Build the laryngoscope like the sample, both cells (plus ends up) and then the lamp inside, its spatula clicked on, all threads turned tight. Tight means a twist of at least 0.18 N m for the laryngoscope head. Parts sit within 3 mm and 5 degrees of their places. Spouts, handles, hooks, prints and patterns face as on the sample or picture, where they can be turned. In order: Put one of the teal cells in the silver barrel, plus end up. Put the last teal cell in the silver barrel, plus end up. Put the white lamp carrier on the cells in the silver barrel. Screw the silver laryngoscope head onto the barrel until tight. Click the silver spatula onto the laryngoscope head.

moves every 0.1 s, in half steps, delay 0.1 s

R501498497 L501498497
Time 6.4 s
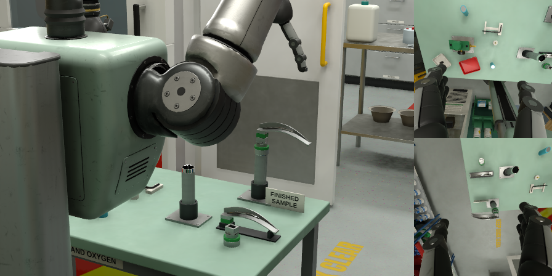C518 R537574619500600500413500550126t500425645i523574647m500574647r477574647e538499542 L436587641501600500587500451126t500576645i523426647m500426647r477426647e364506616

B500503500
B500512500
L497500497 B500524500
B500536500
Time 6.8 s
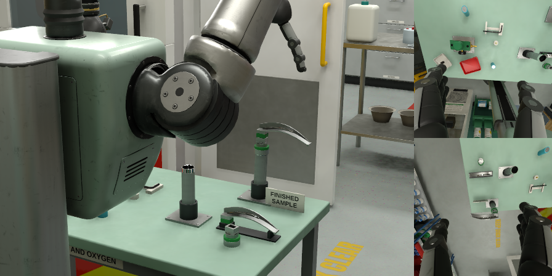C518 R536574620500600500413500550126t500425645i523574647m500574647r477574647e536499543 L435587642500600501587500451126t500576645i523426647m500426647r477426647e362506617

B500546500
B500554500
B500559500
B500561499
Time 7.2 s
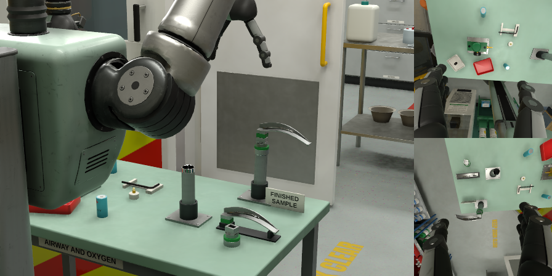C518 R516573631500600499413500550126t500425645i523574647m500574647r477574647e520499552 L414587653501600500587500451126t500576645i523426647m500426647r477426647e345506627

B500561499
B500558500
B500554500
B500548500
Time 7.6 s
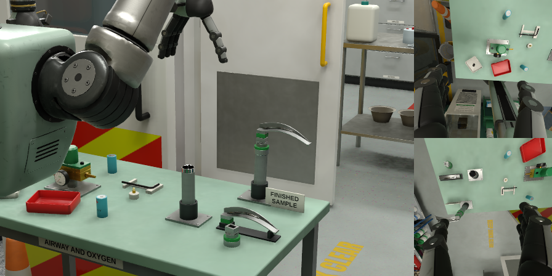C518 R493573644500600499413500550126t500425645i523574647m500574647r477574647e497499565 L391587666501600500587499451126t500576645i523426647m500426647r477426647e323506640

R502500495 B500538500
B500529500
B500517500
hold
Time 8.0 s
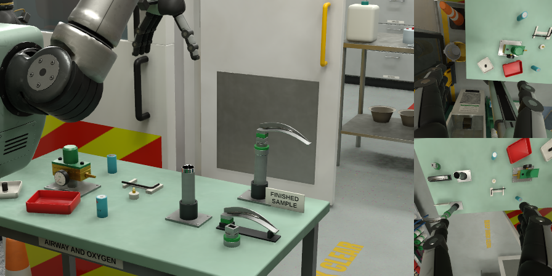C518 R479573652500600499413501550126t500425645i523574647m500574647r477574647e482499574 L378587674501600500587499451126t500576645i523426647m500426647r477426647e307506649

hold
hold
L499498498
hold
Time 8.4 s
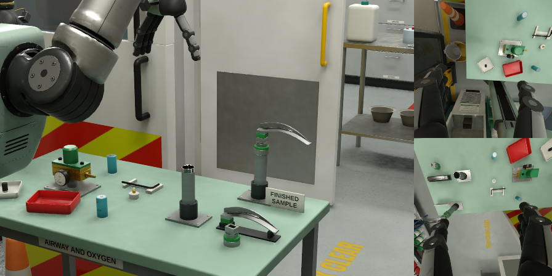C518 R480574651500600500413500550126t500425645i523574647m500574647r477574647e481499574 L379587673500600500587500451126t500576645i523426647m500426647r477426647e306506649

hold
hold
hold
hold
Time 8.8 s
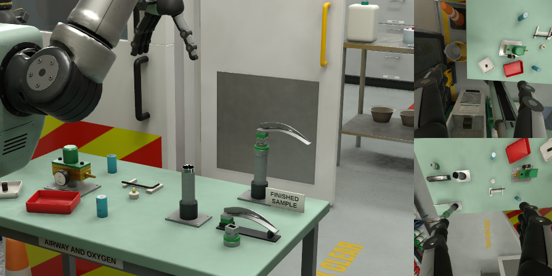C518 R479574652500600499413500550126t500425645i523574647m500574647r477574647e480499575 L377587674501600500587499451126t500576645i523426647m500426647r477426647e306506649

Ri500501500r500501500
Ri500507497r500507497
Ri500516492r500516492
Ri500518490r500518490
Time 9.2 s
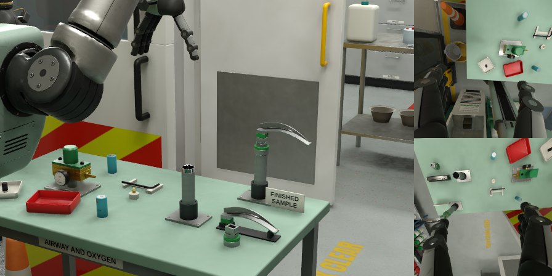C518 R479574652500600499413500550126t500425645i523577645m500574647r477577645e480499575 L378587674501600500587500451126t500576645i523426647m500426647r477426647e306506649

Ri500520487r500520487
Ri500515490r500515490
Ri500510492r500510492
Ri500505496r500505496
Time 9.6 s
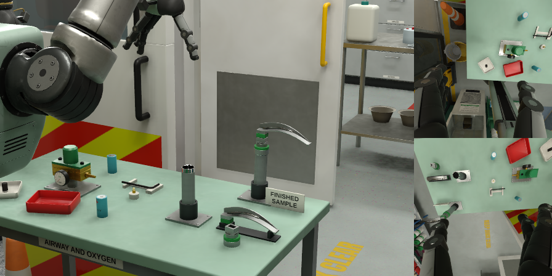C518 R479574652500600499413500550126t500424645i523600632m500574647r477600632e480499575 L378587674501600500587500451126t500576645i523426647m500426647r477426647e306506649

Ri500502498r500502498
R495506502t500503500m500498500
R482526514500502500500t500506500i500502498m500494500r500502498
R468550532500504500500t500509500m500491500
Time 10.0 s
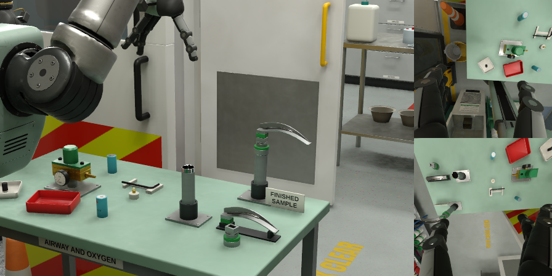C518 R479574652500600499413500550126t500425645i523601631m500573647r477601631e480499575 L378587674501600500587500451126t500576645i523426647m500426647r477426647e306506649

R451574548500508500500t500510500m500490500
R441590559500514500500t500510500m500490500
R437594561502516499500t500508500m500490500
R437594561503518501500t500507499m500489499e477556576
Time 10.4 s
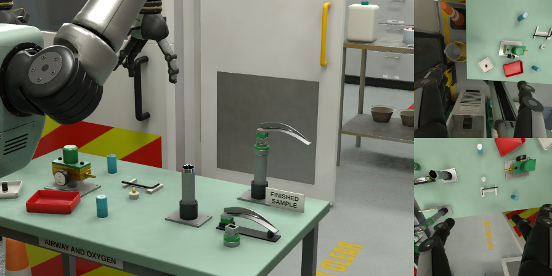C518 R467592664500600499418501557105t500437646i523600631m500560647r477600631e480507588 L378587674501600500587500451126t500576645i523426647m500426647r477426647e306506649

R437592561503518501500t500506499m500489499
R437594561502516499500t500506500m500489500
R437596561503516501500t500507500m500489500
R437598561503518501500t500508500m500489500
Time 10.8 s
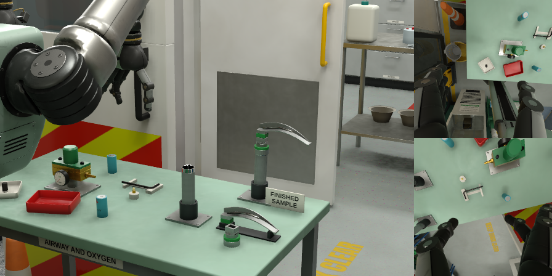C518 R455610677500600499425501566088t500443645i523600631m500549646r477600631e473520604 L378587674501600500587500451126t500576645i523426647m500426647r477426647e306506649

R439596560502518499500t500509500m500495500
R446592555502514499500t500509500m500495500
R456580544503508501500t500509500m500496500
R471562528503504501500t500509499m500496500
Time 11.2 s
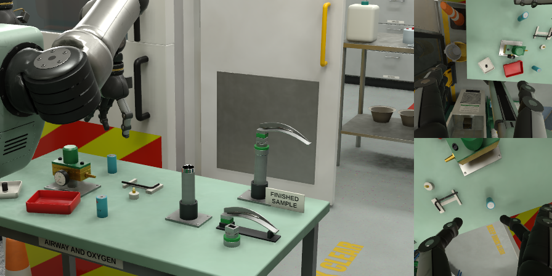C518 R440635691500600499434501575069t500453645i523600631m500539646r477600631e459539619 L377587674501600500587500451126t500576645i523426647m500426647r477426647e306506649

R488536512t500509499
R500516500t500504500i500502498m500488499r500502498
Rt500500501m500499500
R500500496t500502500
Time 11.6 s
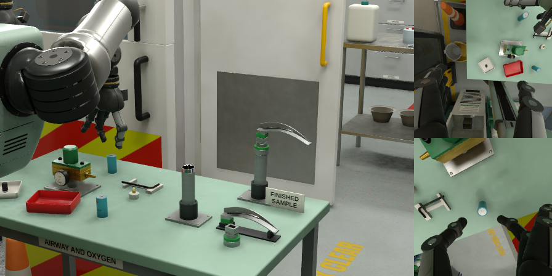C518 R438642694500600500435500576053t500461645i523600631m500532646r477600631e454547623 L378587674501600500587500451126t500576645i523426647m500426647r477426647e306506649

R501500497i500504497r500504497
hold
R501498497i500503497r500503497
Rt500501500i500501499r500501499
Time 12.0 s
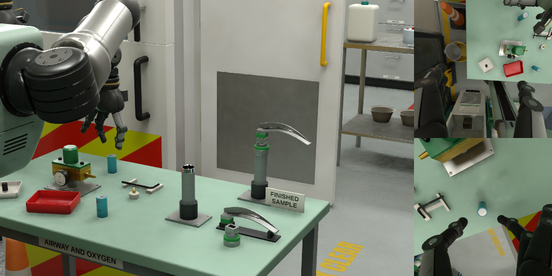C518 R438642695500600500435500576055t500462645i523602629m500535646r477602629e454547623 L377587674501600500587500451126t500576645i523426647m500426647r477426647e306506649

R500504496t500502500m500498500
R502522495t500506500m500494500
R503540497t500509500m500491500
R503550497t500511500m500489500e498548510
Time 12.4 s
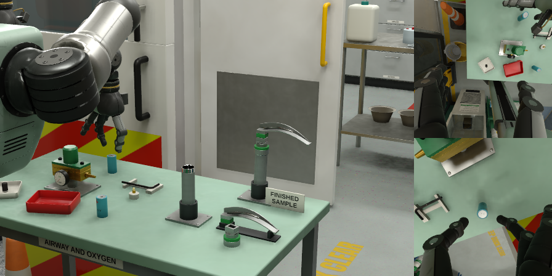C518 R438646694500600500435500576050t500465645i523603629m500532646r477603629e454549623 L377587674501600500587500451126t500576645i523426647m500426647r477426647e306506649

R500550496t500512500m500488500e493552510
R501536497t500506500m500498500e496536506
R500522496502502499500t500512497i500497503m500482494r500497503e497522503
Rt500501500i500499500m500498500r500499500
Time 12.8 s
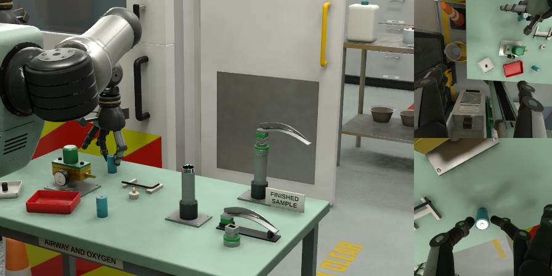C518 R438655695500600500435500576029t500475645i523603629m500522646r477603629e455557624 L378587674501600500587500451126t500576645i523426647m500426647r477426647e306506649

R500500496500500500500t500503500m500498501
R501498497t500509498i500499500m500489497r500499500
Rt500521492i500499501m500471486r500499501
Rt500527487i500497503m500462477r500497503
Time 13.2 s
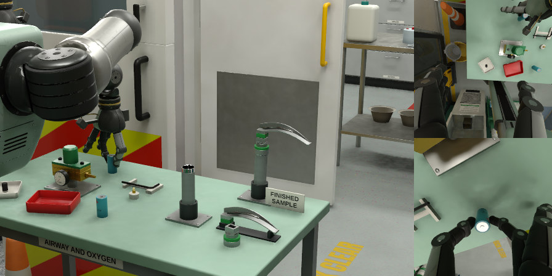C518 R438656694500600500435500576021t500479644i523598633m500517646r477598633e454558625 L377587674501600500587500451126t500576645i523426647m500426647r477426647e306505649

R500488496t500522490i500495504m500468482r500495504
R500462496t500520492i500494505m500471486r500494505
R503430492t500517494i500494504m500475489r500494504
R513402479t500515495m500477490
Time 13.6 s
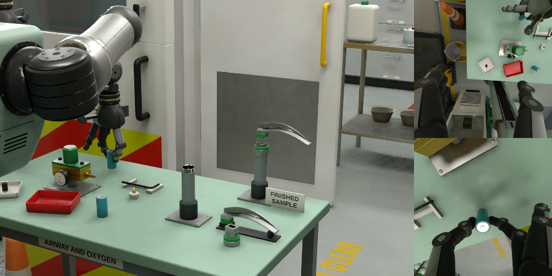C518 R438651695500600500435500576019t500480644i523593637m500517646r477593637e455556624 L378587674501600500587500451126t500576645i523426647m500426647r477426647e306505649

R527392462t500514495i500496502m500478491r500496502e545414469
R547410433t500513496i500495503m500480492r500495503
R562438409t500511496i500494503m500482493r500494503
R571460398t500510497i500494503m500484494r500494503
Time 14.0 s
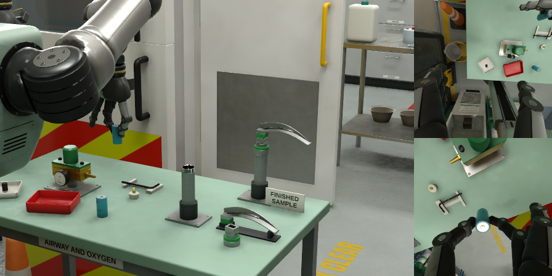C518 R445631684500600500435500576019t500480644i523587641m500517646r477587641e467539617 L377587674501600500587499451126t500576645i523426647m500426647r477426647e306506649

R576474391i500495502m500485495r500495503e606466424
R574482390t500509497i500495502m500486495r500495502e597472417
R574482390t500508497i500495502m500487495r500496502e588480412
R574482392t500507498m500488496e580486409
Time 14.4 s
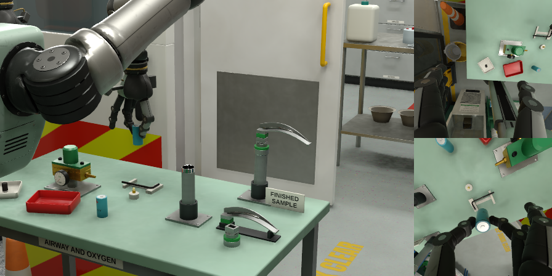C518 R461626661500600501435499576020t500480644i523580644m500517646r477580644e491531600 L378587674501600500587499451126t500576645i523426647m500426647r477426647e306506649

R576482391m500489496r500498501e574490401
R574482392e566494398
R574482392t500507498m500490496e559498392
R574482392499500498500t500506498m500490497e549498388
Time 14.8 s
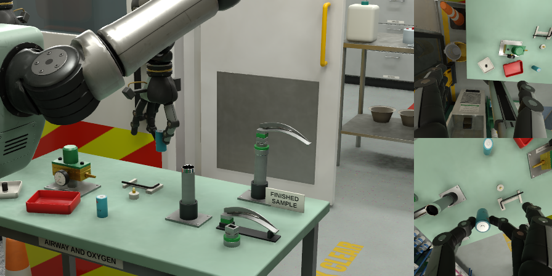C518 R477622638500600500435499576020t500479645i523578645m500518646r477578645e508528577 L378587674501600500587499451126t500576645i523426647m500426647r477426647e306506649

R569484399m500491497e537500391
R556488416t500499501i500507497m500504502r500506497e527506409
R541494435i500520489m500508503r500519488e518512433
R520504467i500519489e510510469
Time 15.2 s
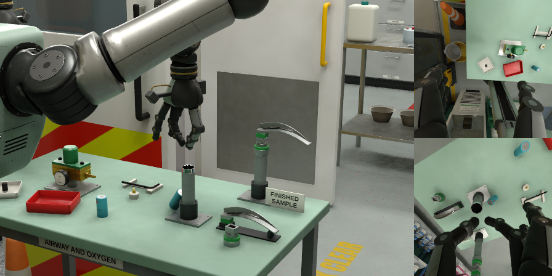C518 R491619618500600501435499576012t500483644i523581644m500513645r477580644e517529553 L378587674501600500587500451126t500576645i523426647m500426647r477426647e306506649

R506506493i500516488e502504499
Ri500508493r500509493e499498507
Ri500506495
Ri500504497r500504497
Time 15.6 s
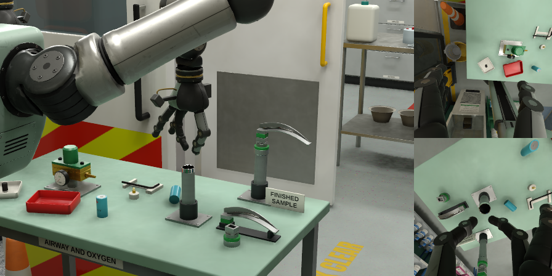C518 R493620616500600500435500576019t500481645i523599632m500518647r477596634e519530549 L378587674501600500587500451126t500576645i523426647m500426647r477426647e306506649

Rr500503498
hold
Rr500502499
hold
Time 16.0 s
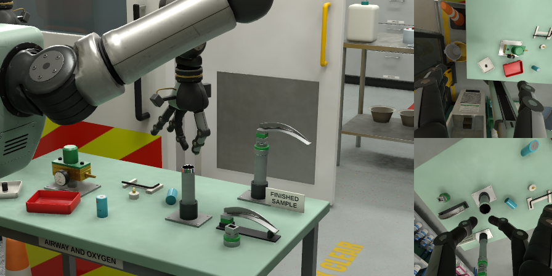C518 R493620616500600500435500576019t500481645i523603629m500518647r477602630e519530549 L378587674501600500587500451126t500576645i523426647m500426647r477426647e306506649

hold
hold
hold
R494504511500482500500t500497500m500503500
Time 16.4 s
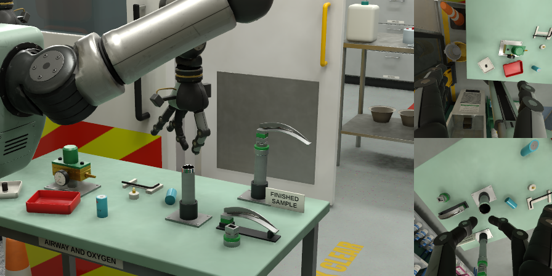C518 R493620616500600500435500576019t500481645i523603629m500518647r477603629e519530549 L378587674501600500587500451126t500576645i523426647m500426647r477426647e306506649

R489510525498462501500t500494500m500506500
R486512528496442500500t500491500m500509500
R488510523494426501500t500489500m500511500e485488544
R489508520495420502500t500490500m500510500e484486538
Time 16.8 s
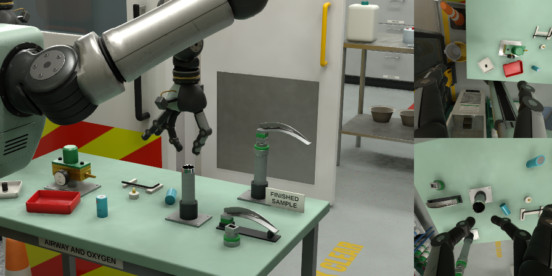C518 R491622621500600498413501550032t500475645i523603629m500524647r477603629e517529555 L378587674501600500587500451126t500576645i523426647m500426647r477426647e306506649

R490508517495420504500m500506500e485490535
R492508517495418504500e485492535
R493508519495418504500e483490536
R491508519496418506500e481490537
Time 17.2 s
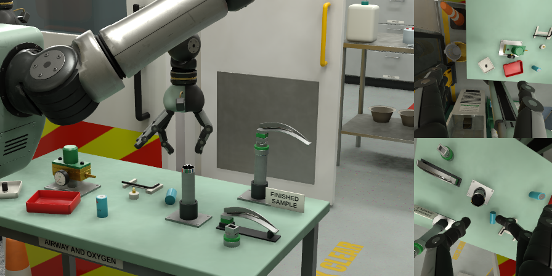C518 R490624625500600494400500498047t500467645i523603629m500531647r477603629e514527563 L378587674501600500587500451126t500576645i523426647m500426647r477426647e306506649

R489508520494418507500e481492537
R490508517495418509500e480492538
R492508517497420508500e478492534
R492508517497418508500
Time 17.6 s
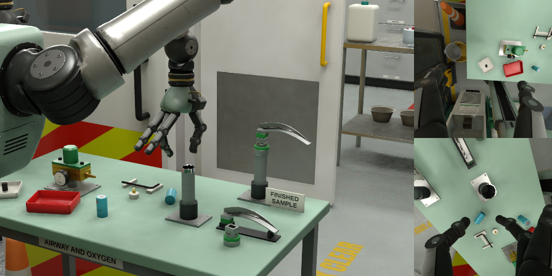C518 R488626630499599489425492435048t500466645i523603629m500532647r477603629e509524571 L378587674501600500587500451126t500576645i523426647m500426647r477426647e306506649

R492508517495420509500e488510536
R490510517496418511500e490514537
R492512517495418513500e483506536
R492510517495418513500e481504535
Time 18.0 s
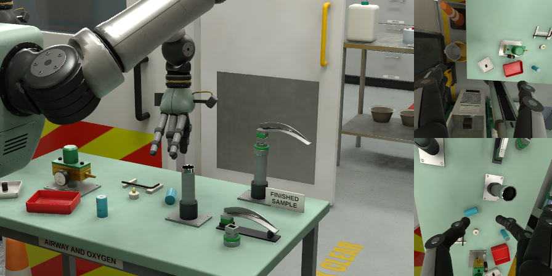C518 R486629634499599485477485404048t500466645i523603629m500532647r477603629e506525578 L378587674501600500587500451126t500576645i523426647m500426647r477426647e306506649

R492510517497418512500e485514535
R492512517498420514500
R492512517496420515500
R491512515496420515500e480510533
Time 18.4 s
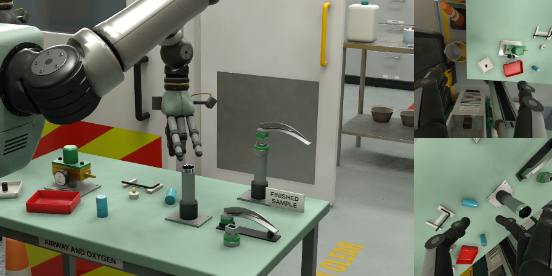C518 R484632638499598481538483409048t500466645i523603629m500532647r477603629e502526585 L378587674501600500587500451126t500576645i523426647m500426647r477426647e306506649

R491512515497420517500e483514532
R493514514496420520500e479510531
R495516513496418520500e482516532
R494520516497420519500e482520532
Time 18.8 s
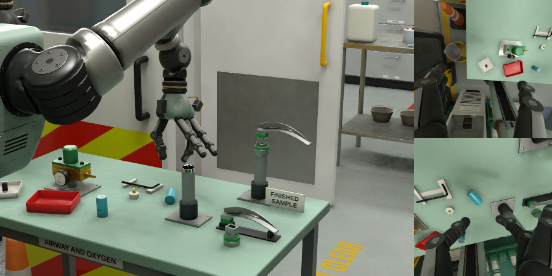C518 R483635641498597477585489449048t500466645i523603629m500532647r477603629e498528591 L378587674501600500587500451126t500576645i523426647m500426647r477426647e306506649

R490528517497424519500e481526537
R490544517497448512500e490542535
R492558517501476506500
R495546509501492502500
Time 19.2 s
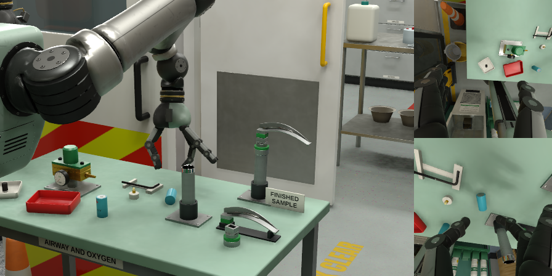C518 R481643646499596474600499492048t500466645i523603629m500532647r477603629e495534599 L378587674501600500587500451126t500576645i523426647m500426647r477426647e306506649

R501520502500498500500
R501506497
hold
hold
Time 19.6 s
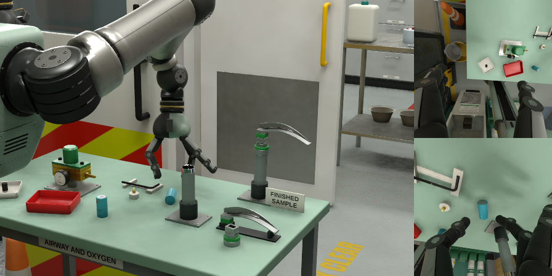C518 R481648647499596474600500495048t500466645i523603629m500532647r477603629e494539602 L378587674501600500587500451126t500576645i523426647m500426647r477426647e306506649

R499500498
hold
hold
hold
hold
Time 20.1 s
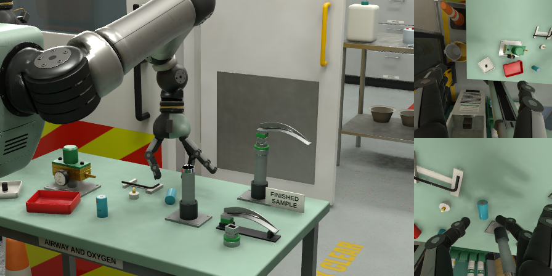C518 R481648647499596474600500494048t500466645i523603629m500532647r477603629e494539602 L378587674501600500587500451126t500576645i523426647m500426647r477426647e306506649

R500496496
R499496494
hold
hold
hold
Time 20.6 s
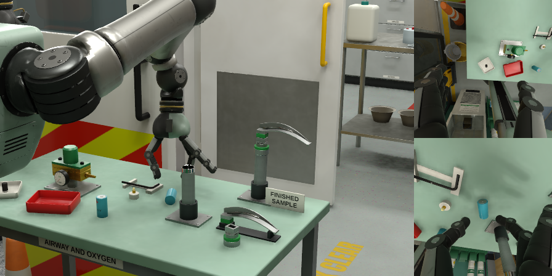C518 R481648646499596474600500494048t500466645i523603629m500532647r477603629e494539601 L378587674501600500587500451126t500576645i523426647m500426647r477426647e306506649

R500514496t500504500m500496500
R499528494t500507500m500493500
R500538496t500511500m500489500
R501540497t500506500m500496500e506536508
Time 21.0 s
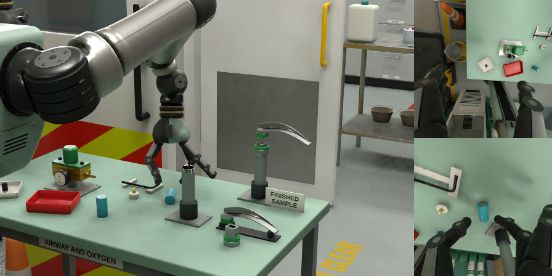C518 R481651646499596474600500495042t500469645i523603629m500529647r477603629e495541602 L378587674501600500587500451126t500576645i523426647m500426647r477426647e306506649

R499536498t500511497i500498501m500484495r500499501e506538508
R499528498t500502500i500499500m500498500r500500499e505532506
R501518497t500504500i500501499m500497500
R501508497t500503499i500501500m500497499r500499500
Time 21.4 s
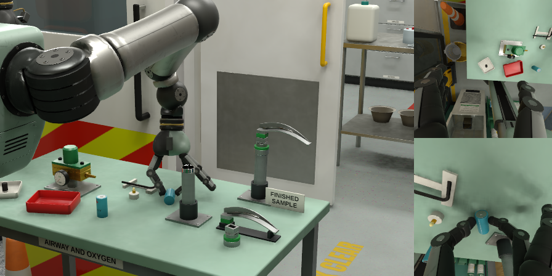C518 R480659646499596473600500495023t500478644i523601630m500518645r477601630e496548603 L378587674501600500587500451126t500576645i523426647m500426647r477426647e306506649

Rt500505499i500498502m500493498r500499500
R499500498t500507498i500494505m500490497r500500499
Rt500507498i500496504m500490497r500501500
Rt500508498i500499501m500489497r500501499
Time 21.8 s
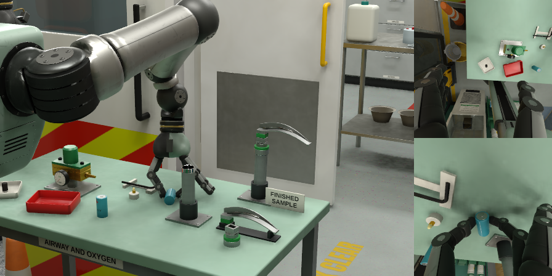C518 R481660646499596474600500494021t500479644i523596634m500517645r477596635e496549603 L378587674501600500587500451126t500576645i523426647m500426647r477426647e306506649

Rt500509497i500498501m500488496r500498501
R499494498t500508498i500495503r500494504
R497472499t500507498i500494504m500490497r500493505
R495444502t500506498i500493504m500491497r500493504
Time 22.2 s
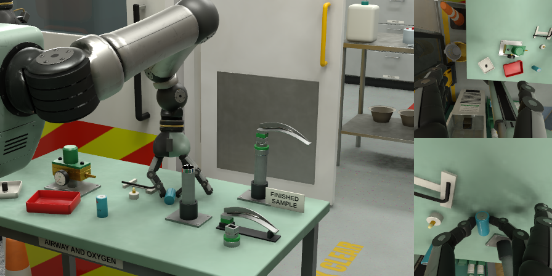C518 R481660646499596474600500495020t500479644i523594636m500517646r477594636e496548603 L378587674501600500587500451126t500576645i523426647m500426647r477426647e306506649

R484426514502496504500i500493504r500493504
R473426523505492511500i500493504r500493504
R465442533511480526500t500507498i500493504m500489497r500493504
R464464536518468540500t500508498i500493504m500488496r500493504
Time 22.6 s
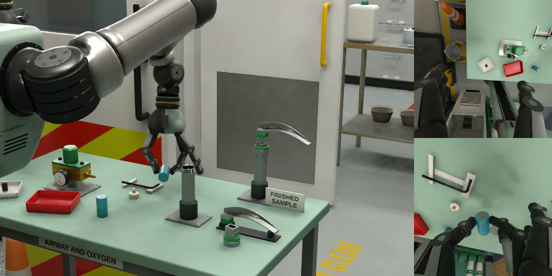C518 R476644650494597477600506499021t500479644i523585641m500518646r477585642e495540602 L377587674501600500587500451126t500576645i523426647m500426647r477426647e306506649

R464478538526462548500t500509497i500494503m500486495
R468488536530460548500
R467496534534462546500t500510497i500497501m500485495e531524477
R465500533536464545500t500509497m500486495r500499500
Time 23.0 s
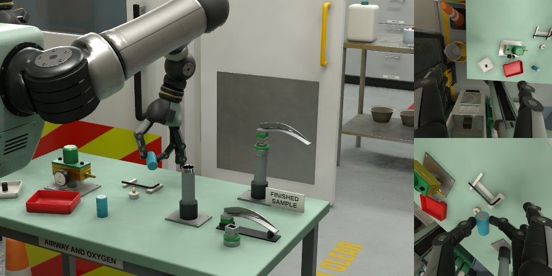C518 R467641659466593489588536531020t500480644i523579645m500517646r477579645e501542596 L378587674501600500587500451126t500576645i523426647m500426647r477426647e306506649

R461502535539464544500m500488496e526532484
R464504536543466542500t500507498m500489496r500499500e514522492
R466504537546470539500m500490497e507516497
R465504535548472538500t500506498e504528505
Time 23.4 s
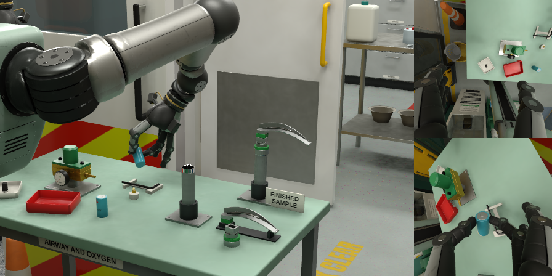C518 R459641668439579502561546565020t500480645i523577645m500518646r477578645e506546593 L378587674501600500587500451126t500576645i523426647m500426647r477426647e306506649

R463504534550474539500m500491497e501542513
R463506534552478538500t500505498i500501500m500492497e500562520
R464510536556480536500t500505499i500502499r500502499e494582525
R462516537557482534500i500503499r500503499e484602529
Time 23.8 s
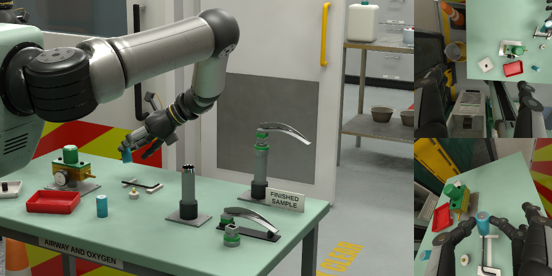C518 R451641676420559513538533587021t500480645i523577645m500518646r477578645e506554595 L378587674501600500587500451126t500576645i523426647m500426647r477426647e306506649

R456526539551486532500e474624534
R453536541545492526500i500502499r500502499e457632532
R463548530527496516500
R477550517510500507500t500505498i500502499m500493498r500501499
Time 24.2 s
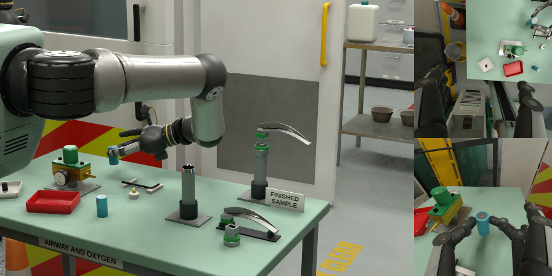C518 R441648686407531521522501597021t500479645i523580644m500518646r477581644e500577602 L378587674501600500587500451126t500576645i523426647m500426647r477426647e306506649

R490534507i500503498m500494498r500503499
R497516499t500504499i500504498r500504498
Ri500504498r500504498
Rt500504499m500492498
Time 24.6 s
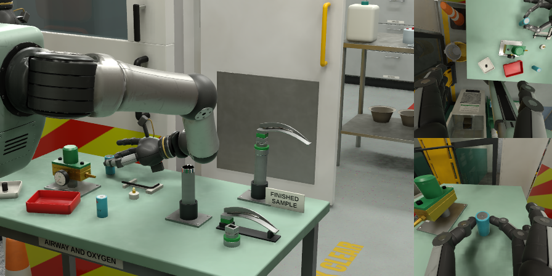C518 R439655688407529522523500597021t500479645i523584642m500518646r477584642e495589603 L378587674501600500587500451126t500576645i523426647m500426647r477426647e306506649

Rt500505498i500501500r500500499
Ri500499501r500499500
Rt500504499i500499501m500495498
Rt500501500i500499500m500498499r500501500
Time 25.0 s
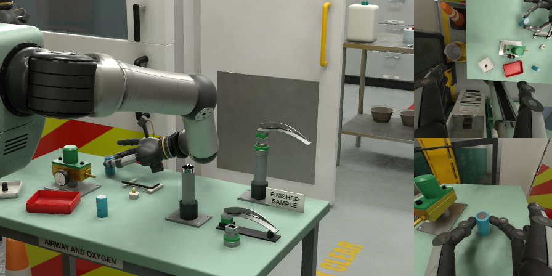C518 R439655688407529522523500597021t500479645i523585642m500518647r477584642e495589603 L378587674501600500587500451126t500576645i523426647m500426647r477426647e306506649

Rt500499500i500500499m500500499
R499496498t500499500i500501499m500501500
Rt500499500
Rt500499500m500501500
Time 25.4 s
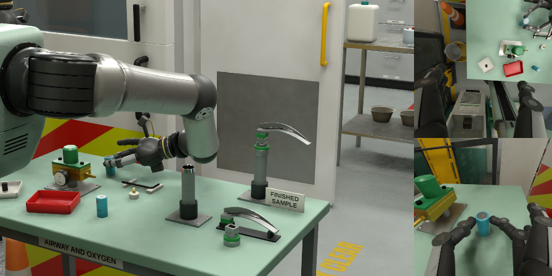C518 R439654688407529522523500597024t500478645i523585641m500519646r477585641e495589603 L378587674501600500587500451126t500576645i523426647m500426647r477426647e306506649

R500496496t500496500m500503500
Rt500493500i500505497m500507500r500506497
R501494497t500491500i500511493m500510500r500511493
R503482497t500491500i500512492m500510500r500512491
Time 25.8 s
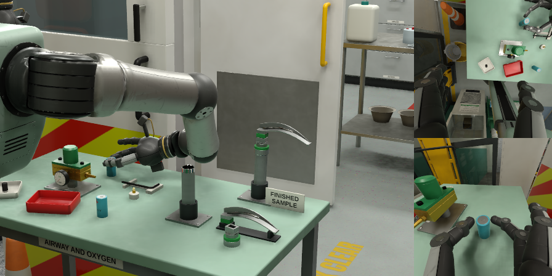C518 R439654688407529522523500597032t500474645i523588640m500524646r477589640e496588603 L378587674501600500587500451126t500576645i523426647m500426647r477426647e306506649

R505470496499500498500i500511492r500509493
R503466497492502493500i500507494m500504500r500508494
R498468496483506486500i500505496
R495474498466512474500r500503497
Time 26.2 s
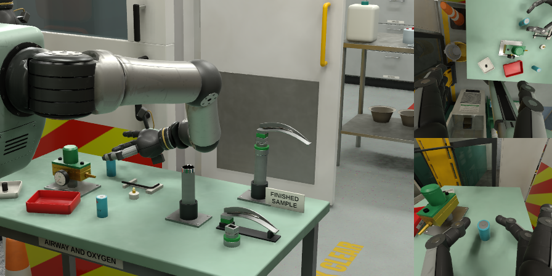C518 R440649688408534522524504597047t500467645i523600631m500532647r477600631e497581604 L378587674501600500587500451126t500576645i523426647m500426647r477426647e306506649

R495482498454518461500
R495486498449524455500r500501499
R495488498450528452500
R495488498454532451500
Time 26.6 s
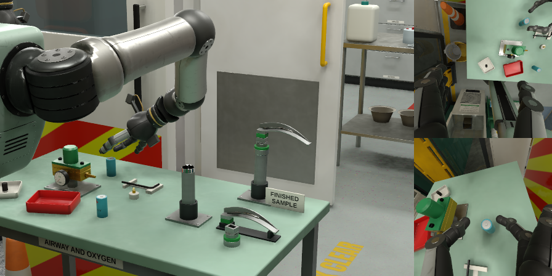C518 R439646688425564518543526587048t500466645i523603629m500532647r477602629e494556607 L378587674501600500587500451126t500576645i523426647m500426647r477426647e306506649

R495488498458536451500e438426519
R493490499463538451500e438450519
R493490499466540449500e426468526
R493490499472544447500e414482534
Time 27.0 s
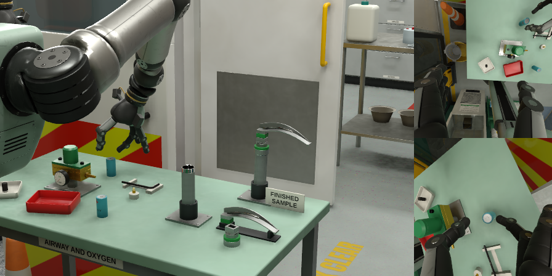C518 R439644688458590510574527561048t500466645i523602629m500532647r477603629e481538610 L378587674501600500587500451126t500576645i523426647m500426647r477426647e306506649

R491490500476544447500e408500539
R491494500482538455500e412514537
R492502497487528466500e426526531
R497508497494516481500
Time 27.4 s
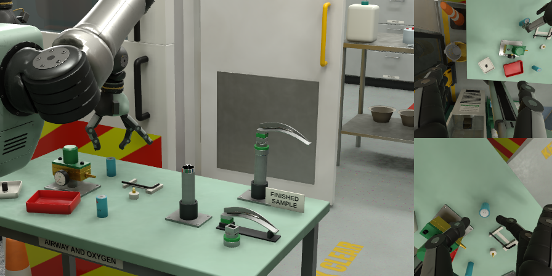C518 R438643688495600502595505532048t500466645i523602629m500532647r477603629e463536617 L377587674501600500587499451126t500576645i523426647m500426647r477426647e306506649

R499510498e483524512
R503506497e499518507
R502504495
hold
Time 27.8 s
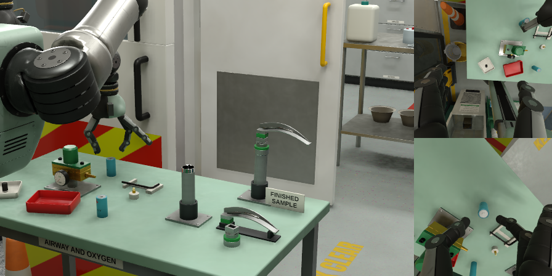C518 R438645688500600500596500527048t500466645i523602629m500532647r477603629e459540620 L378587674501600500587500451126t500576645i523426647m500426647r477426647e306506649

hold
R499498498
hold
R501500497t500502500m500498500
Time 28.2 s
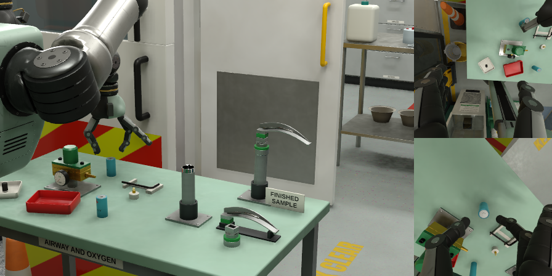C518 R438645688500600500596500528048t500466645i523602629m500532647r477603629e459541620 L377587674501600500587499451126t500576645i523426647m500426647r477426647e306506649

R501514497t500506500m500495500
R502530499t500509500m500492500
R502540499t500511500m500489500e503544512
R502540499t500504499m500495499
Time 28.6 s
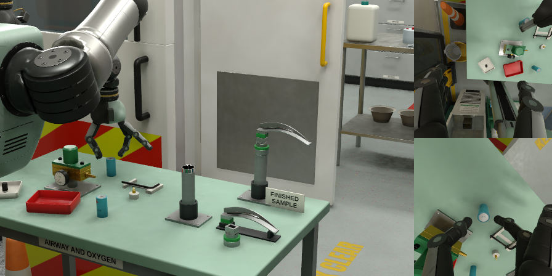C518 R438650688500600500596500528037t500472645i523602629m500527647r477603629e459543621 L377587674501600500587500451126t500576645i523426647m500426647r477426647e306506649

R501530497t500517495i500498502m500476492r500496503
R501518497t500502500i500500499m500499500r500501500
R500508496t500502500m500501501r500501499
Rt500512496i500499501m500484494r500499501
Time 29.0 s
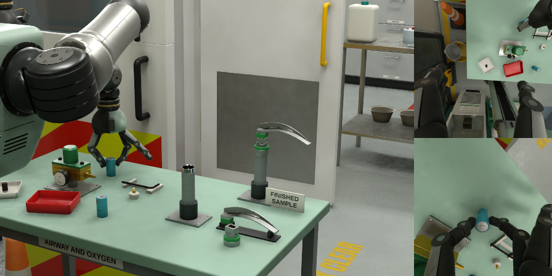C518 R438655688500600500596500528023t500478644i523601631m500519645r477601630e459549622 L378587674501600500587500451126t500576645i523426647m500426647r477426647e306506649

Rt500524489i500498502m500465481r500495504
R501494497t500528486i500495504m500460476r500494505
R501470497t500525488i500493505m500464479r500494505
R502440495t500524489i500493505m500466481r500494505
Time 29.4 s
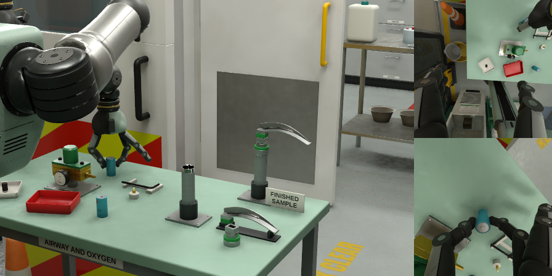C518 R438655688500600500596500528018t500481643i523597635m500517645r477597633e459549622 L378587674501600500587500451126t500576645i523426647m500426647r477426647e306506649

R509410485500502500500t500522490i500493505m500467483r500493505
R518394472t500521491i500493504m500469484r500493504
R538406448500504500500i500494504m500469485r500493504
R557428422500508500500t500520492m500470486r500493504
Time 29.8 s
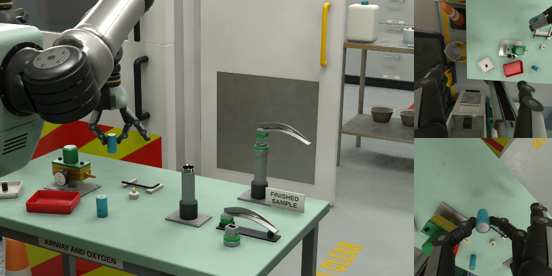C518 R441636684500600500596500527019t500481643i523587641m500517645r477589639e463537618 L377587674501600500587499451126t500576645i523426647m500426647r477426647e306506649

R570454407498508501500i500496502m500471486r500493504
R575470403498508501500t500519493i500498501r500493504
R574478401500508500500t500518493m500472487r500493503
R575480398500508500500t500517493i500498501m500474488
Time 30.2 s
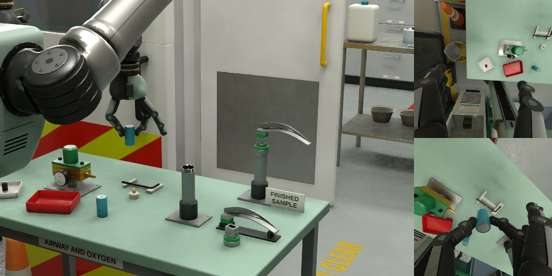C518 R456627665500600500598500520019t500481644i523584643m500517645r477582643e482525603 L378587674501600500587500451126t500576645i523426647m500426647r477426647e306506649

R575482398498508501500t500516494m500476489
R574482401498508501500t500515494m500477490
R575482398498506501500t500514495i500498501m500478491
R575482398500506500500
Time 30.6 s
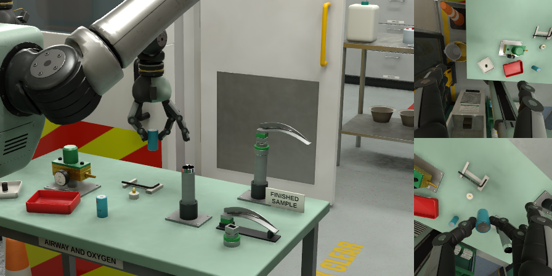C518 R472623643500600501599500515019t500481644i523582644m500517645r477577645e500521582 L378587674501600500587499451126t500576645i523426647m500426647r477426647e306506649

R574482401499508498500m500479491
R572482402497508499500t500513495i500499500e539502397
R560486418m500480492e528506411
R545494438i500499500e521512434
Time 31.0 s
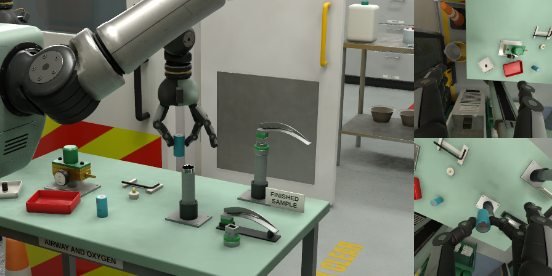C518 R488619622500600501600500509019t500480644i523580644m500517646r477577645e512521558 L378587674501600500587500451126t500576645i523426647m500426647r477426647e306506649

R526502464t500512495i500497501m500481492e511510466
R507506490t500512496
hold
R496502502
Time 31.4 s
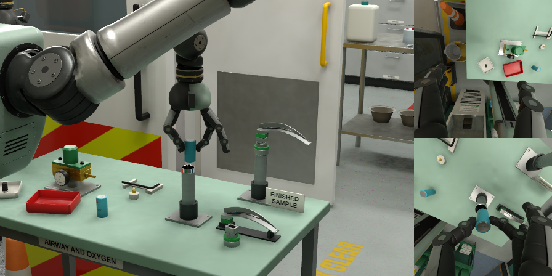C518 R493620616500600500600500510020t500480644i523578645m500518646r477577645e515523548 L378587674501600500587500451126t500576645i523426647m500426647r477426647e306506649

R497500499
hold
hold
hold
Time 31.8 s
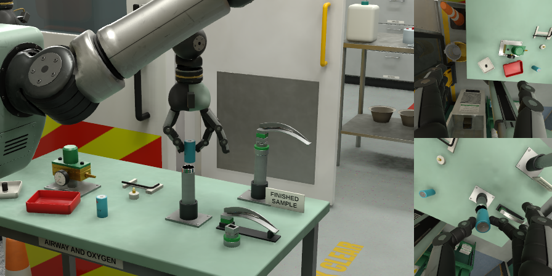C518 R493620616500600500600500510020t500480644i523577645m500517646r477577645e515523549 L378587674501600500587500451126t500576645i523426647m500426647r477426647e306506649

hold
hold
hold
R497498499
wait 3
R496508500
R491516500499500498500
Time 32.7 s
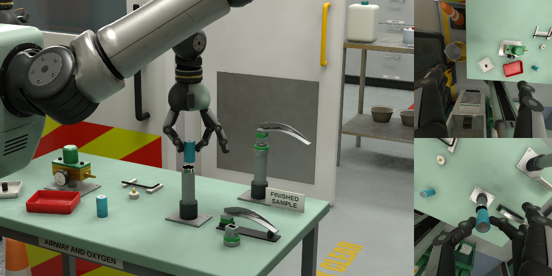C518 R493621616500600500600500510020t500480644i523577645m500517646r477577645e515523549 L378587674501600500587500451126t500576645i523426647m500426647r477426647e306506649

R491518500
R496516500e508516512
R499516498e512522508
R501518497e511522506
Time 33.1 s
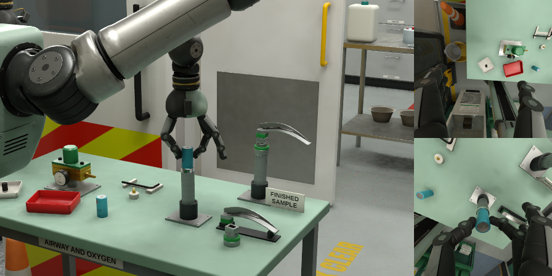C518 R492625617501600499600500510020t500480644i523577645m500517646r477577645e516525552 L378587674501600500587500451126t500576645i523426647m500426647r477426647e306506649

R499518498
R499514498
hold
R497500499
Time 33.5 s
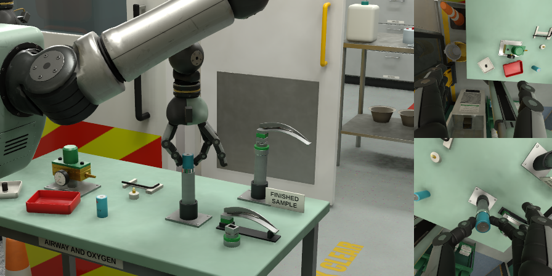C518 R492628616501600499600500510020t500480644i523577645m500517646r477577645e517529553 L378587674501600500587500451126t500576645i523426647m500426647r477426647e306506649

hold
hold
R499498498502502499500t500509497m500486495
R499498498502504499500t500503499m500495499
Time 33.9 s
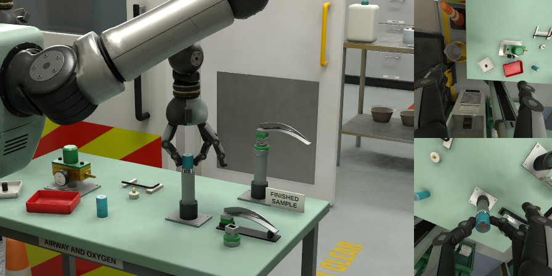C518 R492629617501600499600499510020t500480644i523577645m500517646r477577645e517529553 L378587674501600500587500451126t500576645i523426647m500426647r477426647e306506649

R499498498500504500500t500499500m500501500
hold
R499498498500502500500t500499500
R497494497500504500500t500499500m500500499
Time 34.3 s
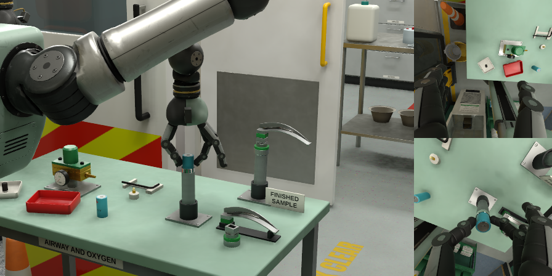C518 R492629617501600500600499507023t500479644i523577645m500520646r477577645e517529553 L378587674501600500587500451126t500576645i523426647m500426647r477426647e306506649

R488474499t500497500i500502499m500503500r500502499
R474456501500506500500t500492500i500509495m500508500r500509495
R442472502500532500500t500489500i500514492m500511500r500514493
R413500506500564500500t500490500i500514492m500510500r500518490
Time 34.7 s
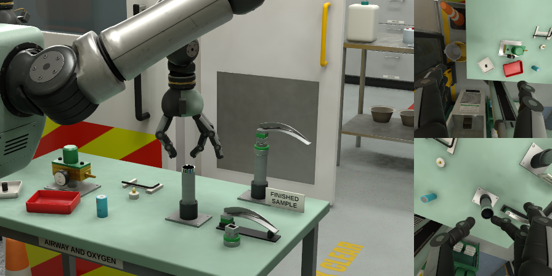C518 R489624617501600500600499504029t500476645i523580644m500522646r477580644e516527553 L378587674501600500587500451126t500576645i523426647m500426647r477426647e306506649

R409520508500584500500i500515490e483498565
R422528507502594499500i500512492r500510492e482502563
R427530504503600501500i500509493r500506495e483508560
R427532504503602501500m500501501e481514565
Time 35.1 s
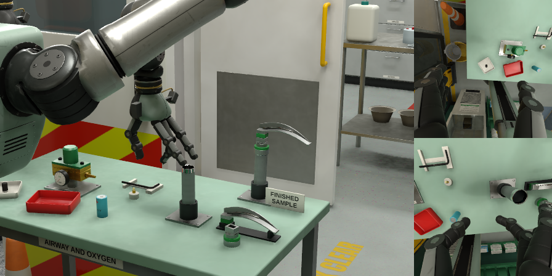C518 R471627618501600499586498449047t500467645i523598633m500532646r477598633e512526565 L378587674501600500587500451126t500576645i523426647m500426647r477426647e306506649

R429532503501602502500e477518567
R429532503501600502500i500502498r500503497e476520568
R428532506503602501500i500502498e470524570
R430534505501596502500e467524568
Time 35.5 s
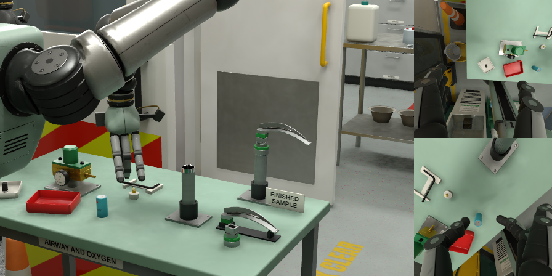C518 R454635620501600500516499401049t500466645i523598633m500533647r477601630e507529580 L378587674501600500587500451126t500576645i523426647m500426647r477426647e306506649

R437540502501574502500r500503497e468532565
R446540502501552502500i500502498e469534558
R470528501501526502500
R491516500
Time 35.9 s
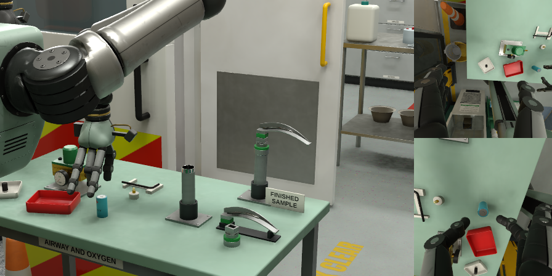C518 R442643621501600499470500405049t500466645i523597634m500533647r477600631e500535594 L378587674501600500587500451126t500576645i523426647m500426647r477426647e306506649

R503506497
R503502497
R501500497
hold
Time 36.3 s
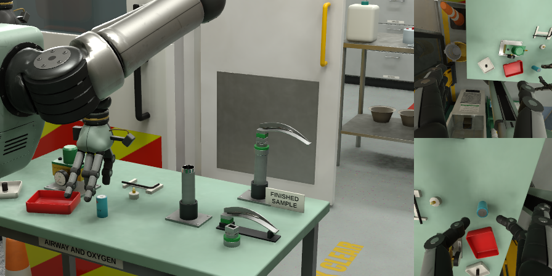C518 R441645621500600500466500406049t500466645i523596635m500533647r477601631e499537595 L378587674501600500587500451126t500576645i523426647m500426647r477426647e306506649

hold
hold
hold
R503500497
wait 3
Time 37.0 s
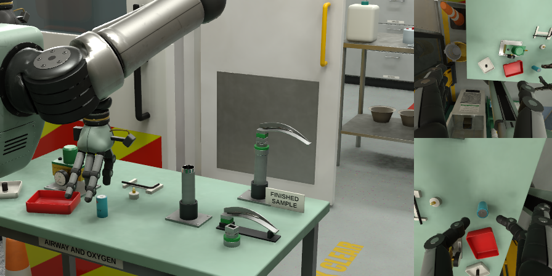C518 R441645621500600500466500406049t500466645i523596635m500533647r477601631e500537595 L378587674501600500587500451126t500576645i523426647m500426647r477426647e306506649

R503514497t500503501i500507494m500496500r500502498
R506530495t500506501m500493500
R505538496t500510500m500490500
R503540497t500512500m500489500
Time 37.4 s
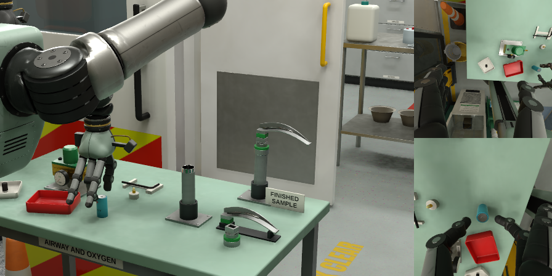C518 R442650621500600500466500406041t500469645i523600632m500528647r477600632e500539596 L378587674501600500587500451126t500576645i523426647m500426647r477426647e306506649

R501530497502500499500t500506499i500502498m500492498r500502498
R500520496t500518494i500499501m500474490r500500499
Rt500502500i500502498m500498500r500503497
R499502498t500503499m500498500
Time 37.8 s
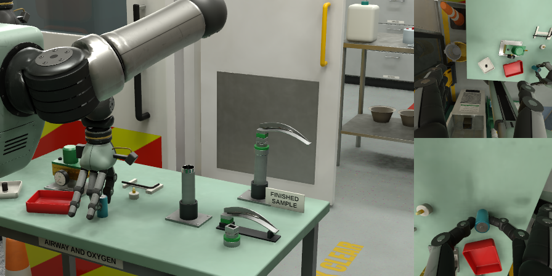C518 R442655620500600500466500406021t500478644i523600632m500517645r477599633e500544598 L378587674501600500587500451126t500576645i523426647m500426647r477426647e306506649

Rt500513496i500500499m500483494r500502498
R499496498t500522491i500497503m500469484r500499501
R501468497t500523490i500494505m500468483r500495504
R503436497t500521491i500494505m500470485r500495504e500452476
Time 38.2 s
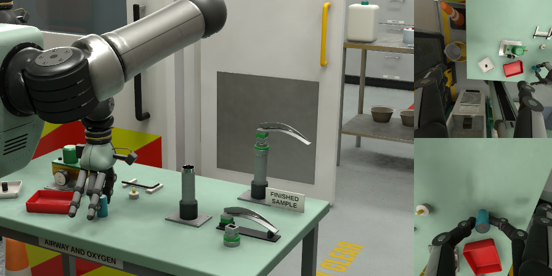C518 R442655620500600500466500406019t500480644i523597634m500517645r477596635e500545598 L378587674501600500587500451126t500576645i523426647m500426647r477426647e306506649

R509404496t500518493i500494504m500473488r500495504e505428456
R522384495t500516494i500495503m500476489r500495503
R555392491t500515495i500496503m500478491
R585412490t500513495i500494504m500479491r500497502
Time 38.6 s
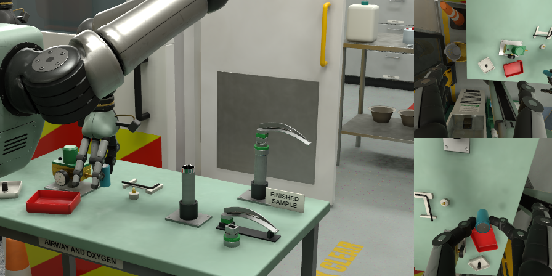C518 R446633620500600501466501406019t500480644i523590639m500517646r477590639e502531589 L377587674501600500587499451126t500576645i523426647m500426647r477426647e306506649

R609442488t500513496m500480492r500495503
R624464488t500512496i500499501m500482493r500494503e544502402
R628476487499500498500t500511496i500500499m500483493r500497502
R621480487i500501499r500497501e524504421
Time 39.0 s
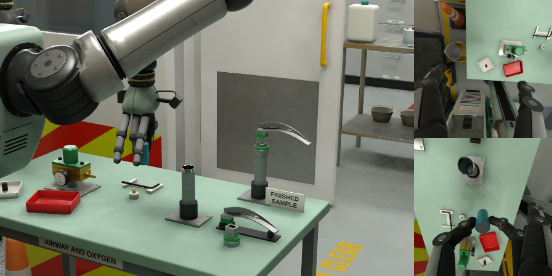C518 R470622618500600500466500406020t500480644i523586642m500517646r477584642e513527565 L378587674501600500587500451126t500576645i523426647m500426647r477426647e306506649

R606486487t500510497m500484494r500497501e511494436
R581492490i500496502m500485494r500498501e506498460
R544500496r500496502
R513506501t500510497
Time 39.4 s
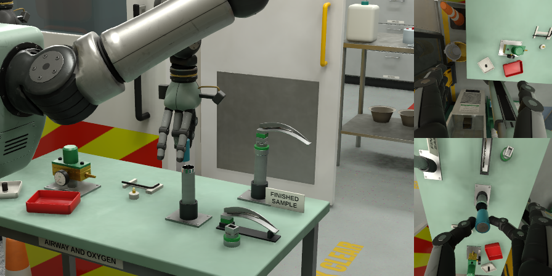C518 R491620616500600500466500406020t500480645i523585642m500517646r477582643e517528550 L378587674501600500587500451126t500576645i523426647m500426647r477426647e306506649

R500506500t500509497i500496502m500486495r500497501
R497502499m500487495
Ri500497501r500499500
hold
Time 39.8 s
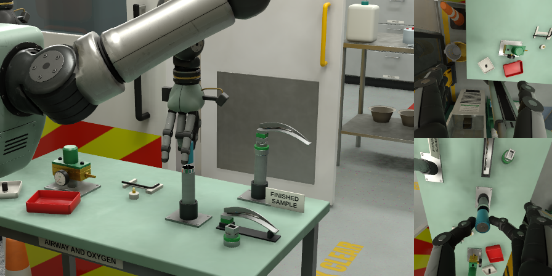C518 R492621616500600500466500406020t500480645i523580644m500517646r477579645e518528550 L378587674501600500587500451126t500576645i523426647m500426647r477426647e306506649

Rt500508497i500498501
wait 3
R497500499
R496498500t500510497m500486495
hold
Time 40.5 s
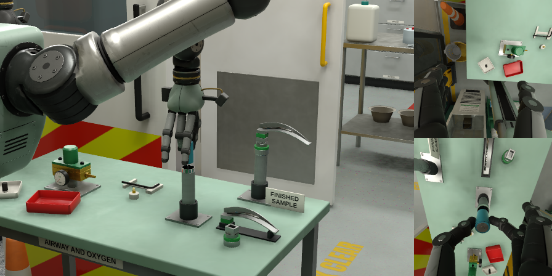C518 R492621616501600500466500406020t500479645i523578645m500517646r477578645e518528550 L378587674501600500587500451126t500576645i523426647m500426647r477426647e306506649

hold
hold
R500504496
R502510495501500502500t500508497m500487495
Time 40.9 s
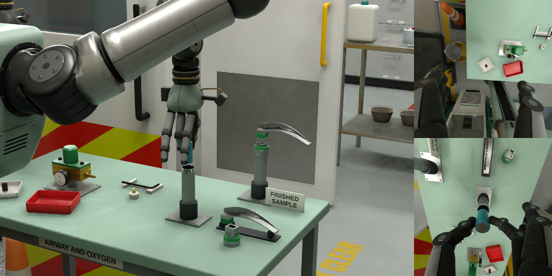C518 R492621616501600500466500406020t500480645i523578645m500517646r477578645e518528550 L378587674501600500587500451126t500576645i523426647m500426647r477426647e306506649

R502514495
R500516496
R499518498
R497516499
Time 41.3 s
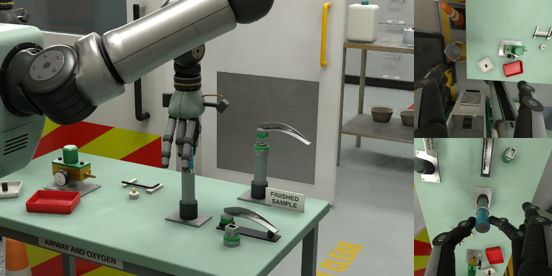C518 R492625616500600500466500406020t500479645i523578645m500517646r477578645e519530550 L378587674501600500587500451126t500576645i523426647m500426647r477426647e306506649

R497516499
R499514498
R499508498
hold
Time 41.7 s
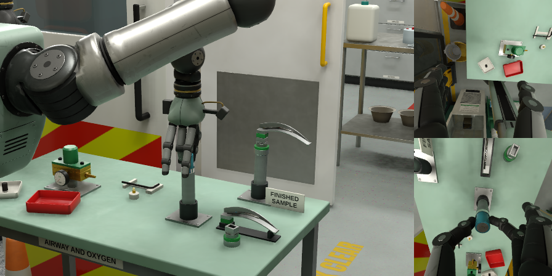C518 R492628616500600500466500406020t500479645i523578645m500517646r477578645e519532551 L378587674501600500587500451126t500576645i523426647m500426647r477426647e306506649

hold
hold
R499498498500502500500t500504499m500493498
R499498498500504500500t500501500m500499500
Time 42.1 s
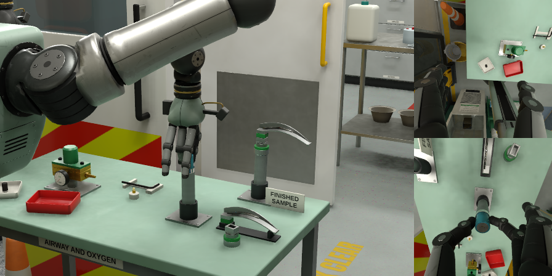C518 R492628616500600500466500406020t500479645i523578645m500517646r477578645e519532551 L378587674501600500587500451126t500576645i523426647m500426647r477426647e306506649

Rt500499500m500501500
R497498499500502500500
R497498499500504500500t500499500m500500499
R496496500t500499500m500501500
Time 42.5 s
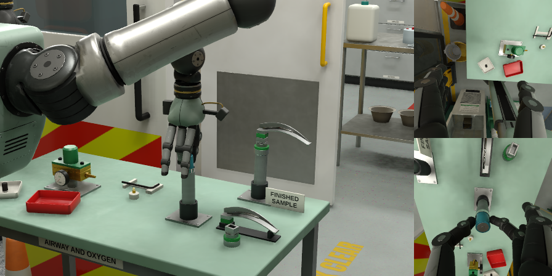C518 R492628616500600500464500407024t500478645i523578645m500519646r477578645e519532551 L378587674501600500587500451126t500576645i523426647m500426647r477426647e306506649

R485484511500500500500t500495500i500502499m500505500r500502499
R468476527500492500500t500491500i500513493m500509500r500512494
R439490554500460500500t500489500i500517490m500512500r500514492e468472576
R412514577500426500500t500492500i500518488r500514492e453474611
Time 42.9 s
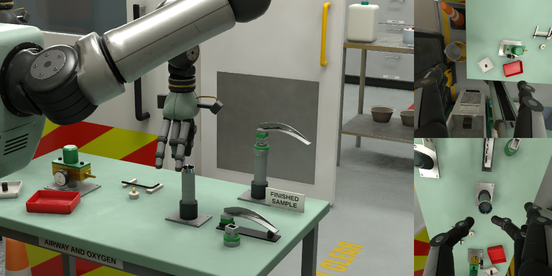C518 R487626620500600500469500405034t500473645i523585642m500525646r477584642e518530555 L378587674501600500587500451126t500576645i523426647m500426647r477426647e306506649

R403530583499410498500r500513491e444488624
R403540583501404497500i500509493r500511492e437500623
R410552578502406499500r500508494e435514615
R421564568501418502500e438528602
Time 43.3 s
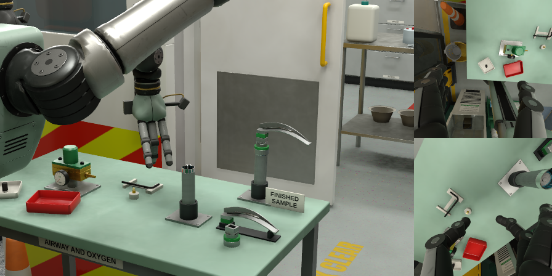C518 R469632637501600499529499404047t500467645i523599632m500532646r477598633e505527581 L378587674501600500587500451126t500576645i523426647m500426647r477426647e306506649

R446574546501446502500i500501499
R473572523503480501500r500502498
R493550508r500502498
R500522500
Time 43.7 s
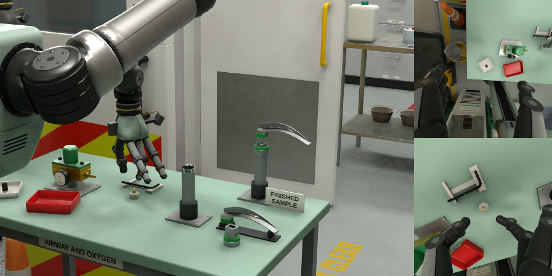C518 R456649648500600499565499424048t500467645i523602630m500532646r477601631e495534598 L377587674501600500587500451126t500576645i523426647m500426647r477426647e306506649

R502506495
hold
R501500497
hold
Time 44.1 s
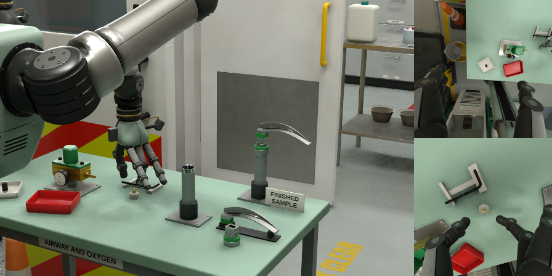C518 R456650648500600500564500424048t500467645i523602629m500532646r477601631e496537599 L378587674501600500587500451126t500576645i523426647m500426647r477426647e306506649

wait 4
R501498497
hold
R501498497
hold
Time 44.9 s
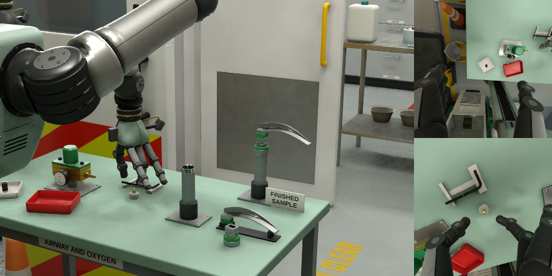C518 R456650648500600500564500423048t500467645i523602629m500532646r477601631e496537599 L378587674501600500587500451126t500576645i523426647m500426647r477426647e306506649

R501498497
hold
R503508497499498498500t500504500m500497500r500502498
R505522496t500507500m500494500
R505536498497500499500t500510500m500490500
R503542497497500499500t500512500m500489500
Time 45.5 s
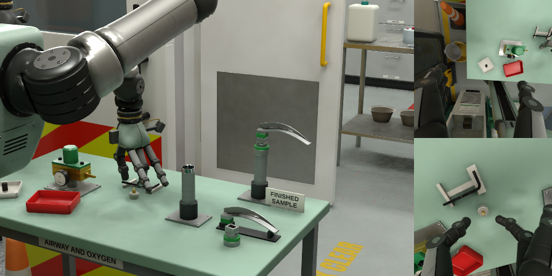C518 R457652648501600500565499424046t500468645i523602629m500531646r477600631e495538600 L378587674501600500587500451126t500576645i523426647m500426647r477426647e306506649

R501536497t500505499m500494499r500502498
R501524497t500517494i500496503m500476491r500500499
R501514497t500502500i500500499m500499501r500503497
Rt500503499i500501499m500498500r500503497
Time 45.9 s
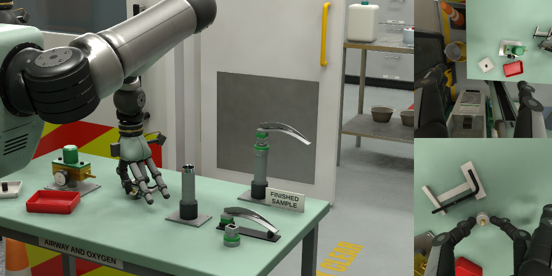C518 R457660648501600498565498424025t500478645i523602630m500520646r477600632e495543603 L378587674501600500587500451126t500576645i523426647m500426647r477426647e306506649

Rt500515495i500498502m500479492r500502498
Rt500526487i500496503m500461477r500499501
R501484497t500527486i500494505m500460475r500496503
R501456497t500526488i500494505m500463478r500495504
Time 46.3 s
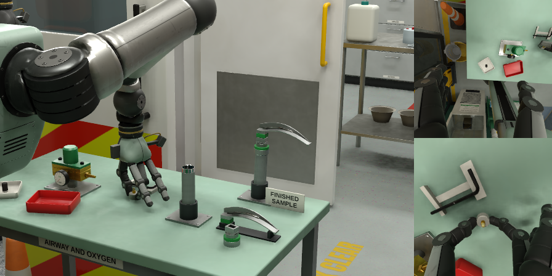C518 R457661648501600499565498424019t500481644i523599632m500517645r477597634e495544603 L377587674501600500587500451126t500576645i523426647m500426647r477426647e306506649

R502420495t500523490i500493505m500465481r500494504e498446477
R507390490m500466482r500494504e501426462
R521380478t500521491i500493504m500467483
R541386460t500520492i500493504m500469484r500495503
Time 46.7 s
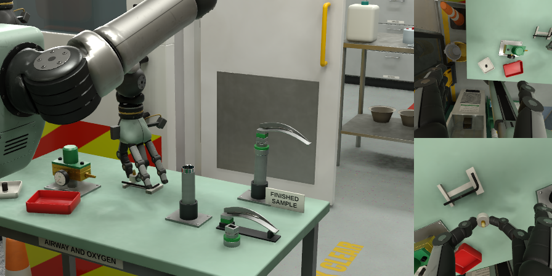C518 R458646647501600499565498424018t500482643i523592637m500517645r477590639e495533597 L378587674501600500587500451126t500576645i523426647m500426647r477426647e306506649

R563414439i500493504m500470485r500495503
R580444425t500519492i500493504r500495503
R591470415t500518493i500494503m500471486r500496502e550488396
R594486412i500494503m500472487e555510392
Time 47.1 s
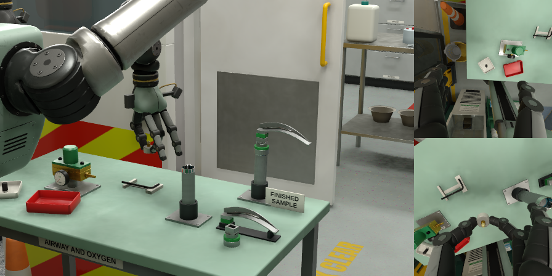C518 R471626635501600499565499424018t500481644i523584642m500517645r477585642e505522577 L377587674501600500587499451126t500576645i523426647m500426647r477426647e306506649

R585494420m500473487r500498501e555532403
R571498433t500517493r500498501
R548502455i500498501m500474488r500497501
R520508480t500516494r500498501
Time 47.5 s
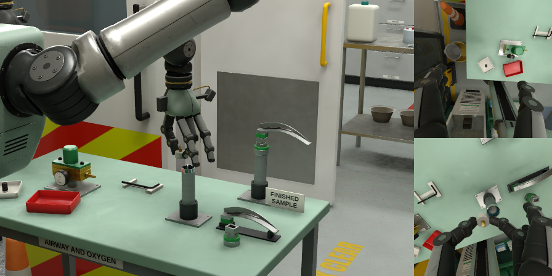C518 R489625619500600499565499424019t500481644i523579644m500517645r477582643e516527555 L378587674501600500587500451126t500576645i523426647m500426647r477426647e306506649

R501508497
R498504501499500498500r500498501
R497500499m500475489
Rt500516494r500499500
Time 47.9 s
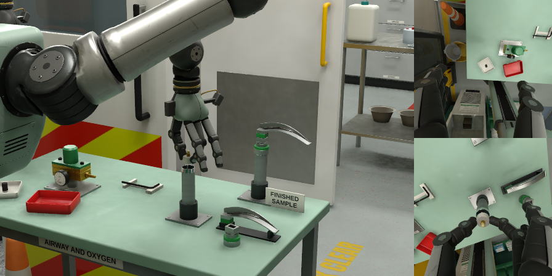C518 R492626616501600499565498424019t500481644i523578645m500517645r477580644e517528553 L378587674501600500587500451126t500576645i523426647m500426647r477426647e306506649

Rm500476489r500499500
Rt500515494r500499500
hold
hold
hold
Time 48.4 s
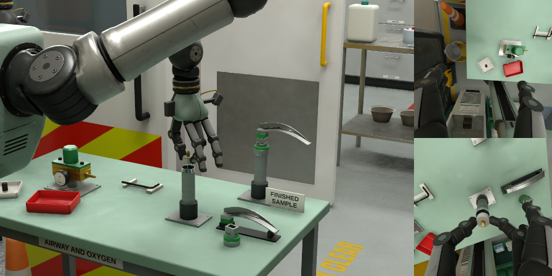C518 R492626616501600499565498424019t500481644i523578645m500517645r477578645e517528553 L378587674501600500587500451126t500576645i523426647m500426647r477426647e306506649

R497500499
hold
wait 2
R499504498
R499510498501500502500
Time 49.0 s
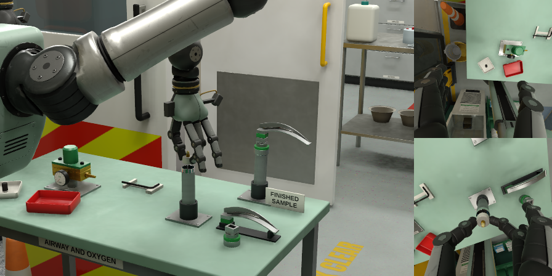C518 R492626616501600499565498424019t500481644i523578645m500517645r477577645e517528553 L378587674501600500587500451126t500576645i523426647m500426647r477426647e306506649

R499512498
R499510498
R499508498
R497504499
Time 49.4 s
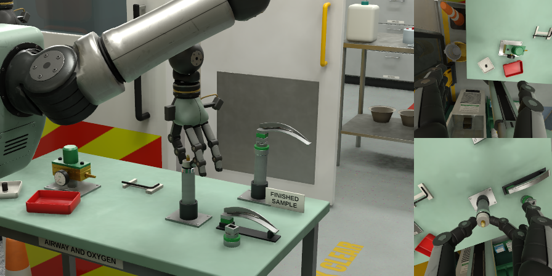C518 R492629616501600499565499424019t500481644i523578645m500517645r477577645e518530553 L378587674501600500587500451126t500576645i523426647m500426647r477426647e306506649

hold
hold
R498500496
hold
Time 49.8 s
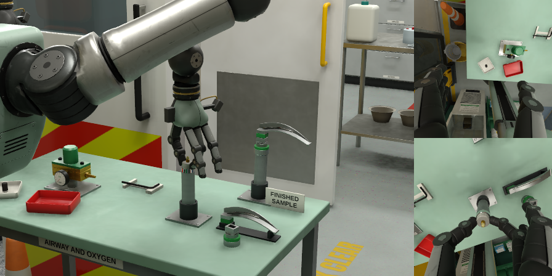C518 R492630616501600499565499424019t500481644i523578645m500517645r477577645e518530554 L378587674501600500587500451126t500576645i523426647m500426647r477426647e306506649

Rt500511496m500482492
Rt500504499m500493498
R499500498500502500500t500499500m500500501
R499500498500504500500m500501500
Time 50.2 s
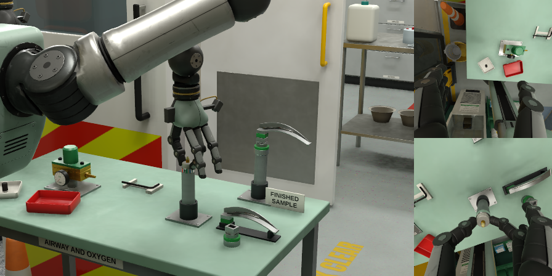C518 R492630616501600499565499424020t500481644i523578645m500518646r477577645e518530553 L378587674501600500587500451126t500576645i523426647m500426647r477426647e306506649

R499498498500504500500t500499500
R499498498502504499500m500500499
Rt500497500m500502500
R499498498500502500500t500492500i500508496m500507500r500508496
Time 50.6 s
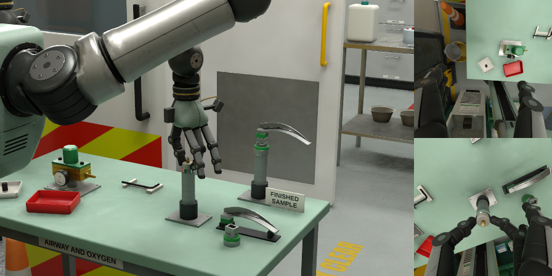C518 R492630616501600499563499422023t500479644i523578645m500520646r477577645e518530553 L378587674501600500587500451126t500576645i523426647m500426647r477426647e306506649

R499494498500504500500t500488500i500516491m500512500r500516491
R499470498t500487500i500517490m500513500r500517491
R503446492500504500500t500488500i500516490m500511500r500516489
R520446467500516500500i500510492r500511492
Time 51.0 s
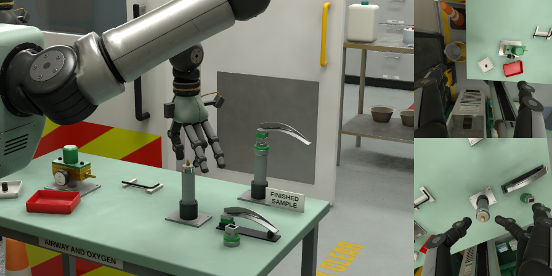C518 R492626616501600499561499421046t500468645i523593637m500532646r477593637e518529552 L378587674501600500587500451126t500576645i523426647m500426647r477426647e306506649

R540464443500536500500i500507494r500507494e509506428
R543496439500564500500e514522434
R536522449500588500500i500503498r500501499e515532451
R531534457500598500500m500501501e515538460
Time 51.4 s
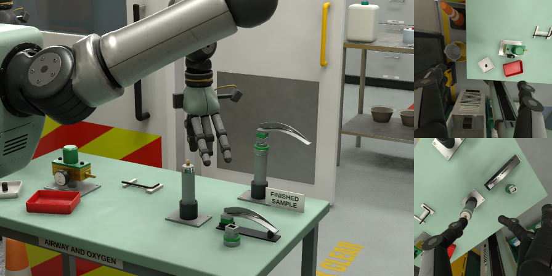C518 R500621605500600499528499404056t500462645i523601630m500536646r477599632e519531539 L378587674501600500587500451126t500576645i523426647m500426647r477426647e306506649

R527536464500598500500e513540466
R525538463500600500500r500504496e511540466
R526536460501600497500r500503497e510540463
R527536462501598497500r500503497e508540464
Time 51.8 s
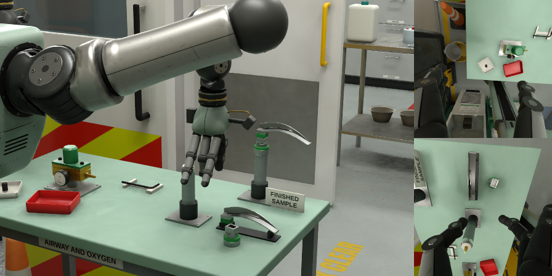C518 R506629597500600499454499411058t500462645i523603629m500537647r477600631e523540529 L378587674501600500587500451126t500576645i523426647m500426647r477426647e306506649

R525538463500598500500r500502498e506540464
R525538463500598500500e503538463
R525540463500596500500
R524544465500578500500
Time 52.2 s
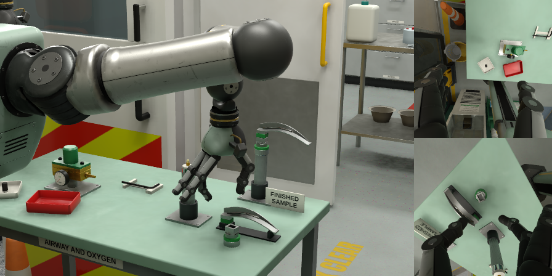C518 R512638589500600500406500465058t500462645i523602629m500537647r477599632e524549521 L378587674501600500587500451126t500576645i523426647m500426647r477426647e306506649

R519544469500554500500
R512532482500528500500
R502516495
R498504501e503508501
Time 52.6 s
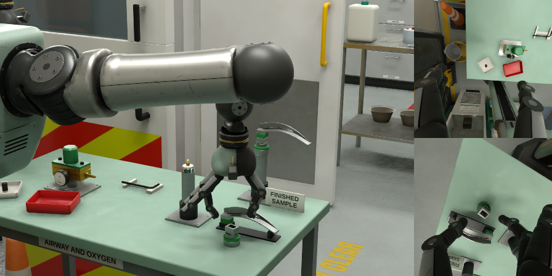C518 R516647584499600499400499499058t500462645i523602629m500537647r477599632e524557514 L378587674501600500587500451126t500576645i523426647m500426647r477426647e306506649

R497500499e502506499
R497500499
hold
hold
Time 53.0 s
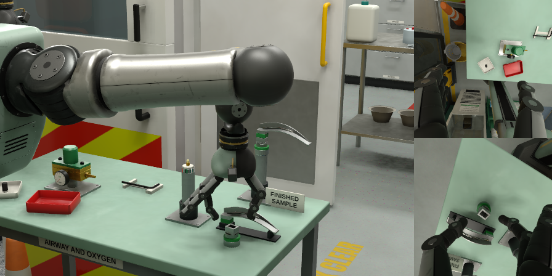C518 R516647584500600499400500499058t500462645i523602629m500537647r477599632e524558515 L378587674501600500587500451126t500576645i523426647m500426647r477426647e306506649

hold
R496516500502522499500t500503501m500496500
R495536498501542497500t500507501m500493500e503514507
R495548498499534498500t500510500m500490499e507522510
R496550500500520500500m500493500e506516513
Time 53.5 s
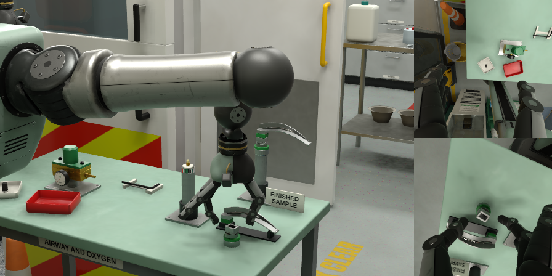C518 R516651584500600500401500514053t500464645i523602629m500534647r477599632e524559515 L378587674501600500587500451126t500576645i523426647m500426647r477426647e306506649

R497538499t500511497i500499501m500484496r500502498e504506509
R499522498502502499500t500501500i500500499m500499500r500503497e501502506
R497510499t500502500m500499500
Rt500505500i500500499m500492499r500503497
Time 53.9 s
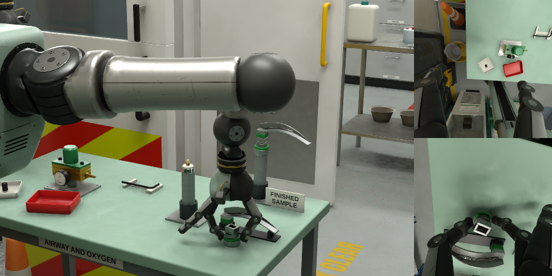C518 R516660584500600500403500523032t500473644i523602630m500523645r477599633e525562517 L378587674501600500587500451126t500576645i523426647m500426647r477426647e306506649

Rt500517495i500499501m500474491r500501499
R499494498t500526490i500497502m500462481r500498502
R499470498t500524490i500495504m500466483r500495504
R497446499500498500500t500521492i500494505m500471487r500494504
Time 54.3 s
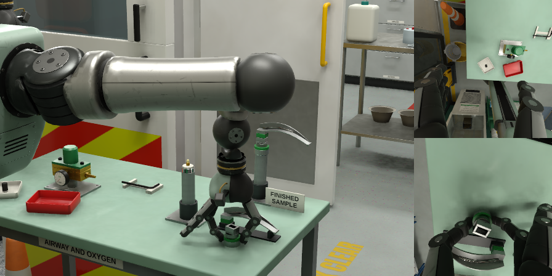C518 R515660584501600500403501523030t500474644i523597634m500521645r477597634e525562517 L378587674501600500587500451126t500576645i523426647m500426647r477426647e306506649

R495432502500486500500t500516495i500495504m500480493r500493505
R492430506500472500500t500512497m500485496
R491430509500464500500i500497502r500494504e498468510
R482430519499444498500t500511497m500485495r500496502e500448524
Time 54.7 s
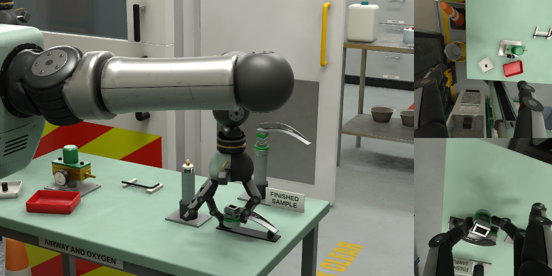C518 R515649584501600500401500516029t500474644i523591639m500521646r477591639e524560515 L378587674501600500587500451126t500576645i523426647m500426647r477426647e306506649

R475430531499422498500t500509498m500487496r500498501e500440539
R465436544497410499500t500507498m500490497r500498501e501438552
R459442551498406501500t500506499m500492498r500497502e498440560
R456450557500406500500t500505499i500502498m500493498r500497501e494440564
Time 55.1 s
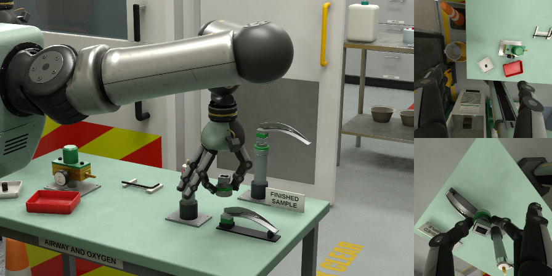C518 R510632592501600500409501459031t500474645i523587641m500522646r477586641e524548522 L378587674500600500587500451126t500576645i523426647m500426647r477426647e306506649

R453456561500406500500t500504499i500504497m500494498r500499500e490440570
R452462563500408500500i500505497r500502499e485446575
R449464567500410500500t500504499i500507495m500495499r500502499e482450576
R453480561500436500500t500505499m500493499r500501499e484462571
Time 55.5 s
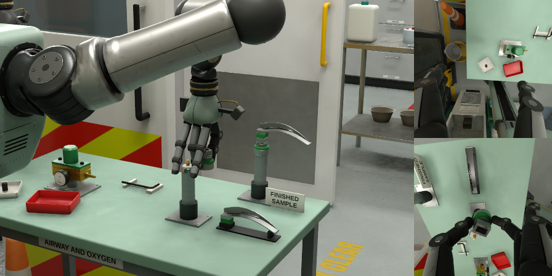C518 R501624603501600500450500413032t500474645i523586642m500523646r477583643e521535537 L378587674501600500587500451126t500576645i523426647m500426647r477426647e306506649

R459500549501468502500m500492498r500501499e487480563
R474510529t500506499i500503498r500499500
R492510510t500505499i500504497m500494498
R501506497502500499500t500504499i500505496m500495499r500501499
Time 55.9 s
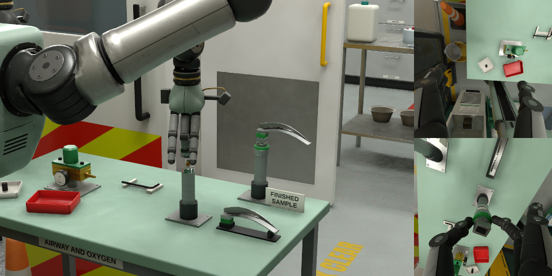C518 R492622616500600500488500401032t500474645i523589640m500523647r477585642e518530550 L378587674501600500587500451126t500576645i523426647m500426647r477426647e306506649

R500502496t500503499i500506496m500496499r500505497
R499500498i500507495m500497499r500507496
Rt500502499i500508494r500507496
Ri500506495r500506496
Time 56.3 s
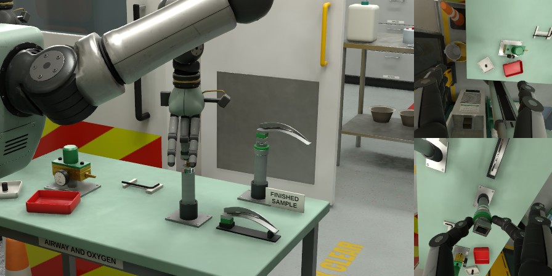C518 R492623616500600501488501401032t500473645i523592638m500523647r477588640e519530550 L378587674501600500587500451126t500576645i523426647m500426647r477426647e306506649

Rt500503499m500495498r500505497
Rt500504499i500502498m500494498r500502499
R498504495502502504500i500502498r500499501
R498512495504504505500t500505499i500502498
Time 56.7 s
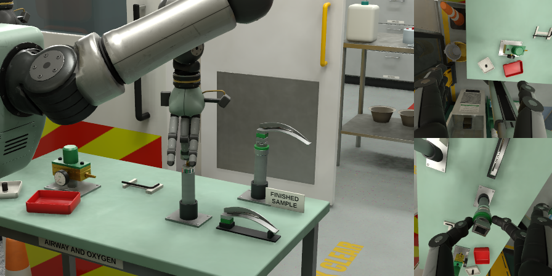C518 R492623616500600501488501401032t500473645i523594636m500523646r477595636e519530550 L378587674501600500587500451126t500576645i523426647m500426647r477426647e306506649

R500516496503504503500i500502498m500494499
R501518497i500502498r500498501
R499516498t500504499r500498501
R497514499r500498501
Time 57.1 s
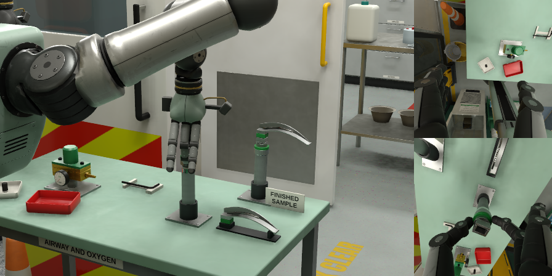C518 R492626616498600502486502401031t500474645i523591638m500523647r477592637e520533549 L378587674501600500587500451126t500576645i523426647m500426647r477426647e306506649

R497510499r500498501
R499506498i500505496m500494498r500499500
R499504498
hold
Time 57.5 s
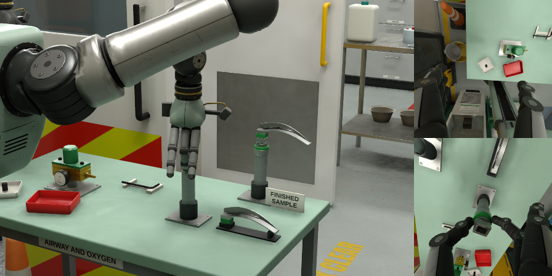C518 R492629616498600502486502401031t500474645i523590639m500523647r477590639e521534549 L378587674501600500587500451126t500576645i523426647m500426647r477426647e306506649

R499502498500512500500
R499502498500530500500t500504499m500492498
R499500498500560500500t500506499i500503498m500489497r500498502e498500505
R497500499500586500500t500507499i500501499m500488497r500496503
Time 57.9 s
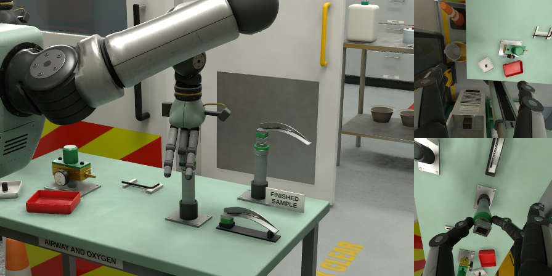C518 R492629616498600503476503403031t500474644i523590639m500523646r477590638e521535549 L378587674501600500587500451126t500576645i523426647m500426647r477426647e306506649

R497502499500602500500r500494503
R497502499500608500500t500506499i500498501m500490497r500493504e499502513
R499500498498606501500t500505499i500496502m500492498r500493504
R499500498498606501500t500503499m500493498r500498502
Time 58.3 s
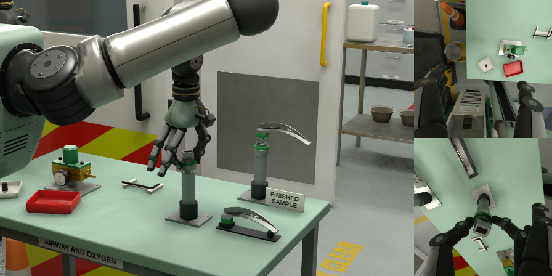C518 R492629616501600504418503443030t500475645i523591639m500523646r477584642e521535550 L378587674501600500587500451126t500576645i523426647m500426647r477426647e306506649

R499500498500606500500m500495499r500502499e498502514
R499500498500606500500t500502500i500500499r500506496
R499500498501606502500i500503498r500507496
R500500500501606502500t500503499m500494498e494490511
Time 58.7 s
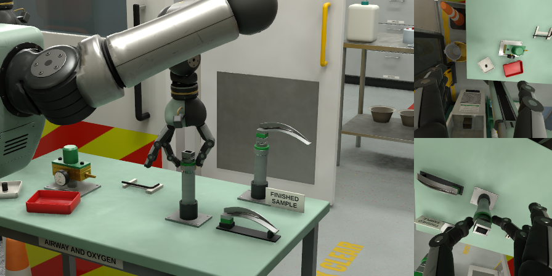C518 R492629616503600501402503519031t500474645i523587641m500523647r477584642e521536553 L378587674501600500587500451126t500576645i523426647m500426647r477426647e306506649

R502500499500604500500e489480514
R500500500500604500500t500503499m500495499r500502499
R499500498500606500500t500504499m500494498e501504508
R501500497500604500500t500506499i500499501m500491498r500499501
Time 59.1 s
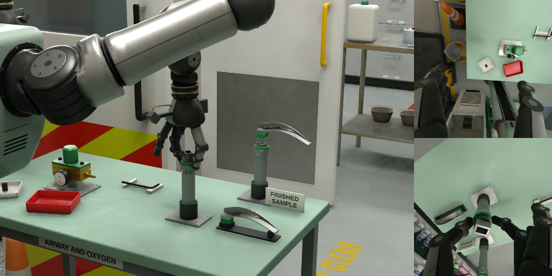C518 R492629617503600499437503578031t500474645i523590639m500523646r477589639e520534555 L378587674501600500587500451126t500576645i523426647m500426647r477426647e306506649

R501500497501604502500t500507498i500495503m500490497r500496502
R501500497501604502500i500493504r500496503e502508499
R501500497500570500500t500506499m500492498r500496502
R499498498500528500500t500505499i500495503r500497502
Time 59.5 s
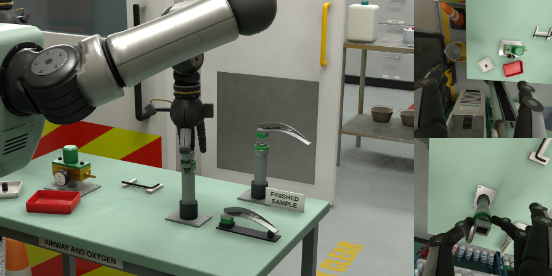C518 R492629616501600497520503598030t500474645i523586641m500522646r477587641e520536555 L378587674501600500587500451126t500576645i523426647m500426647r477426647e306506649

Ri500497501r500499500
Ri500499500m500493498r500499500
R499500498t500504499i500501499m500494498r500500499
Rt500502500i500501500m500498500r500501500
R499500498500498500500t500499500m500501500r500501500
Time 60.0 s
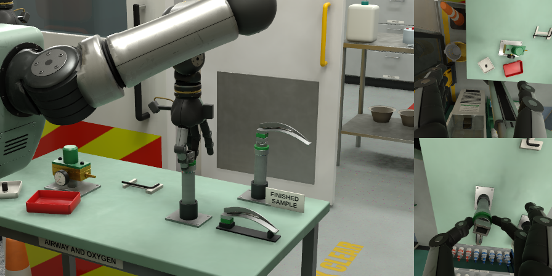C518 R492629616500600496532503595030t500474645i523581643m500522646r477585642e520536555 L378587674501600500587500451126t500576645i523426647m500426647r477426647e306506649

R499500498500496500500
R499500498500492500500t500499500
R499498498502460499500t500499500m500501500
R497498499502416499500t500497500m500502500
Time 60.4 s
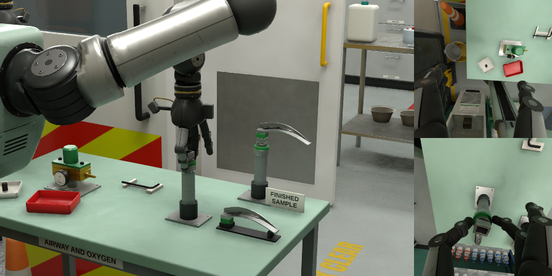C518 R492629616500600496529504596033t500473645i523582643m500524646r477586642e520536555 L378587674501600500587500451126t500576645i523426647m500426647r477426647e306506649

R497498499500392500500t500496500m500504500e495488504
R497498499499388498500m500503500
R496498500502388499500t500499500i500508495m500503500r500507496
R497500497500388500500i500513492r500511493e498492495
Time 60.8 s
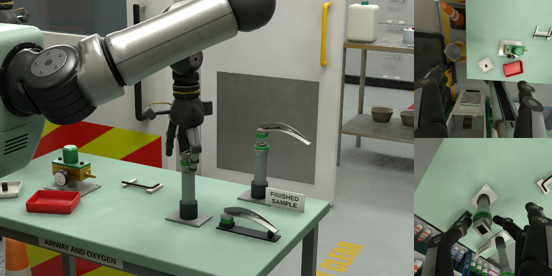C518 R492629617503600498458503591040t500470645i523582643m500527646r477586642e520534555 L378587674501600500587500451126t500576645i523426647m500426647r477426647e306506649

R498498496500386500500i500513491r500510493
R497498497500386500500i500512491
R498498496500388500500i500509493r500504497e499494494
R499498498500388500500r500504497
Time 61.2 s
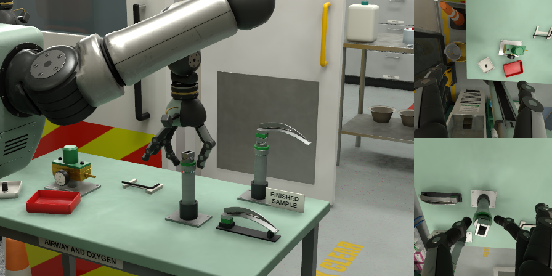C518 R492629616503600501404502528041t500469645i523595635m500528647r477595636e520534553 L378587674501600500587500451126t500576645i523426647m500426647r477426647e306506649

R499498498502388499500i500504497r500504497e499494492
R498500496502388499500r500504496
R498498496500388500500r500504496
R498498496500388500500e497494497
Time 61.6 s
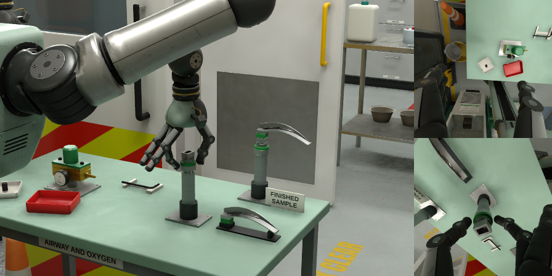C518 R492629616501600503416502445041t500469645i523603629m500528647r477599633e519532550 L378587674501600500587500451126t500576645i523426647m500426647r477426647e306506649

R499500498500388500500
R499498498500386500500
R498498496500386500500r500501499e504510500
R501498497502388499500
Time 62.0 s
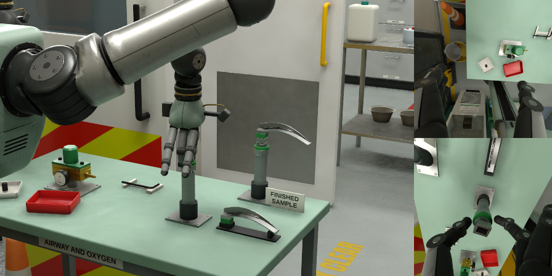C518 R492629616498600502486502401041t500469645i523603629m500528647r477602629e519531550 L378587674501600500587500451126t500576645i523426647m500426647r477426647e306506649

R501500497502388499500
R501498497500388500500e495488509
R499498498500388500500
R500498500500386500500
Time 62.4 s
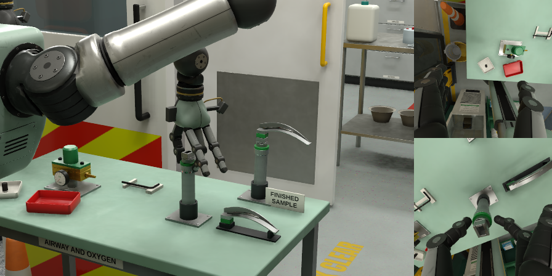C518 R492630616496600501557503418041t500469645i523603629m500528647r477603629e519532550 L378587674501600500587500451126t500576645i523426647m500426647r477426647e306506649

R500500500502388499500e499504513
R500498500502390499500
R499498498500424500500
hold
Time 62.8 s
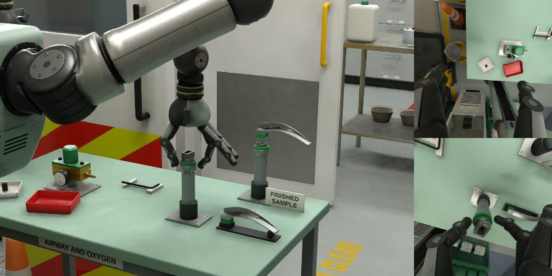C518 R492629616497600498600503500041t500469645i523603629m500528647r477603629e519531552 L378587674501600500587500451126t500576645i523426647m500426647r477426647e306506649

R499498498500496500500
hold
Rt500501500m500499500
Rt500505500m500496500
R499500498500502500500m500495500
R499500498500504500500t500502499m500497499
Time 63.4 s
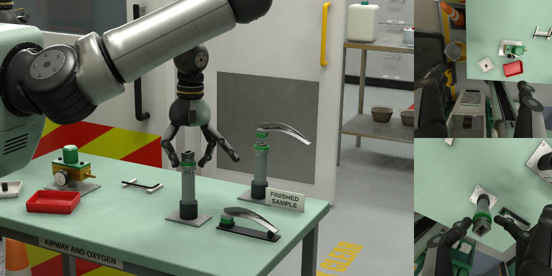C518 R492629616497600497599503512039t500470645i523603629m500527647r477603629e518531553 L378587674501600500587500451126t500576645i523426647m500426647r477426647e306506649

R499498498500506500500t500511497i500498502m500483495r500497503
R497498497500540500500t500514496i500494505m500480493r500494505
R497498497500584500500t500510498i500492506m500486496r500494505
R498498496500608500500t500511497i500493506m500486496r500494505
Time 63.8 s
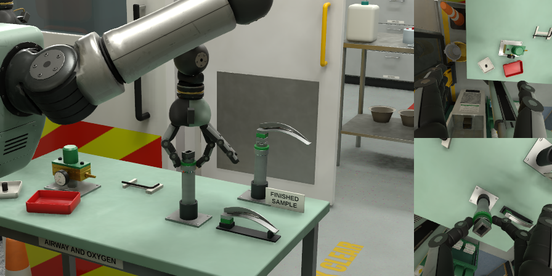C518 R492629616497600497600503499030t500474644i523601631m500522646r477600631e519531552 L378587674501600500587500451126t500576645i523426647m500426647r477426647e306506649

R498498496500612500500i500494505r500494505e505510491
R497498499500614500500i500493505m500485496r500493505
R497498499500612500500i500494504m500485495r500493504
R497498499500614500500r500493504e504508498
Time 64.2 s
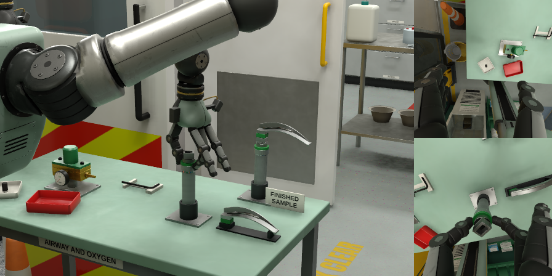C518 R492629616496600500567503425030t500474644i523593638m500522646r477593637e520534550 L378587674501600500587500451126t500576645i523426647m500426647r477426647e306506649

R497498499500612500500t500509498i500496502m500487496r500493504
R497498499500614500500t500508498i500495503m500489497r500493504
R497500499500614500500t500507498i500495503m500490497r500493504e501506506
R497500499500614500500i500495502m500491497r500493503
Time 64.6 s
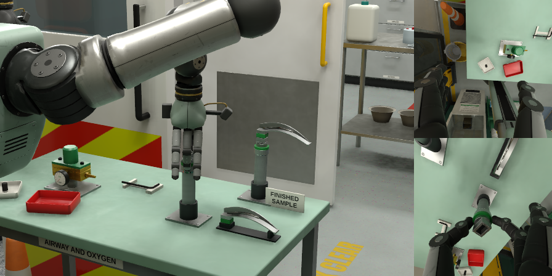C518 R492629616498600503487502401030t500474645i523586641m500522646r477585642e522537549 L378587674501600500587500451126t500576645i523426647m500426647r477426647e306506649

R497498499500614500500t500506499i500497501m500492498
R497498499500616500500i500498501e499502512
R500498500500614500500i500496502r500499501
R500500500500614500500t500506498e496494515
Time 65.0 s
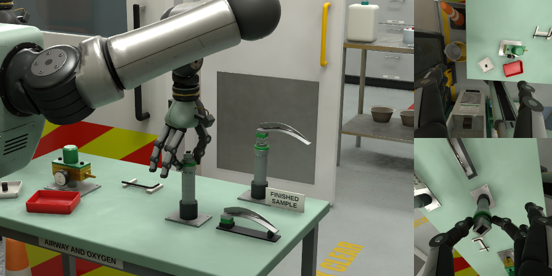C518 R492629616501600503417503445031t500474645i523582643m500523646r477578645e522538550 L378587674501600500587500451126t500576645i523426647m500426647r477426647e306506649

R498500501500614500500i500498501m500493498e491480515
R500498500500612500500t500505498m500494498r500502499
R499498498500612500500t500504499i500503498r500503498e497498512
R499500498500612500500t500505499m500491498r500504498
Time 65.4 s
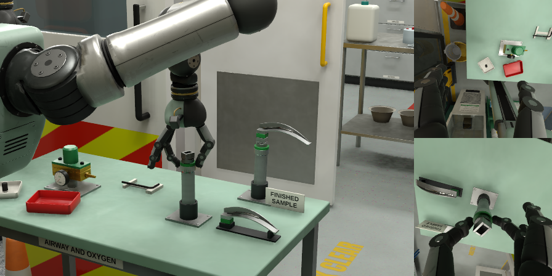C518 R492630617503600501402503517031t500474645i523579645m500523646r477578645e520536553 L378587674501600500587500451126t500576645i523426647m500426647r477426647e306506649

R500498500500612500500t500507498i500501499m500488497r500501499e497496512
R501498497501614502500t500509497i500499501m500487496r500499501e493486508
R501498497500614500500i500498501r500498501
R501498497500614500500t500508498i500497501m500489497r500498501e500504504
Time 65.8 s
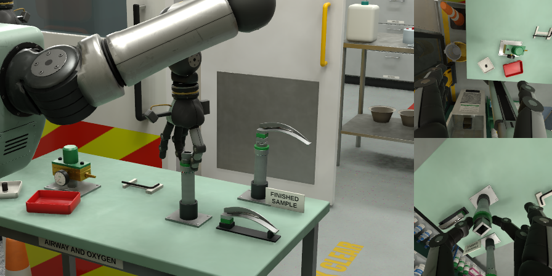C518 R492630617503600498457503590031t500474645i523581644m500522646r477580644e520534555 L378587674501600500587500451126t500576645i523426647m500426647r477426647e306506649

R499498498500610500500r500498501
R499498498500574500500
R499498498500530500500t500507498m500490497
hold
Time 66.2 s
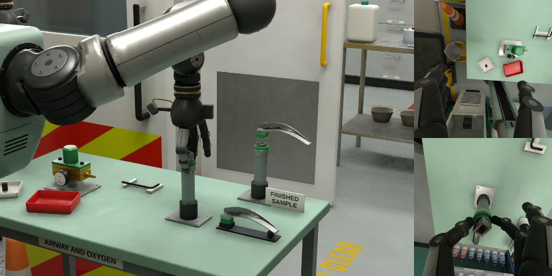C518 R492630616501600496529503596031t500474645i523578645m500523646r477578645e520536555 L378587674501600500587500451126t500576645i523426647m500426647r477426647e306506649

Rm500491498
Rt500506499m500492498
R499498498500498500500t500502499m500497499
R499498498500496500500t500499500m500500499
Rm500501500
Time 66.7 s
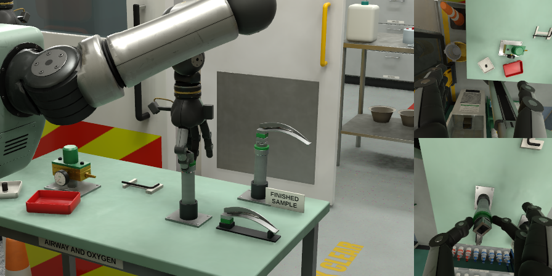C518 R492630616501600496532503595031t500474645i523578645m500523646r477578645e520536555 L378587674501600500587500451126t500576645i523426647m500426647r477426647e306506649

R497500499500494500500t500499500
R497500499500460500500t500499500m500501500e497492503
R497498499502416499500t500497500i500502499m500503500r500502499
R497498499502394499500t500497500e496488500
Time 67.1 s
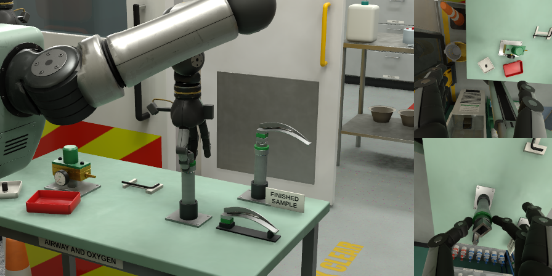C518 R492630616501600496518504598034t500473645i523578645m500524646r477578645e520535555 L378587674501600500587500451126t500576645i523426647m500426647r477426647e306506649

R497498497500388500500
R497498497500386500500t500499500i500511495m500502500r500512494
R497498499500388500500i500513493r500516491e497492497
R497498499500388500500i500516490r500515491
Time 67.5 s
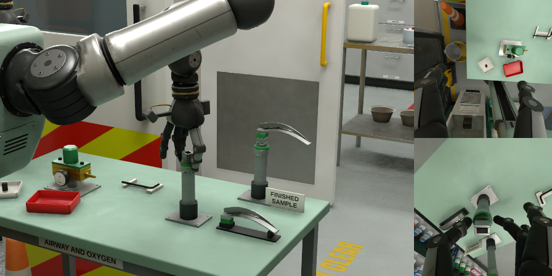C518 R492630616503600499441503580040t500470645i523581643m500527646r477582643e519534554 L378587674501600500587500451126t500576645i523426647m500426647r477426647e306506649

R497498497500388500500i500513491r500510493e498492495
R498500496500388500500i500510493r500507494
R498498496502386499500i500507495r500505496
R498498496502386499500r500504496e499494492
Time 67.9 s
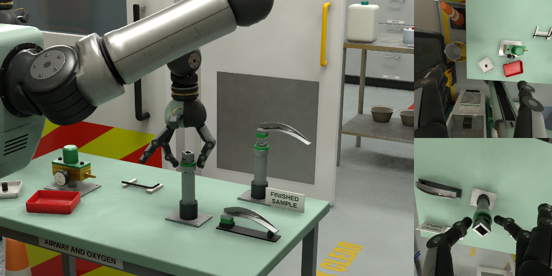C518 R492630616502600501400502509041t500470645i523599632m500528646r477598634e519532553 L378587674501600500587500451126t500576645i523426647m500426647r477426647e306506649

R498500496500388500500
R498500496500390500500i500501499r500504496
R501498497500390500500r500502498
R501498497502390499500e505510496
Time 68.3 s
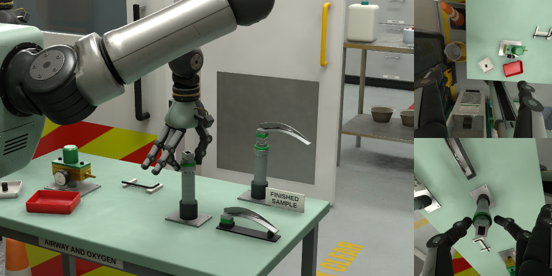C518 R492630616500600503428502430041t500470645i523601630m500528646r477598633e519532550 L378587674501600500587500451126t500576645i523426647m500426647r477426647e306506649

R498498496502388499500i500502498
R498498496500386500500r500505495
R501498497500388500500
R502498499502388499500e493488508
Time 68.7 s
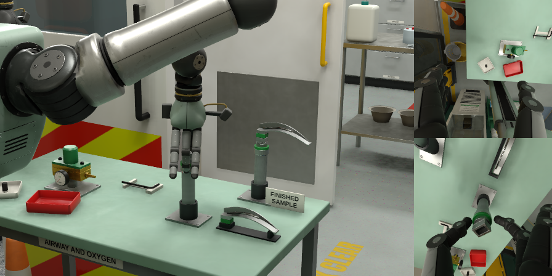C518 R492630616497600502505502400041t500470645i523601631m500528646r477597634e520533549 L378587674501600500587500451126t500576645i523426647m500426647r477426647e306506649

R500498500502388499500e498500510
R499498498500388500500
R499500498500388500500
R500498500502388499500
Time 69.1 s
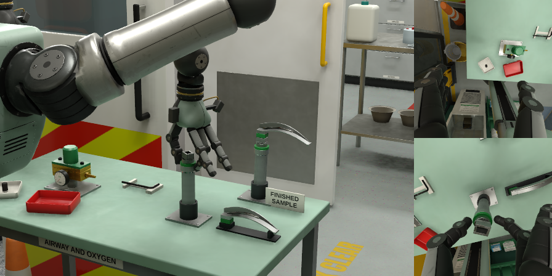C518 R492630616496600500578503437041t500470645i523601631m500528646r477598633e519532551 L378587674501600500587500451126t500576645i523426647m500426647r477426647e306506649

R500498500502390499500
R499498498500426500500
R499498498500472500500
hold
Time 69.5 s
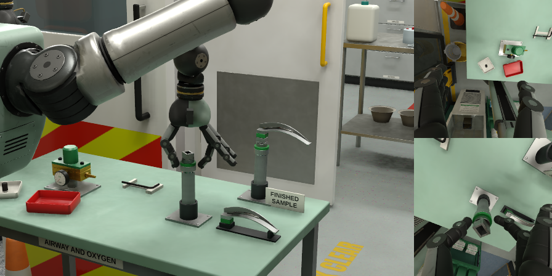C518 R492630616497600498600503506041t500470645i523601631m500528646r477598633e518531552 L378587674501600500587500451126t500576645i523426647m500426647r477426647e306506649

R499500498500500500500
hold
Rt500501500i500502498m500499500
Rt500504500m500496500
R498498496500502500500
R498498496500504500500t500507499i500501499m500489498r500504496
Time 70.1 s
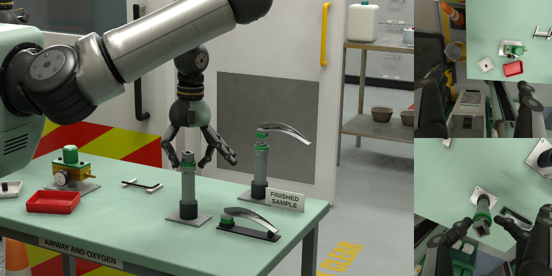C518 R492630616497600497600504508039t500471645i523601631m500527646r477598633e518531553 L378587674501600500587500451126t500576645i523426647m500426647r477426647e306506649

R499498498500506500500t500519494i500499501m500472489r500501499
R499498498500540500500t500526490i500495504m500464482r500498502e498498501
R497498499500584500500t500519493i500491507m500475489r500494505
R497498497499604498500t500511497m500485495r500494505
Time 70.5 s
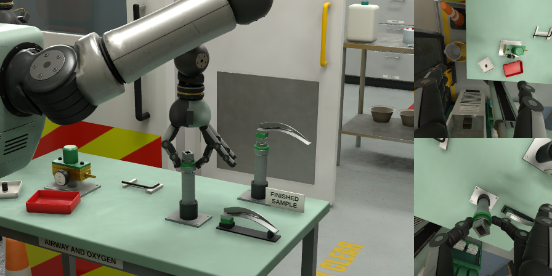C518 R492630616496600498600504494029t500475644i523598633m500521645r477596635e519531552 L378587674501600500587500451126t500576645i523426647m500426647r477426647e306506649

R498498496499610498500t500508497i500493505m500488496r500494504
R499498498500612500500t500507498i500495503m500489497e506510493
R497498499500612500500m500490497
R497498499500614500500i500497502
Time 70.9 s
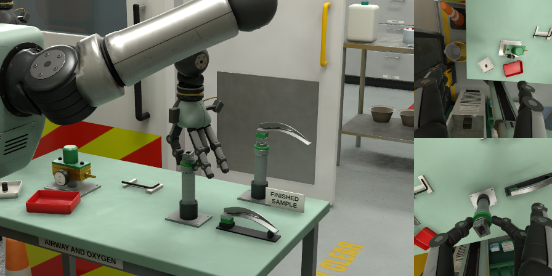C518 R492630616496600500572503431030t500475644i523590639m500522646r477588640e520534550 L378587674501600500587500451126t500576645i523426647m500426647r477426647e306506649

R497498499500612500500i500496502e502508499
R497498499500612500500
R497498499500610500500
R497498499500612500500i500497502e500502509
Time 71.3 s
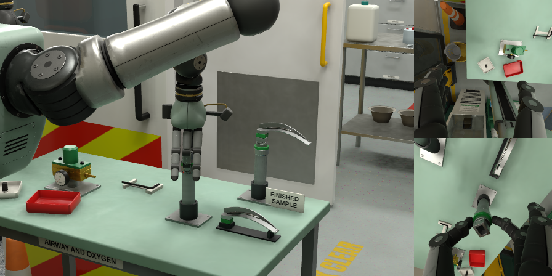C518 R492630616498600503485502401030t500475644i523585642m500522646r477585643e521536549 L378587674501600500587500451126t500576645i523426647m500426647r477426647e306506649

R497498499500612500500i500496502
R497498499500610500500
R498498501500612500500i500499500e498500514
R500498500500612500500i500499500
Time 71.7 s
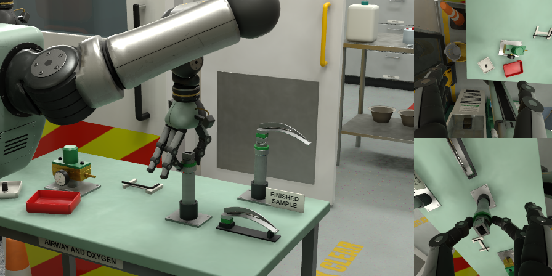C518 R492630616501600503417502445030t500475644i523581644m500522646r477585643e521537550 L378587674501600500587500451126t500576645i523426647m500426647r477426647e306506649

R500498500500612500500i500498501
R500498500498612501500e494490516
R500500500500612500500e489478516
R499498498500612500500
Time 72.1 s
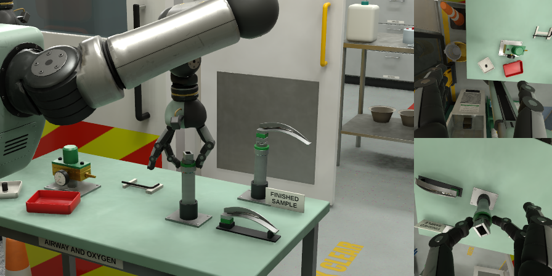C518 R492630617503600501403503526030t500475644i523579645m500522646r477585643e521536553 L378587674501600500587500451126t500576645i523426647m500426647r477426647e306506649

R499498498500610500500e500502509
R501500497500610500500t500509498m500487496
R501498497500610500500e498496505
R501498497501610502500e495486502
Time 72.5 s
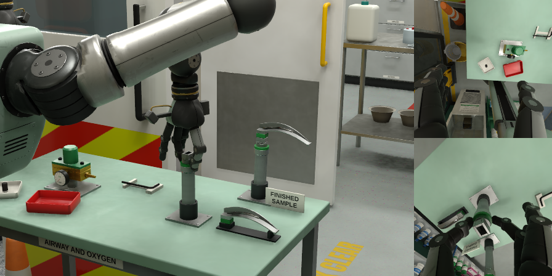C518 R492630617503600498455503589030t500475644i523578645m500522646r477585643e520536555 L378587674501600500587500451126t500576645i523426647m500426647r477426647e306506649

R499498498500606500500t500508498m500488497
R499498498500572500500m500489497
R499500498500528500500t500507498m500490497
Rt500506499m500492498
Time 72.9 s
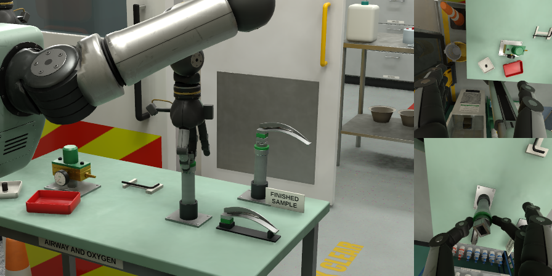C518 R492630616501600496525504597030t500475644i523578645m500523646r477585643e520535555 L378587674501600500587500451126t500576645i523426647m500426647r477426647e306506649

Rt500505499
Rt500504499i500500499m500494498
Rt500502499i500500499m500497499r500502499
R499498498502498499500t500500499i500501500m500501500r500501500
R499498498502496499500t500499500i500501500
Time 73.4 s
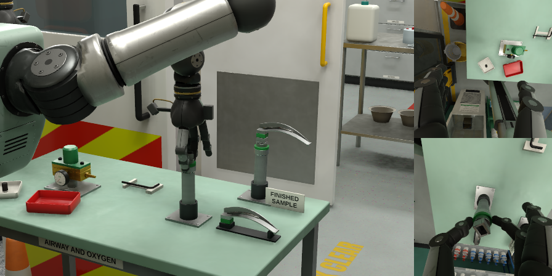C518 R492630616501600496528504596031t500474645i523578645m500523646r477585643e520535555 L378587674501600500587500451126t500576645i523426647m500426647r477426647e306506649

R499498498500494500500
R499498498500462500500t500499500m500501500r500499500e495492504
R497500499500420500500t500498500i500502499m500503500r500501499
R497498499500398500500t500496500m500504500r500502499e495490502
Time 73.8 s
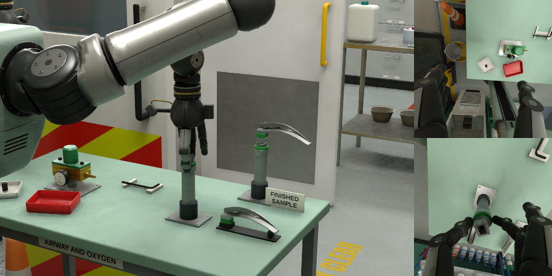C518 R492630616501600497506503600034t500473645i523579645m500525646r477584643e520534555 L378587674501600500587500451126t500576645i523426647m500426647r477426647e306506649

R497498499500392500500m500503500
R497498497500392500500t500498500i500506497r500505497e496490500
R497500497500392500500i500513492m500501500r500509494
R497500497500390500500i500514492r500510493
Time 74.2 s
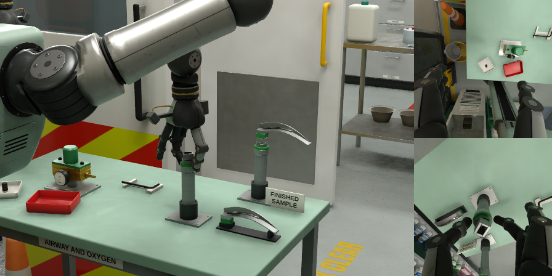C518 R492630616503600499432503573040t500470645i523583643m500528646r477589640e519532555 L378587674501600500587500451126t500576645i523426647m500426647r477426647e306506649

R497498499502390499500i500513491r500507495e497492493
R499498498502392499500i500511492r500504496
R498498496500392500500r500505495
R498498496500392500500i500505496r500504497e499494494
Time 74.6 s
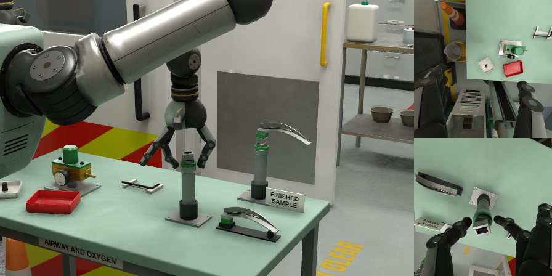C518 R492630617503600502401503510041t500470645i523597634m500528646r477596635e518531553 L378587674501600500587500451126t500576645i523426647m500426647r477426647e306506649

R498498496500392500500r500509493
R498498496500392500500r500507494e508514494
R498500496500390500500i500501499
R501500497502392499500
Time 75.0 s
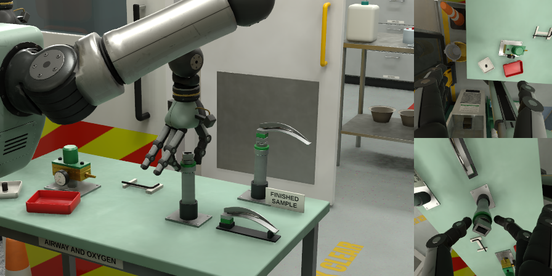C518 R492630616500600503425502434041t500470645i523602630m500528646r477601630e519532551 L378587674501600500587500451126t500576645i523426647m500426647r477426647e306506649

R501498497502394499500e497494497
R499498498500394500500
R499498498500390500500e503508503
R499498498500390500500
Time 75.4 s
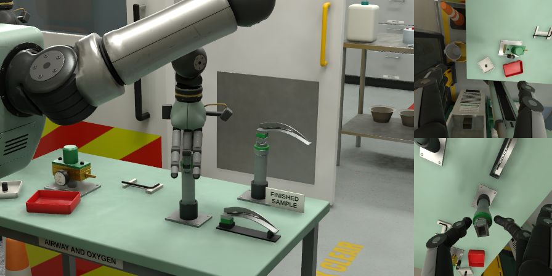C518 R492630616497600502507502400041t500470645i523601630m500528646r477603629e519532550 L378587674501600500587500451126t500576645i523426647m500426647r477426647e306506649

R501500497502392499500
R501498497502392499500
R499498498500392500500
R499498498500390500500e489484516
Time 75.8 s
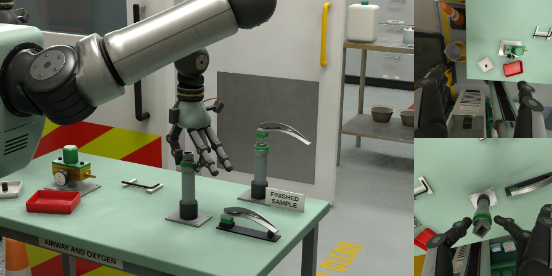C518 R492630616496600500578503438041t500470645i523601630m500528646r477603629e520533550 L378587674501600500587500451126t500576645i523426647m500426647r477426647e306506649

R500498500500396500500
R500498500502430499500
R499500498500472500500
R498498496500494500500
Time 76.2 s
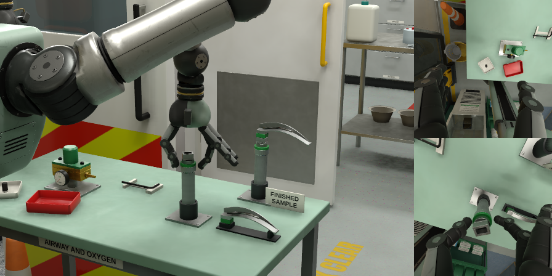C518 R492630616497600498600503495041t500470645i523601630m500528646r477603629e518530552 L378587674501600500587500451126t500576645i523426647m500426647r477426647e306506649

R499498498
Rm500499500
Rt500504500m500496500
R499498498500502500500
R499498498500504500500t500504500m500496500
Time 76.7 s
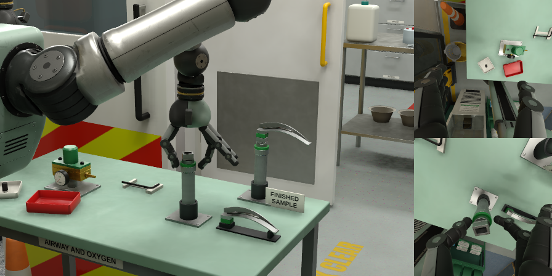C518 R492630616497600498600503496040t500470645i523601630m500527646r477603629e518530552 L378587674501600500587500451126t500576645i523426647m500426647r477426647e306506649

R498498496500508500500t500506499i500501499m500491498r500499501
R497500497500542500500t500514496i500498502m500478493r500496503
R497500497500586500500t500517494i500494505m500476490r500493506e505508496
R498498496500608500500t500516495i500492506m500479492r500494505
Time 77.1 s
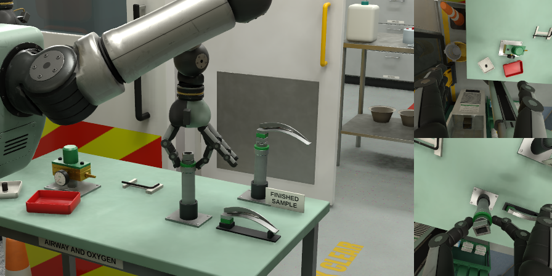C518 R492630616496600498598503481030t500474644i523601631m500522646r477602630e518531552 L378587674501600500587500451126t500576645i523426647m500426647r477426647e306506649

R499498498500614500500t500512497i500492506m500483495r500494505
R497498499500616500500t500510498i500493505m500486496r500494505e505512496
R497498497500616500500t500509498i500493504m500488497r500493505
R497500499500616500500t500507498i500493504m500490497
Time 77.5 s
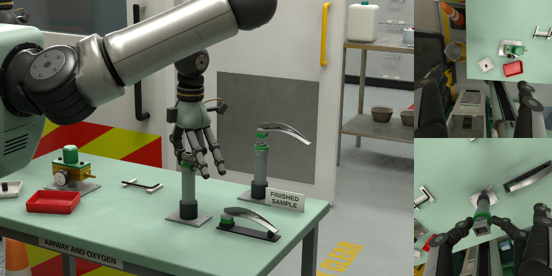C518 R492630616496600501551503414029t500475644i523592638m500522646r477594636e520533550 L378587674501600500587500451126t500576645i523426647m500426647r477426647e306506649

R497500499500614500500t500505499i500494503m500493498e502506505
R497500499500616500500t500504499i500495503m500495499r500502499
R498500501500616500500t500503499i500498501m500496499r500505496
R497500499498616501500t500502499i500503498m500497499r500507495e499502512
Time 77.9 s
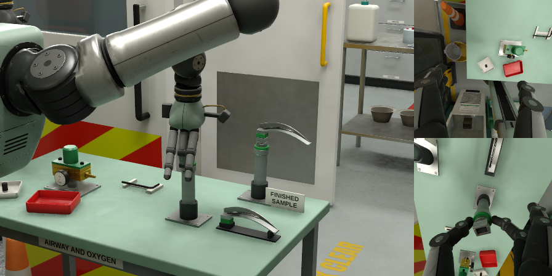C518 R492630616499600503467503406030t500474645i523584642m500522646r477587642e521535549 L378587674501600500587500451126t500576645i523426647m500426647r477426647e306505649

R497500499498616501500i500506496r500507495
R500498500500616500500i500507496m500495499r500502498
R500498500500614500500t500506499i500504498m500492498e498502514
R500500500500616500500t500509498i500497502m500487496r500497502
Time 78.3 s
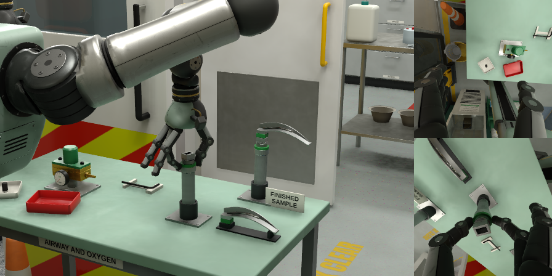C518 R492630616501600502407502464031t500474644i523588639m500523646r477594636e521536551 L378587674501600500587500451126t500576645i523426647m500426647r477426647e306506649

R500500500500616500500i500494504r500493504
R500500500500614500500t500507498i500494504m500489497e497498512
R500500500500616500500t500505499i500495503m500491498r500493504e491480513
R499498498500616500500t500504499i500498501m500493498r500493504
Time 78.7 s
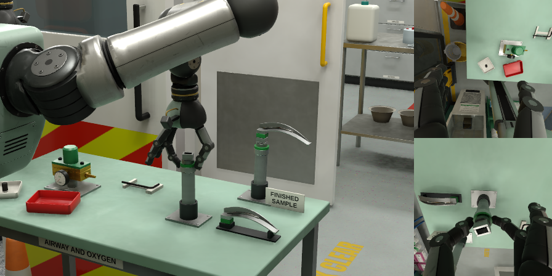C518 R492630617503600500413503548030t500475644i523586642m500522646r477587640e521536554 L378587674501600500587500451126t500576645i523426647m500426647r477426647e306506649

R501500497500616500500t500503499i500501499m500494498r500496502e500502509
R501500497500616500500m500495499r500500499
R501500497500612500500i500503498r500504498
R501500497500576500500t500505499m500493498e501506502
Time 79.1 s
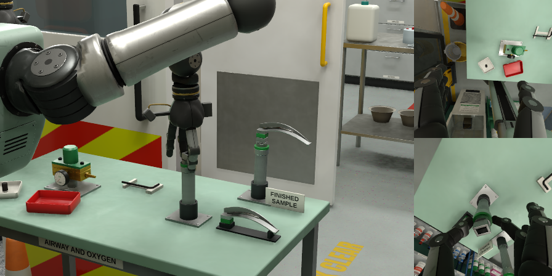C518 R492630616502600497482503598031t500474645i523584642m500523646r477582643e520536555 L378587674501600500587500451126t500576645i523426647m500426647r477426647e306506649

R499498498500532500500i500500499m500491498r500501500
Ri500498501r500497501
R499500498i500497502r500496502
Ri500497502m500493498
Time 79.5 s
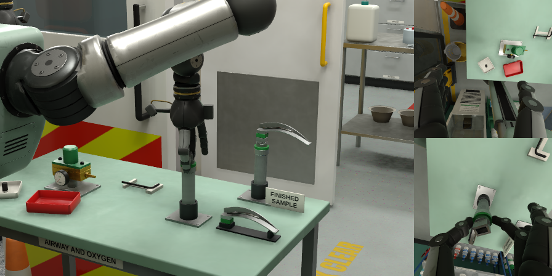C518 R492630616501600496516503599030t500474645i523585641m500522646r477585642e520536555 L378587674501600500587500451126t500576645i523426647m500426647r477426647e306506649

Rt500504499i500499500m500495498r500501500
Rt500502499i500501499m500497499
R499500498500498500500t500501500m500499500r500500499
R499500498500496500500t500499500m500500501r500499500
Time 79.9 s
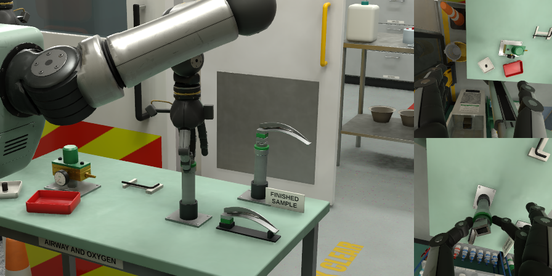C518 R492630616501600496516503599031t500474645i523583642m500523646r477584642e520536555 L378587674501600500587500451126t500576645i523426647m500426647r477426647e306506649

Rm500501500
R499496498500480500500t500499500
R497490499500438500500t500498500m500501500
R497484499502406499500t500496500m500503500e495484498
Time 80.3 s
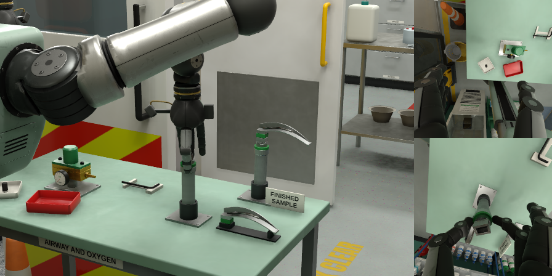C518 R492630616501600496502504600034t500473645i523584642m500524647r477583642e520536555 L378587674501600500587500451126t500576645i523426647m500426647r477426647e306506649

R497482497502394499500e493480494
R497482497501392502500t500498500i500501500r500501499e496486491
R497484497500392504500t500501500i500509495m500502500r500509495e499492487
R499486498501392506500t500501500i500511493r500512493e499494487
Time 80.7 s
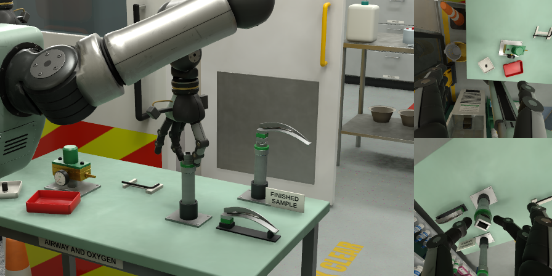C518 R492627616502600499437502578039t500470645i523585642m500527647r477583642e519533553 L378587674501600500587500451126t500576645i523426647m500426647r477426647e306506649

R501492497500392504500i500513491r500511493e499494492
R499496498500392500500i500511492r500510493e497492499
R497498497500392500500r500509493
R497498497500392500500i500504497
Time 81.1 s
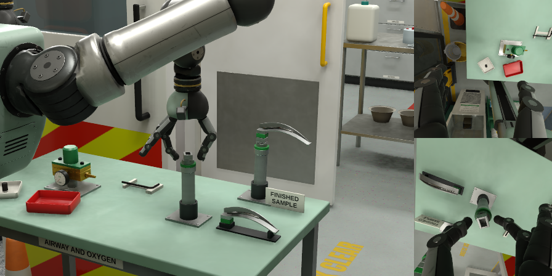C518 R492625616500600500400500497040t500471645i523600632m500528647r477597633e519531551 L378587674501600500587500451126t500576645i523426647m500426647r477426647e306506649

R499500498500390500500e495490504
R501500497502392499500i500501499
R499498498502392499500r500501499e495488502
R499498498500390500500
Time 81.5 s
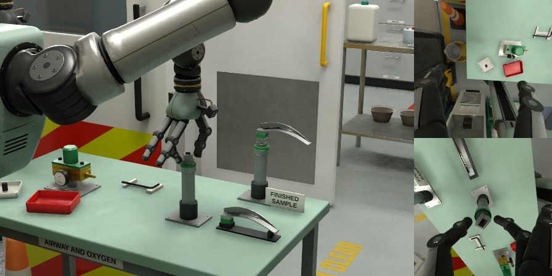C518 R492625616499600500435500424040t500471645i523602630m500528647r477602630e518530551 L378587674501600500587500451126t500576645i523426647m500426647r477426647e306506649

R499498498500392500500
R499498498500394500500e495490502
R499498498500394500500
R499498498502390499500
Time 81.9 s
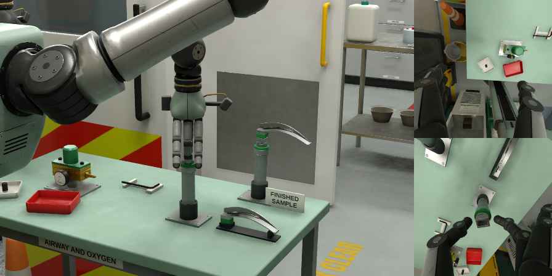C518 R492625616499600499511499401040t500471645i523601630m500528647r477602629e517528551 L378587674501600500587500451126t500576645i523426647m500426647r477426647e306506649

R499498498502390499500
R499500498500390500500e502506504
R499500498500392500500
R499498498502394499500
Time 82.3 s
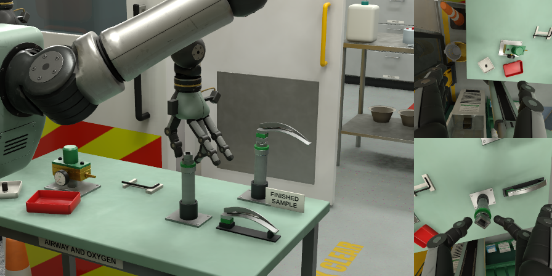C518 R492625616499600499581500441040t500471645i523601630m500528647r477603629e517528551 L378587674501600500587500451126t500576645i523426647m500426647r477426647e306506649

R499498498502392499500
R499498498500408500500e493488508
R499498498500450500500
hold
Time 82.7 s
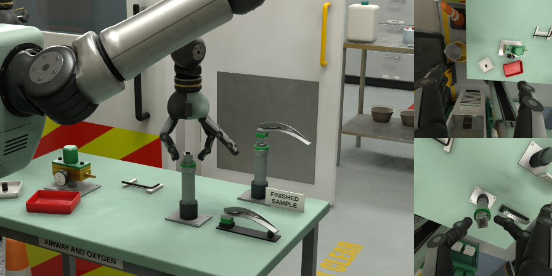C518 R492625616499600499600501508040t500471645i523601630m500528647r477603629e516526551 L378587674501600500587500451126t500576645i523426647m500426647r477426647e306506649

hold
hold
R499498498500502500500t500502500m500497500
R497498499500504500500t500506500m500493500
Rt500509500m500490500
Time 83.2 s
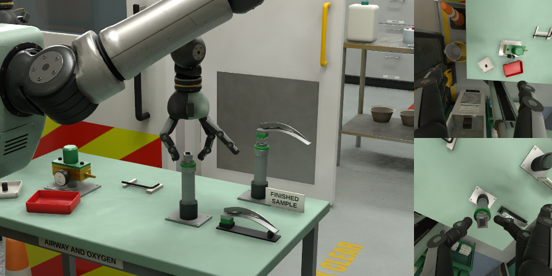C518 R492625616499600500599501511040t500471645i523601630m500528647r477603629e516526551 L378587674501600500587500451126t500576645i523426647m500426647r477426647e306506649

R499498498500502500500t500511500m500489500
R499498498500504500500t500503499i500501499m500494498
Rt500516495i500499501m500476490r500496503
R499500498500504500500t500502500i500501499m500498500r500501500
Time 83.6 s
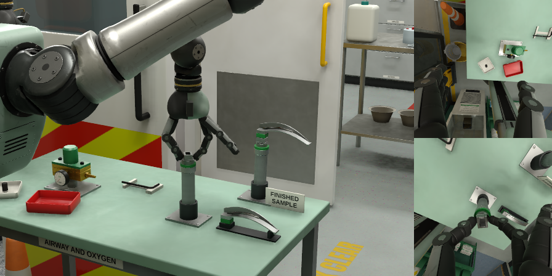C518 R492625616499600500600501508021t500479645i523601630m500518647r477603629e516526551 L378587674501600500587500451126t500576645i523426647m500426647r477426647e306506649

R499500498500510500500t500502500m500498500r500501500
R497500497500544500500t500516493i500499500m500476488r500498502
R498500496500580500500t500530483i500497503m500458471r500494505
R499500498500596500500t500534479i500494505m500453463r500492507e503508503
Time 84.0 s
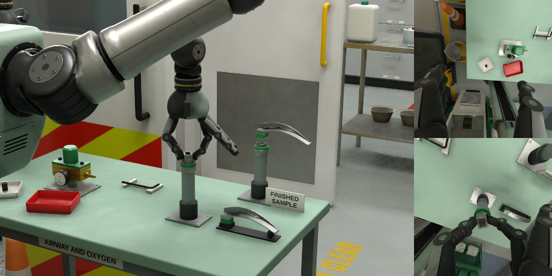C518 R492625616499600500600501492015t500482644i523600632m500514645r477602629e517527551 L378587674501600500587500451126t500576645i523426647m500426647r477426647e306506649

R499500498500598500500t500533480i500494504r500494505
R497500499500600500500t500534480i500494505m500452462r500496503
R496498500501592502500i500495504m500451461r500496503
R497498499501558502500i500493504e502504499
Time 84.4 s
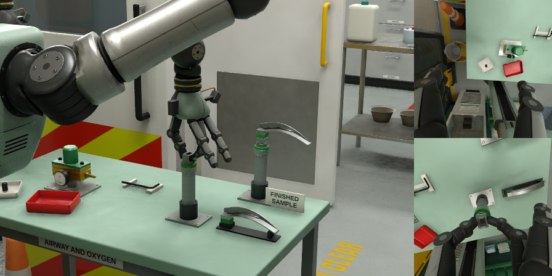C518 R492625616500600499569499427013t500483643i523592638m500514645r477593638e518529551 L378587674501600500587500451126t500576645i523426647m500426647r477426647e306506649

Rt500533480i500496503
R497500499503502501500i500499501m500451461
Rt500532481r500499501
hold
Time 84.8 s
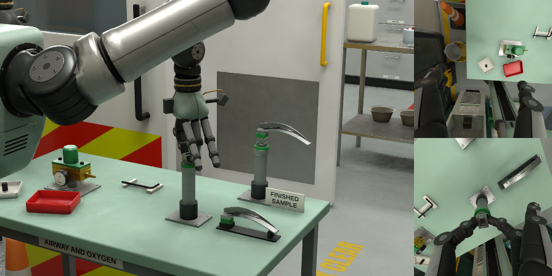C518 R492625616500600499548499412013t500484643i523585642m500515646r477590640e518529551 L378587674501600500587500451126t500576645i523426647m500426647r477426647e306506649

R498500501503504501500
R498500501503524501500m500452462
R497500499503546501500
R497500499503564501500
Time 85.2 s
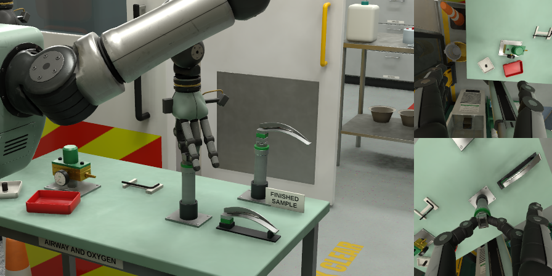C518 R492625616501600499541499409013t500484643i523587641m500515646r477589640e518529552 L378587674501600500587500451126t500576645i523426647m500426647r477426647e306506649

R497500499503576501500e505506496
R498500501503582501500
R498500501503584501500
R498500501503584501500
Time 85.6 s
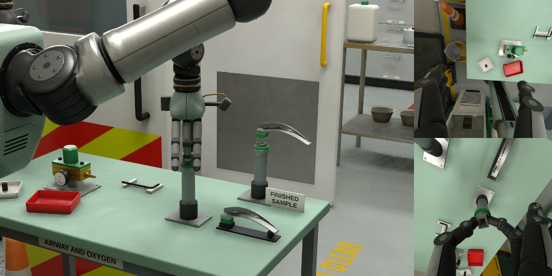C518 R492625616500600498489498401013t500484643i523587641m500515646r477589640e518530552 L378587674501600500587500451126t500576645i523426647m500426647r477426647e306506649

R500500500503580501500e504506494
R500500500504570500500
R499498498504560498500
R499498498502548499500
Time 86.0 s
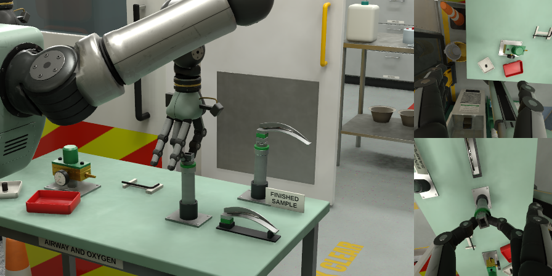C518 R492625616499600499437499423013t500484643i523587641m500515645r477589640e519532552 L378587674501600500587500451126t500576645i523426647m500426647r477426647e306506649

R499498498502540499500
R499498498502528499500
R499498498502518499500
R499498498502512499500
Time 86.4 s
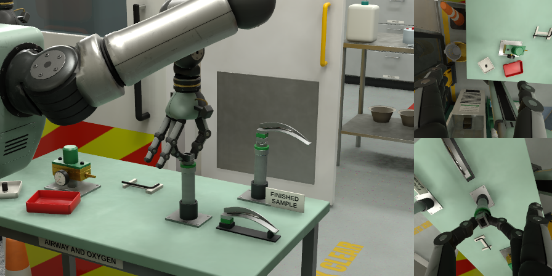C518 R492625616499600499418499443014t500484643i523587641m500515645r477589640e519533551 L378587674501600500587500451126t500576645i523426647m500426647r477426647e306506649

R499498498502508499500
hold
hold
R499498498500490500500t500517492i500501499m500471485
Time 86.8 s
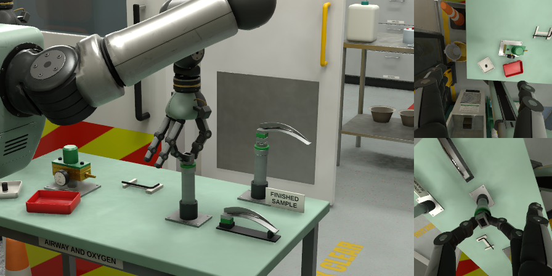C518 R492625616500600500416499445013t500484643i523587641m500515645r477589640e520533551 L378587674501600500587500451126t500576645i523426647m500426647r477426647e306506649

R499498498500474500500t500499500i500501500m500499500
R499498498502468499500m500500501e496492502
R499498498502468499500i500501499m500501500
R499500498500466500500t500500499
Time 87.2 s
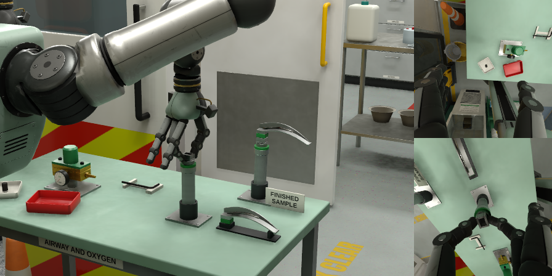C518 R492625616500600500429500430017t500481644i523587641m500516646r477589640e519532551 L378587674501600500587500451126t500576645i523426647m500426647r477426647e306506649

R501500497500466500500t500499499i500499501m500501499
R509492491500480500500t500495500m500505500r500501499
R522488486500494500500t500489501i500508495m500511500r500507495
R545508473500496500500t500488502m500513501r500510492
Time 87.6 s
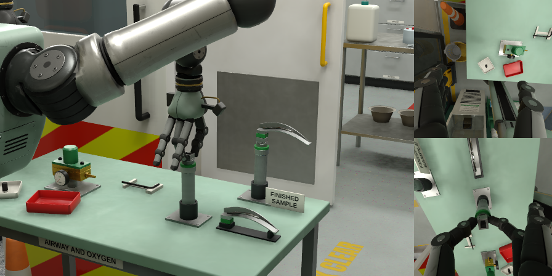C518 R493624615499600500444499417022t500479643i523587641m500519646r477589640e519532550 L378587674501600500587500451126t500576645i523426647m500426647r477426647e306506649

R564536462502494499500i500512490m500509500
R572554459502492499500t500495501r500507494e516538453
R568558461499490498500m500502500r500508493
R551554468499492498500i500506495
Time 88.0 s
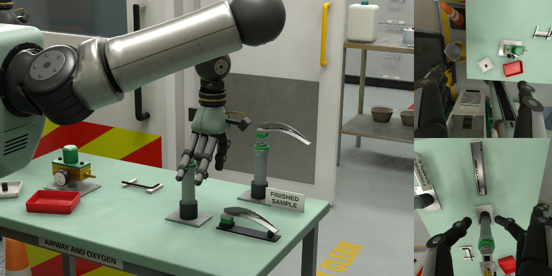C518 R507633608499600500448500414042t500469645i523595636m500529646r477596635e523538540 L378587674501600500587500451126t500576645i523426647m500426647r477426647e306506649

R532544479i500506495
R515528489i500506495
R503514497502500499500i500506494
R497506499i500504496r500504496
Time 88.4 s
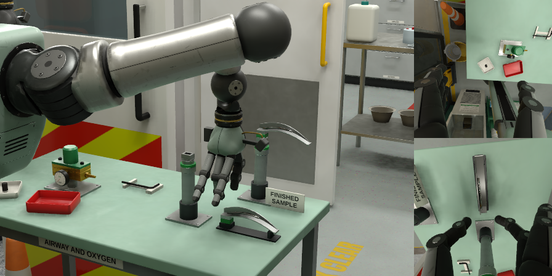C518 R514641604499600499451499413043t500469645i523598633m500530646r477600632e525544536 L378587674501600500587500451126t500576645i523426647m500426647r477426647e306506649

Ri500503497
Ri500502498
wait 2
R497520497t500503500i500504497m500497500r500502498
R497542497499500498500t500507500m500494500
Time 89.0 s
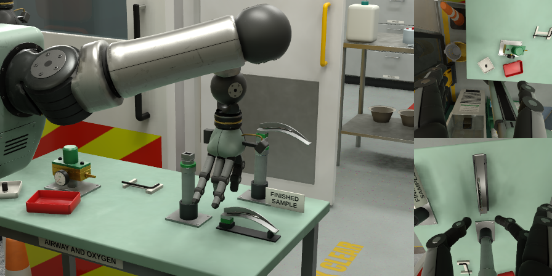C518 R514642604500600500451500413043t500469645i523599633m500530646r477600631e525545536 L378587674501600500587500451126t500576645i523426647m500426647r477426647e306506649

R498554496t500510500m500490500e507532516
R499554498t500512500m500489500r500503497e509540511
R499544498t500512500m500489500e508536507
R497526499t500506500m500495500e504522505
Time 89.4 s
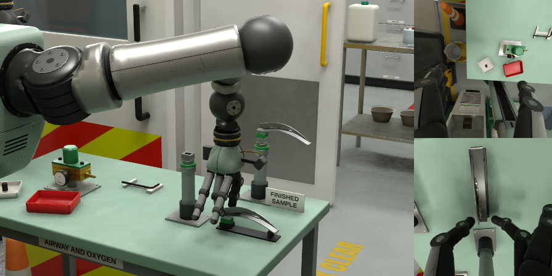C518 R514653603500600499451500413026t500477645i523602630m500521646r477599632e526551538 L378587674501600500587500451126t500576645i523426647m500426647r477426647e306506649

R497512497t500510497i500498502m500485495r500502498
Rt500521489i500496504m500467482r500499500
Rt500533479i500494505m500453465r500497502
Rt500535477i500493505m500452462r500496503
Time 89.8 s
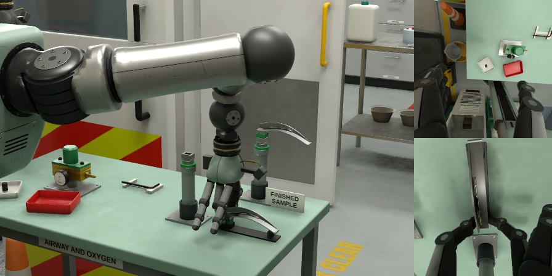C518 R514657603500600500451500413013t500484645i523601631m500515646r477597634e527554538 L378587674501600500587500451126t500576645i523426647m500426647r477426647e306506649

Rt500535478i500494505m500452462r500496503
R499492498i500493505m500451461
R497466499i500493504r500499501
R497436499i500494504
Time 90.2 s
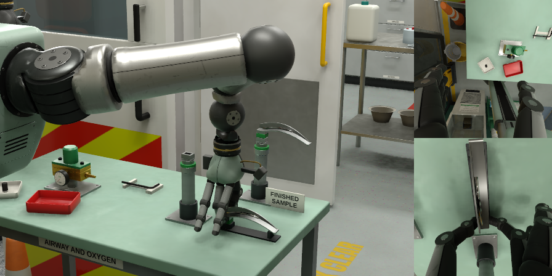C518 R514657603500600500451500413012t500486643i523594637m500515645r477590640e527554538 L378587674501600500587500451126t500576645i523426647m500426647r477426647e306506649

R495404502i500493504e491458491
R489380509i500493504e487442499
R475376522e483434516
R460380538e475420537
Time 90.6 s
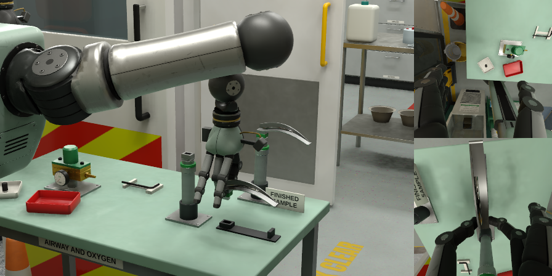C518 R513638604500600500451500413012t500486643i523585642m500515645r477589640e525546535 L378587674501600500587500451126t500576645i523426647m500426647r477426647e306506649

R445398558i500496502r500499500e466410561
R434418569500498500500e455408575
R439456560e459436571
R451486546i500498501r500495503
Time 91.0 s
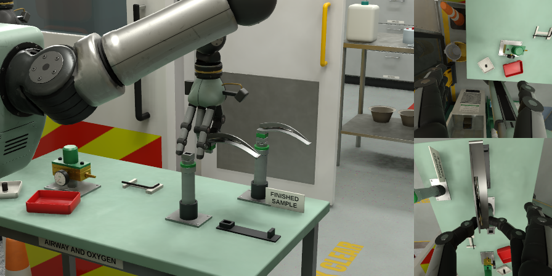C518 R502616616501600500451500413012t500486643i523580644m500515645r477588640e518528546 L378587674500600500587500451126t500576645i523426647m500426647r477426647e306506649

R474504525
R494508505r500494503
R501506497500500500500
hold
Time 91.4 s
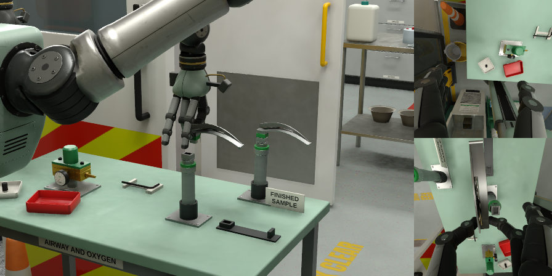C518 R495614623501600500451500413012t500486643i523579645m500515645r477584643e515524553 L378587674501600500587500451126t500576645i523426647m500426647r477426647e306506649

R499500498t500533479r500497501
R497500499
Rr500497501
hold
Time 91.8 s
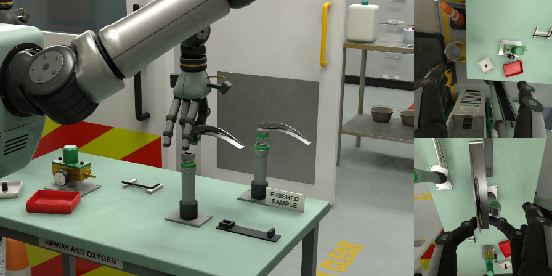C518 R496615623501600500451500413012t500485643i523579645m500515645r477580644e515524554 L378587674501600500587500451126t500576645i523426647m500426647r477426647e306506649

R498498495
R489498481493508503500
R482500469486514504500
R482504471490510502500
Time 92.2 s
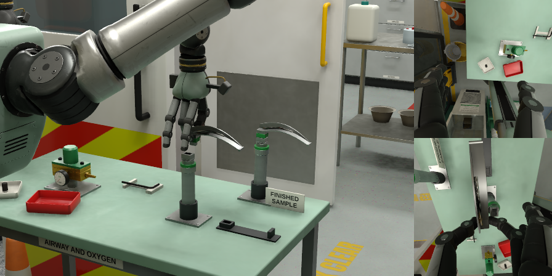C518 R495615621500600498449498414012t500485643i523579645m500515645r477578645e515524554 L378587674501600500587500451126t500576645i523426647m500426647r477426647e306506649

R488506479
R494508487
R498508495
R499510498
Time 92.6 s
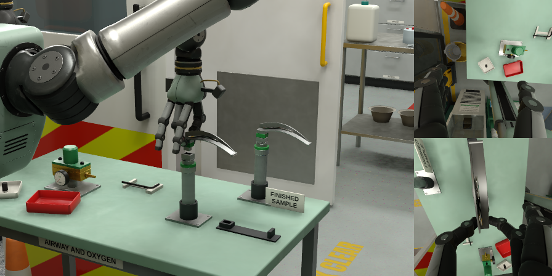C518 R492617617498600493446494416012t500485643i523579645m500515645r477578645e515525553 L378587674501600500587500451126t500576645i523426647m500426647r477426647e306506649

R499512498
R497510499
R497508499
R499504498
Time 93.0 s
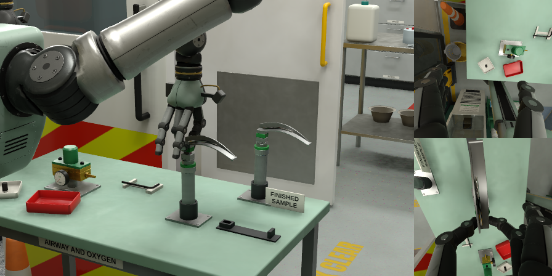C518 R492620617498600493446493416012t500485643i523579645m500515645r477578645e516526554 L378587674501600500587500451126t500576645i523426647m500426647r477426647e306506649

hold
hold
hold
R499510498
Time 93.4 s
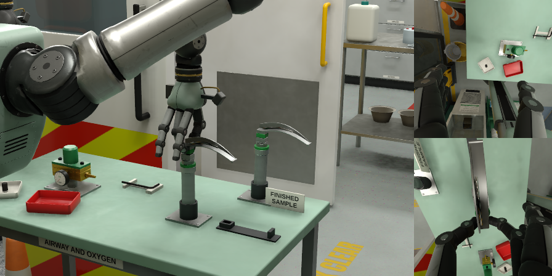C518 R492620617498600493446493416012t500485643i523579645m500515645r477578645e516527554 L378587674501600500587500451126t500576645i523426647m500426647r477426647e306506649

R498520496
R498524496
R498532496
R501532497
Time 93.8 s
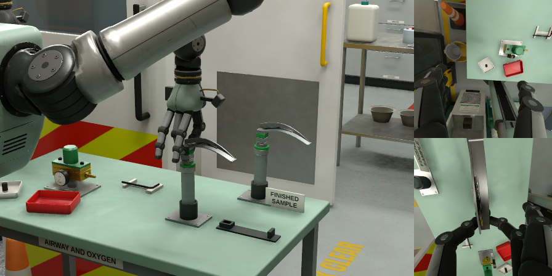C518 R492622617499600494446494416011t500487642i523579645m500516645r477578645e516528555 L377587674501600500587500451126t500576645i523426647m500426647r477426647e306506649

R500524496
R500506496e497496503
R500494496
R498492496
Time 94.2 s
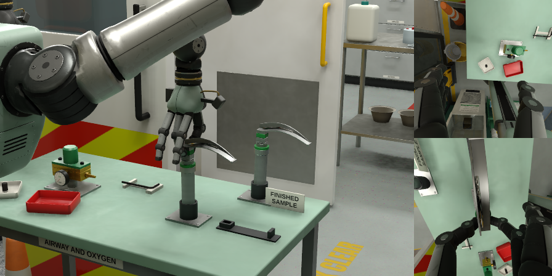C518 R492622617498600493446493416011t500487642i523579645m500516645r477578645e516527555 L378587674501600500587500451126t500576645i523426647m500426647r477426647e306506650

hold
hold
hold
R499494498
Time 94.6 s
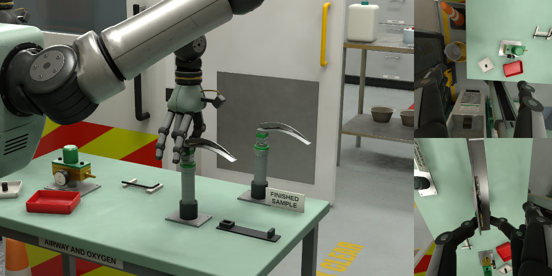C518 R492622616498600493446493416011t500487642i523579645m500516646r477578645e516527555 L378587674501600500587500451126t500576645i523426647m500426647r477426647e306506649

hold
hold
R497490499
R497484499
R497486499
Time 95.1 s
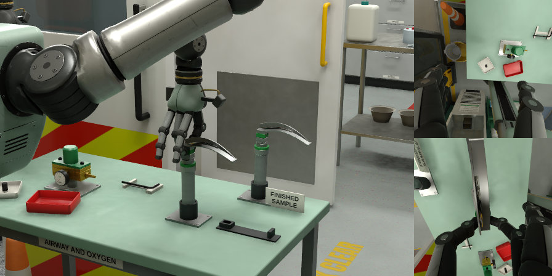C518 R492621617498600493446493416011t500487642i523579645m500516646r477578645e516527554 L378587674501600500587500451126t500576645i523426647m500426647r477426647e306506649

R499490498
hold
hold
hold
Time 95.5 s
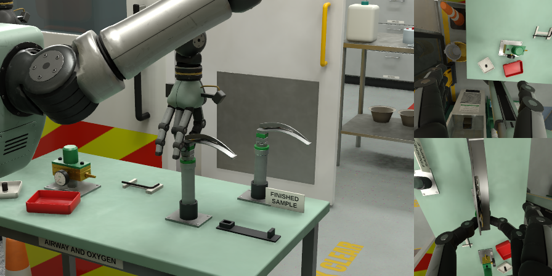C518 R492620617498600493446493416011t500487642i523579645m500516646r477578645e516526554 L378587674501600500587500451126t500576645i523426647m500426647r477426647e306506649

R497506497t500518492m500470485
R497512497t500501500m500499500
R499508498t500499500m500500501
R499500498m500500499
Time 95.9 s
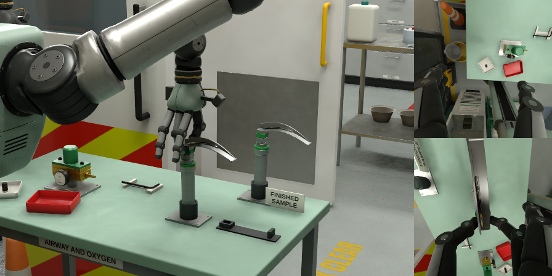C518 R492622616498600493446493416015t500485643i523579645m500517647r477578645e516527554 L378587674501600500587500451126t500576645i523426647m500426647r477426647e306506649

Rt500500499m500499499
Rt500500499m500500499
Rt500496499i500502499m500504499r500502499
R499494498t500489501i500512493m500509500r500512494
R499478498t500483501i500517490m500512500r500517491
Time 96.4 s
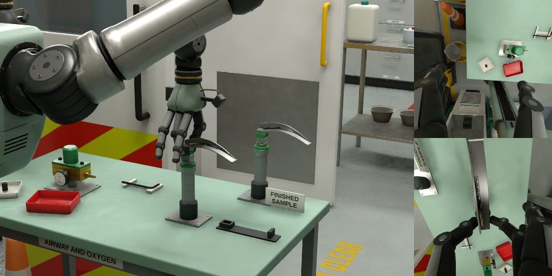C518 R492622616498600493446493416018t500483643i523579645m500519646r477578645e516527554 L378587674501600500587500451126t500576645i523426647m500426647r477426647e306506649

R499456498t500487502i500518488r500514492
R498434496504502498500t500492501i500513491m500505500r500512491e484468479
R497422497510502498500t500497501i500508493r500508493e474452466
R498430495510500498500i500505496r500508494e478458466
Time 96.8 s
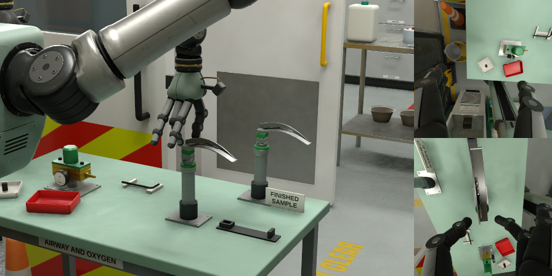C518 R492613617499600495445495417043t500469644i523597634m500530646r477595636e514523551 L378587674501600500587500451126t500576645i523426647m500426647r477426647e306506649

R498448496
R499474498504500498500
R500492500502500499500
hold
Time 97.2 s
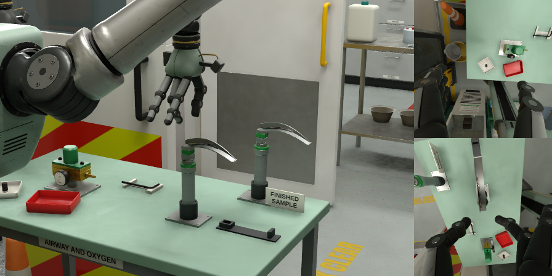C518 R492602616500600500445500416045t500468645i523602629m500530646r477602629e511517545 L378587674501600500587500451126t500576645i523426647m500426647r477426647e306506649

hold
hold
hold
hold
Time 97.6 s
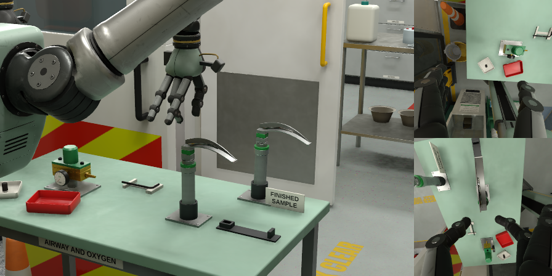C518 R492602616500600500445500416045t500468645i523602630m500530646r477602629e511517545 L378587674501600500587500451126t500576645i523426647m500426647r477426647e306506649

hold
hold
hold
hold
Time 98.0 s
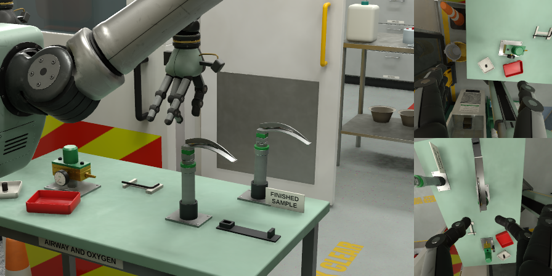C518 R492602616500600500445500416045t500468645i523602630m500530646r477602629e511517545 L378587674501600500587500451126t500576645i523426647m500426647r477426647e306506649

hold
hold
hold
hold
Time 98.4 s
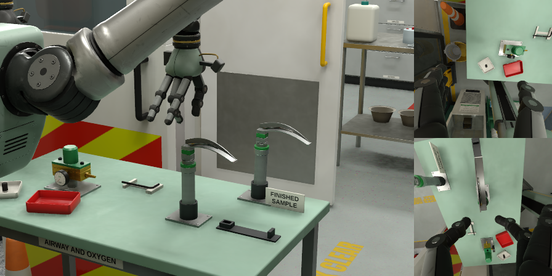C518 R492602616500600500445500416045t500468645i523602630m500530646r477602629e511517545 L378587674501600500587500451126t500576645i523426647m500426647r477426647e306506649

done
